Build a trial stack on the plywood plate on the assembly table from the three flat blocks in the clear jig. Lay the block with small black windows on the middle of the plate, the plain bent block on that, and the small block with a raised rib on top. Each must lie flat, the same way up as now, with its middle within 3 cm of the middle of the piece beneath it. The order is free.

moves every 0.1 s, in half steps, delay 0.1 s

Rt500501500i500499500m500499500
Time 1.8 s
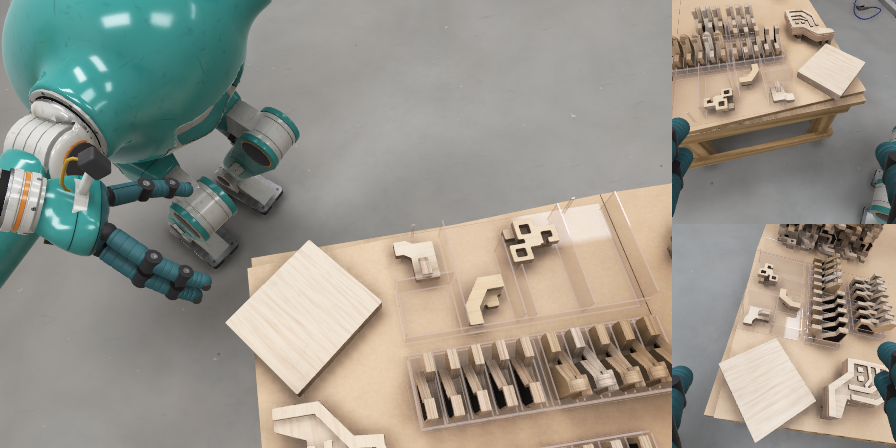C564 R448630312576565507529477407126t500425646i512574647m488574647e359646280 L527629416490565425401500513126t500575645i512426647m488426647e524653500

R507502496499498498500t500509500i500491500m500491500
R516504492498492494500t500512500i500488500m500488500
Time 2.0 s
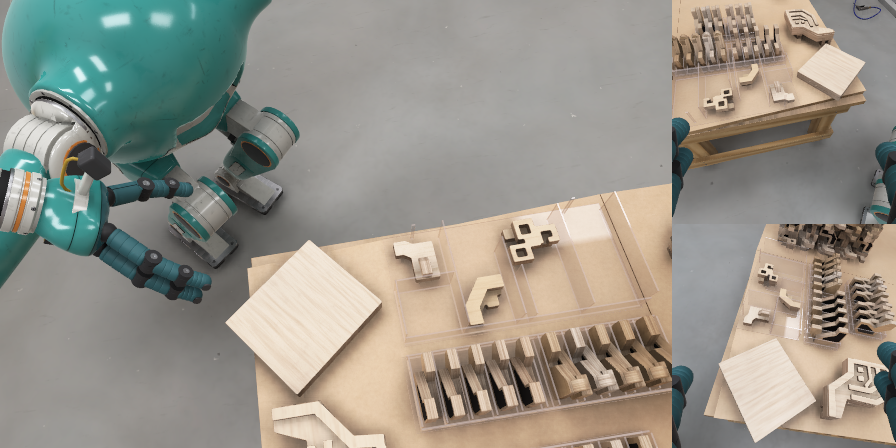C564 R448630312576565507529476407126t500426646i512573647m488573647e359646280 L527629416490565425401500513126t500575645i512426647m488426647e524653500

R534510485493486488500t500511500i500489500m500489500
R554516474489478483500t500508499i500490499m500490499
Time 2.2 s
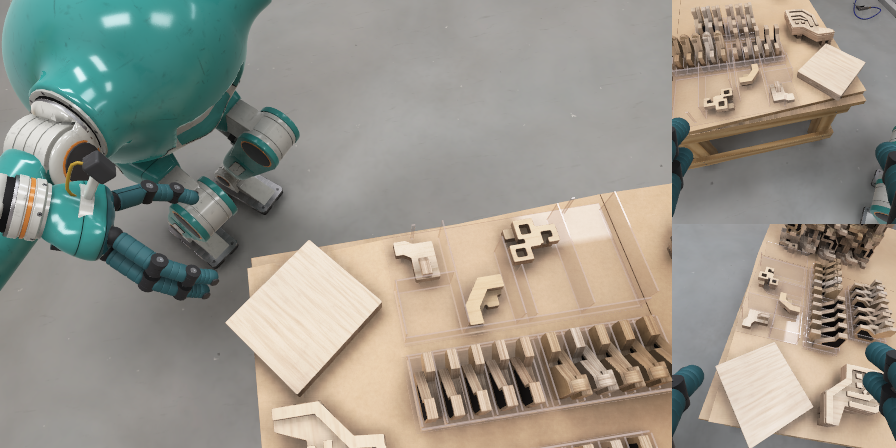C564 R450631311577563509532474409111t500435646i512563647m488563647e359647280 L527629416490565425401500513126t500575645i512426647m488426647e524653500

R567522471485474481500t500506500i500489500m500489500
R574528473482472481500t500506500i500489500m500489500
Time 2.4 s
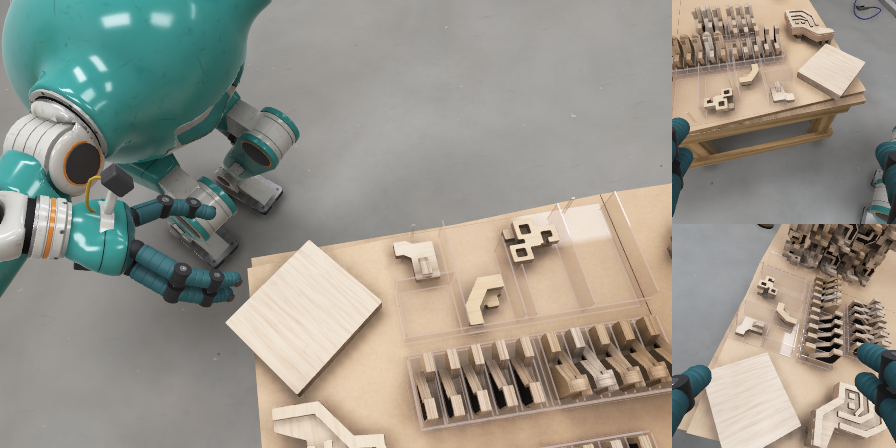C564 R457633308580559513538468413101t500440646i512558647m488558647e360649280 L527629416490565425401500513126t500575645i512426647m488426647e524653500

R576532479479472481500t500506500i500488500m500488500
R577534483478472482500t500507500i500490500m500490500
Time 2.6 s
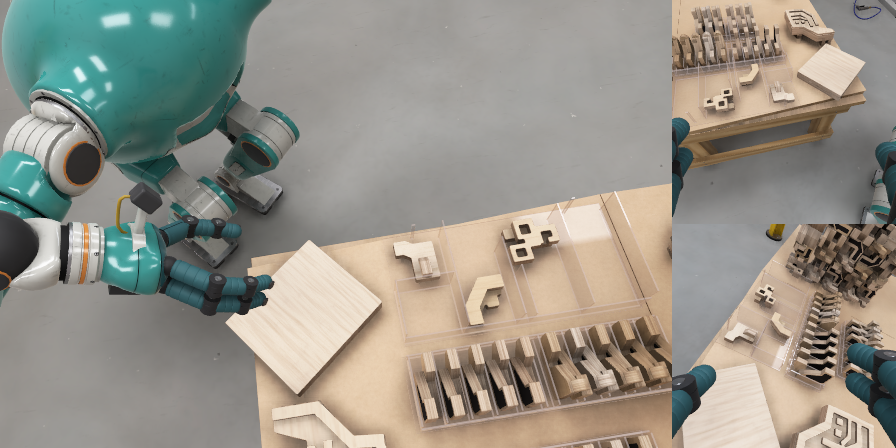C564 R465636305582555517544459420091t500443646i512551647m488551647e360651280 L527629416490565425401500513126t500575645i512426647m488426647e524653500

R572532490479476487500t500508500i500496500m500496500
R561528496481478490500t500508500i500496500m500496500e514458499
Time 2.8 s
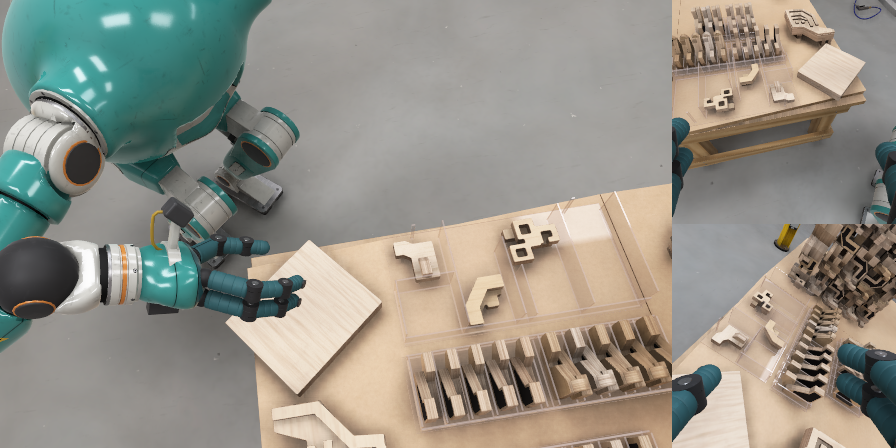C564 R473640303583552521549450429080t500447646i512545647m488545647e361649279 L527629416490565425401500513126t500575645i512426647m488426647e524653500

R555526501482480491500t500509500e509434505
R544522497486486493500t500501500i500495500m500495500e507444505
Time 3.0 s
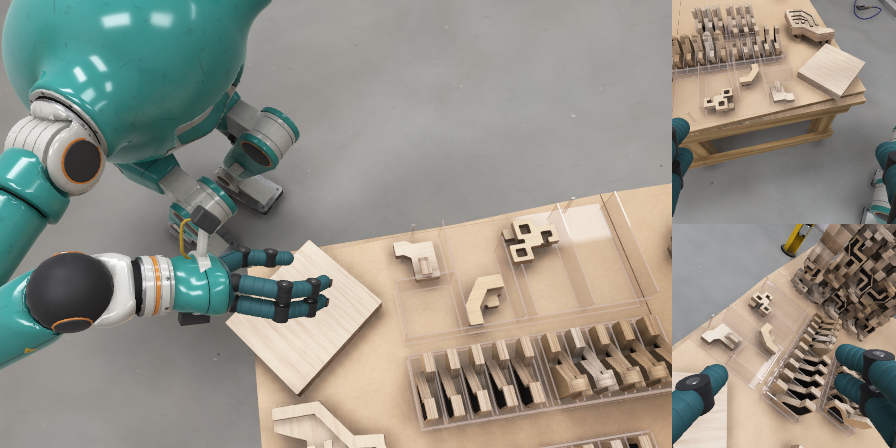C564 R480643303583551524553444437074t500452646i512544647m488544647e363644279 L527629416490565425401500513126t500575645i512426647m488426647e524653500

R533514496488490495500t500498500i500499500m500499500e519486495
R528512500491490495500t500499500i500499500m500499500
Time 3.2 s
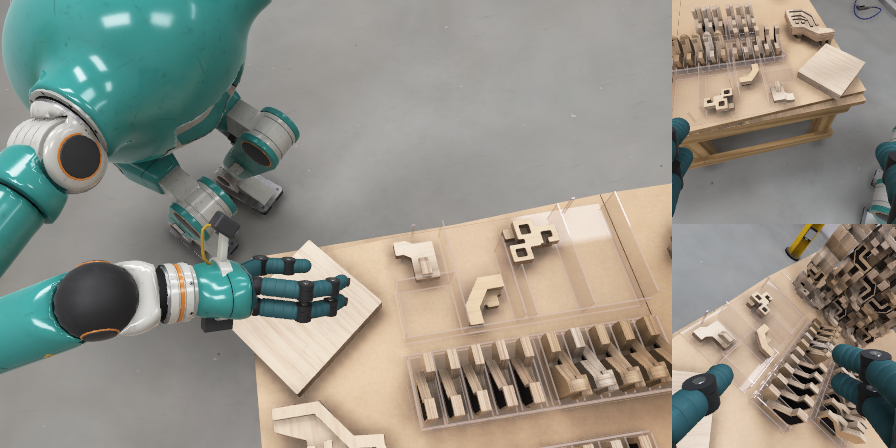C564 R484645303583550525555439442070t500454646i512541647m488541647e364637280 L527629416490565425401500513126t500575645i512426647m488426647e524653500

R528514503492490496500t500511499i500493499m500493499
R527516504490490498500t500504500i500501500m500501500
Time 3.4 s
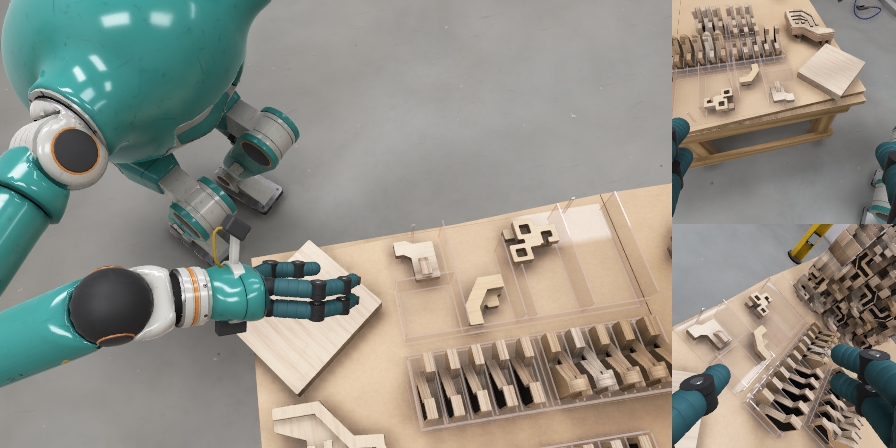C564 R487646303582550527556437447071t500453646i512541647m488541647e367640278 L527629416490565425401500513126t500575645i512426647m488426647e524653501

R535518505486488496500
R550526511481480495500
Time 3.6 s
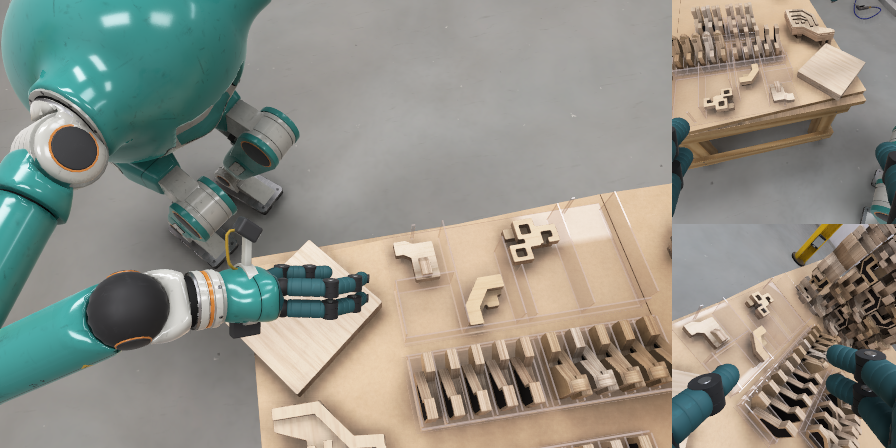C564 R490648304582550528557434452063t500459646i512539647m488539647e372645276 L527629416490565425401500513126t500575645i512426647m488426647e524653501

R563532513475476495500
R565532519472474494500
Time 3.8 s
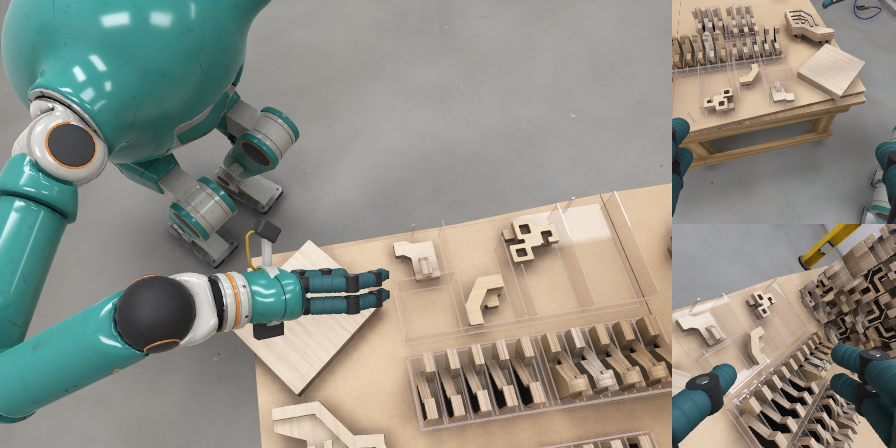C564 R496652305580551531560430462067t500457646i512541647m488541647e379650275 L527629416490565425401500513126t500575645i512426647m488426647e524653501

R562532522472474494500
R560532523474474493500
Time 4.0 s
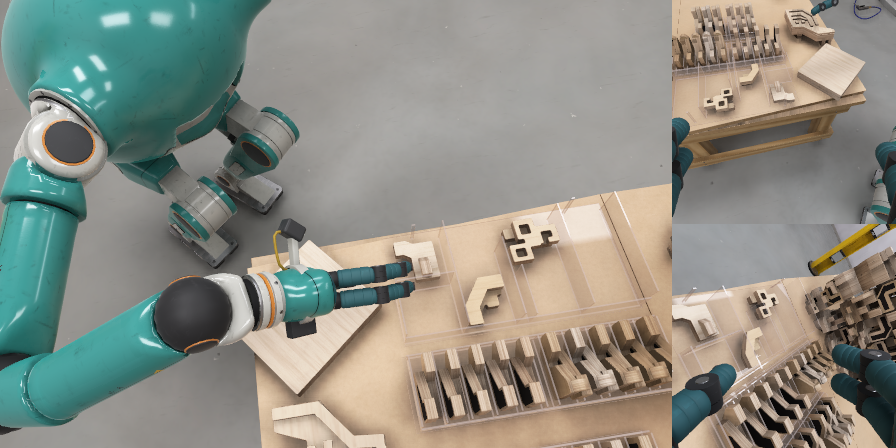C564 R503655307578553533562425476068t500457646i512542647m488542647e389655274 L527629416490565425401500513126t500575645i512426647m488426647e524653501

R556532524474474493500
R554530525473474496500
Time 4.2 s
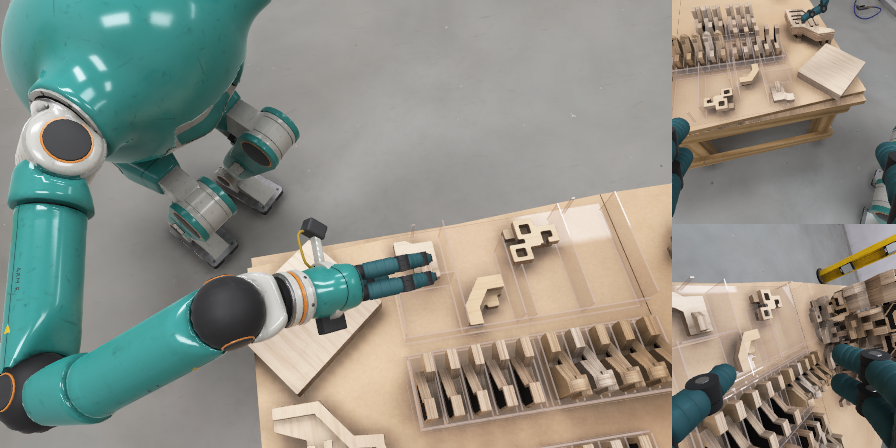C564 R510659310575555536562422490068t500457646i512542647m488542647e398659275 L527629416490565425401500513126t500575645i512426647m488426647e524653501

R553528526473476496500
R550526526472476494500
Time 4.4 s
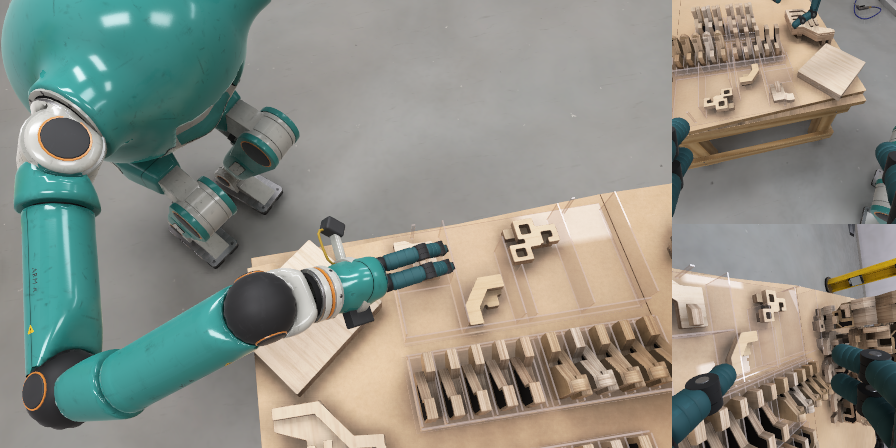C564 R516662313572558537561421504068t500457646i512542647m488542647e405661276 L527629416490565425401500513126t500575645i512426647m488426647e524653501

R547526526472474494500
R546526527472474494500
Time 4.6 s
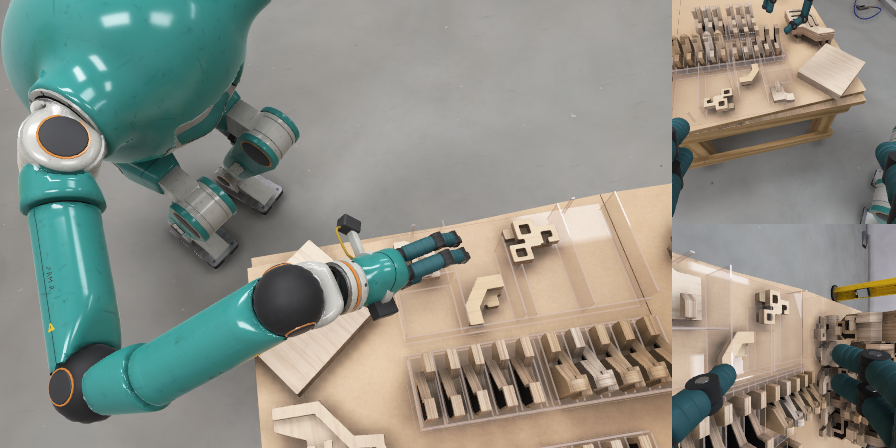C564 R521665315570560538559421518068t500457646i512542647m488542647e412662278 L527629416490565425401500513126t500575645i512426647m488426647e524653501

R544526528473476496500
R541526528473476496500
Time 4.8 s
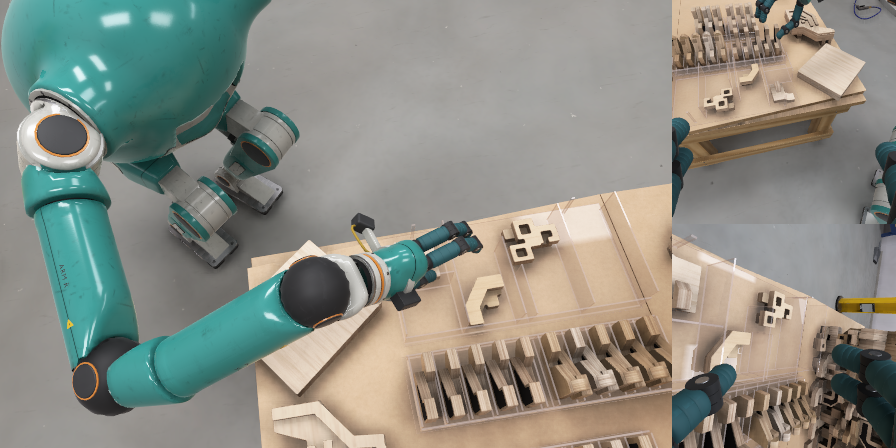C564 R526668318567563538555423532068t500457646i512542647m488542647e418663280 L527629416490565425401500513126t500575645i512426647m488426647e524653501

R540524529472474494500
R538524528472474494500
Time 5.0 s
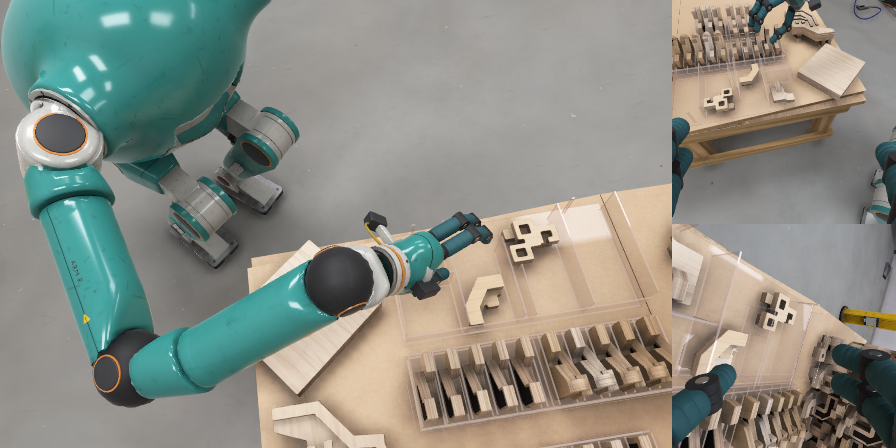C564 R530671321564566538550426544068t500457646i512542647m488542647e424663282 L527629416490565425401500513126t500575645i512426647m488426647e524653501

R538524528471476496500
R536522528472476497500
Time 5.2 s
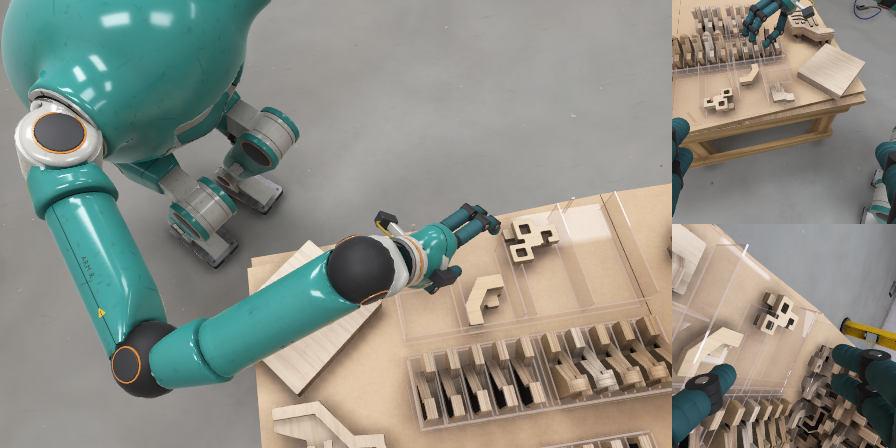C564 R534673324562569537544430557068t500457646i512542647m488542647e429663285 L527629416490565425401500513126t500575645i512426647m488426647e524653501

R533522527473474496500
R532522526472474494500
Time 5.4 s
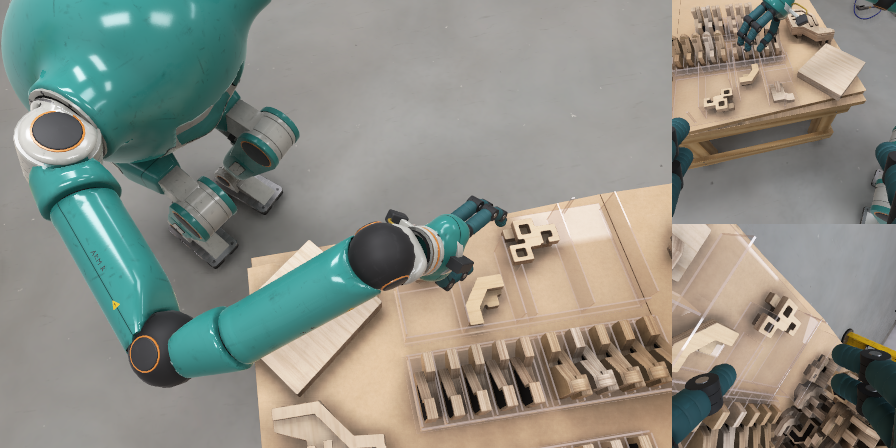C564 R538676327559573535538437568068t500457646i512542647m488542647e435662288 L527629416490565425401500513126t500575645i512426647m488426647e524653501

R532522526472476494500e535486523
R532520526472476494500
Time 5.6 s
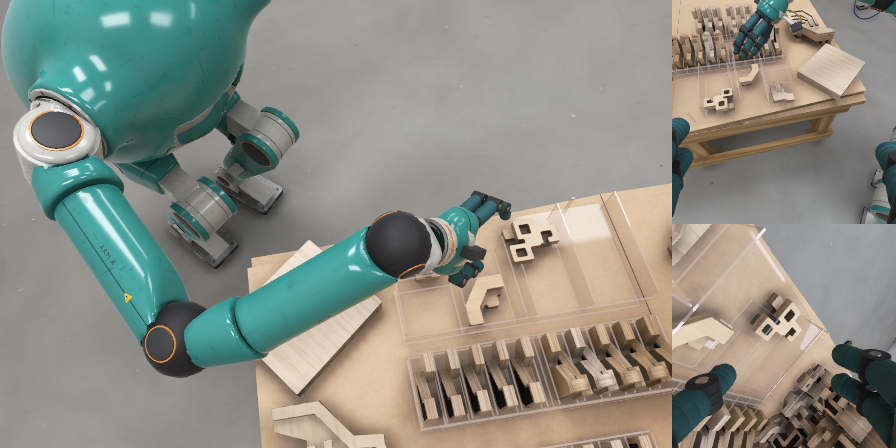C564 R541678330557575533529444577068t500457646i512542647m488542647e439661291 L527629416490565425401500513126t500575645i512426647m488426647e524653501

R530522524473474496500
R530522524472474497500
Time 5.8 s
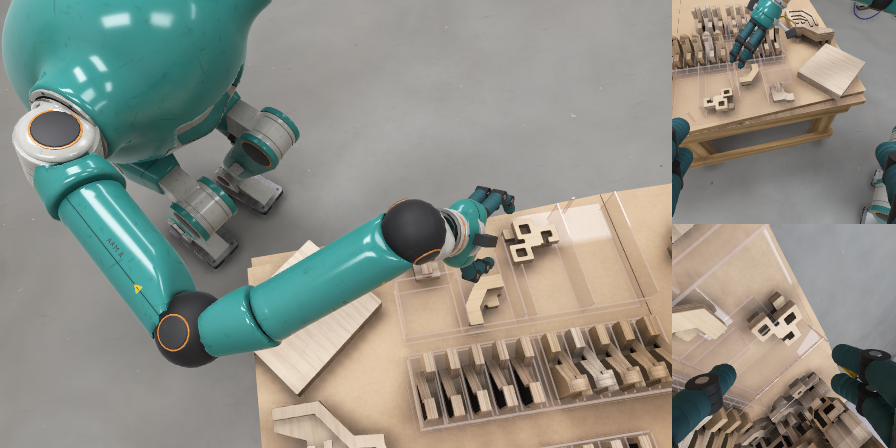C564 R545681333555578531521452585068t500457646i512542647m488542647e443659293 L528629416490565425401500513126t500575645i512426647m488426647e524653500

R528520524471476496500
R526520522471476496500
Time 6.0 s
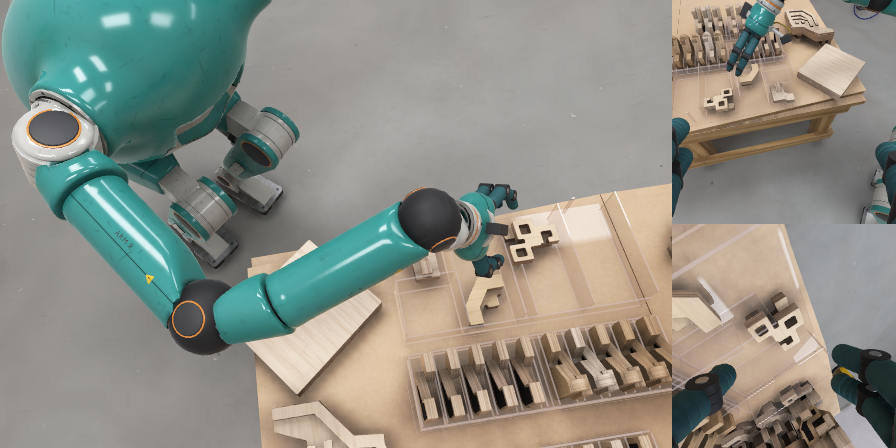C564 R548683335553580528512461591068t500457646i512542647m488542647e447658297 L527629416490565425401500513126t500575645i512426647m488426647e524653500

R525520521472476497500
R526520522472476497500
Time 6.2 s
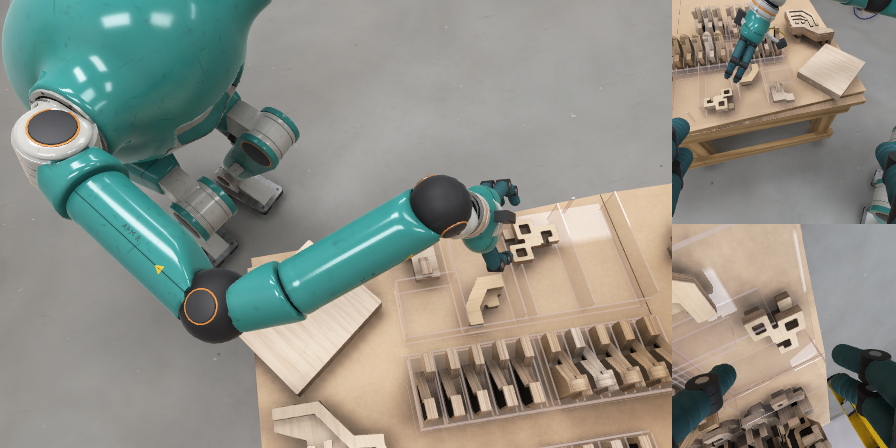C564 R551685337552582524503471596068t500457646i512542647m488542647e450657300 L527629416490565425401500513126t500575645i512426647m488426647e524653500

R525520521472476494500
R524520519471474496500
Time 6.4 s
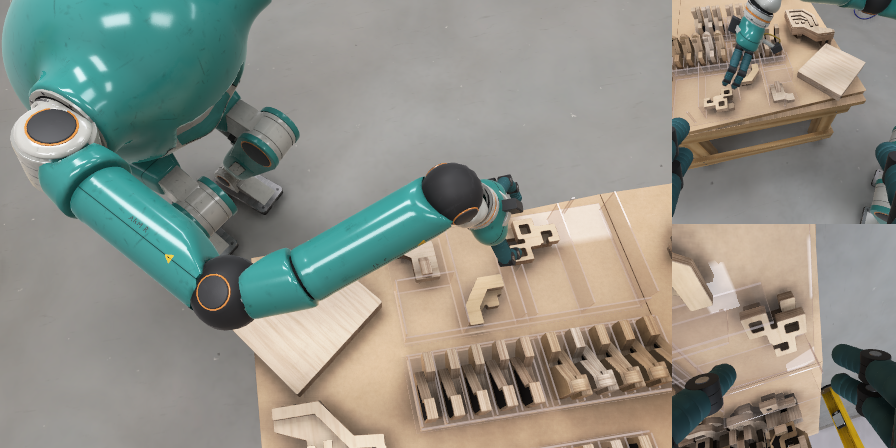C564 R553687340550584519494481598068t500457646i512542647m488542647e454656304 L527629416490565425401500513126t500575645i512426647m488426647e524653500

R524518519472476497500
R524518519472476497500
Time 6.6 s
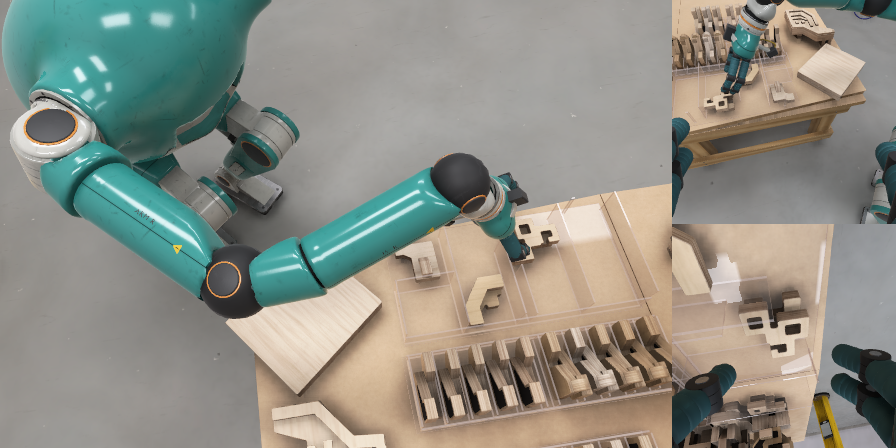C564 R556689341550585515484492598068t500457646i512542647m488542647e456655307 L527629416490565425401500513126t500575645i512426647m488426647e524653500

R520516515475480498500
R513510510482486497500
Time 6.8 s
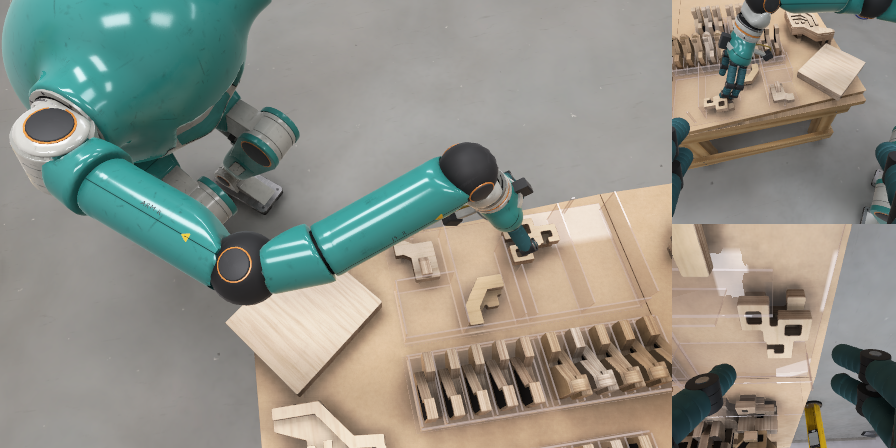C564 R558691343549586511475502597068t500457646i512542647m488542647e459654311 L527629416490565425401500513126t500575645i512426647m488426647e524653500

R508506506489490499500
hold
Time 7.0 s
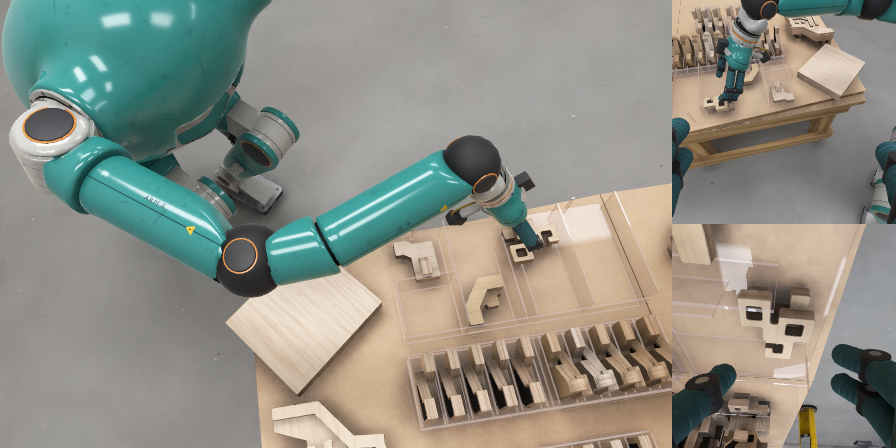C564 R560692344550587508471508595068t500457646i512542647m488542647e461654314 L527629416490565425401500513126t500575645i512426647m488426647e524653500

hold
hold
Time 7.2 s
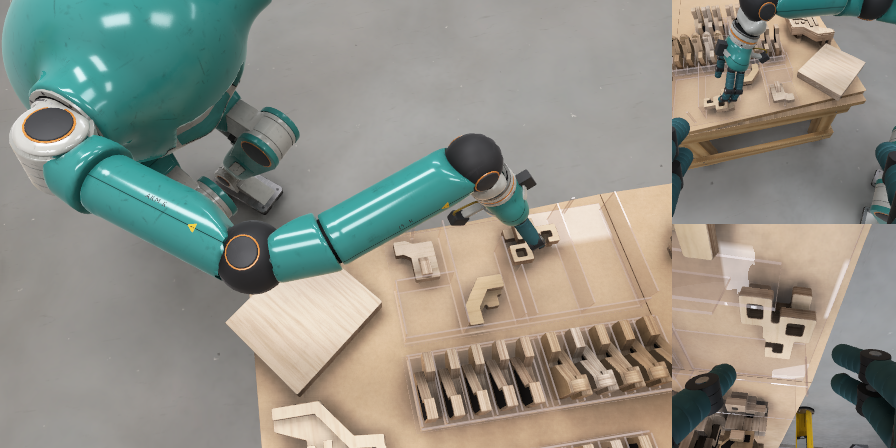C564 R560693344549587507470509595068t500457646i512542647m488542647e461653315 L527629416490565425401500513126t500575645i512426647m488426647e524653500

R507510502
R513522503
R521538506500498500500
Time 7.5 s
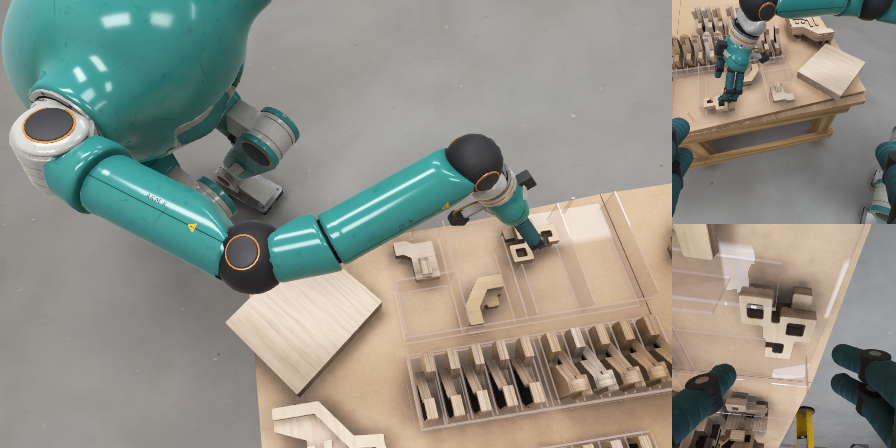C564 R560693344549587507470509595068t500457646i512542647m488542647e462654315 L527629416490565425401500513126t500575645i512426647m488426647e524653500

R525548505
R521550506500498500500
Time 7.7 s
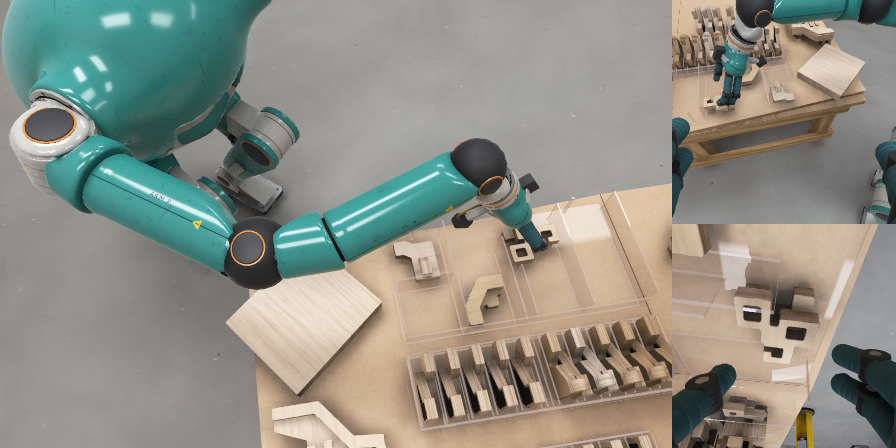C564 R563697345549587508469509595068t500457646i512542647m488542647e463655318 L527629416490565425401500513126t500575645i512426647m488426647e524653500

R515546503
R510536502
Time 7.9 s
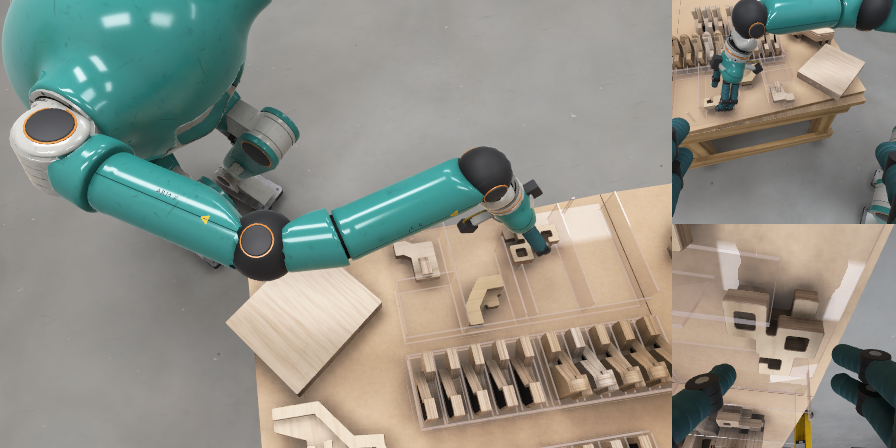C564 R565702345549587508468509594068t500457646i512542647m488542647e464658321 L528629416490565425401500513126t500575645i512426647m488426647e524653500

R507528502
R503518500
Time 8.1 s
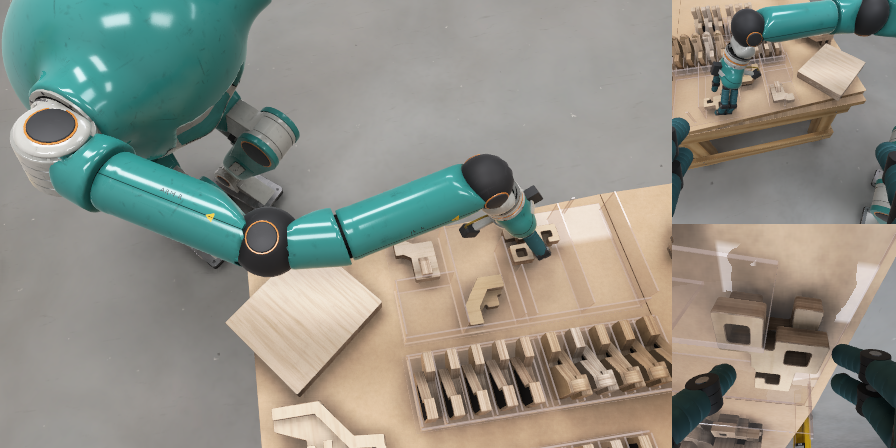C564 R566707346549587508468509594068t500457646i512542647m488542647e465660323 L528629416490565425401500513126t500575645i512426647m488426647e524653500

R500510500
R500504500
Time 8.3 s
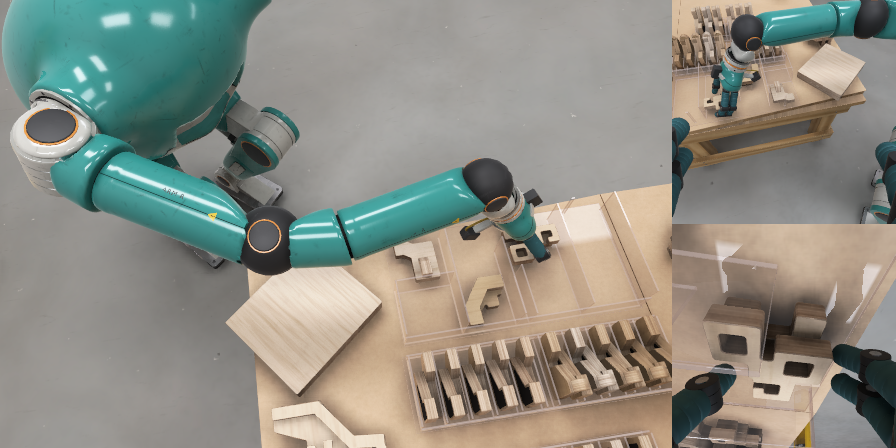C564 R566709346549587508468509594068t500457646i512542647m488542647e465661324 L527629416490565425401500513126t500575645i512426647m488426647e524653500

hold
hold
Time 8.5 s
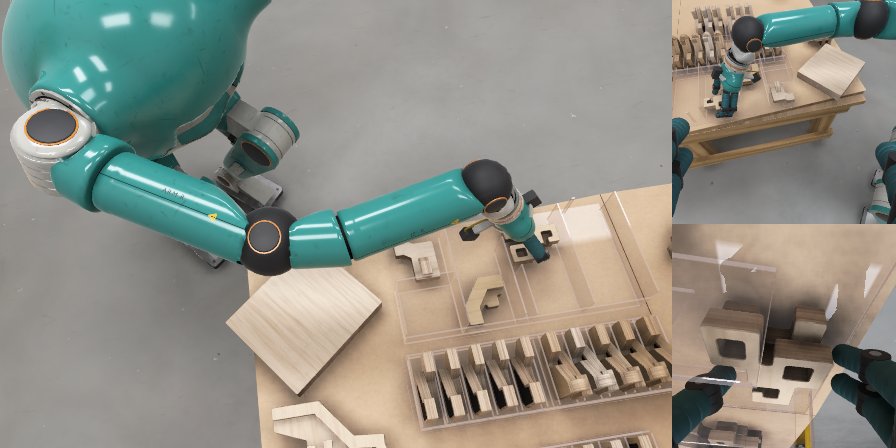C564 R566709346549587508468509594068t500457646i512542647m488542647e465661323 L527629416490565425401500513126t500575645i512426647m488426647e524653500

Rt500504500i500496500m500496500
Ri500495500m500495500
Rt500505500i500495500m500495500
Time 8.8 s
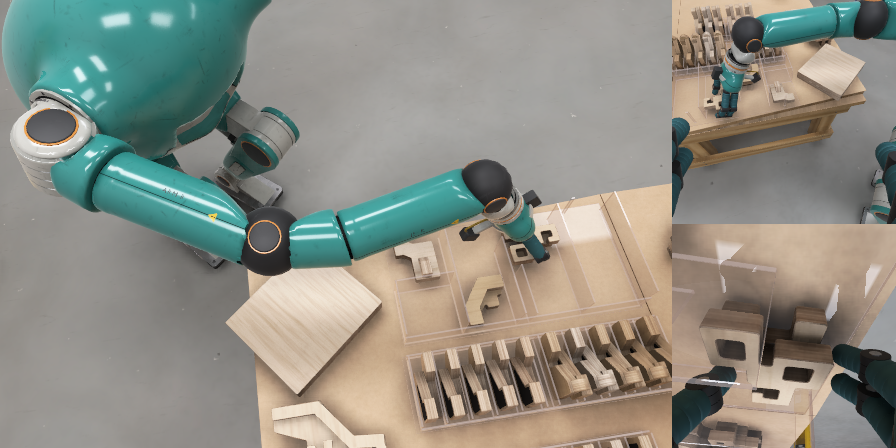C564 R566709346549587508468509594067t500457646i512541647m488541647e465661323 L527629416490565425401500513126t500575645i512426647m488426647e524653500

Rt500505500i500495500m500495500
Rt500505500i500495500m500495500
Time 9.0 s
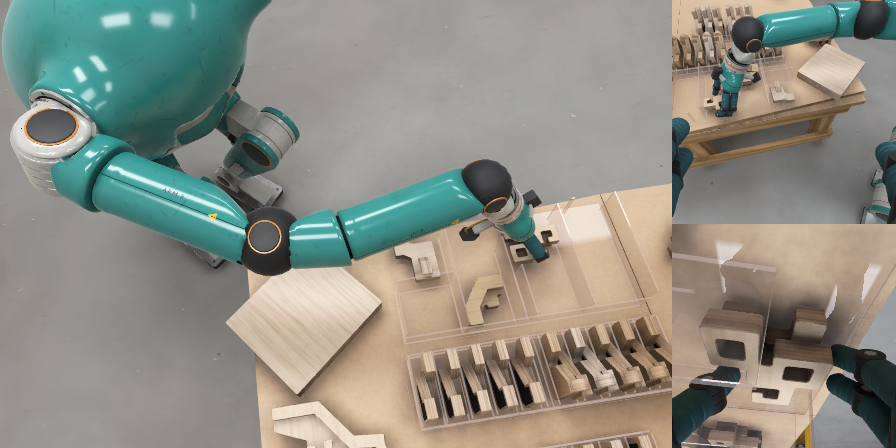C564 R566709346549587508468509594060t500460646i512538647m488538647e465661323 L527629416490565425401500513126t500575645i512426647m488426647e524653500

Rt500505500i500495500m500495500
Rt500505500i500495500m500495500
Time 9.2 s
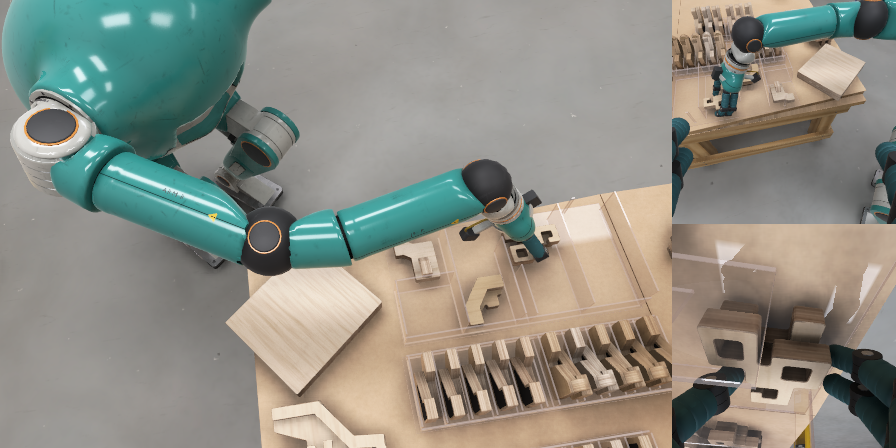C564 R566709346549587508468509594055t500463646i512535647m488535647e465661323 L527629416490565425401500513126t500575645i512426647m488426647e524653500

Rt500500499i500500499m500495500
Rm500494500
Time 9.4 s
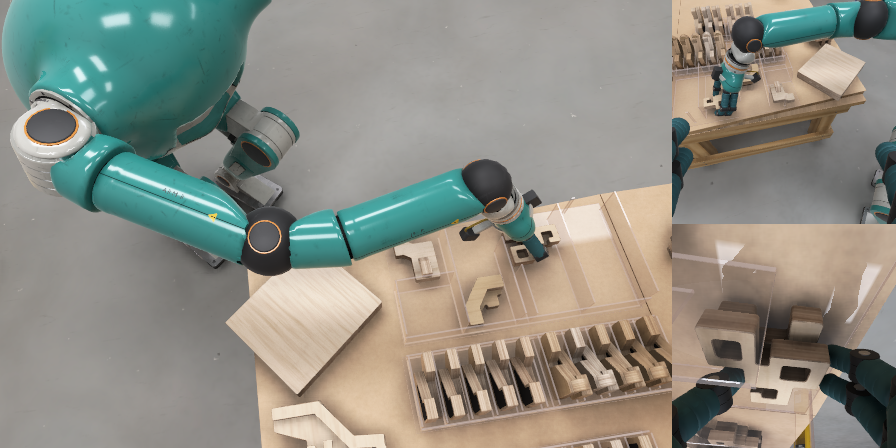C564 R566709346549587508468509594051t500465646i512534647m488532647e465661323 L527629416490565425401500513126t500575645i512426647m488426647e524653500

Rm500494500
Rt500506499i500497500m500498499
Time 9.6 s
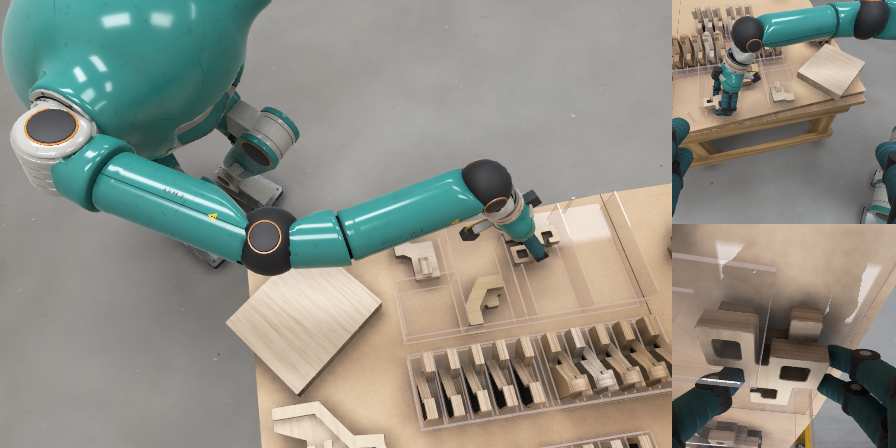C564 R566709346549587508468509594051t500464646i512535646m488530647e465661323 L527629416490565425401500513126t500575645i512426647m488426647e524653500

Rt500513498i500492499m500495498
Rt500518496i500488498m500491497
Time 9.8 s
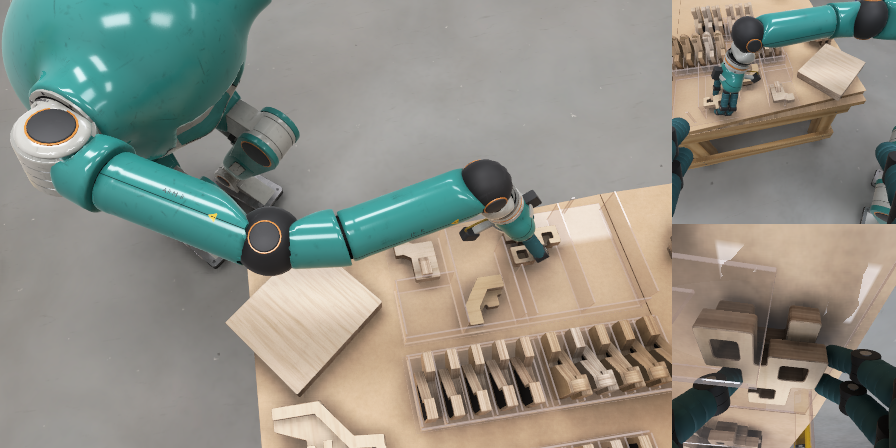C564 R566709346549587508468509594051t500464645i512534646m488529647e465661323 L527629416490565425401500513126t500575645i512426647m488426647e524653500

Ri500488498m500488497
Rt500516497i500487498
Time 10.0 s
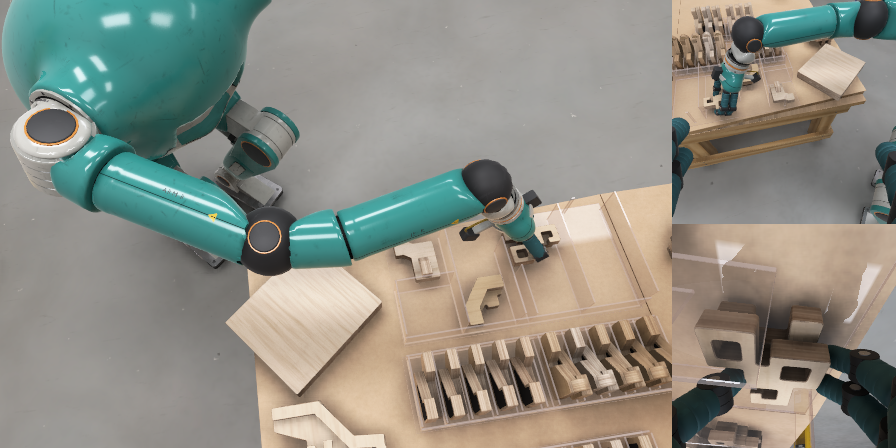C564 R566709346549587508468509594048t500467645i512534646m488530647e465661323 L527629416490565425401500513126t500575645i512426647m488426647e524653500

Rm500487497
hold
hold
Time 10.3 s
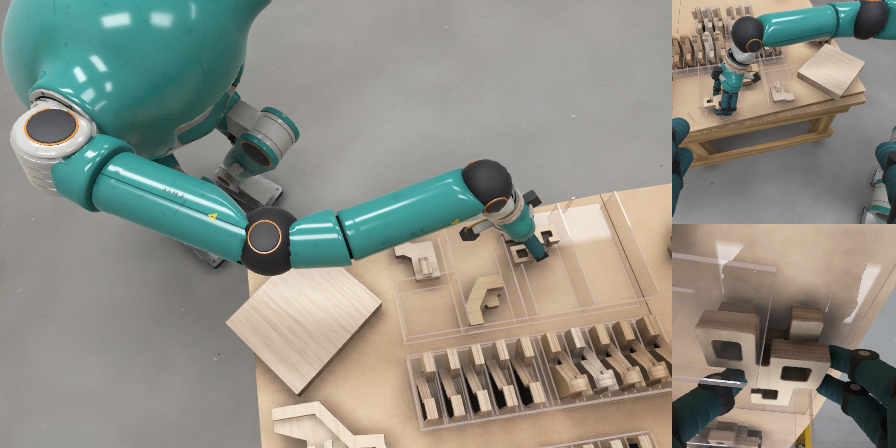C564 R566709346549587508468509594048t500467645i512533646m488530647e465661323 L527629416490565425401500513126t500575645i512426647m488426647e524653500

hold
hold
R500482500
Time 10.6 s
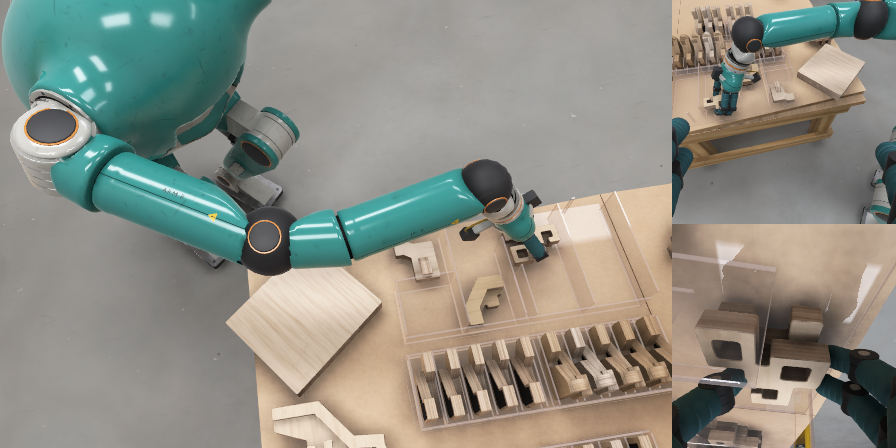C564 R566709346549587508468509594048t500467645i512533646m488530647e465661324 L527629416490565425401500513126t500575645i512426647m488426647e524653500

R500462500
R497430500e498460488
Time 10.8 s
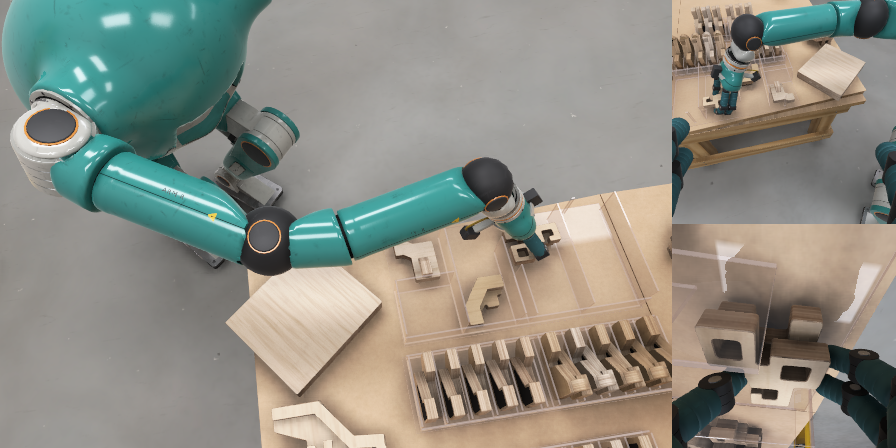C564 R567707346549587508468509594048t500467645i512533646m488530647e465661323 L528629416490565425401500513126t500575645i512426647m488426647e524653500

R490410498e496452483
R467408488500496500500e482456456
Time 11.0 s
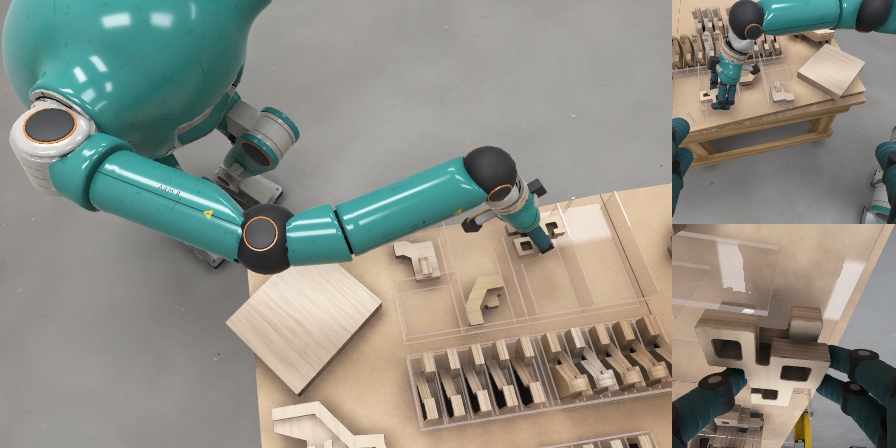C564 R566699346549587508468510594047t500467645i512533646m488530647e465657322 L528629416490565425401500513126t500575645i512426647m488426647e524653500

R441426481500494500500e466472430
R417458472500492500500e448492411
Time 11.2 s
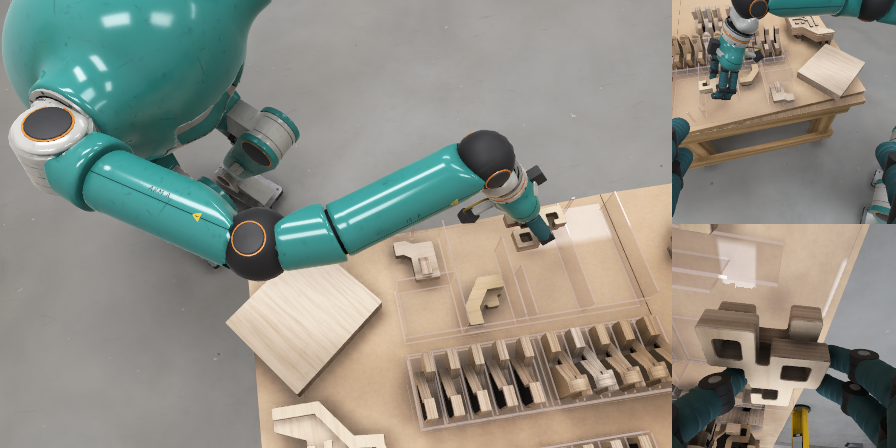C564 R562689344549587509467510594047t500467645i512533646m488530647e463652318 L527629416490565425401500513126t500575645i512426647m488426647e524653500

R404484468500490500500e437508407
R397498466501490502500e426512410
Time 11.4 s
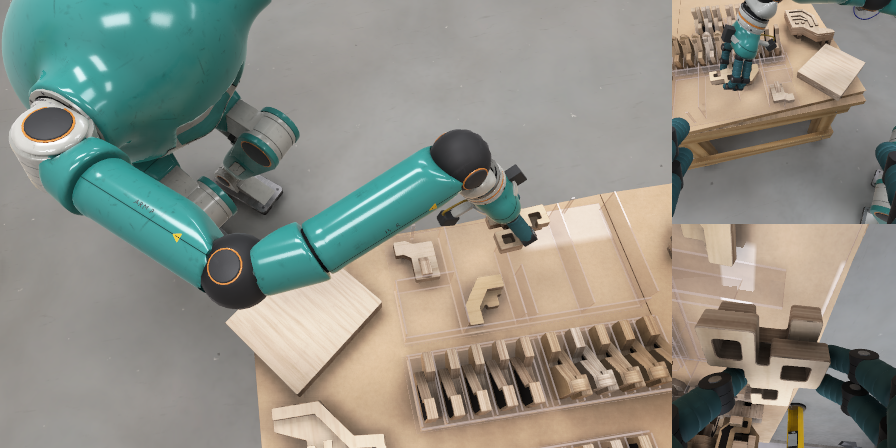C564 R552685342549586510464510593047t500467645i512533646m488530647e458651309 L528629416490565425401500513126t500575645i512426647m488426647e524653500

R395500467501490502500
R394502466500490503500
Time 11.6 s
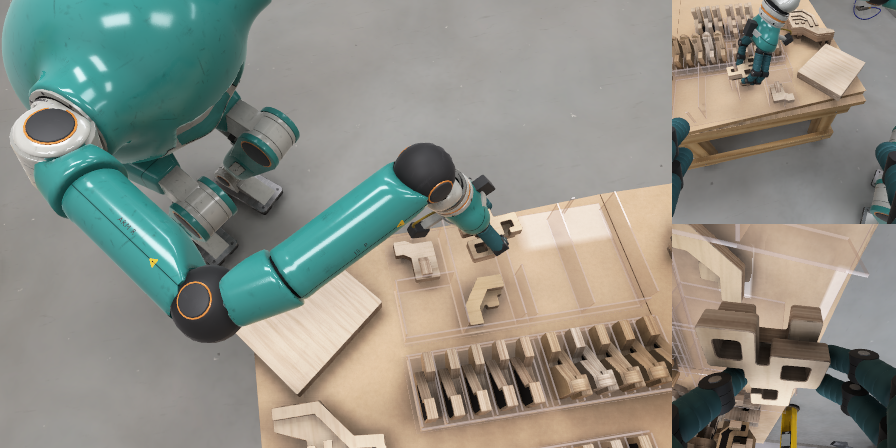C564 R541685338549586512461510592047t500467645i512533646m488530647e450652299 L528629416490565425401500513126t500575645i512426647m488426647e524653500

R394502466500490503500
R395502467501490502500
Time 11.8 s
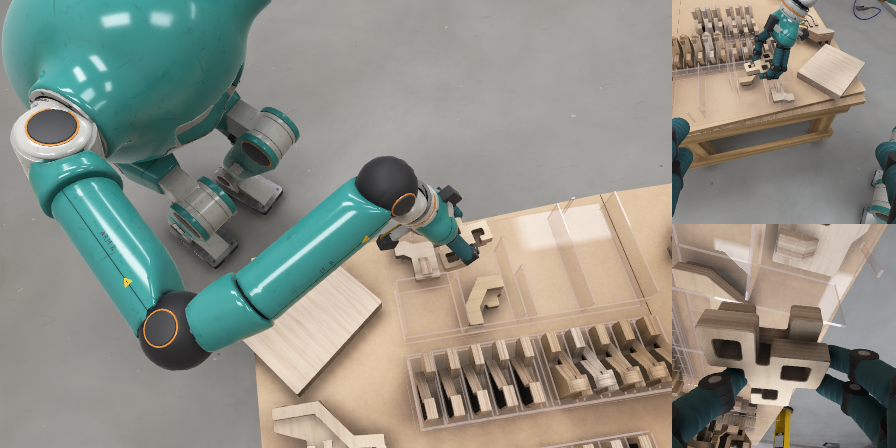C564 R530685335548587513458510590047t500467645i512533646m488530647e441653291 L527629416490565425401500513126t500575645i512426647m488426647e524653500

R395502467501488502500
R397502466501488502500
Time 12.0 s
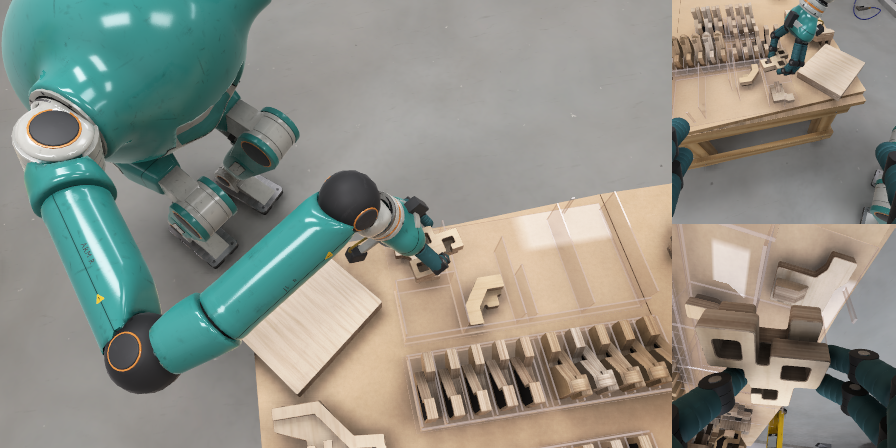C564 R519685331548586515454510588047t500467645i512533646m488530647e432654285 L527629416490565425401500513126t500575645i512426647m488426647e524653500

R397502466500490503500e398488457
R395502467500490503500e393480464
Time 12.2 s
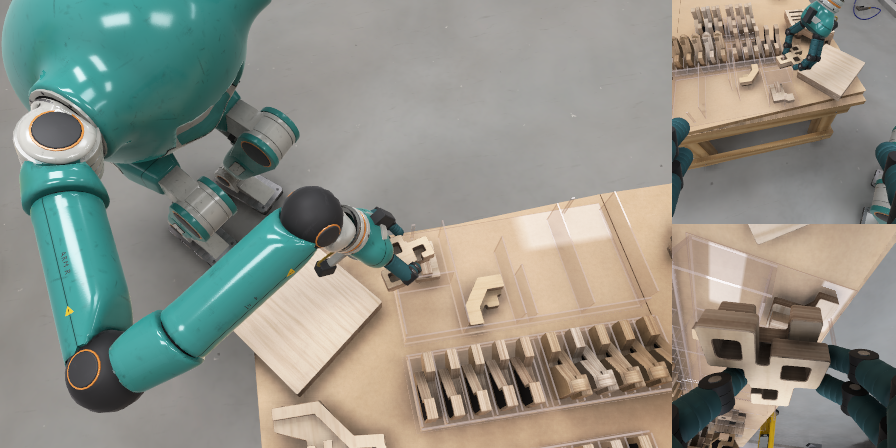C564 R508685328547586517451510587047t500467645i512533646m488530647e421654280 L528629416490565425401500513126t500575645i512426647m488426647e524653500

R396504469501490502500
R398514467501490502500
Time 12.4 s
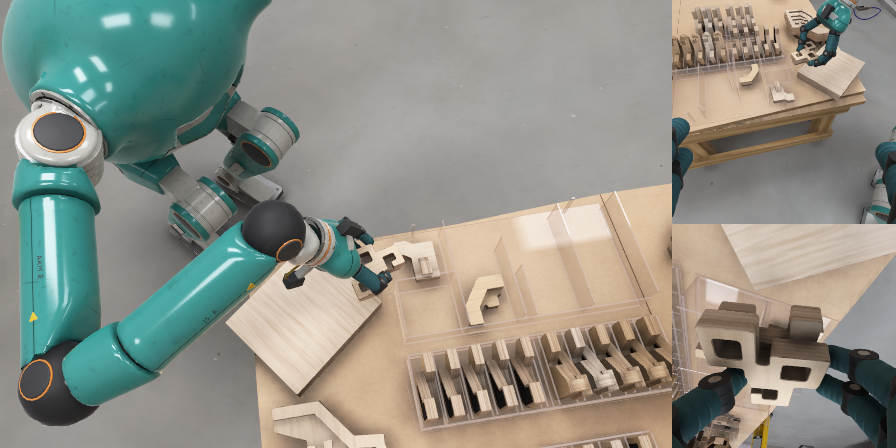C564 R497685324546587519448510585047t500467645i512533646m488530647e410651276 L528629416490565425401500513126t500575645i512426647m488426647e524653500

R401524468500490500500
R406538471500490500500
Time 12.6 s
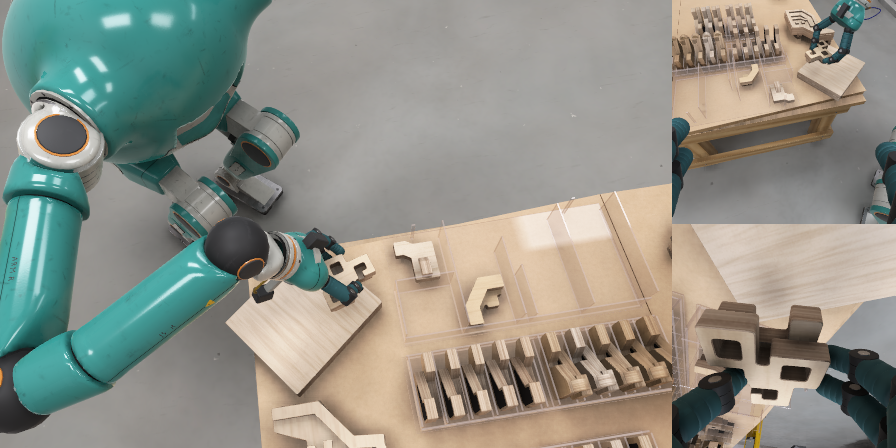C564 R486687321546587520445510583047t500467645i512533646m488530647e397650274 L527629416490565425401500513126t500575645i512426647m488426647e524653500

R417546475500490503500
R438542481500492503500
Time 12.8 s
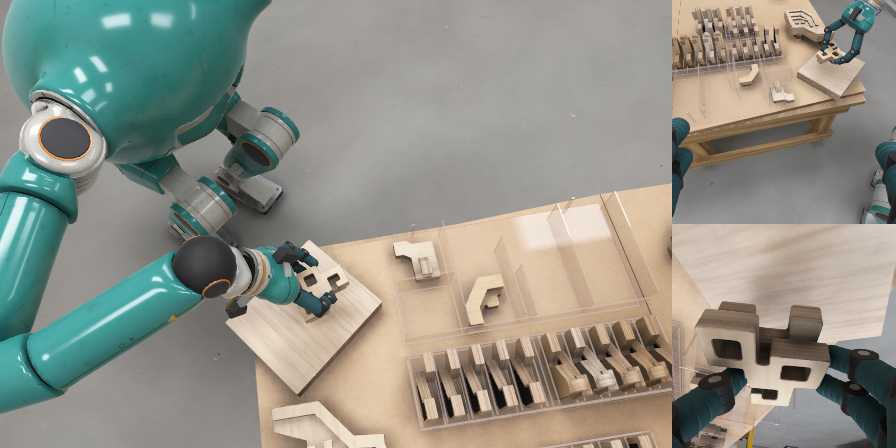C564 R476692318545586522442510581047t500467645i512533646m488530647e384647274 L527629416490565425401500513126t500575645i512426647m488426647e524653500

R461530488501494502500
R481514495
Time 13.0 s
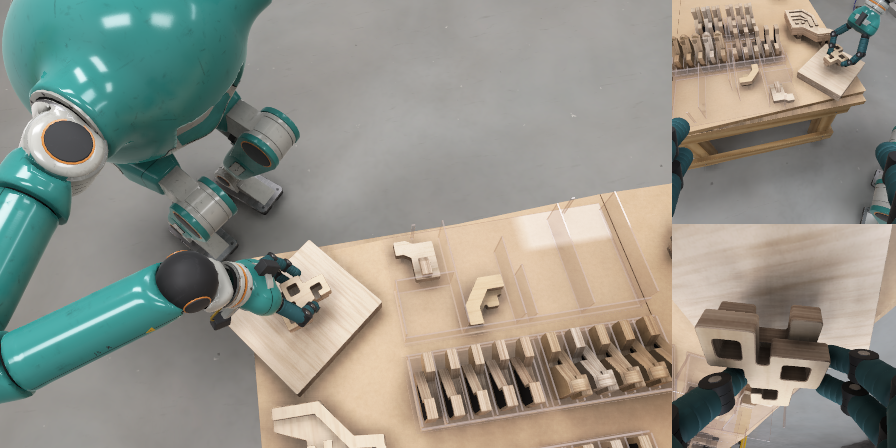C564 R470696316544587523440510579047t500467645i512533646m488530647e375643276 L527629416490565425401500513126t500575645i512426647m488426647e524653500

R493504498
hold
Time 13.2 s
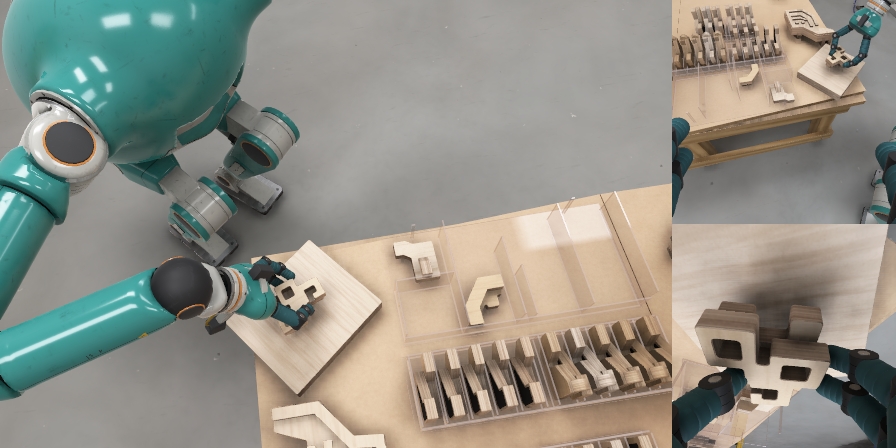C564 R468697316544587524439509579047t500467645i512533646m488530647e372642276 L527629416490565425401500513126t500575645i512426647m488426647e524653500

hold
R502508499500502500500
R502516496500504500500
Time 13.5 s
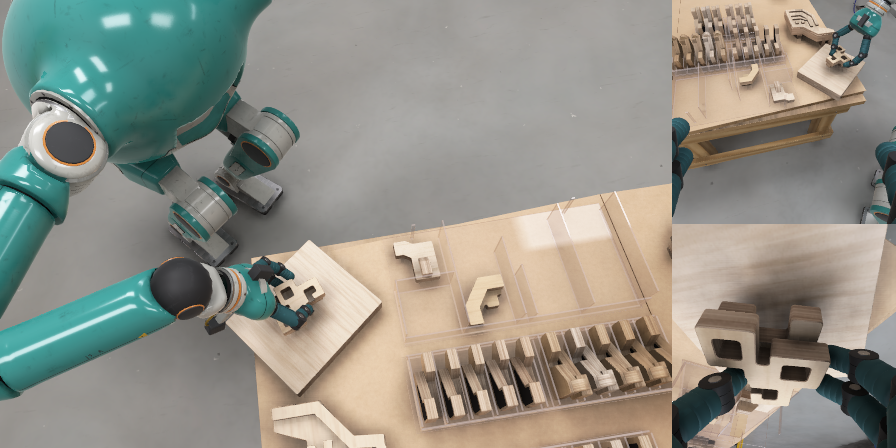C564 R468697316544587524439509579047t500467645i512533646m488530647e372642277 L527629416490565425401500513126t500575645i512426647m488426647e524653500

R500522497
R500524497500502500500
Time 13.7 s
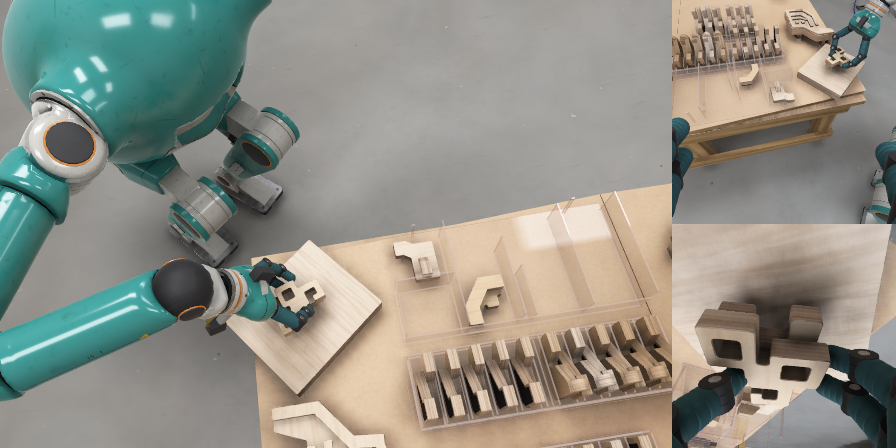C564 R468699316544587523440509580047t500467645i512533646m488530647e372643276 L527629416490565425401500513126t500575645i512426647m488426647e524653500

R500520500
R502510499499502498500t500512497i500490498m500491498
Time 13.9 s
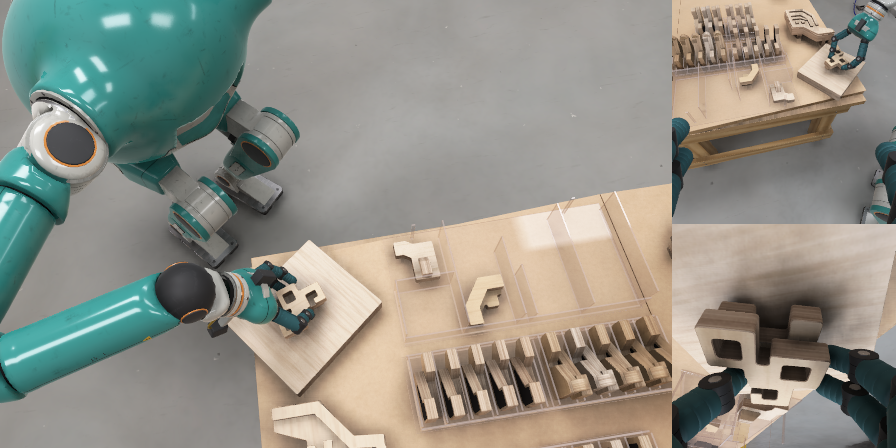C564 R468701315544587523441509580047t500467645i512533646m488530647e372643276 L527629416490565425401500513126t500575645i512426647m488426647e524653500

R500504500t500504499i500497499m500497499
Rt500499500i500501500m500501500
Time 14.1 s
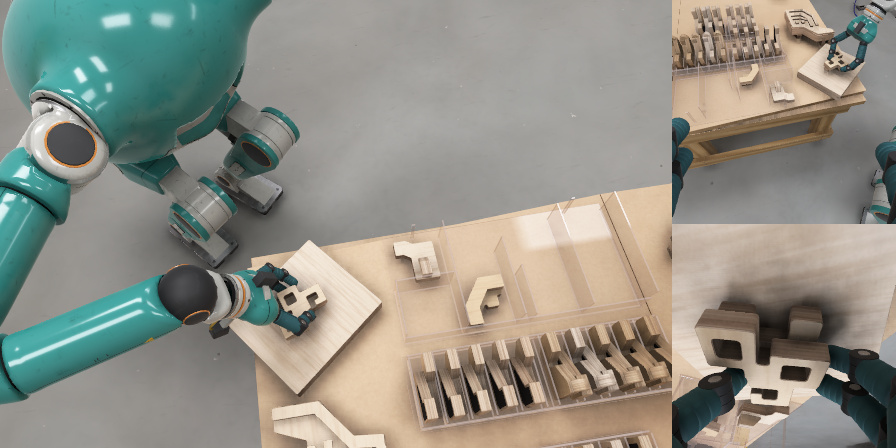C564 R469703315544587523441509580048t500467645i512533646m488530647e373644276 L528629416490565425401500513126t500575645i512426647m488426647e524653500

Rt500498500i500502500m500502500
Rt500497500i500503500m500503500
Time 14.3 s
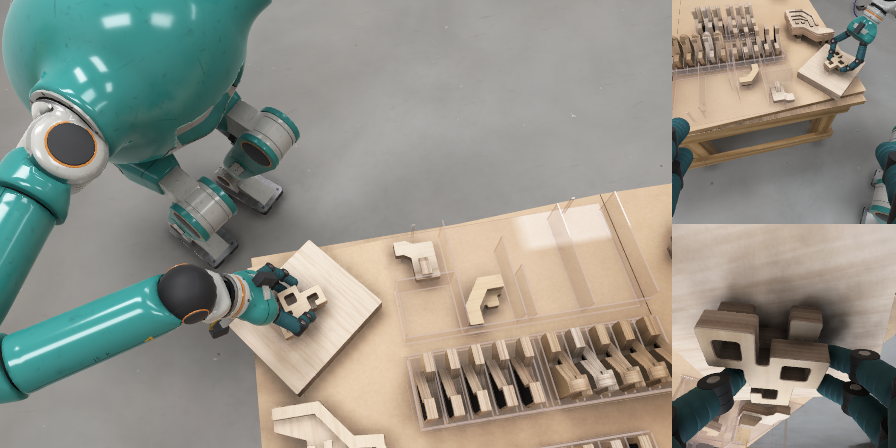C564 R469703315545587522442510581050t500465645i512534646m488530647e372644276 L527629416490565425401500513126t500575645i512426647m488426647e524653500

Rt500496500i500504500m500504500
Rt500495500i500505500m500508500
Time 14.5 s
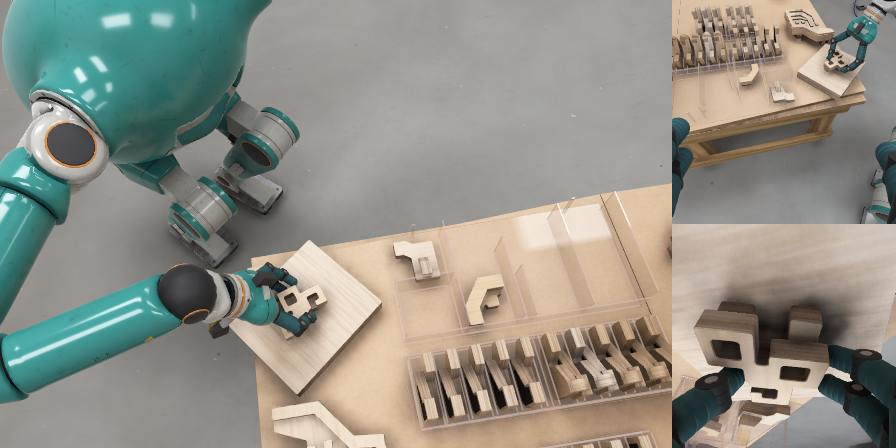C564 R469703315545587522442509581052t500464645i512535646m488532647e372644276 L527629416490565425401500513126t500575645i512426647m488426647e524653500

Ri500503500
Rt500498500
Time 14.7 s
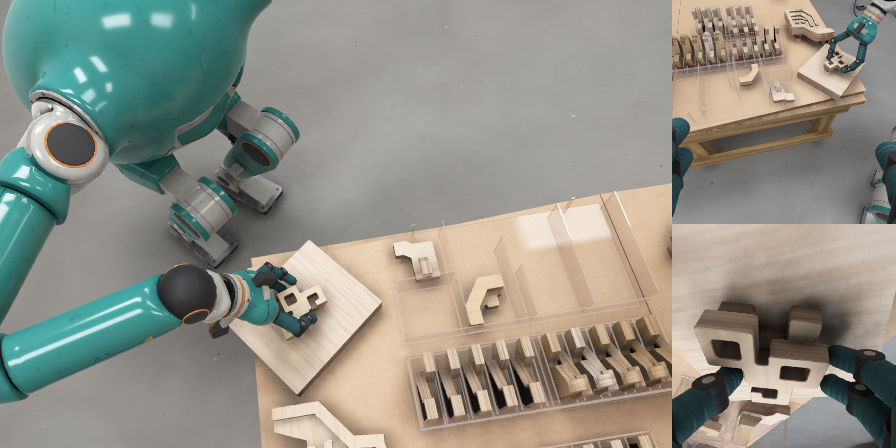C564 R469703315545587522442509581058t500461645i512538646m488535647e372644276 L527629416490565425401500513126t500575645i512426647m488426647e524653500

hold
hold
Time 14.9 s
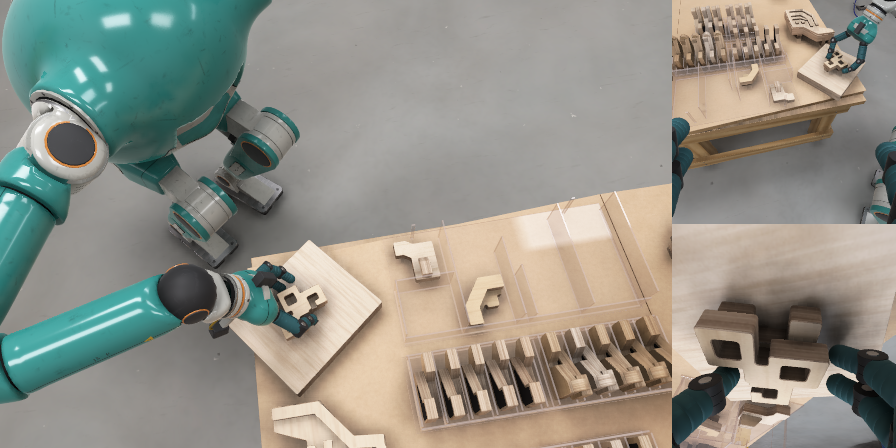C564 R469703315545587522441510581063t500459645i512539646m488539647e372644276 L527629416490565425401500513126t500575645i512426647m488426647e524653500

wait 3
R500494500
R499484498
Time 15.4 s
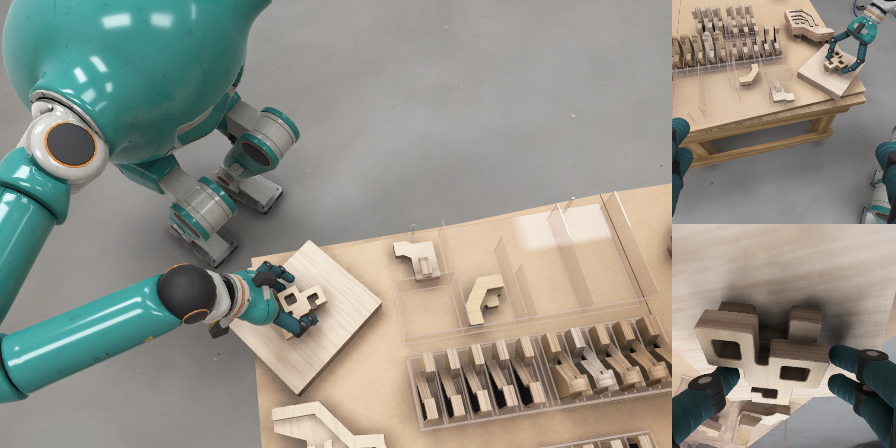C564 R469703315545587522442509581063t500459645i512539646m488539647e372644276 L527629416490565425401500513126t500575645i512426647m488426647e524653500

R496466498
R499450498500502500500t500504500i500496500m500496500
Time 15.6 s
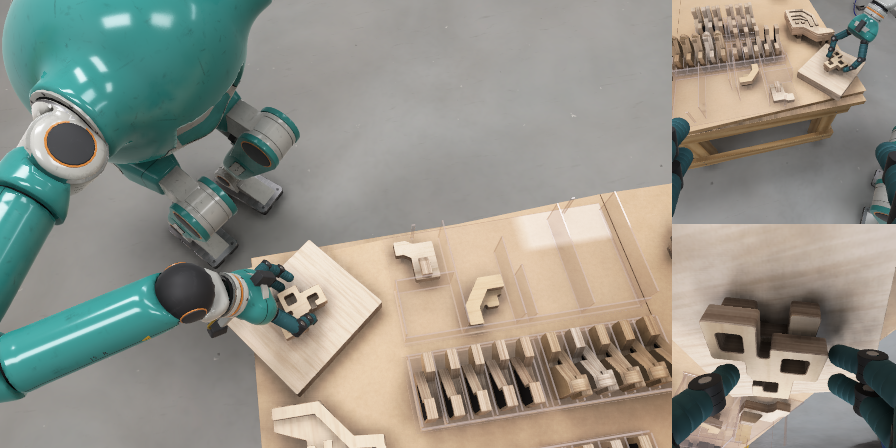C564 R468701315545587522442509581063t500459645i512539646m488539647e372643276 L527629416490565425401500513126t500575645i512426647m488426647e524653500

R518442500498510501500t500512500i500488500m500488500
R544446503498516501500t500512500m500488500e550512488
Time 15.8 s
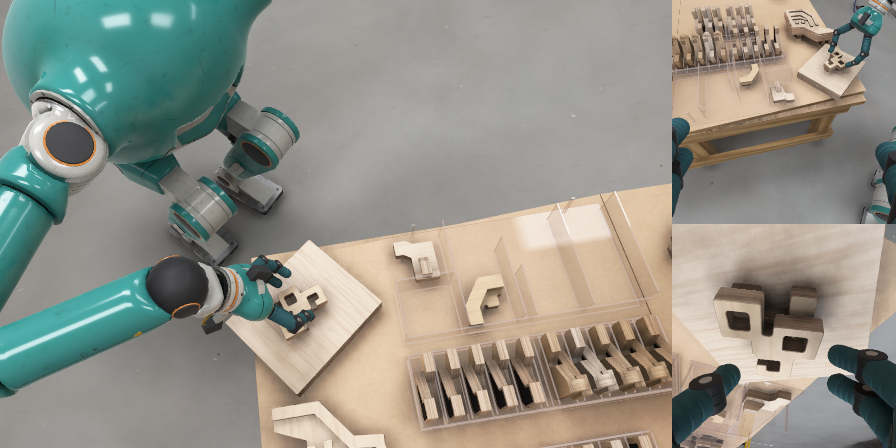C564 R468695315545587521443510581059t500461645i512538646m488538647e371641277 L527629416490565425401500513126t500575645i512426647m488426647e524653500

R572464508498518501500t500502500i500498500m500498500e588532484
R592484515498518501500t500507498i500494499m500494499e618544489
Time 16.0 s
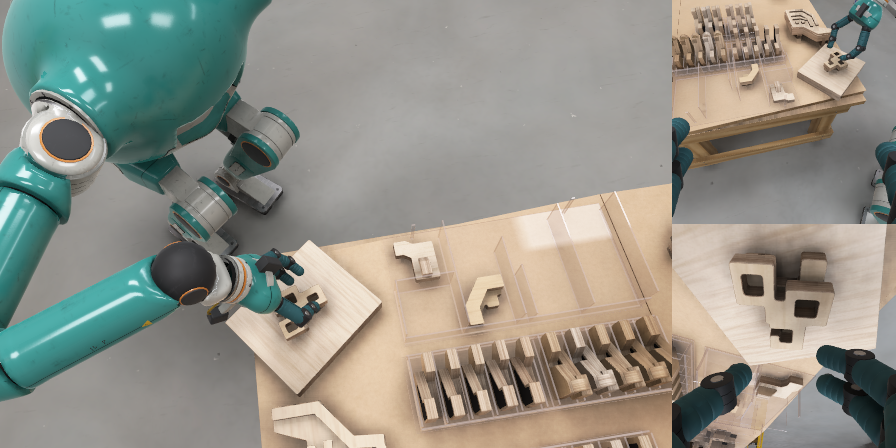C564 R474689315546587518448510585043t500470646i512530646m488530647e376642276 L527629416490565425401500513126t500575645i512426647m488426647e524653500

R602498517498520501500t500502500i500499500m500498500
R601500515497520500500t500508498i500494499m500493499
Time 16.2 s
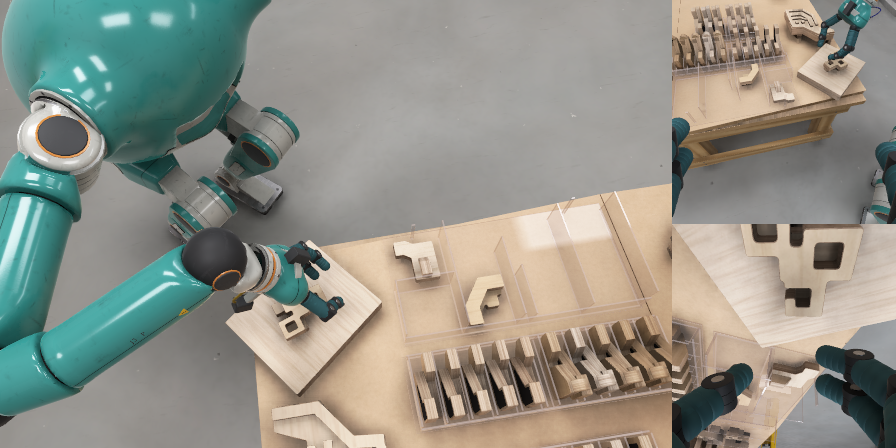C564 R485688317546588515454510588041t500471645i512529646m488529646e389647274 L527629415490565425401500513126t500575645i512426647m488426647e524653500

R601500515497520500500t500500501i500498501m500499501
R601500515497520500500t500503500i500497500m500497500
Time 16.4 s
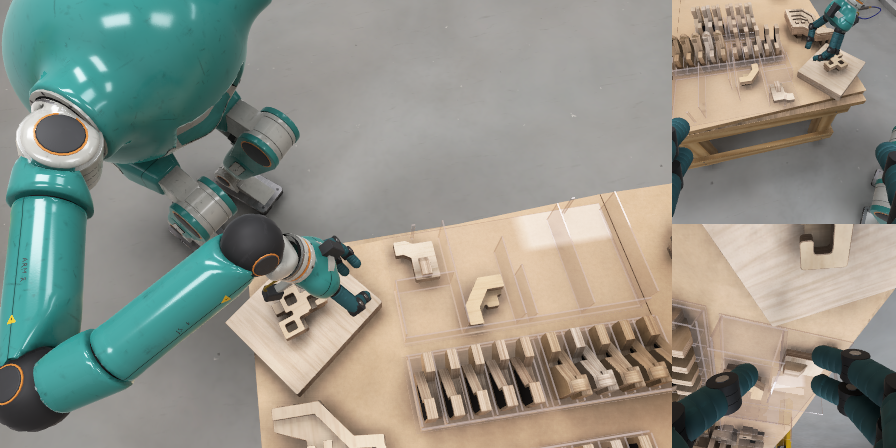C564 R496688318547588510460510591035t500474644i512527646m488526646e402651275 L527629416490565425401500513126t500575645i512426647m488426647e524653500

R601500515497520500500t500498501i500500501m500501500
R601500515499520498500
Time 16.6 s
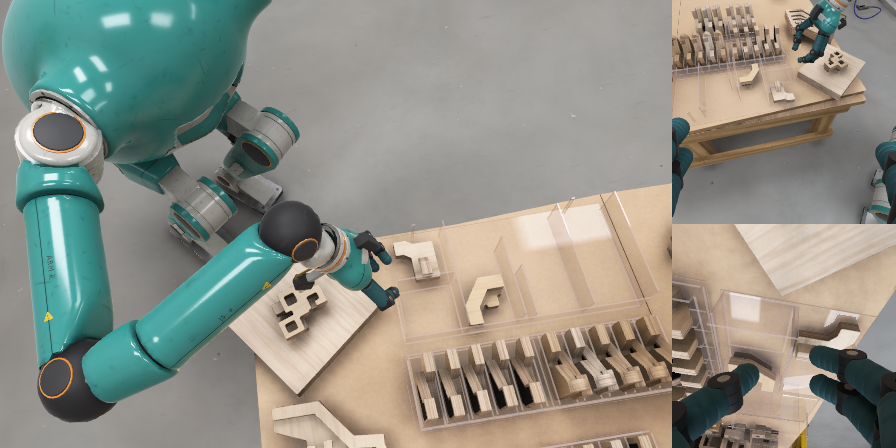C564 R507688320547588506467511594034t500474645i512526646m488525647e414653277 L528629416490565425401500513126t500575645i512426647m488426647e524653500

R602502517500522500500m500501500
R601506515498522501500
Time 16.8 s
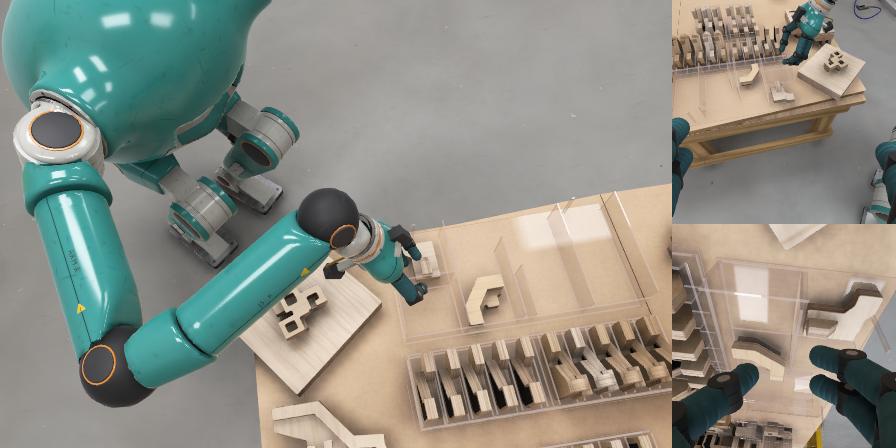C564 R518688321547588502474511596036t500473645i512526647m488526646e425655281 L527629416490565425401500513126t500575645i512426647m488426647e524653500

R598514515497520500500
R591522513496518498500e571498555
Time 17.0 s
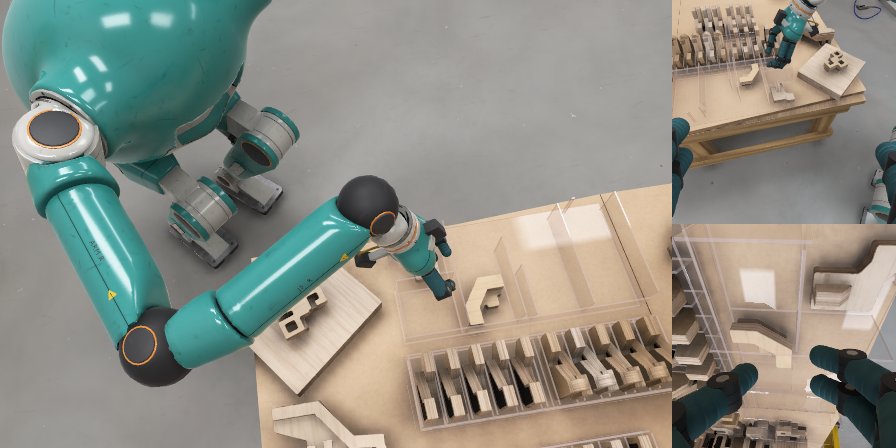C564 R528689323546589498482511598036t500473645i512526647m488526646e435655287 L527629416490565425401500513126t500575645i512426647m488426647e524653500

R567522509499514498500
R541518505499508498500
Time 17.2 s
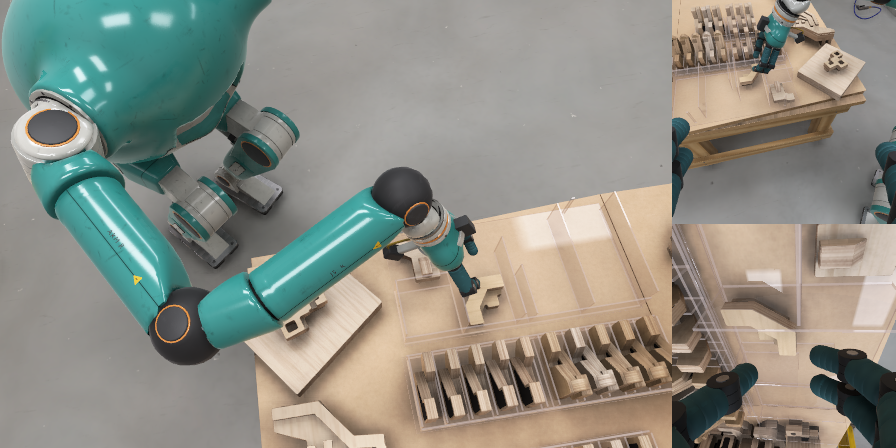C564 R538691324546589494488513598036t500473645i512526647m488526646e443655293 L528629416490565425401500513126t500575645i512426647m488426647e524653500

R518512500499504498500
hold
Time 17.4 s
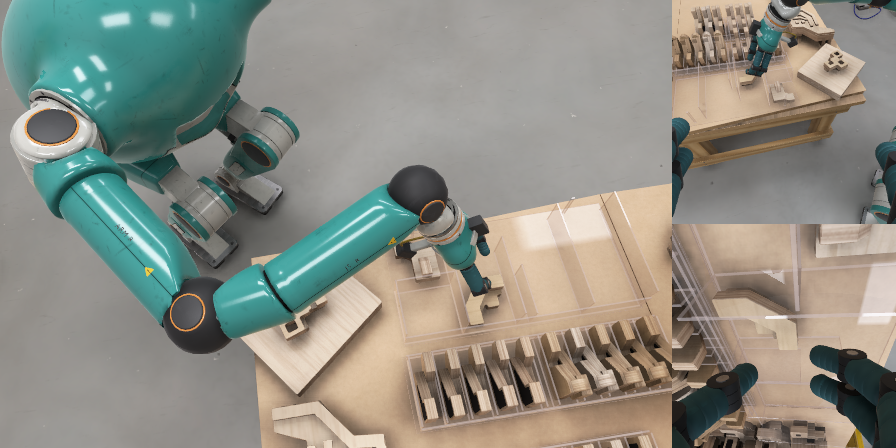C564 R541693325546589493491513599036t500473645i512526647m488526646e447655297 L527629416490565425401500513126t500575645i512426647m488426647e524653500

R502500499
hold
R500504500
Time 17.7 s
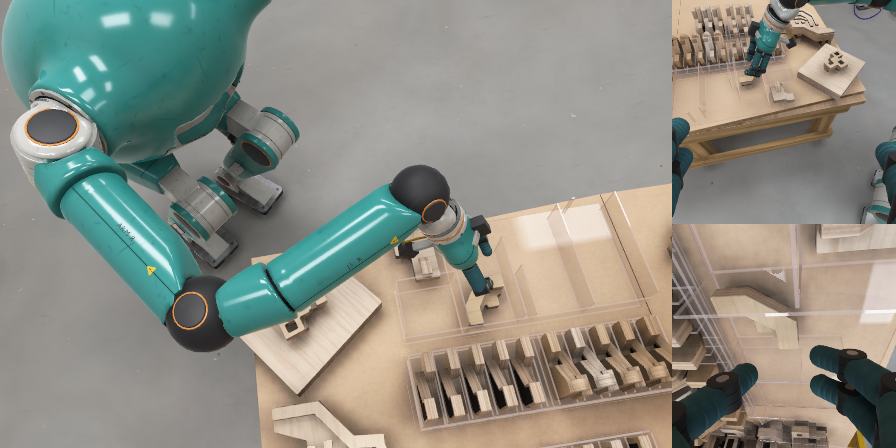C564 R541693325546588492491513599036t500473645i512526647m488526646e447655297 L527629416490565425401500513126t500575645i512426647m488426647e524653500

R507514499
R514528499500498500500
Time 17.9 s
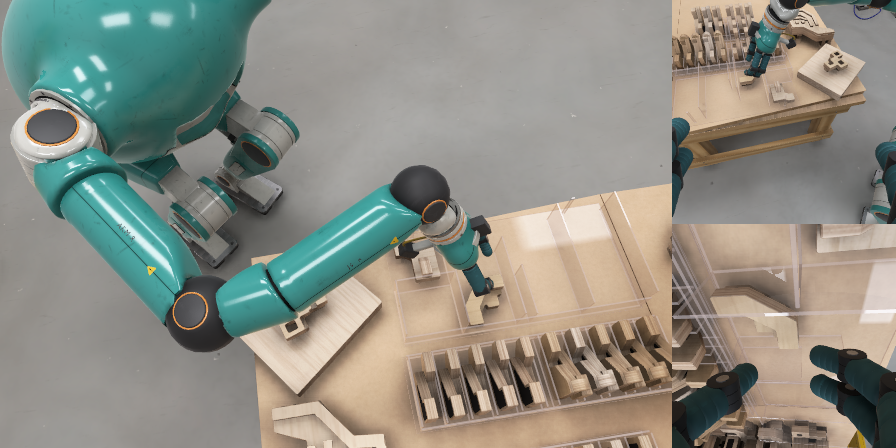C564 R541693325546588492491513599036t500473645i512526647m488526646e447655297 L527629416490565425401500513126t500575645i512426647m488426647e524653500

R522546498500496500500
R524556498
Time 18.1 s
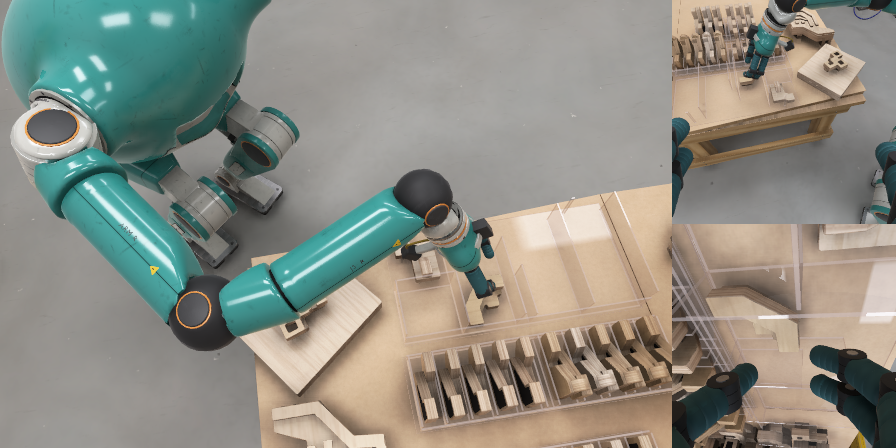C564 R543696324546588493491513599036t500473645i512526647m488526646e448657298 L527629416490565425401500513126t500575645i512426647m488426647e524653500

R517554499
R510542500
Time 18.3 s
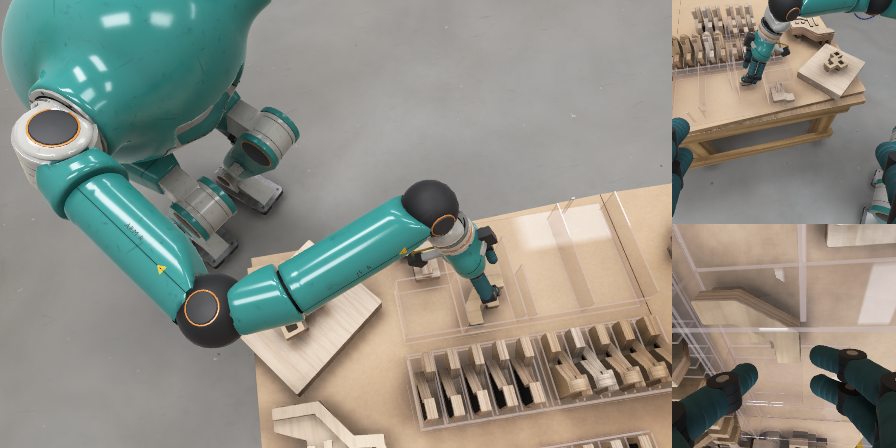C564 R546702324546588493489513599036t500473645i512526647m488526646e449660300 L527629416490565425401500513126t500575645i512426647m488426647e524653500

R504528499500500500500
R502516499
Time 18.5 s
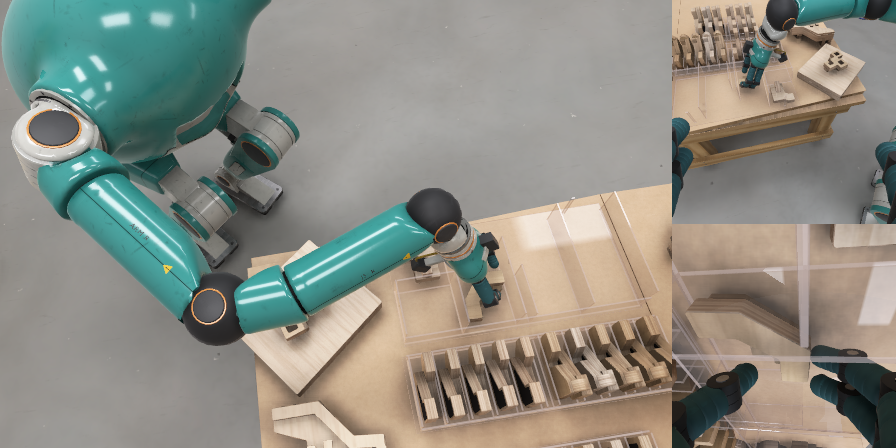C564 R547707324546588493489513599037t500473645i512527647m488526646e450662301 L527629416490565425401500513126t500575645i512426647m488426647e524653500

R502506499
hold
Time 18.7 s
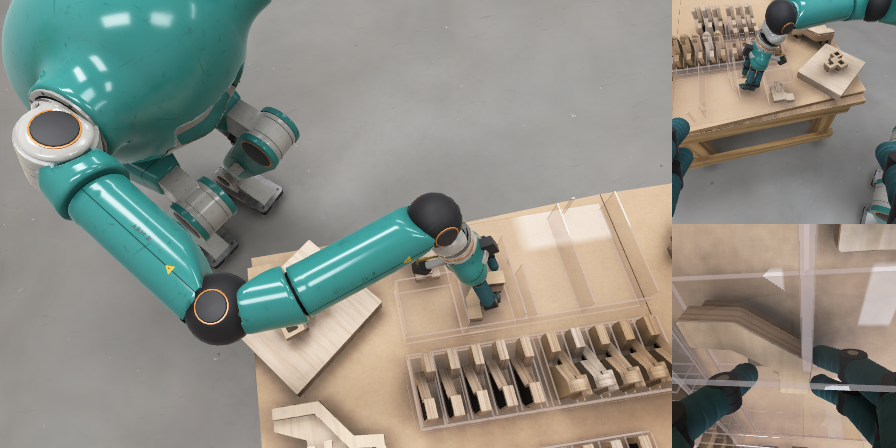C564 R547709324546588493489513599037t500473645i512527647m488526646e450663301 L527629416490565425401500513126t500575645i512426647m488426647e524653500

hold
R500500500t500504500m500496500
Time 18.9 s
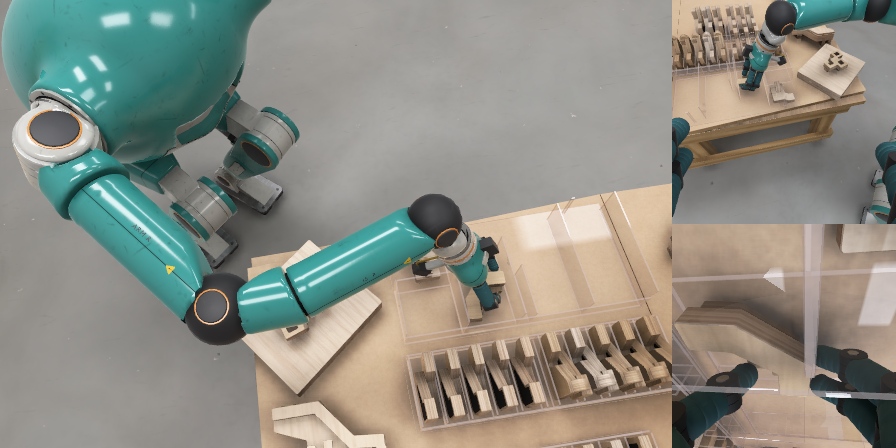C564 R547709324546588493489513599037t500473645i512527647m488526646e450663301 L527629416490565425401500513126t500575645i512426647m488426647e524653500

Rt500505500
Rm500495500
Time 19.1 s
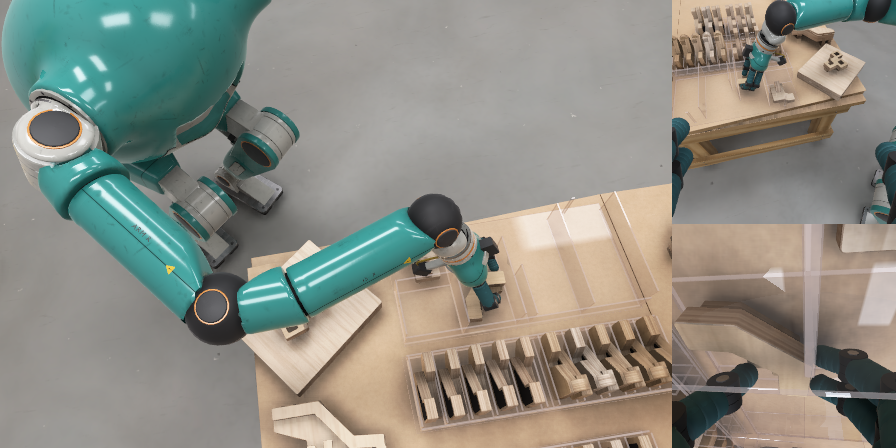C564 R547709324546588493489513599036t500473645i512527647m488526646e450663301 L527629416490565425401500513126t500575645i512426647m488426647e524653500

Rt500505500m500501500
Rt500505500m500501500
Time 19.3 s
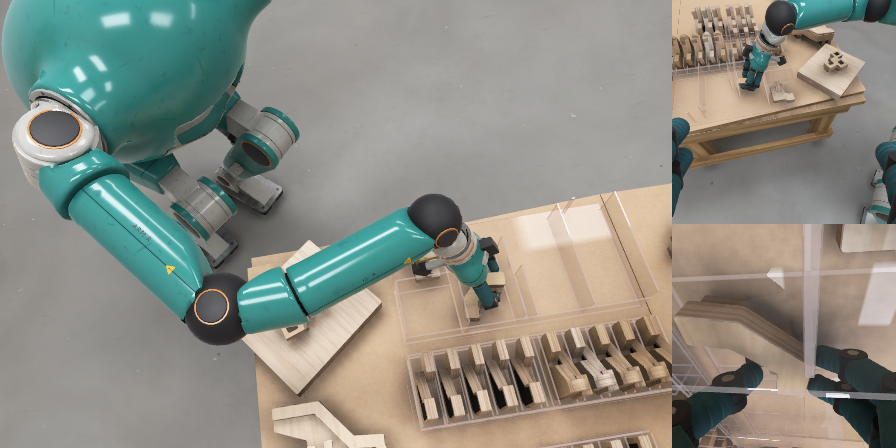C564 R547709324546588493489513599031t500477645i512527647m488523646e450663301 L527629416490565425401500513126t500575645i512426647m488426647e524653500

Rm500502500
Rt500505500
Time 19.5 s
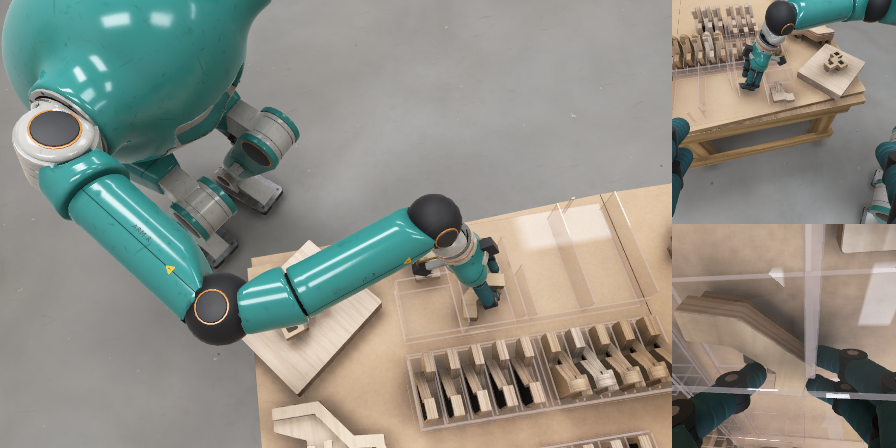C564 R547709324546588493489513599028t500480645i512527647m488524647e450663301 L527629416490565425401500513126t500575645i512426647m488426647e524653500

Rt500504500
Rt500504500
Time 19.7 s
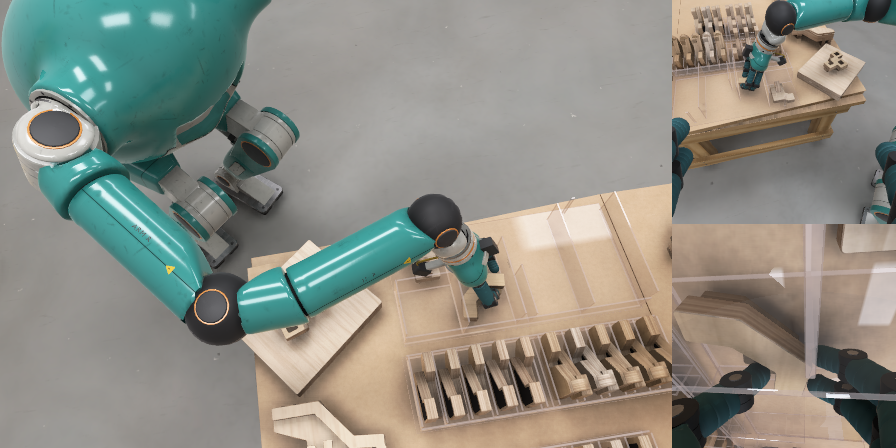C564 R547709324546588493489513599026t500482645i512527647m488524647e450663301 L527629416490565425401500513126t500575645i512426647m488426647e524653500

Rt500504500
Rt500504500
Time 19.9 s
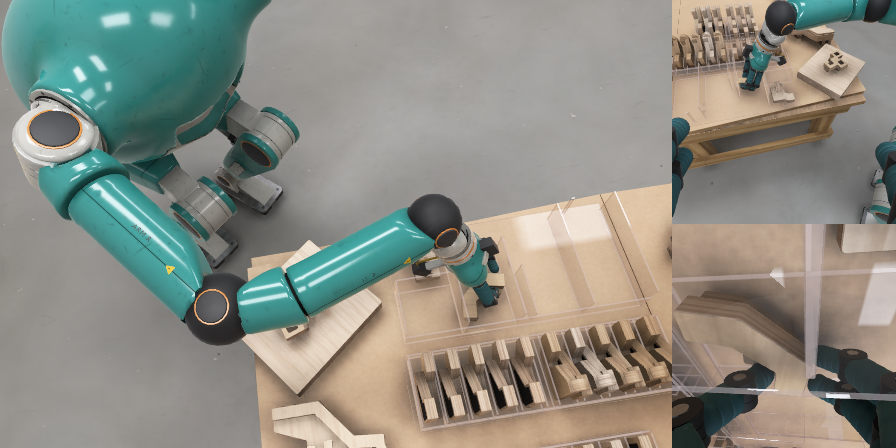C564 R547709324546588493489513599024t500485645i512527647m488524647e450663301 L527629416490565425401500513126t500575645i512426647m488426647e524653500

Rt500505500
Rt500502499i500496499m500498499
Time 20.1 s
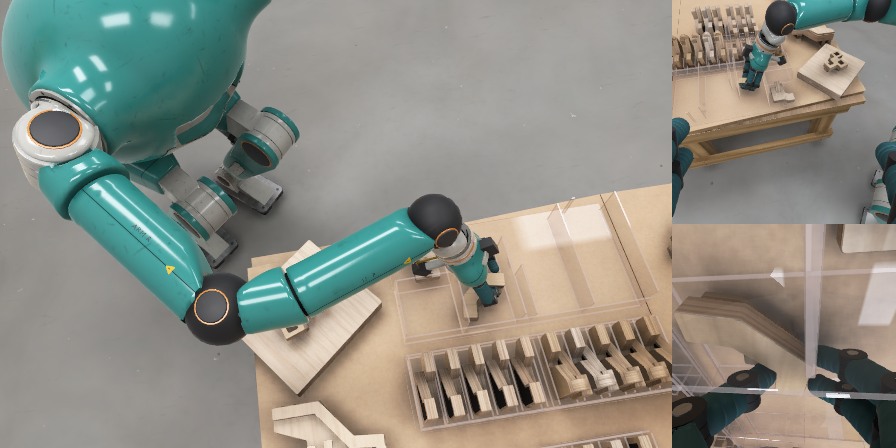C564 R547709324546588493489513599022t500487645i512527647m488524647e450663301 L527629416490565425401500513126t500575645i512426647m488426647e524653500

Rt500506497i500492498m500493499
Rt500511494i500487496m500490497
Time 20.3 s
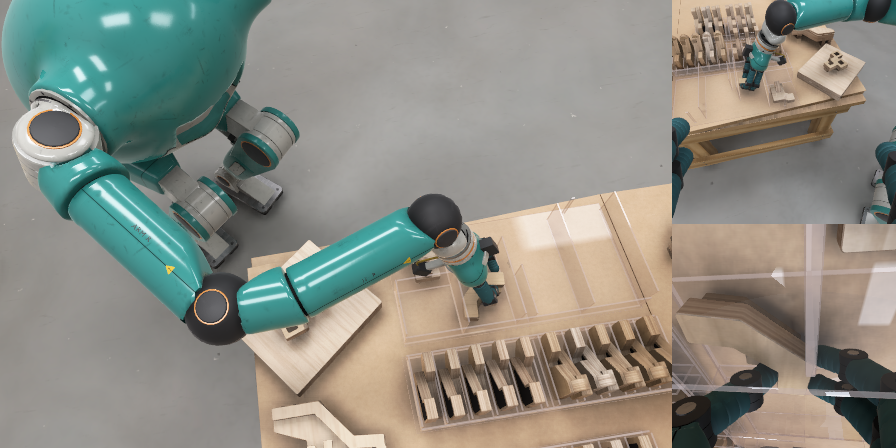C564 R547709324546588493489513599021t500488646i512527647m488524646e450663301 L527629416490565425401500513126t500575645i512426647m488426647e524653500

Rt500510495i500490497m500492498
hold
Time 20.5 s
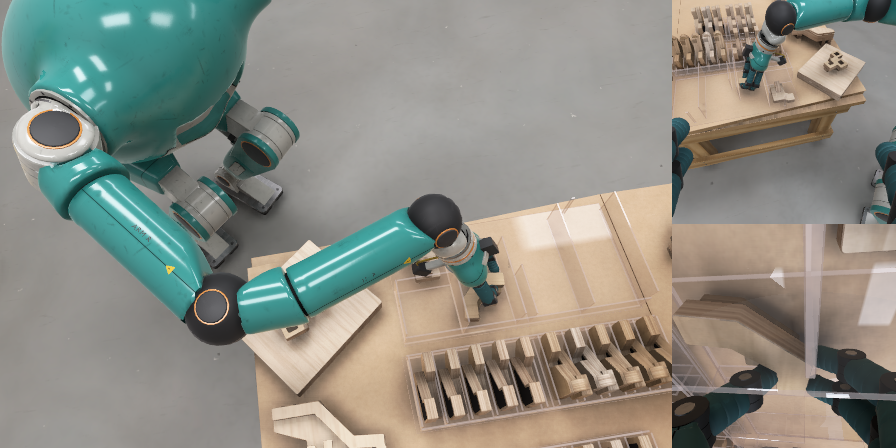C564 R547709324546588493489513599018t500488645i512525646m488522646e450663301 L527629416490565425401500513126t500575645i512426647m488426647e524653500

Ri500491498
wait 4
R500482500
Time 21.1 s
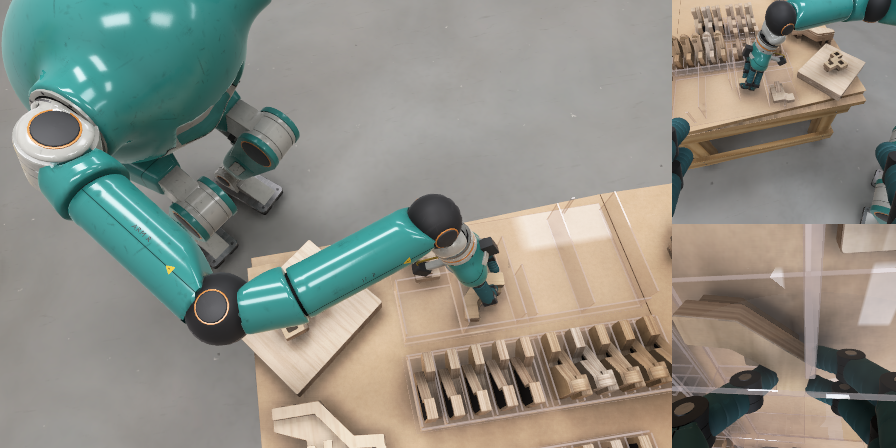C564 R547709324546588493489513599018t500488645i512525646m488522646e450663301 L527629416490565425401500513126t500575645i512426647m488426647e524653500

R500460500
R500430500
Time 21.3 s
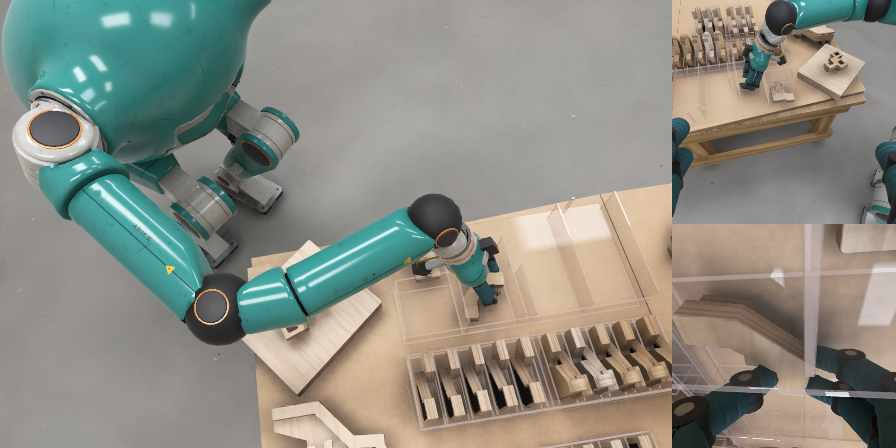C564 R547708324546588493489513599018t500488645i512525646m488522646e450663301 L528629416490565425401500513126t500575645i512426647m488426647e524653500

R494410499500498500500
R475406498500492500500e487450477
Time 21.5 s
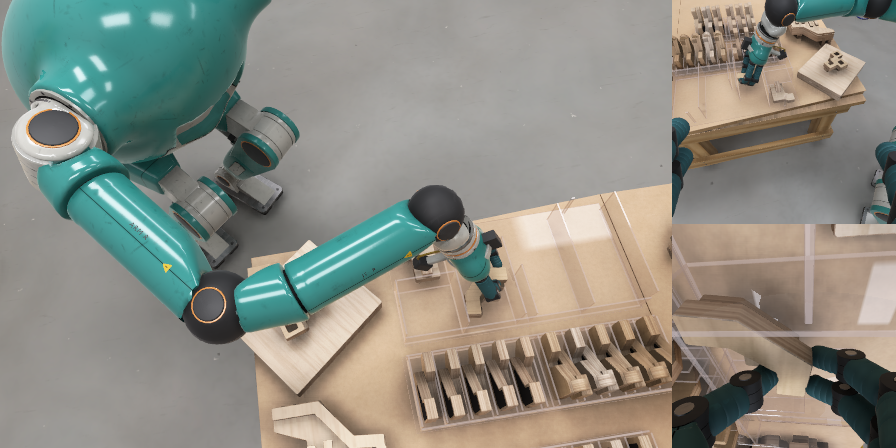C564 R547701324547588493489513599018t500488645i512525646m488522646e450659301 L527629416490565425401500513126t500575645i512426647m488426647e524653500

R448420496500486500500e464460460
R420452494500480500500t500510496i500490498m500492498e441482445
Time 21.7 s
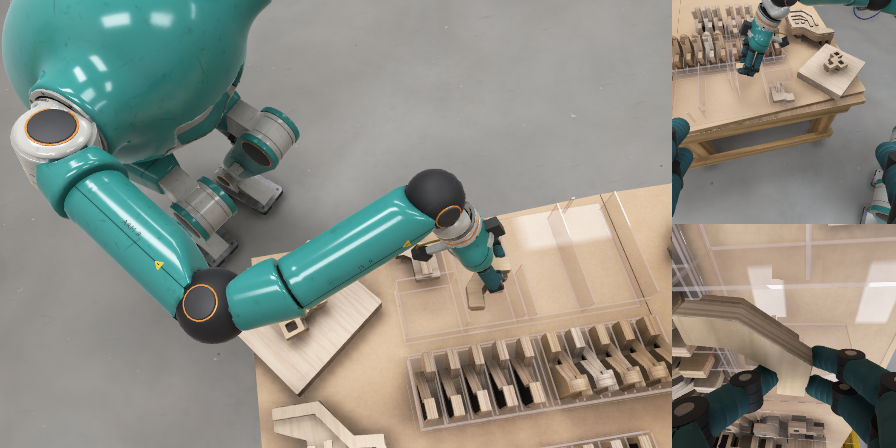C564 R545691324547588495487513598018t500488645i512525646m488522646e449654299 L528629416490565425401500513126t500575645i512426647m488426647e524653500

R401478493500476500500t500512495i500489497m500491498e425498437
R390496492500474503500t500513494i500487497m500490497e415506438
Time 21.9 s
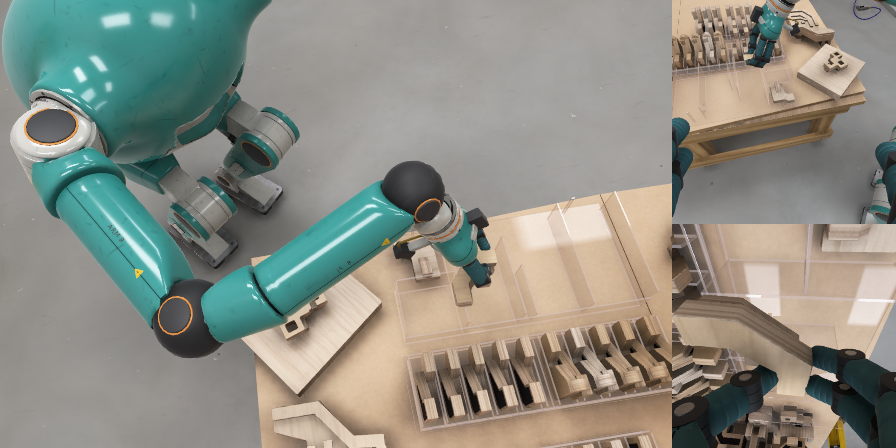C564 R537684324548588498480513597018t500488645i512525646m488522646e443652293 L527629416490565425401500513126t500575645i512426647m488426647e524653500

R388500493500474503500t500514494m500489497e410504444
R391502494501474502500e404500449
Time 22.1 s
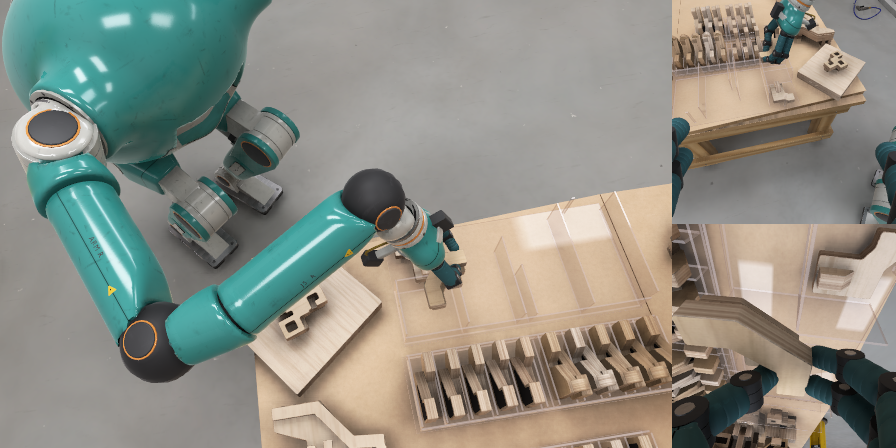C564 R525684323547588502471514595017t500489645i512525646m488522646e434652286 L528629416490565425401500513126t500575645i512426647m488426647e524653500

R391502494501474502500
R391502494501474502500
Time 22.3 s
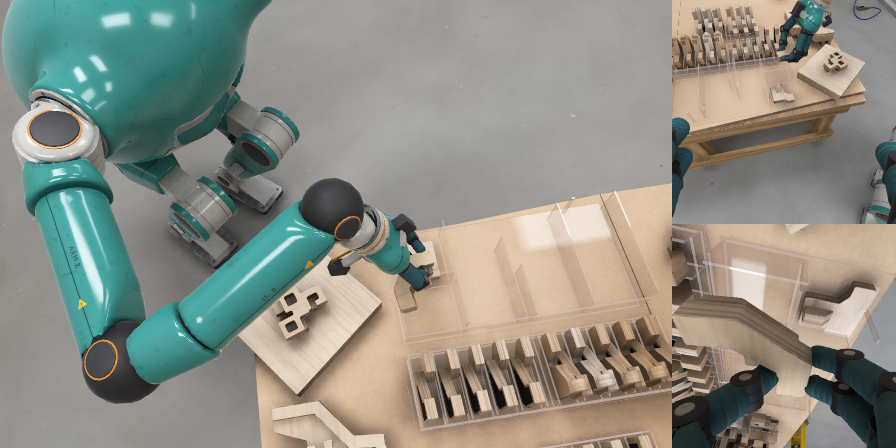C564 R514684323547588506462514592017t500489645i512524647m488521646e424652281 L527629416490565425401500513126t500575645i512426647m488426647e524653500

R391502494500472500500
R391502494501472502500
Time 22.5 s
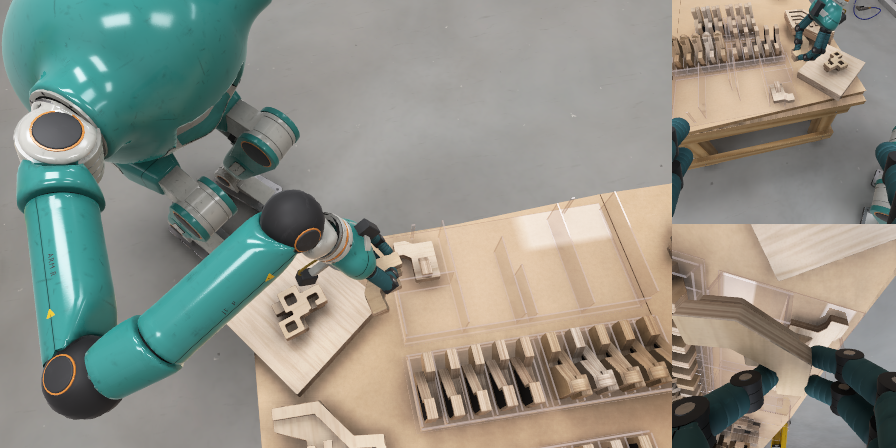C564 R502684322546588511454513588017t500489645i512524647m488521646e413651277 L528629416490565425401500513126t500575645i512426647m488426647e524653500

R391504494500474503500
R394514494501474502500
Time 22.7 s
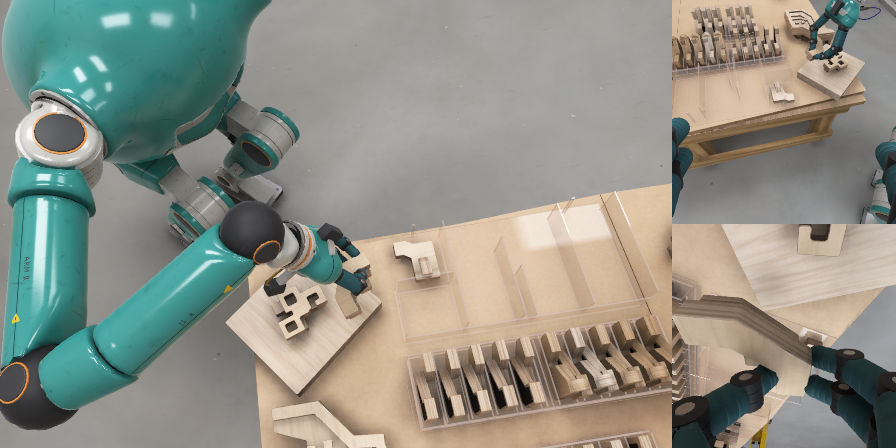C564 R490684322545588516445514582017t500489645i512524647m488521646e401650275 L527629416490565425401500513126t500575645i512426647m488426647e524653500

R402522495501474502500
R427524496501480502500
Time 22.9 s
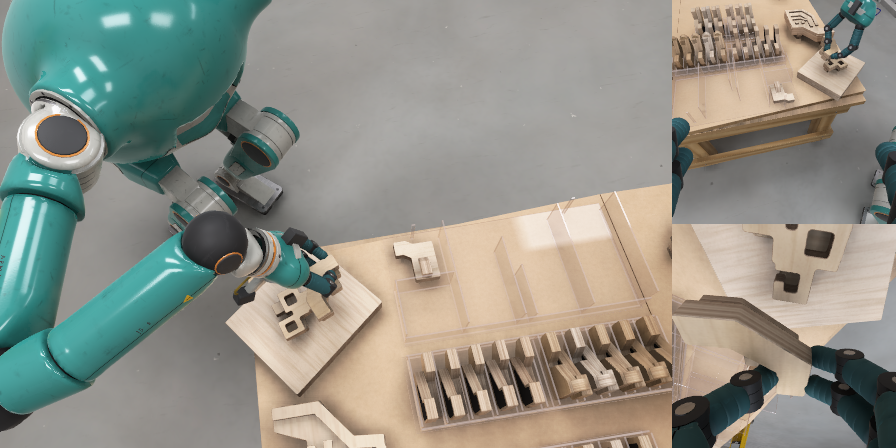C564 R479685321543588519438514577017t500489645i512524647m488521646e389647274 L527629416490565425401500513126t500575645i512426647m488426647e524653500

R453522497500488500500t500512495i500489497m500491498
R479512499500494500500t500510496i500490497m500493498
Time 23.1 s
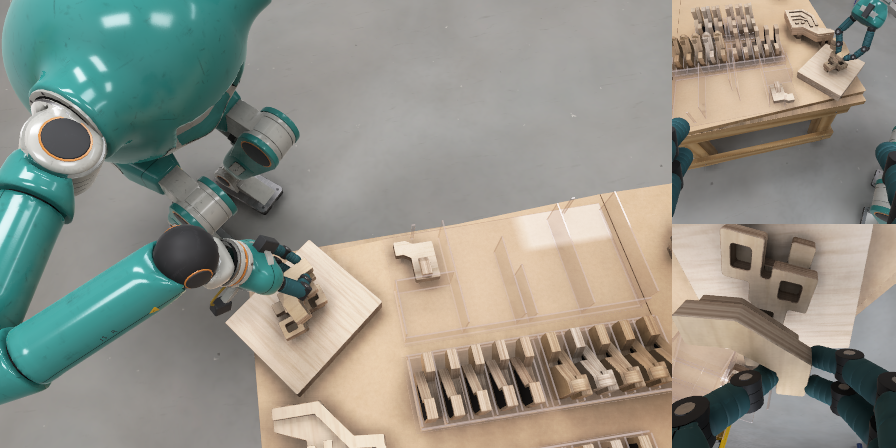C564 R470688321541588523432513572017t500489645i512524647m488521646e379644275 L527629416490565425401500513126t500575645i512426647m488426647e524653500

R493504501i500491497
hold
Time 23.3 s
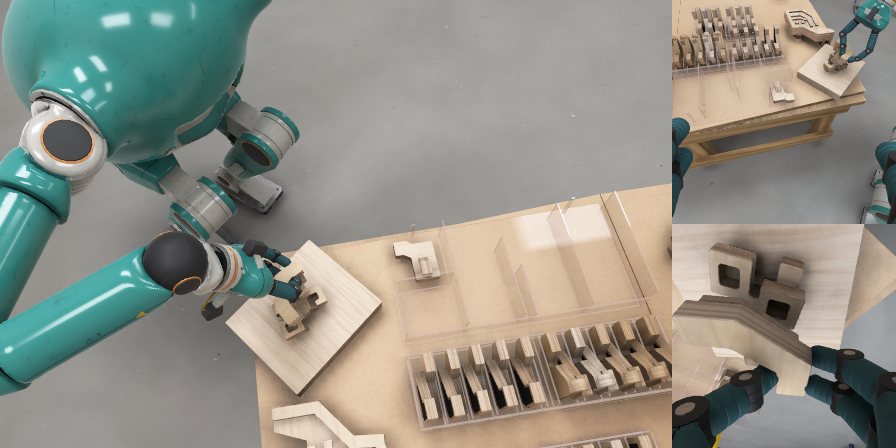C564 R467689321541588524430514570017t500488645i512524647m488522646e375642276 L527629416490565425401500513126t500575645i512426647m488426647e524653500

R500500500501500502500t500510496
hold
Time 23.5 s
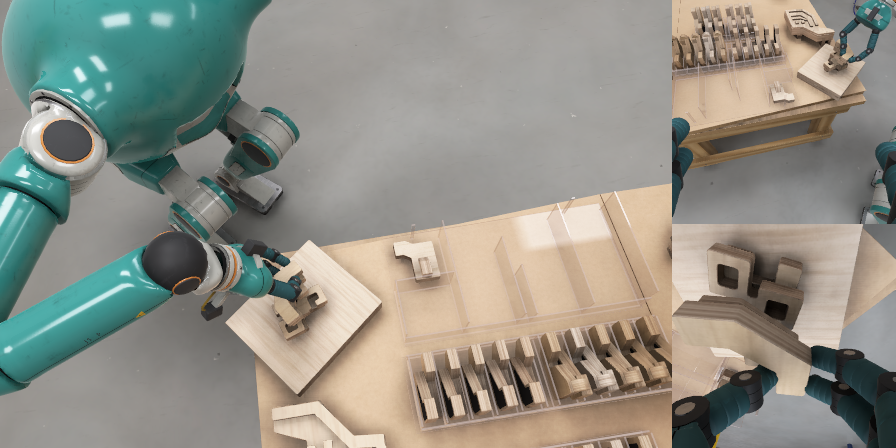C564 R467689321541588524430514570018t500488645i512524646m488522646e375642276 L527629416490565425401500513126t500575645i512426647m488426647e524653500

hold
R502508496500494500500
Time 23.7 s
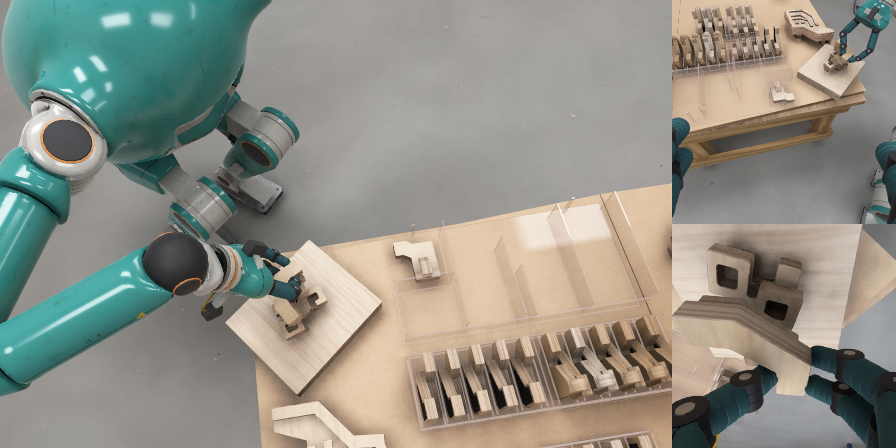C564 R467689321540588524430513570018t500488645i512524646m488522646e375642276 L527629416490565425401500513126t500575645i512426647m488426647e524653500

R502514493500488500500
R502522493500486500500
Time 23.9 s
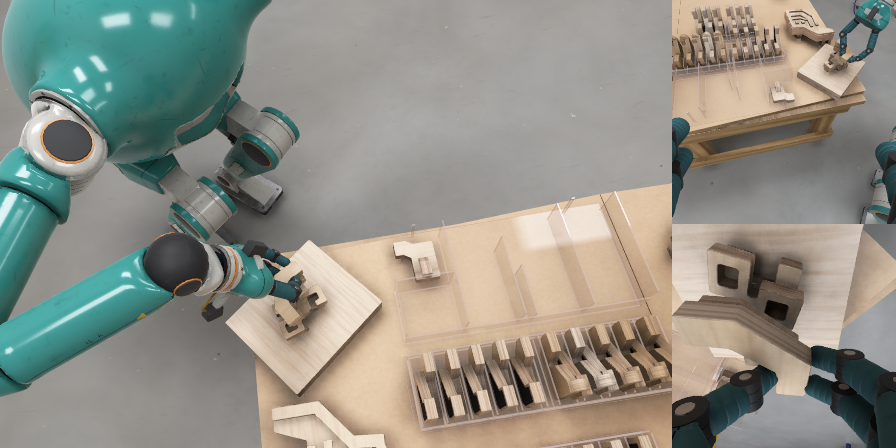C564 R467690320540588525429513569018t500488645i512524646m488522646e375642276 L527629416490565425401500513126t500575645i512426647m488426647e524653500

R502524493500488500500
R502520496
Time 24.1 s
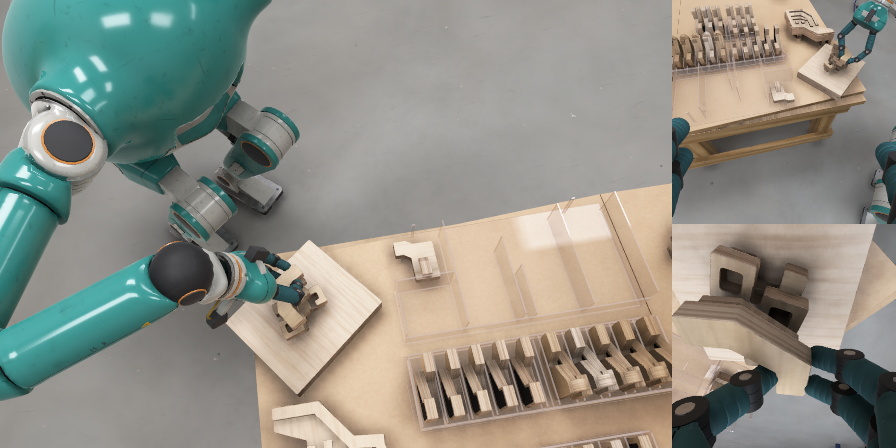C564 R468692320539588527425513565018t500488645i512524646m488522646e375643276 L527629416490565425401500513126t500575645i512426647m488426647e524653500

R502512499t500508497i500493499m500495499
Rt500503499i500498500m500498500
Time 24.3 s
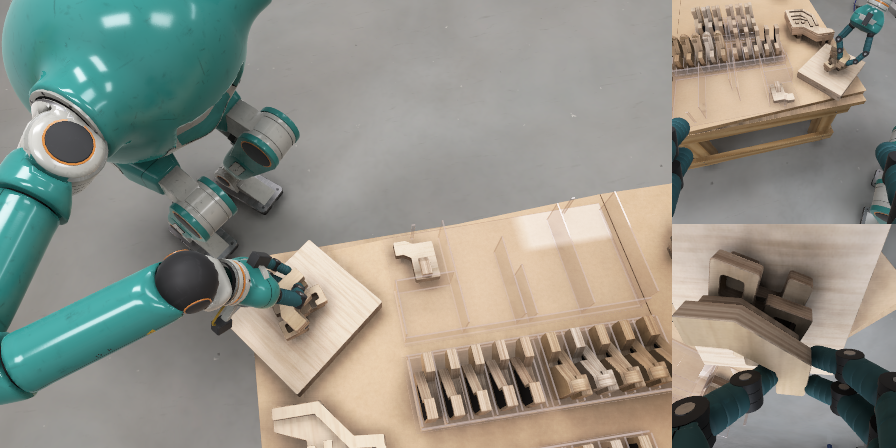C564 R468695319538588528423513563018t500488645i512524646m488522646e376644276 L528629416490565425401500513126t500575645i512426647m488426647e524653500

Rt500499500i500501500m500501500
Rt500498500i500502500m500502500
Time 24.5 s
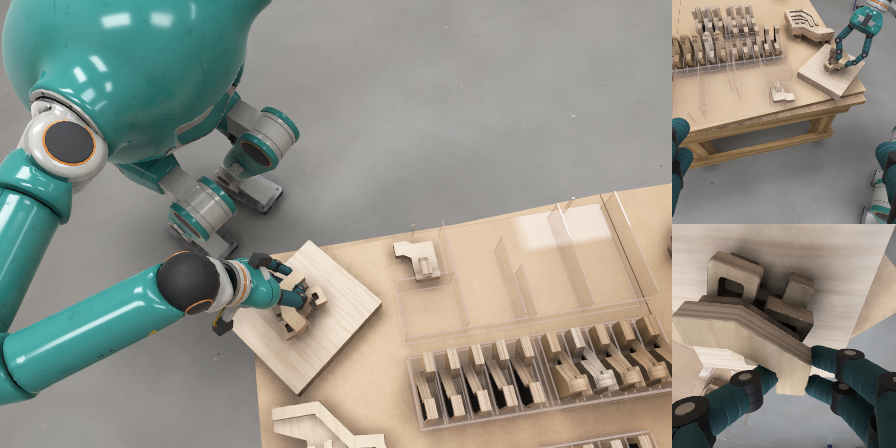C564 R468695319538588528423513563018t500488645i512525647m488522646e376645276 L527629416490565425401500513126t500575645i512426647m488426647e524653500

Rt500497500i500503500m500503500
Rt500496500i500504500m500504500
Rt500489500m500504500
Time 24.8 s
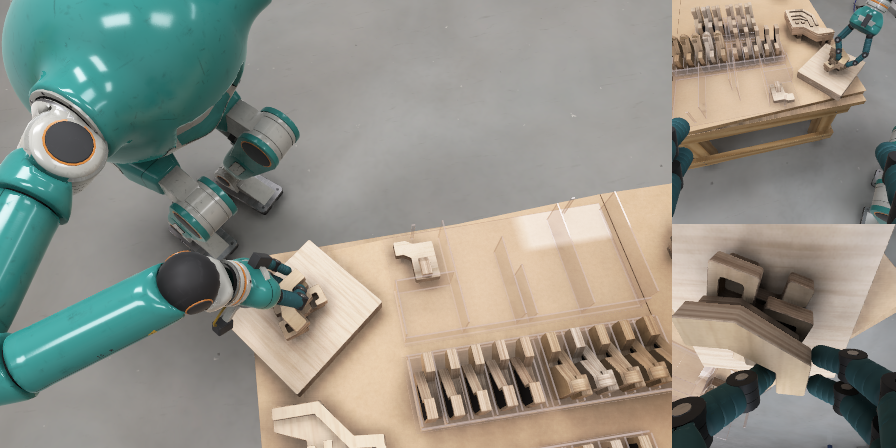C564 R468695319538588528423513563023t500485645i512527647m488524647e376645276 L527629416490565425401500513126t500575645i512426647m488426647e524653500

Ri500501500m500501500
Ri500497500m500498500
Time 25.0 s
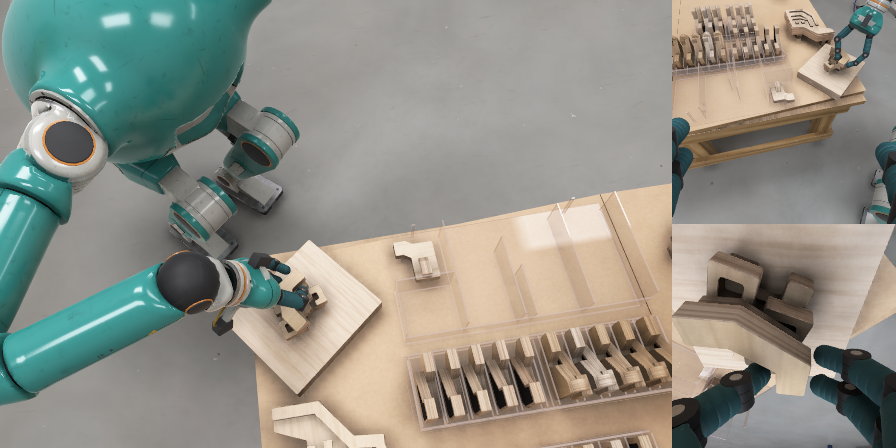C564 R468695319538588528423513563031t500479645i512529647m488527647e376645276 L527629416490565425401500513126t500575645i512426647m488426647e524653500

Ri500495500
hold
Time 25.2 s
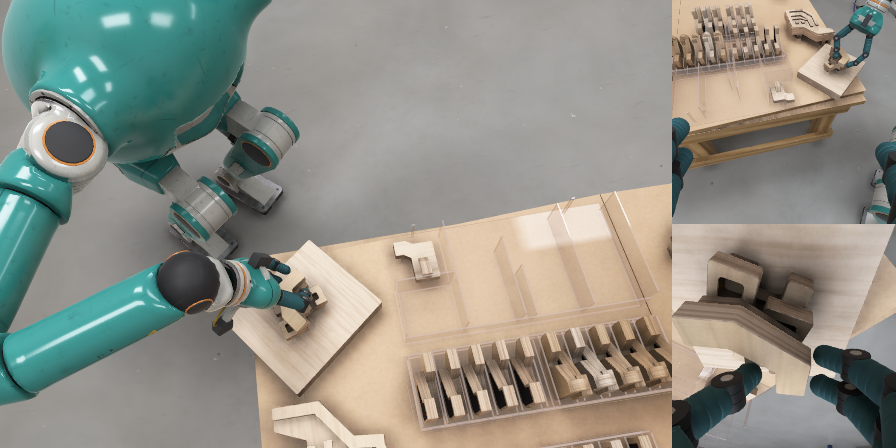C564 R468695319538588528423513563034t500475645i512528647m488526647e376645276 L527629416490565425401500513126t500575645i512426647m488426647e524653500

hold
hold
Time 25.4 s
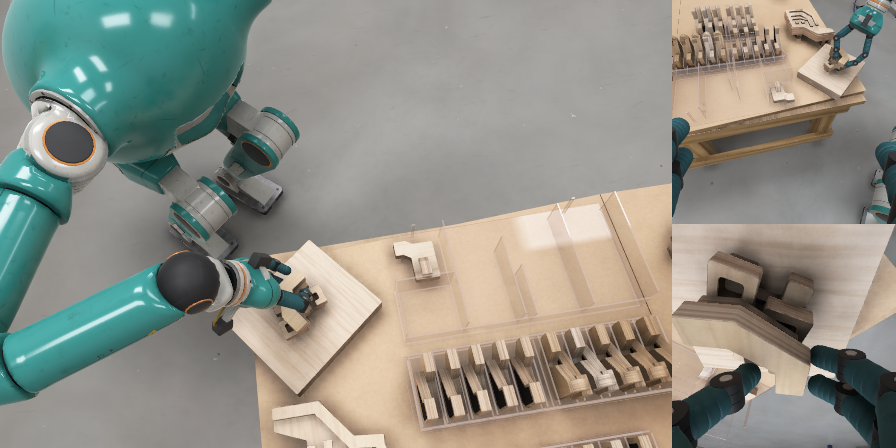C564 R468695319538588528423513563033t500475645i512525647m488524646e376645276 L527629416490565425401500513126t500575645i512426647m488426647e524653500

hold
R499494498
R499484498t500496500i500504500m500504500
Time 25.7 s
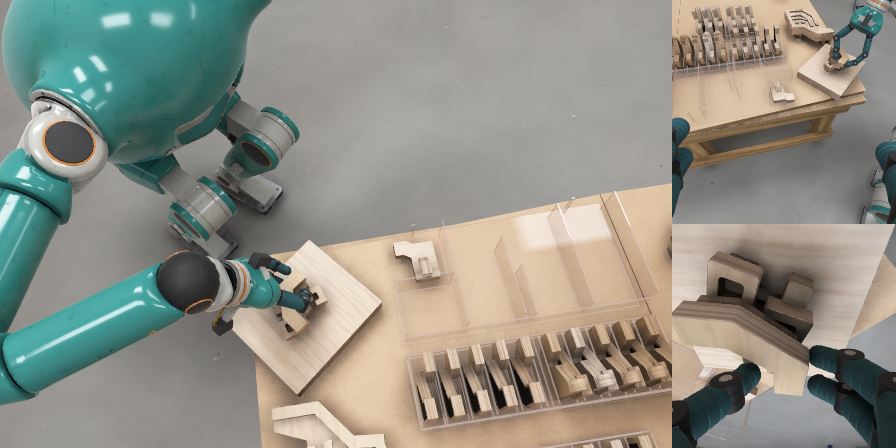C564 R468695319538588528423513563033t500475645i512525647m488524646e376645276 L527629416490565425401500513126t500575645i512426647m488426647e524653500

R499466498497498500500t500495500m500505500e501482502
R504452499494494499500m500504500
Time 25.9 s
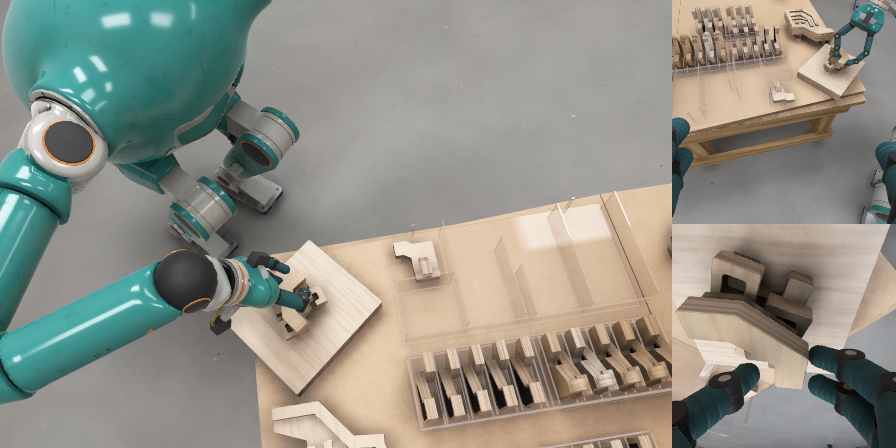C564 R468693319538588528423513563036t500473645i512526647m488526647e376644276 L527629416490565425401500513126t500575645i512426647m488426647e524653500

R525450505487484497500
R550460513482476497500
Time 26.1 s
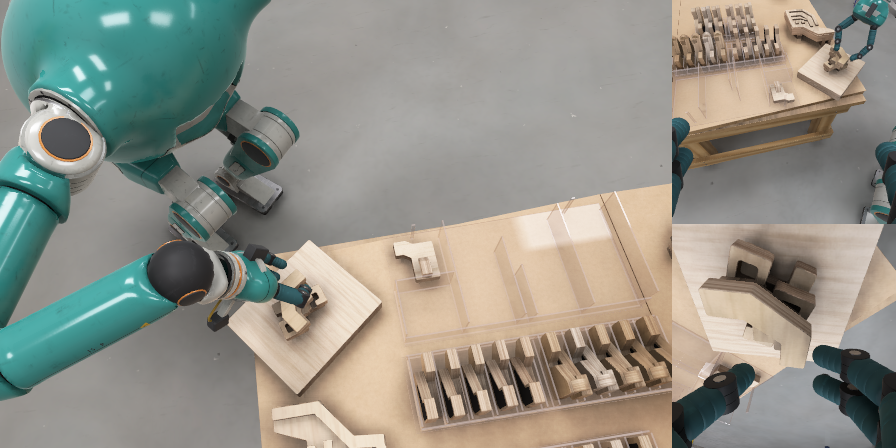C564 R468687319537589526421515560041t500470645i512528647m488529647e376642276 L527629416490565425401500513126t500575645i512426647m488426647e524653501

R569476518479472497500
R575490521478472495500
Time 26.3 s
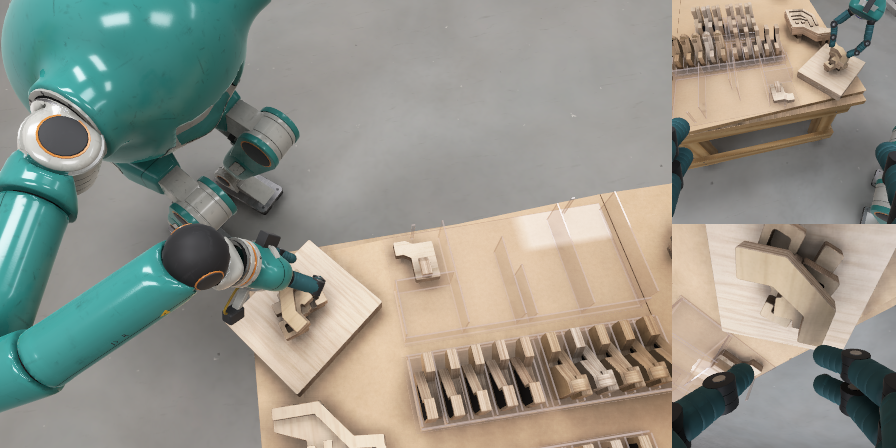C564 R475683321536590524416520551042t500470645i512529647m488529647e385645274 L528629416490565425401500513126t500575645i512426647m488426647e524653501

R576498523478472495500
R577502522478472495500
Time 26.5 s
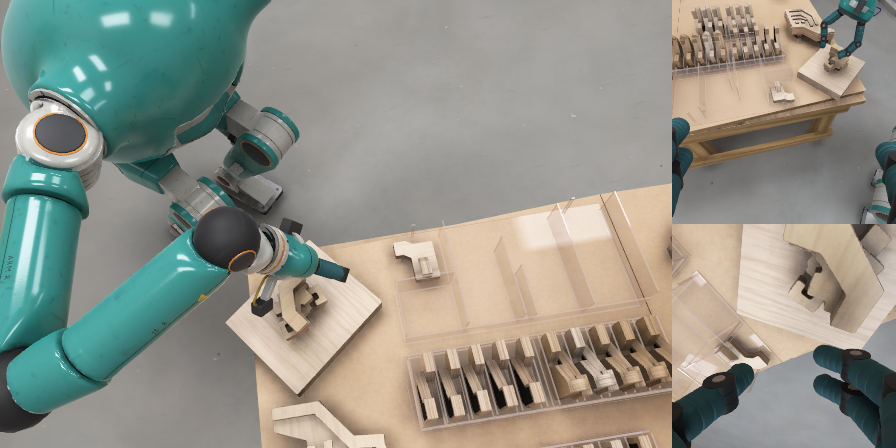C564 R483683323535592520412525539042t500470645i512529647m488529647e397648274 L527629415490565425401500513126t500575645i512426647m488426647e524653500

R577508522478474495500e593506522
R575514521478474495500
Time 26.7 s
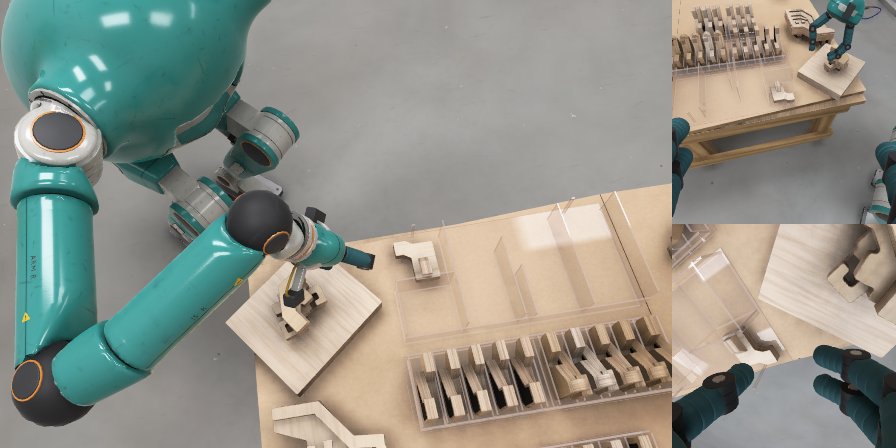C564 R491683325534593516408529528042t500470645i512529647m488529647e408651276 L528629416490565425401500513126t500575645i512426647m488426647e524653500

R572520521476472493500
R571528520478472495500
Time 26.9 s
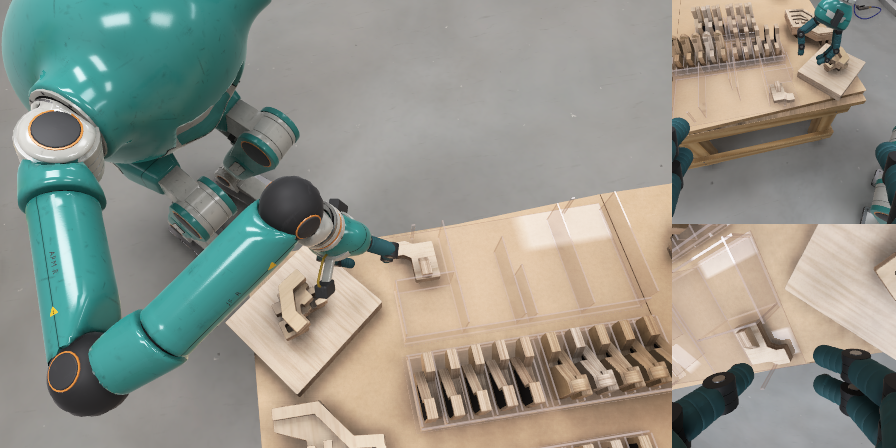C564 R499685327534593512407532516042t500470645i512529647m488529647e418651279 L528629416490565425401500513126t500575645i512426647m488426647e524653500

R568534519478474495500
R561538517479476494500
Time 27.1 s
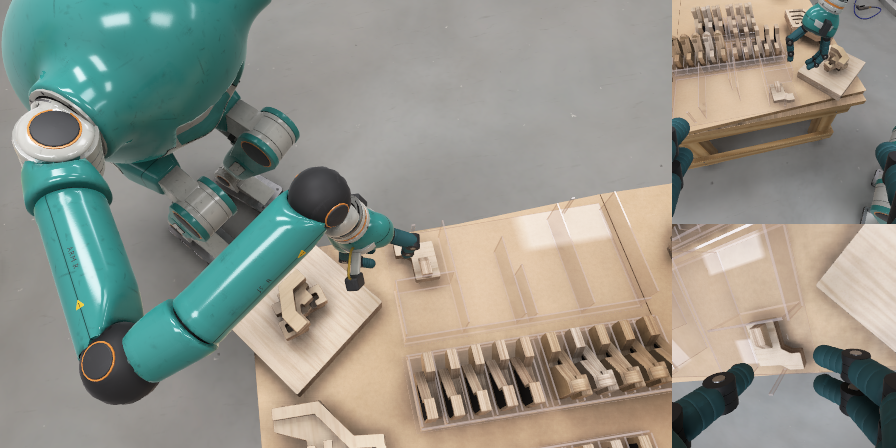C564 R507688329534594507406534503042t500470645i512529647m488529647e426652282 L527629416490565425401500513126t500575645i512426647m488426647e524653500

R544530513485480494500
R528520508490488498500
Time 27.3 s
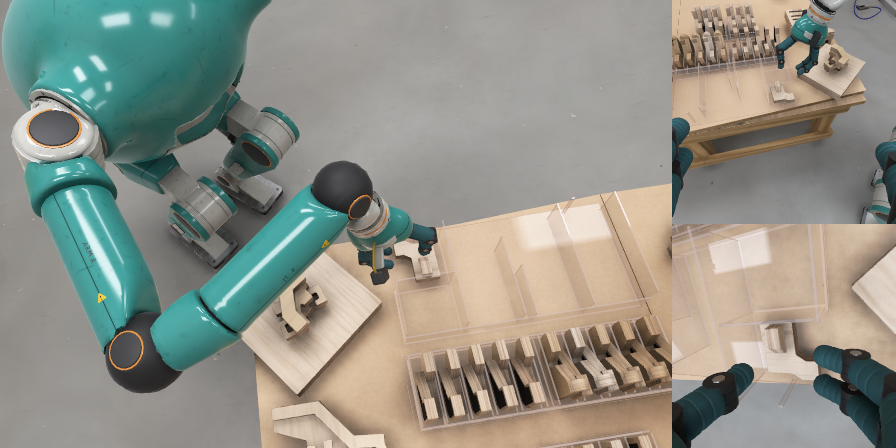C564 R513692331535594503407535492042t500470645i512529647m488529647e432654285 L528629416490565425401500513126t500575645i512426647m488426647e524653500

R514510504494494499500
hold
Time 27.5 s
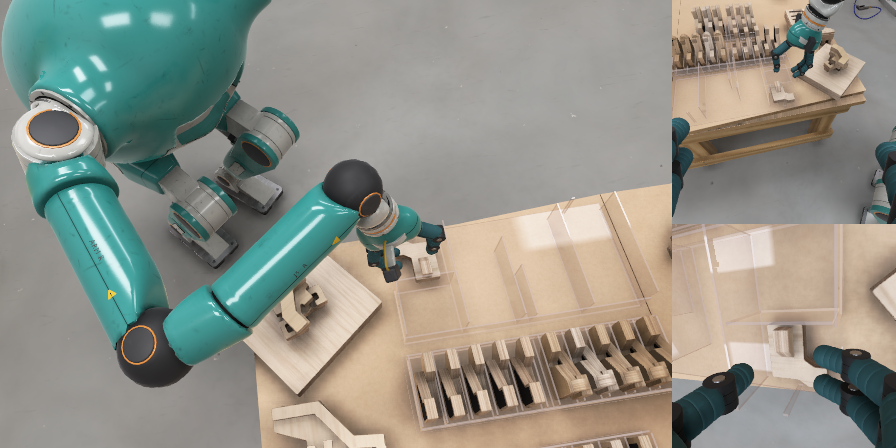C564 R516694331535594502407535488042t500470645i512529647m488529647e435654287 L527629416490565425401500513126t500575645i512426647m488426647e524653500

hold
hold
R503514500
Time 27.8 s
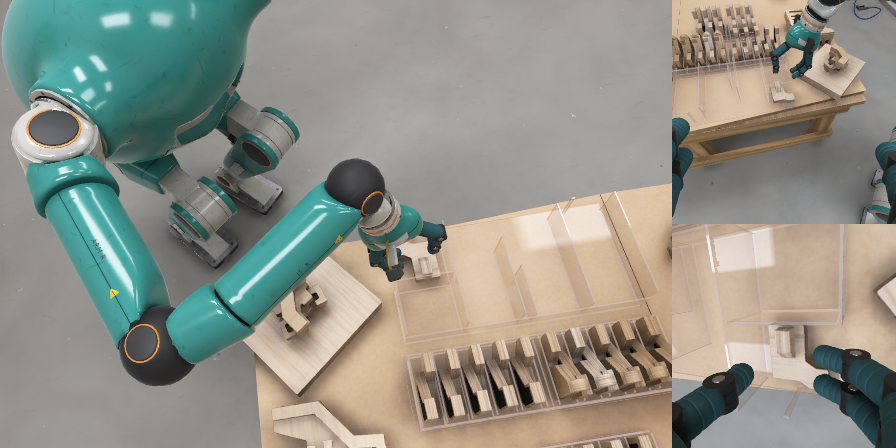C564 R516694331535594502407535487042t500470645i512529647m488529647e435655287 L527629416490565425401500513126t500575645i512426647m488426647e524653500

R507532499500498500500
R513552500
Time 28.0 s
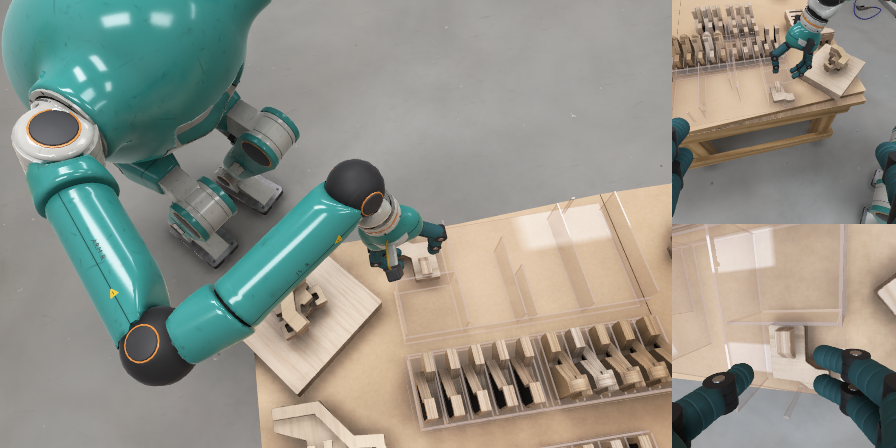C564 R516695331536593502407535487042t500470645i512529647m488529647e435655287 L527629416490565425401500513126t500575645i512426647m488426647e524653500

R513562500502498499500
R508556501
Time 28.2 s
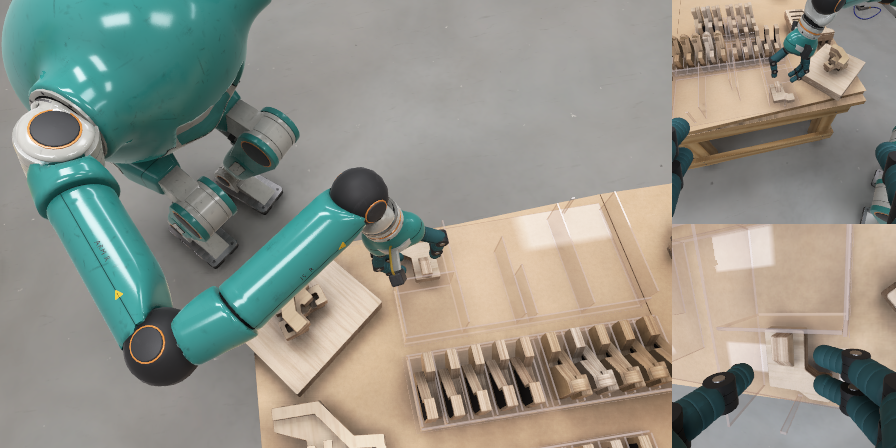C564 R517700331535594502407535486042t500470645i512529647m488529647e436658288 L527629416490565425401500513126t500575645i512426647m488426647e524653500

R506542501499498498500
R503526500
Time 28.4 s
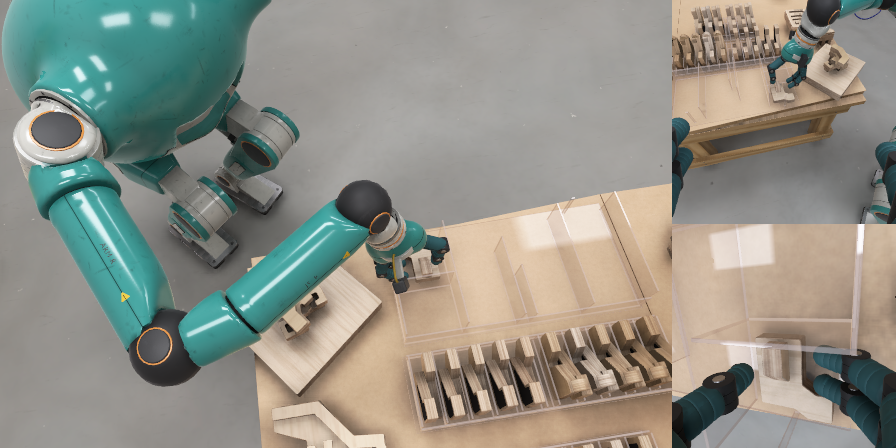C564 R518707331536593503408536486042t500470645i512529647m488529647e435661288 L528629416490565425401500513126t500575645i512426647m488426647e524653500

R503516500500500500500
R502508499
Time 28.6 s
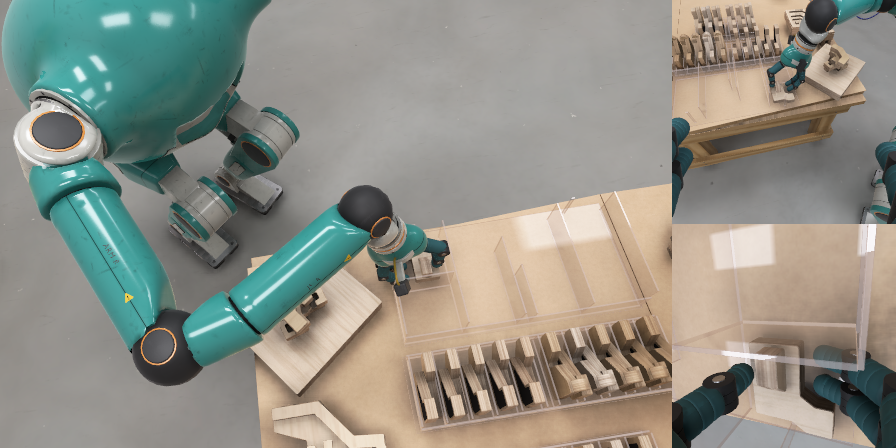C564 R519710331536593502408536485042t500470645i512529647m488529647e435663289 L528629416490565425401500513126t500575645i512426647m488426647e524653500

R500504500
hold
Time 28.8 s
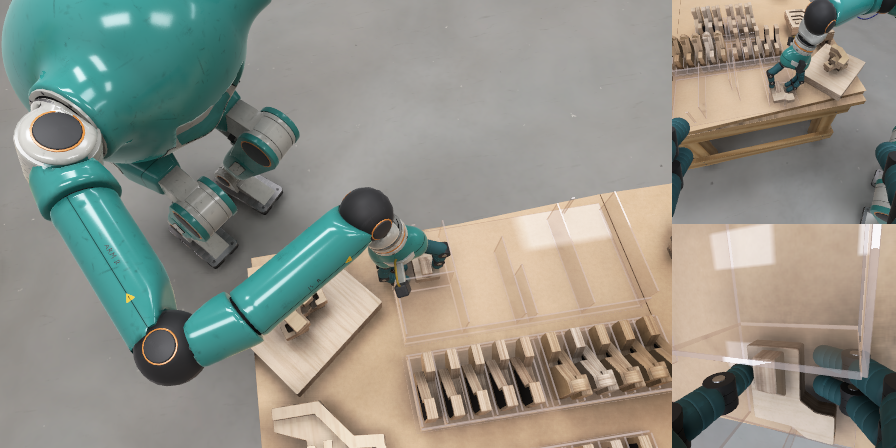C564 R519710331536593502408536485041t500470645i512528647m488528646e435663289 L527629416490565425401500513126t500575645i512426647m488426647e524653500

Rt500504500i500496500m500497500
Rt500505500i500495500m500496500
Rt500505500i500495500m500496500
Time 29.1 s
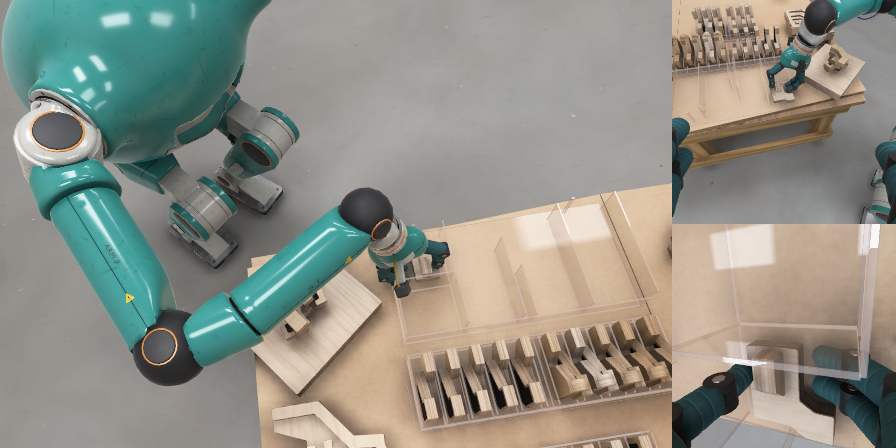C564 R519711331536593502408536485040t500470645i512528647m488528646e435663289 L527629416490565425401500513126t500575645i512426647m488426647e524653500

Rt500505500i500495500m500496500
Rt500505500i500495500m500496500
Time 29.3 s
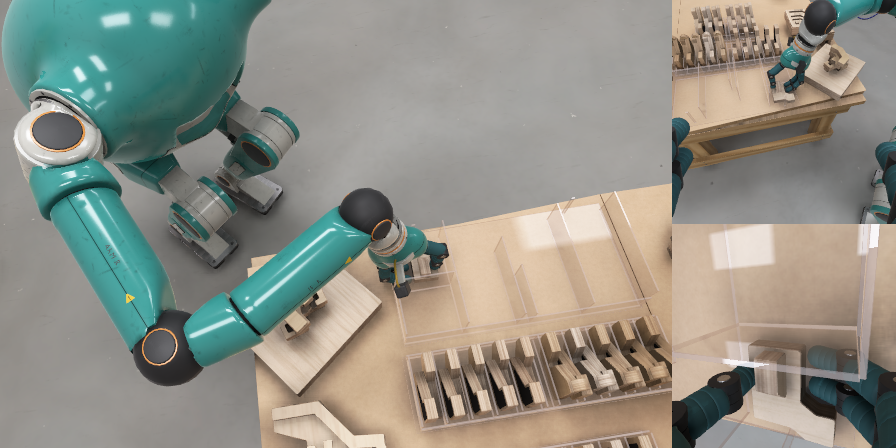C564 R519711331536593502408536485033t500474645i512524647m488525646e435664289 L527629416490565425401500513126t500575645i512426647m488426647e524653500

Rt500505500i500495500m500496500
Rt500499500i500500499m500496501
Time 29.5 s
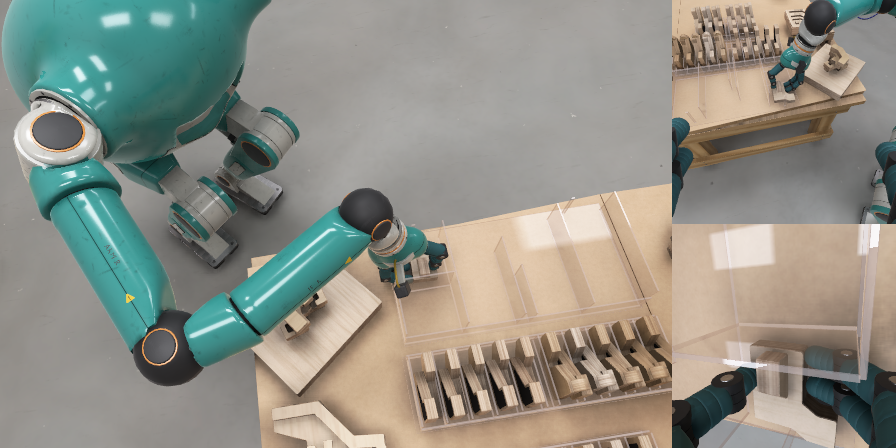C564 R519711331536593502408536485029t500476646i512522647m488523646e435664289 L527629416490565425401500513126t500575645i512426647m488426647e524653500

Rt500502499i500498499m500501500
Rt500506498i500495499m500498499
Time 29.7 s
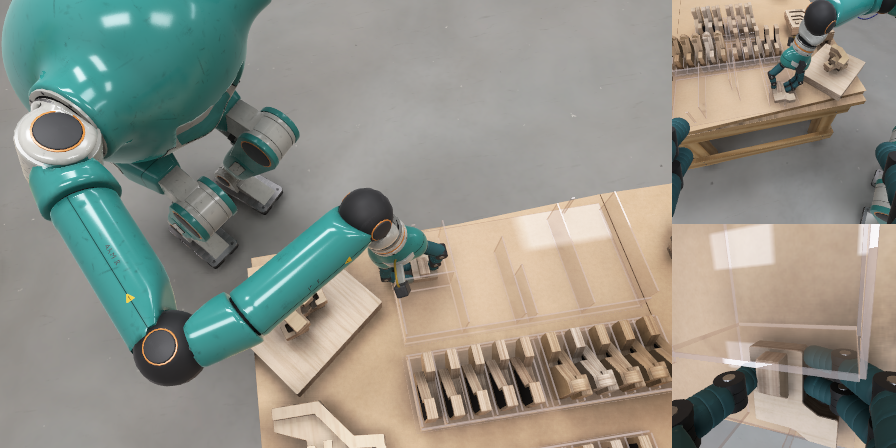C564 R519711331536593502408536485029t500476646i512522647m488521647e435664289 L527629416490565425401500513126t500575645i512426647m488426647e524653500

Rt500512496i500492498m500495498
Rt500514495i500490497m500491497
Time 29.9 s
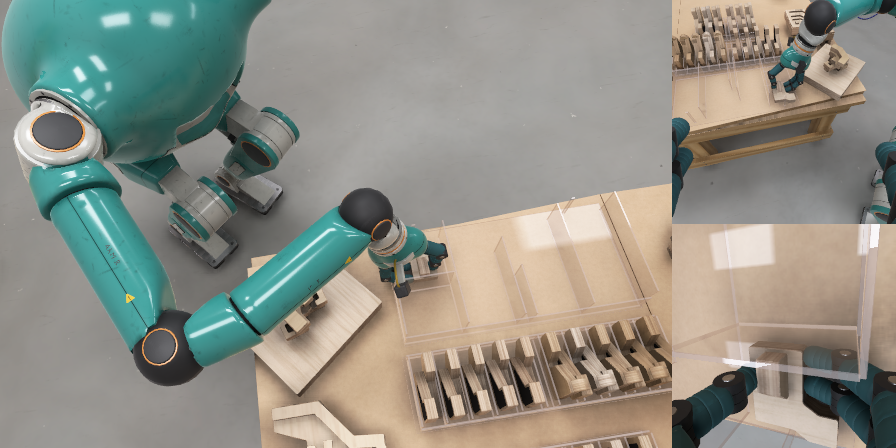C564 R519711331536593502408536485027t500477645i512521647m488522646e435664289 L527629416490565425401500513126t500575645i512426647m488426647e524653500

R500502500t500512496
R501504502i500490497
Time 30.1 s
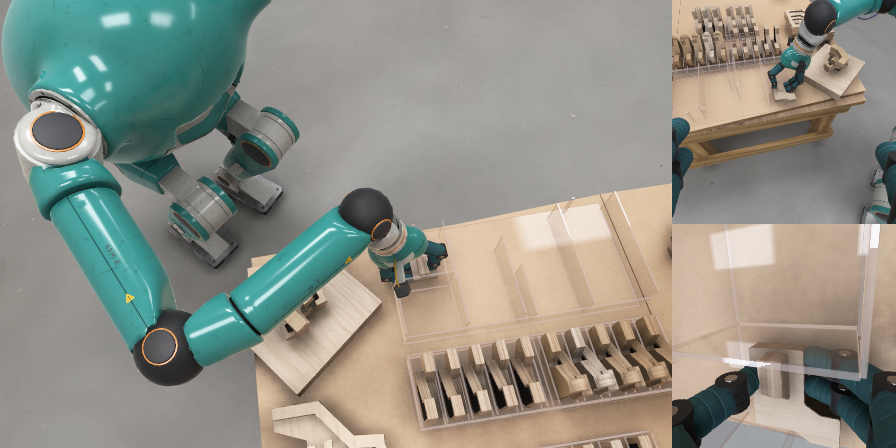C564 R519711331536593502408536485025t500479645i512521647m488521646e435664289 L527629416490565425401500513126t500575645i512426647m488426647e524653500

hold
hold
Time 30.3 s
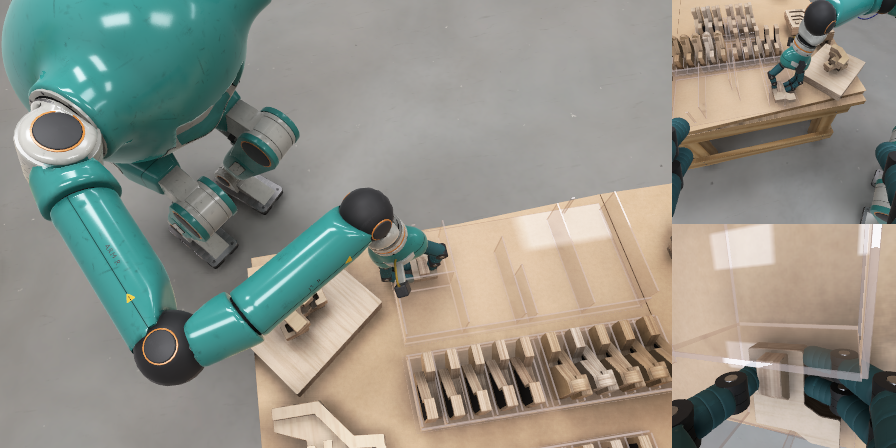C564 R519711332536593502408536485025t500479645i512521646m488521646e435664289 L527629416490565425401500513126t500575645i512426647m488426647e524653500

hold
R500486500
R500464500
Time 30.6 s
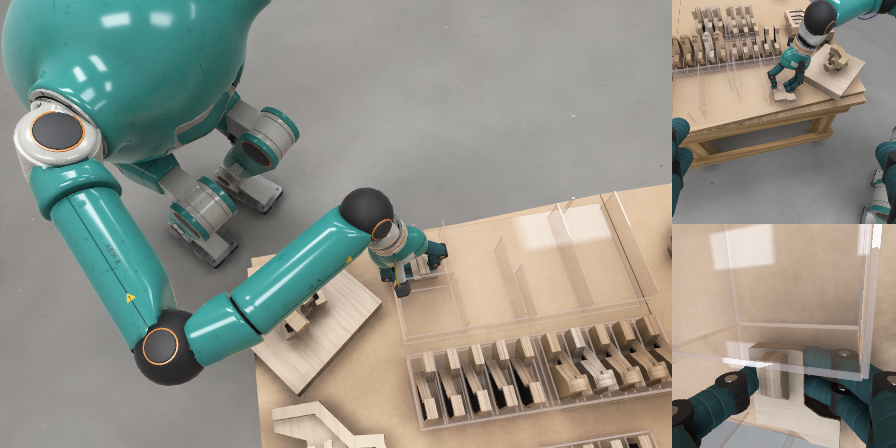C564 R519711331536593502408536485025t500479645i512521646m488521646e435664289 L527629416490565425401500513126t500575645i512426647m488426647e524653500

R502430499e505458496
R497406497
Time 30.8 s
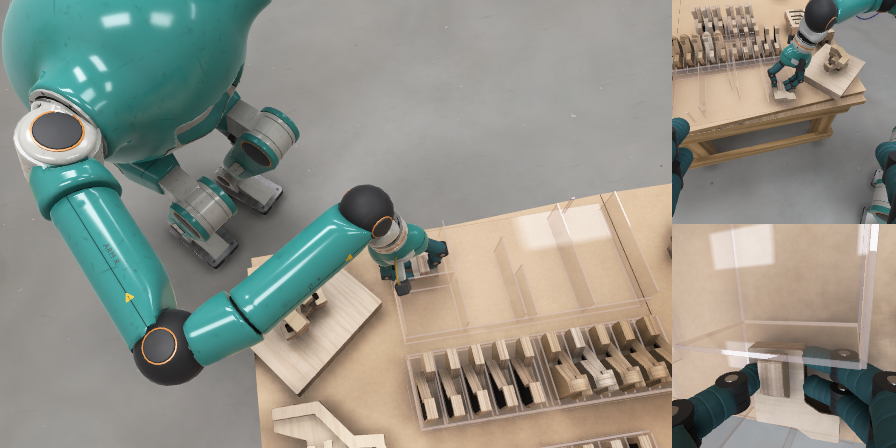C564 R519708332536593502408536485025t500479645i512521646m488521646e436662289 L528629416490565425401500513126t500575645i512426647m488426647e524653500

R484398493
R463408484
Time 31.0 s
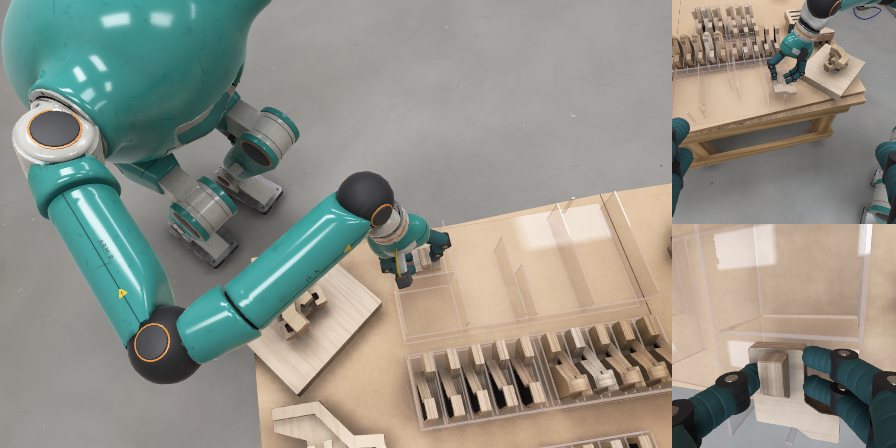C564 R519698331536593502408536485024t500479645i512521646m488521646e436656288 L527629416490565425401500513126t500575645i512426647m488426647e524653500

R437432471
R417460462500502500500
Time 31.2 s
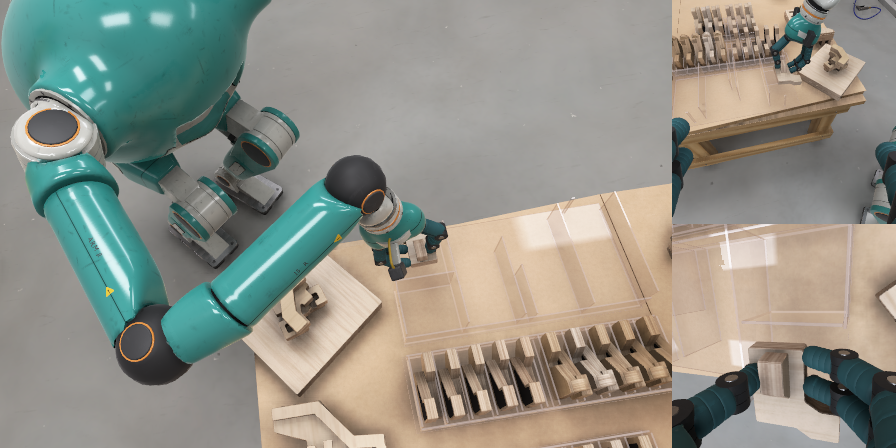C564 R515687330536593502408536485024t500479645i512521646m488521646e434651286 L528629416490565425401500513126t500575645i512426647m488426647e524653500

R405482457
R401496455
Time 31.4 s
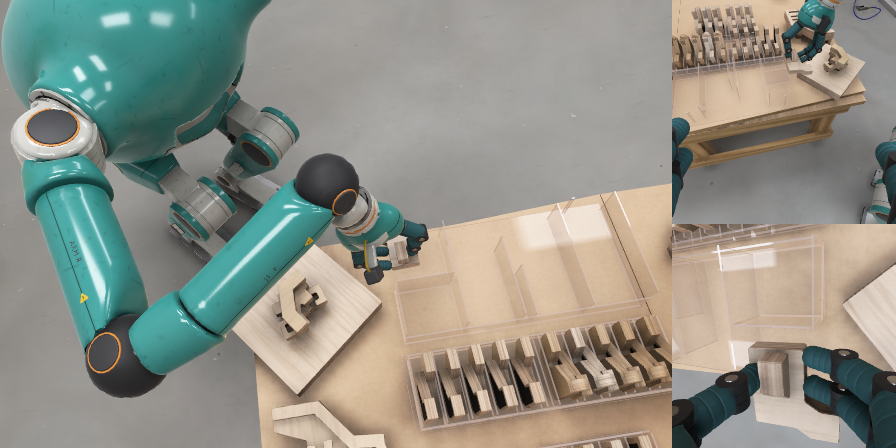C564 R506683326537593502408536486024t500479645i512521646m488521646e426649282 L527629416490565425401500513126t500575645i512426647m488426647e524653500

R401500455e388482465
R401502455500500503500
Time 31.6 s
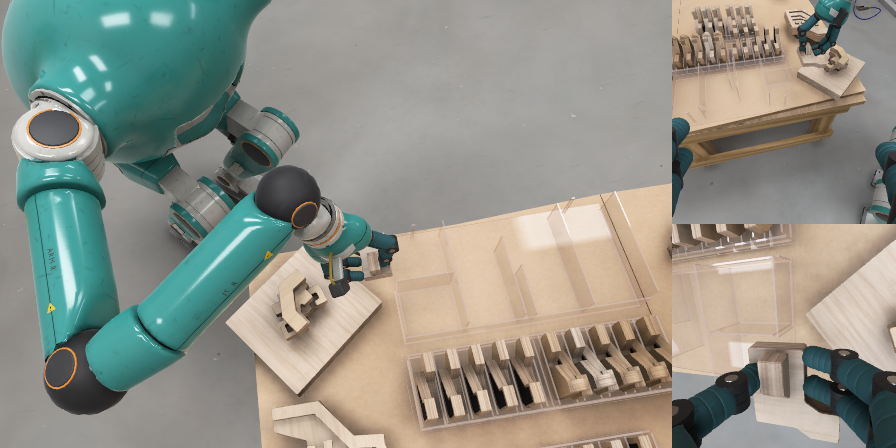C564 R496682321537593502408537486024t500479645i512521646m488521646e415648278 L528629416490565425401500513126t500575645i512426647m488426647e524653500

R402502456500502503500
R409504458
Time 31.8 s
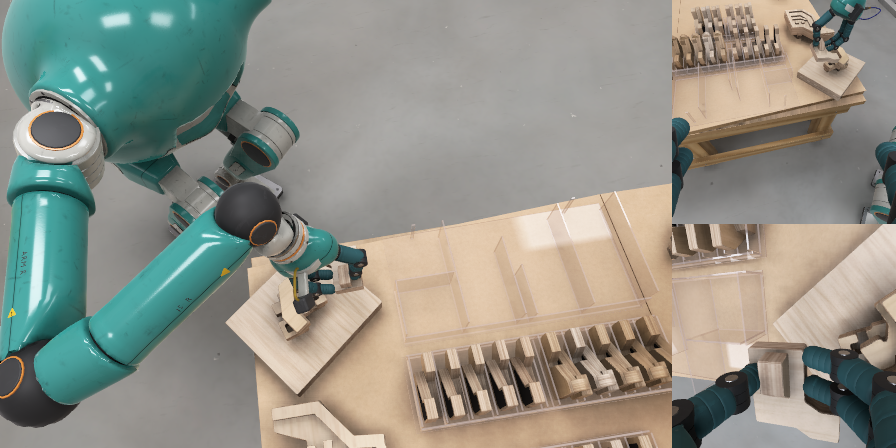C564 R485682316537593502408536486024t500479645i512521646m488521646e403646275 L528629416490565425401500513126t500575645i512426647m488426647e524653500

R431508469
R455510480
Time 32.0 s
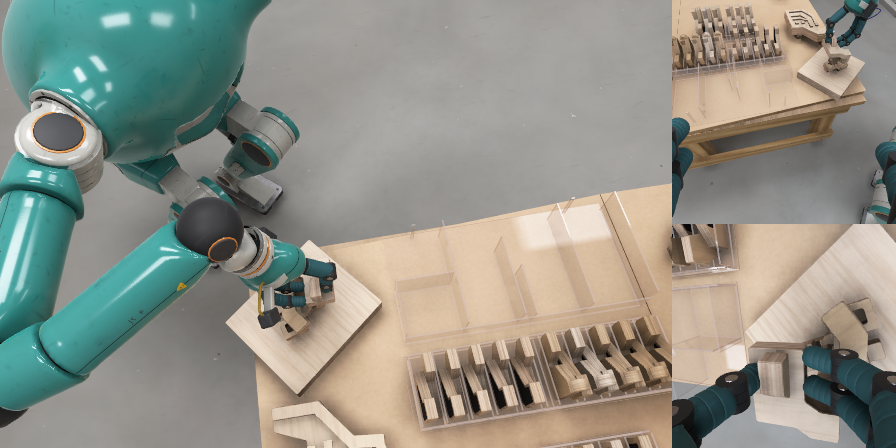C564 R475682312536593502408536487024t500479645i512521646m488521646e390643274 L527629416490565425401500513126t500575645i512426647m488426647e524653500

R478506489
hold
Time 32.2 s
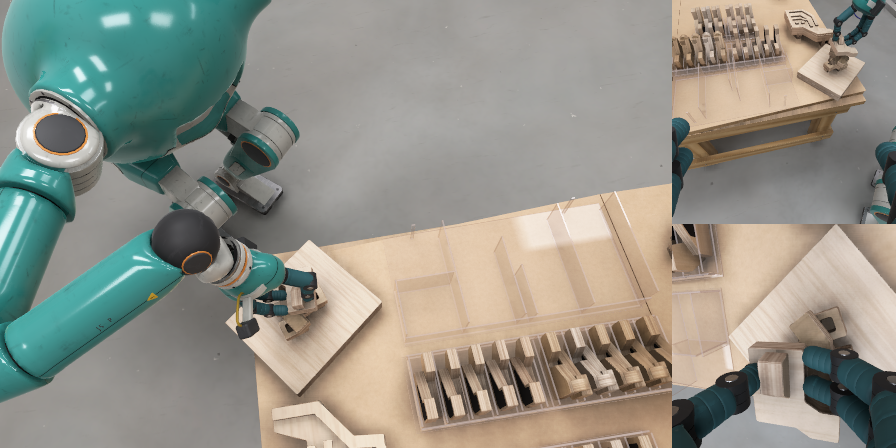C564 R470683310536593502408536487024t500479645i512521646m488521646e383641275 L527629416490565425401500513126t500575645i512426647m488426647e524653500

R500500500
hold
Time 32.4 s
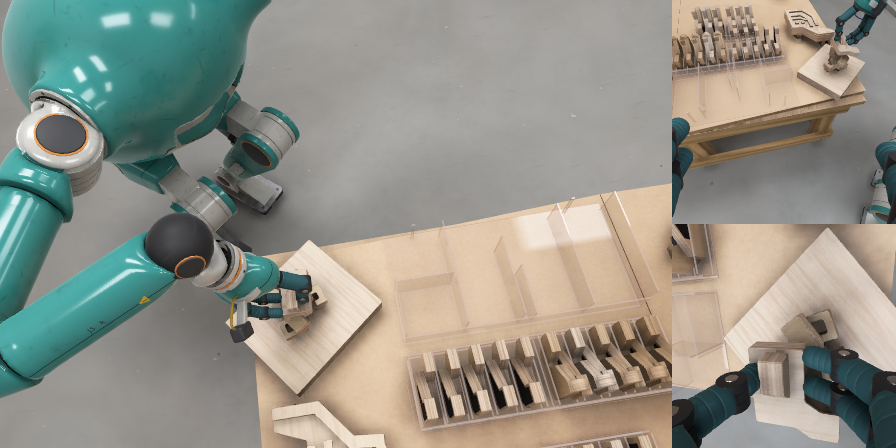C564 R469684309536593502408536487024t500479645i512521646m488521646e381640275 L527629416490565425401500513126t500575645i512426647m488426647e524653500

hold
R502506499499500506500
R502514496502500512500
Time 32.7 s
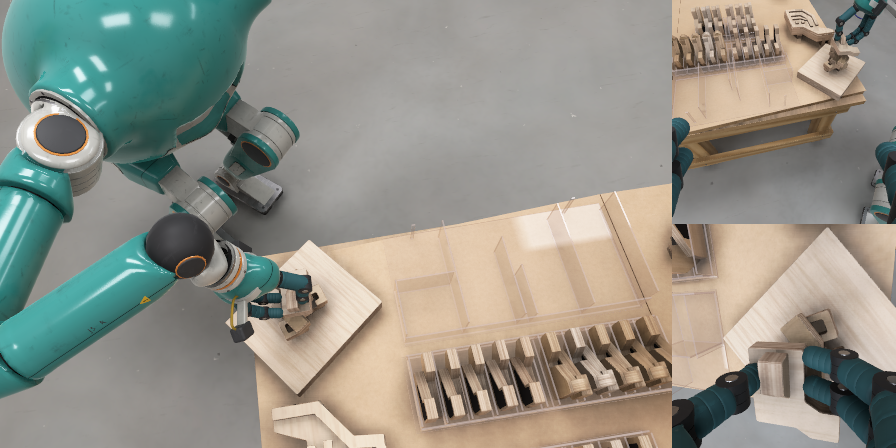C564 R469684309536593502408536487024t500479645i512521646m488521646e381640275 L527629416490565425401500513126t500575645i512426647m488426647e524653500

R503520495503498513500
R502524496502498512500
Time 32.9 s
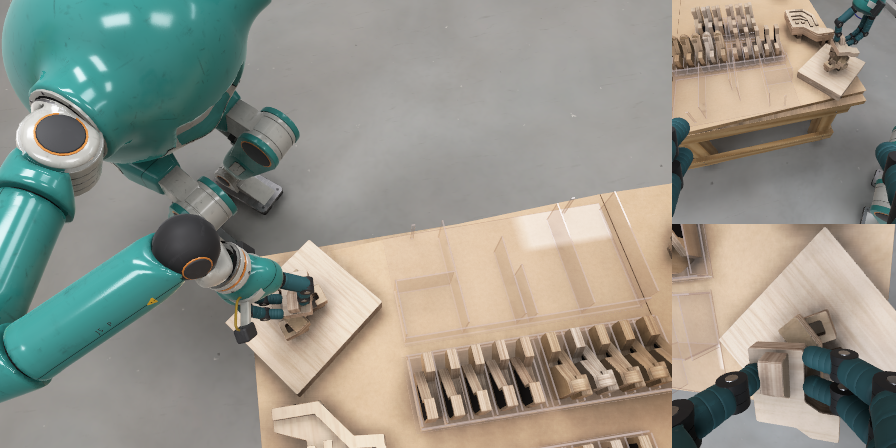C564 R469685309532595502406532487024t500479645i512521646m488521646e384641275 L528629416490565425401500513126t500575645i512426647m488426647e524653500

R502518499
R502510499t500507498i500493498m500493498
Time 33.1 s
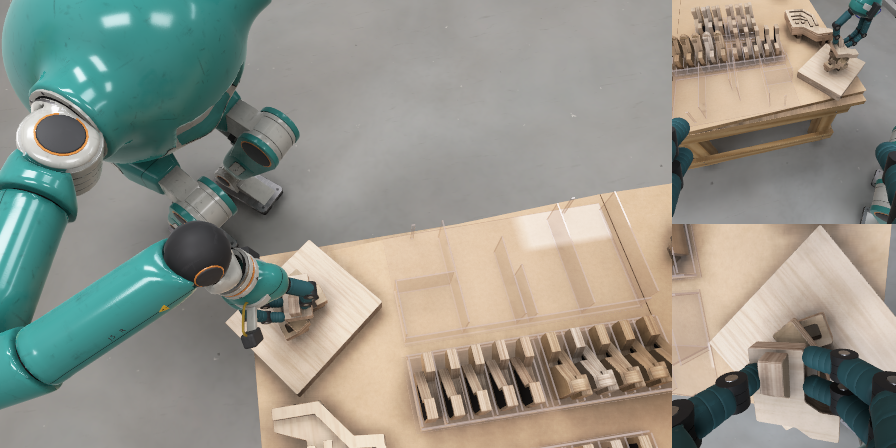C564 R469688308528596503405528486024t500479645i512521646m488521646e386643274 L527629416490565425401500513126t500575645i512426647m488426647e524653500

Rt500503499i500497499m500498499
Rt500499500i500501500m500501500
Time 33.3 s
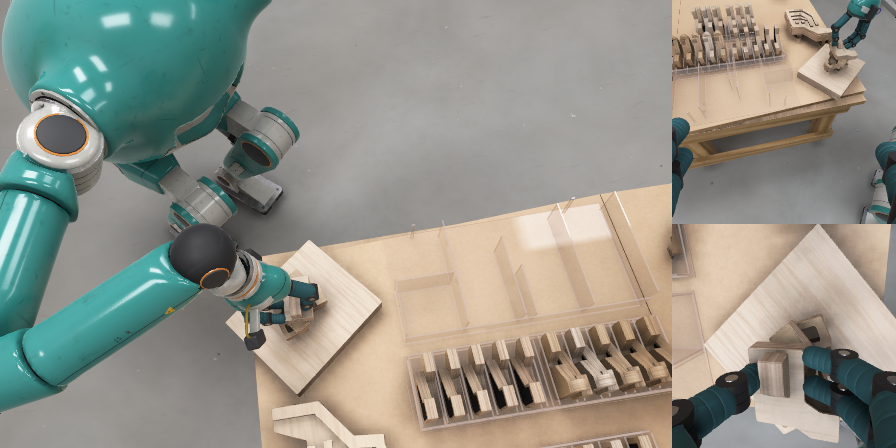C564 R469689308527596503405527486025t500479645i512521646m488521646e386644274 L527629416490565425401500513126t500575645i512426647m488426647e524653500

Rt500498500i500502500m500502500
Rt500497500i500503500m500503500
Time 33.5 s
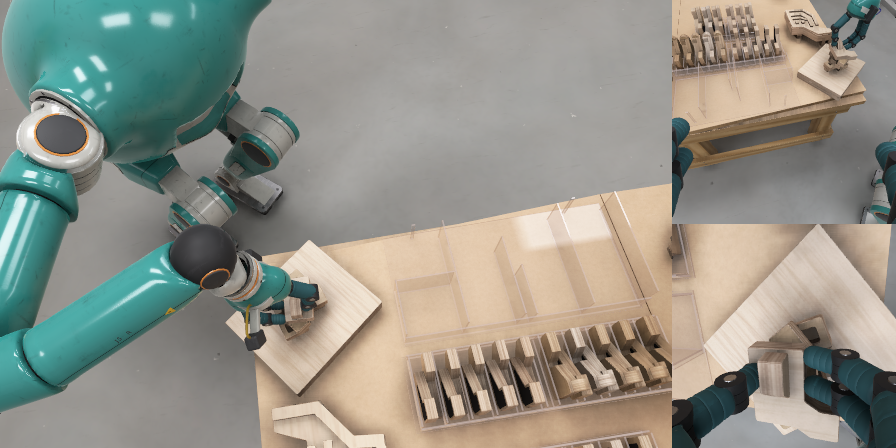C564 R469689308527596503405527486027t500478645i512522647m488522646e386644274 L527629416490565425401500513126t500575645i512426647m488426647e524653500

Rt500497500i500504500m500504500
Rt500497500m500503500
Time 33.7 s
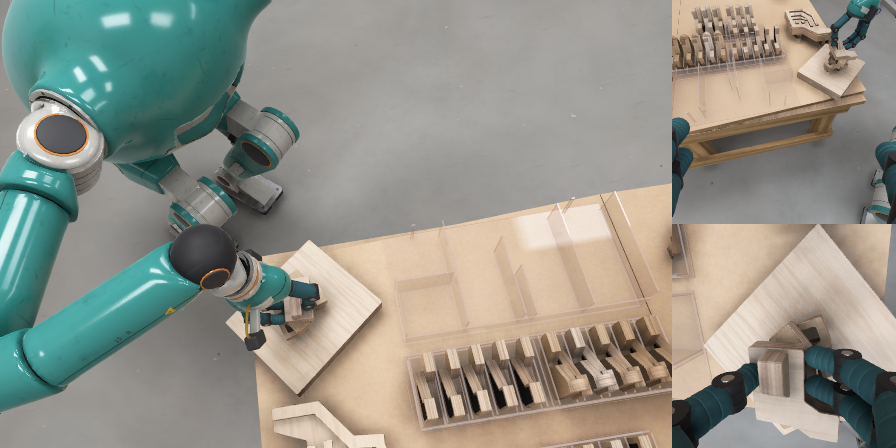C564 R469689308527596503405527486030t500476645i512523646m488523646e386644274 L527629416490565425401500513126t500575645i512426647m488426647e524653500

Ri500503500
Rt500498500m500501500
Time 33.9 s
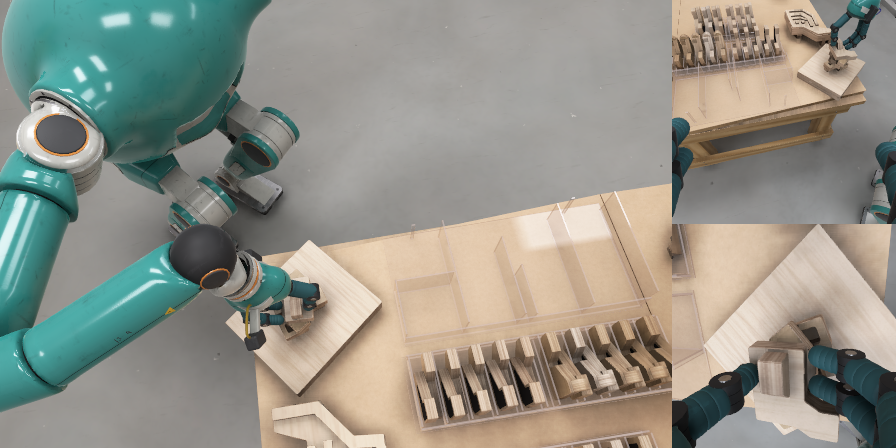C564 R469689308527596503405527486035t500474645i512526647m488525646e386644274 L527629416490565425401500513126t500575645i512426647m488426647e524653500

R500498500m500501500
R500494500
Rt500499500
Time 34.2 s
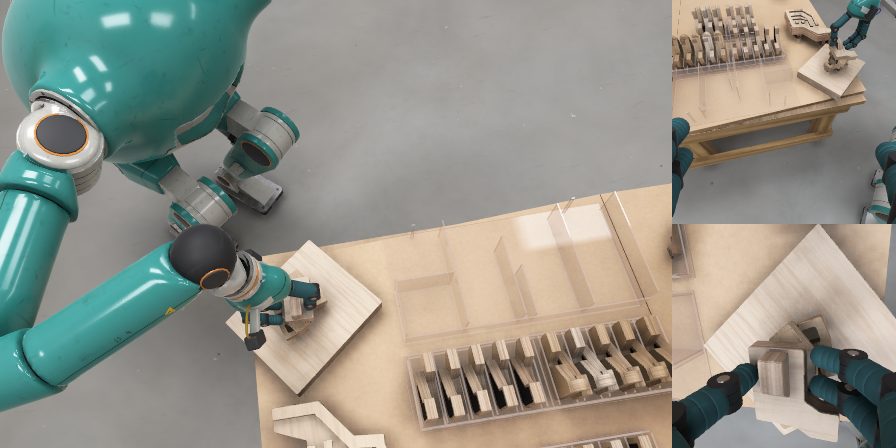C564 R469689308527596503405527486036t500473645i512527647m488526646e386644274 L527629416490565425401500513126t500575645i512426647m488426647e524653500

hold
hold
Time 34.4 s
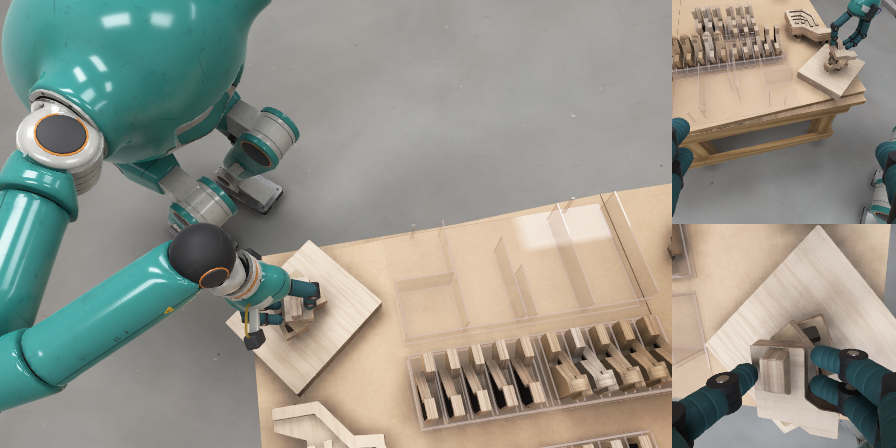C564 R469688308527596503405527486037t500473645i512527647m488526646e386643274 L527629416490565425401500513126t500575645i512426647m488426647e524653500

R500494500
R500486500
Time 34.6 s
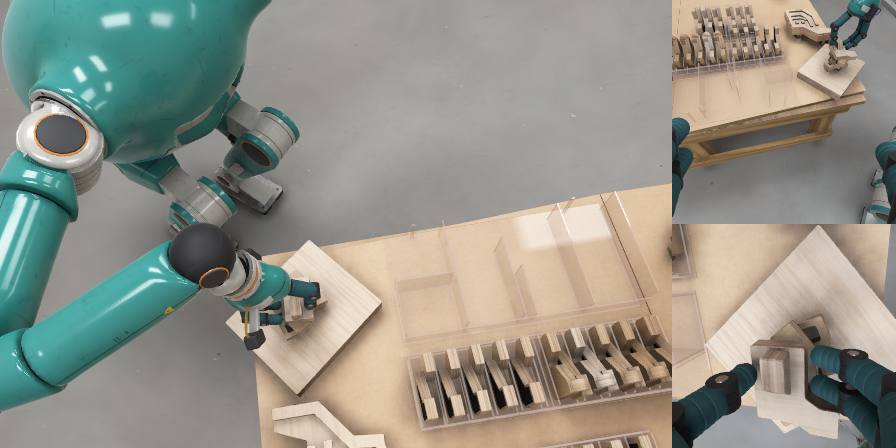C564 R469688308527596503405527486037t500472645i512527647m488526646e386643274 L527629416490565425401500513126t500575645i512426647m488426647e524653500

R497470500
R492456499500502500500t500495500i500505500m500505500
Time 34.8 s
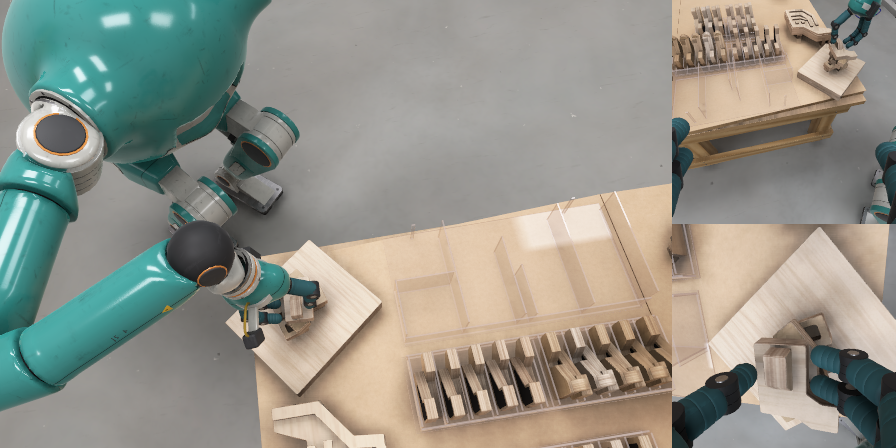C564 R469686308527596503405527486037t500472645i512527647m488526646e386643274 L527629416490565425401500513126t500575645i512426647m488426647e524653500

R475444495500510500500t500487500i500513500m500514500
R453444490500520500500t500485500i500515500m500516500
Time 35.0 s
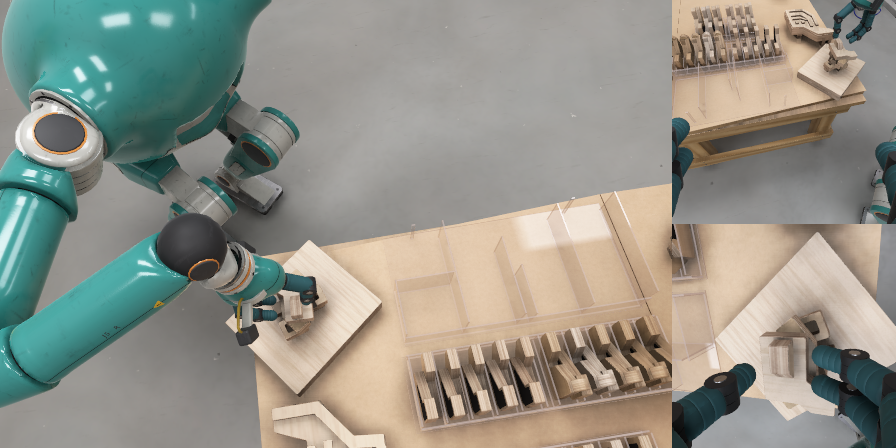C564 R468681308527596503405528488042t500470645i512529647m488529646e386641275 L528629416490565425401500513126t500575645i512426647m488426647e524653500

R429452486500526500500
R415462485501528502500m500506500
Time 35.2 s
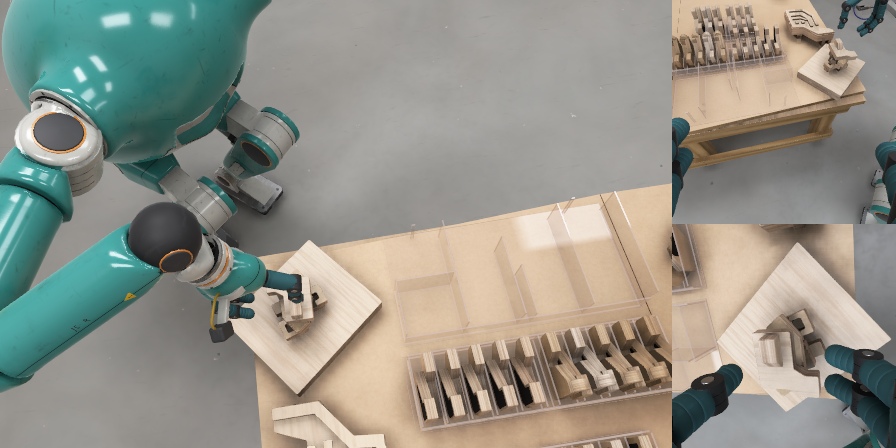C564 R462674307528596500404528496062t500460645i512539647m488539646e381638275 L528629416490565425401500513126t500575645i512426647m488426647e524653500

R411470483500530503500
R416474483498528501500
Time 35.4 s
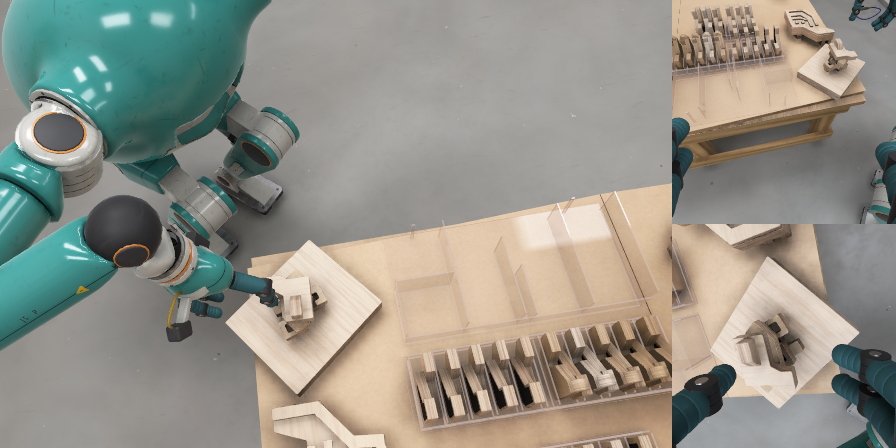C564 R452671305528596498404528507068t500457645i512542647m488542646e371633278 L527629416490565425401500513126t500575645i512426647m488426647e524653500

R437480487500520500500
R460488492501514502500
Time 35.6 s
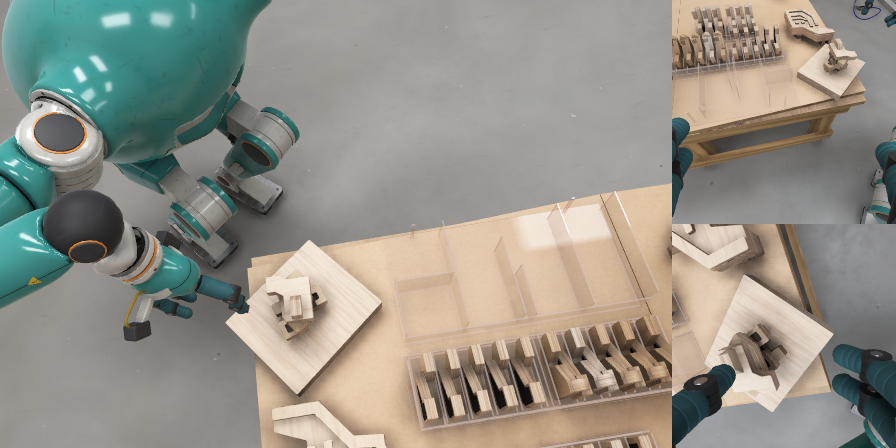C564 R443668303527596494405528516069t500457645i512542647m488542646e359627284 L527629416490565425401500513126t500575645i512426647m488426647e524653500

R481496495e480496511
hold
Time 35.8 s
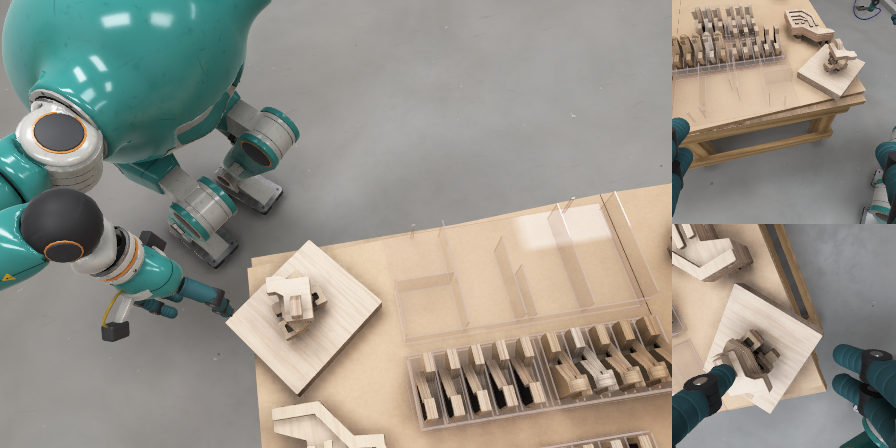C564 R440667303527596494406527520069t500456645i512542647m488542646e353624288 L527629416490565425401500513126t500575645i512426647m488426647e524653500

R500500500500500500500
hold
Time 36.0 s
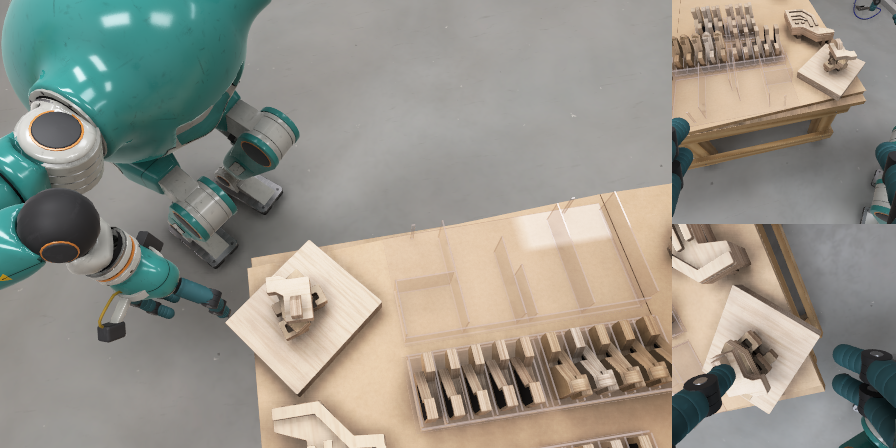C564 R440667303527596494406527520069t500456645i512542647m488542646e353625288 L527629416490565425401500513126t500575645i512426647m488426647e524653500

hold
hold
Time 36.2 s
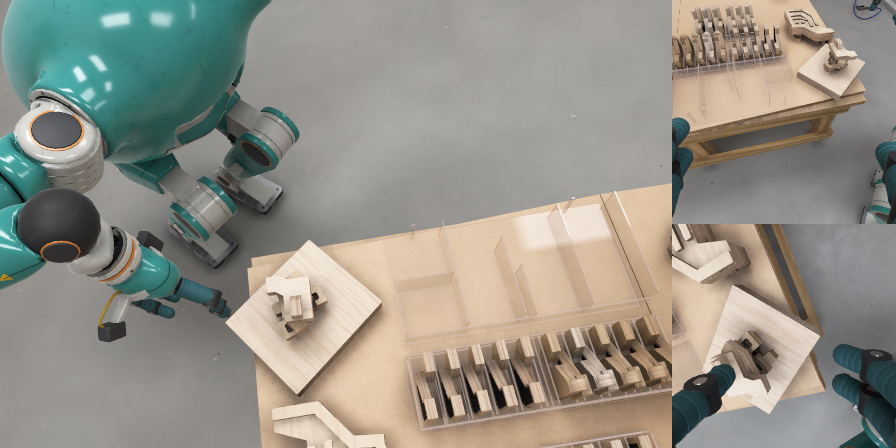C564 R440667303527596494406527520069t500456645i512542647m488542646e353625288 L527629416490565425401500513126t500575645i512426647m488426647e524653500

hold
hold
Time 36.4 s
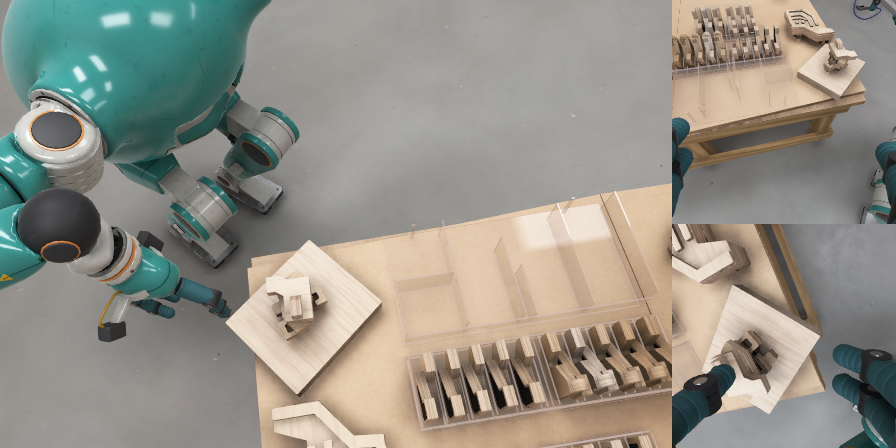C564 R440667303527596494406527520069t500456645i512542647m488542646e353625288 L527629416490565425401500513126t500575645i512426647m488426647e524653500

hold
hold
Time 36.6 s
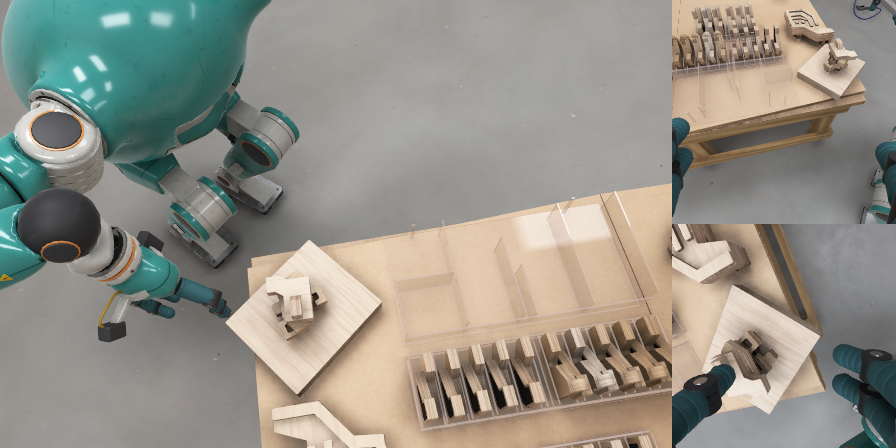C564 R440667303527596494406527520069t500456645i512542647m488542646e353625288 L527629416490565425401500513126t500575645i512426647m488426647e524653500

done
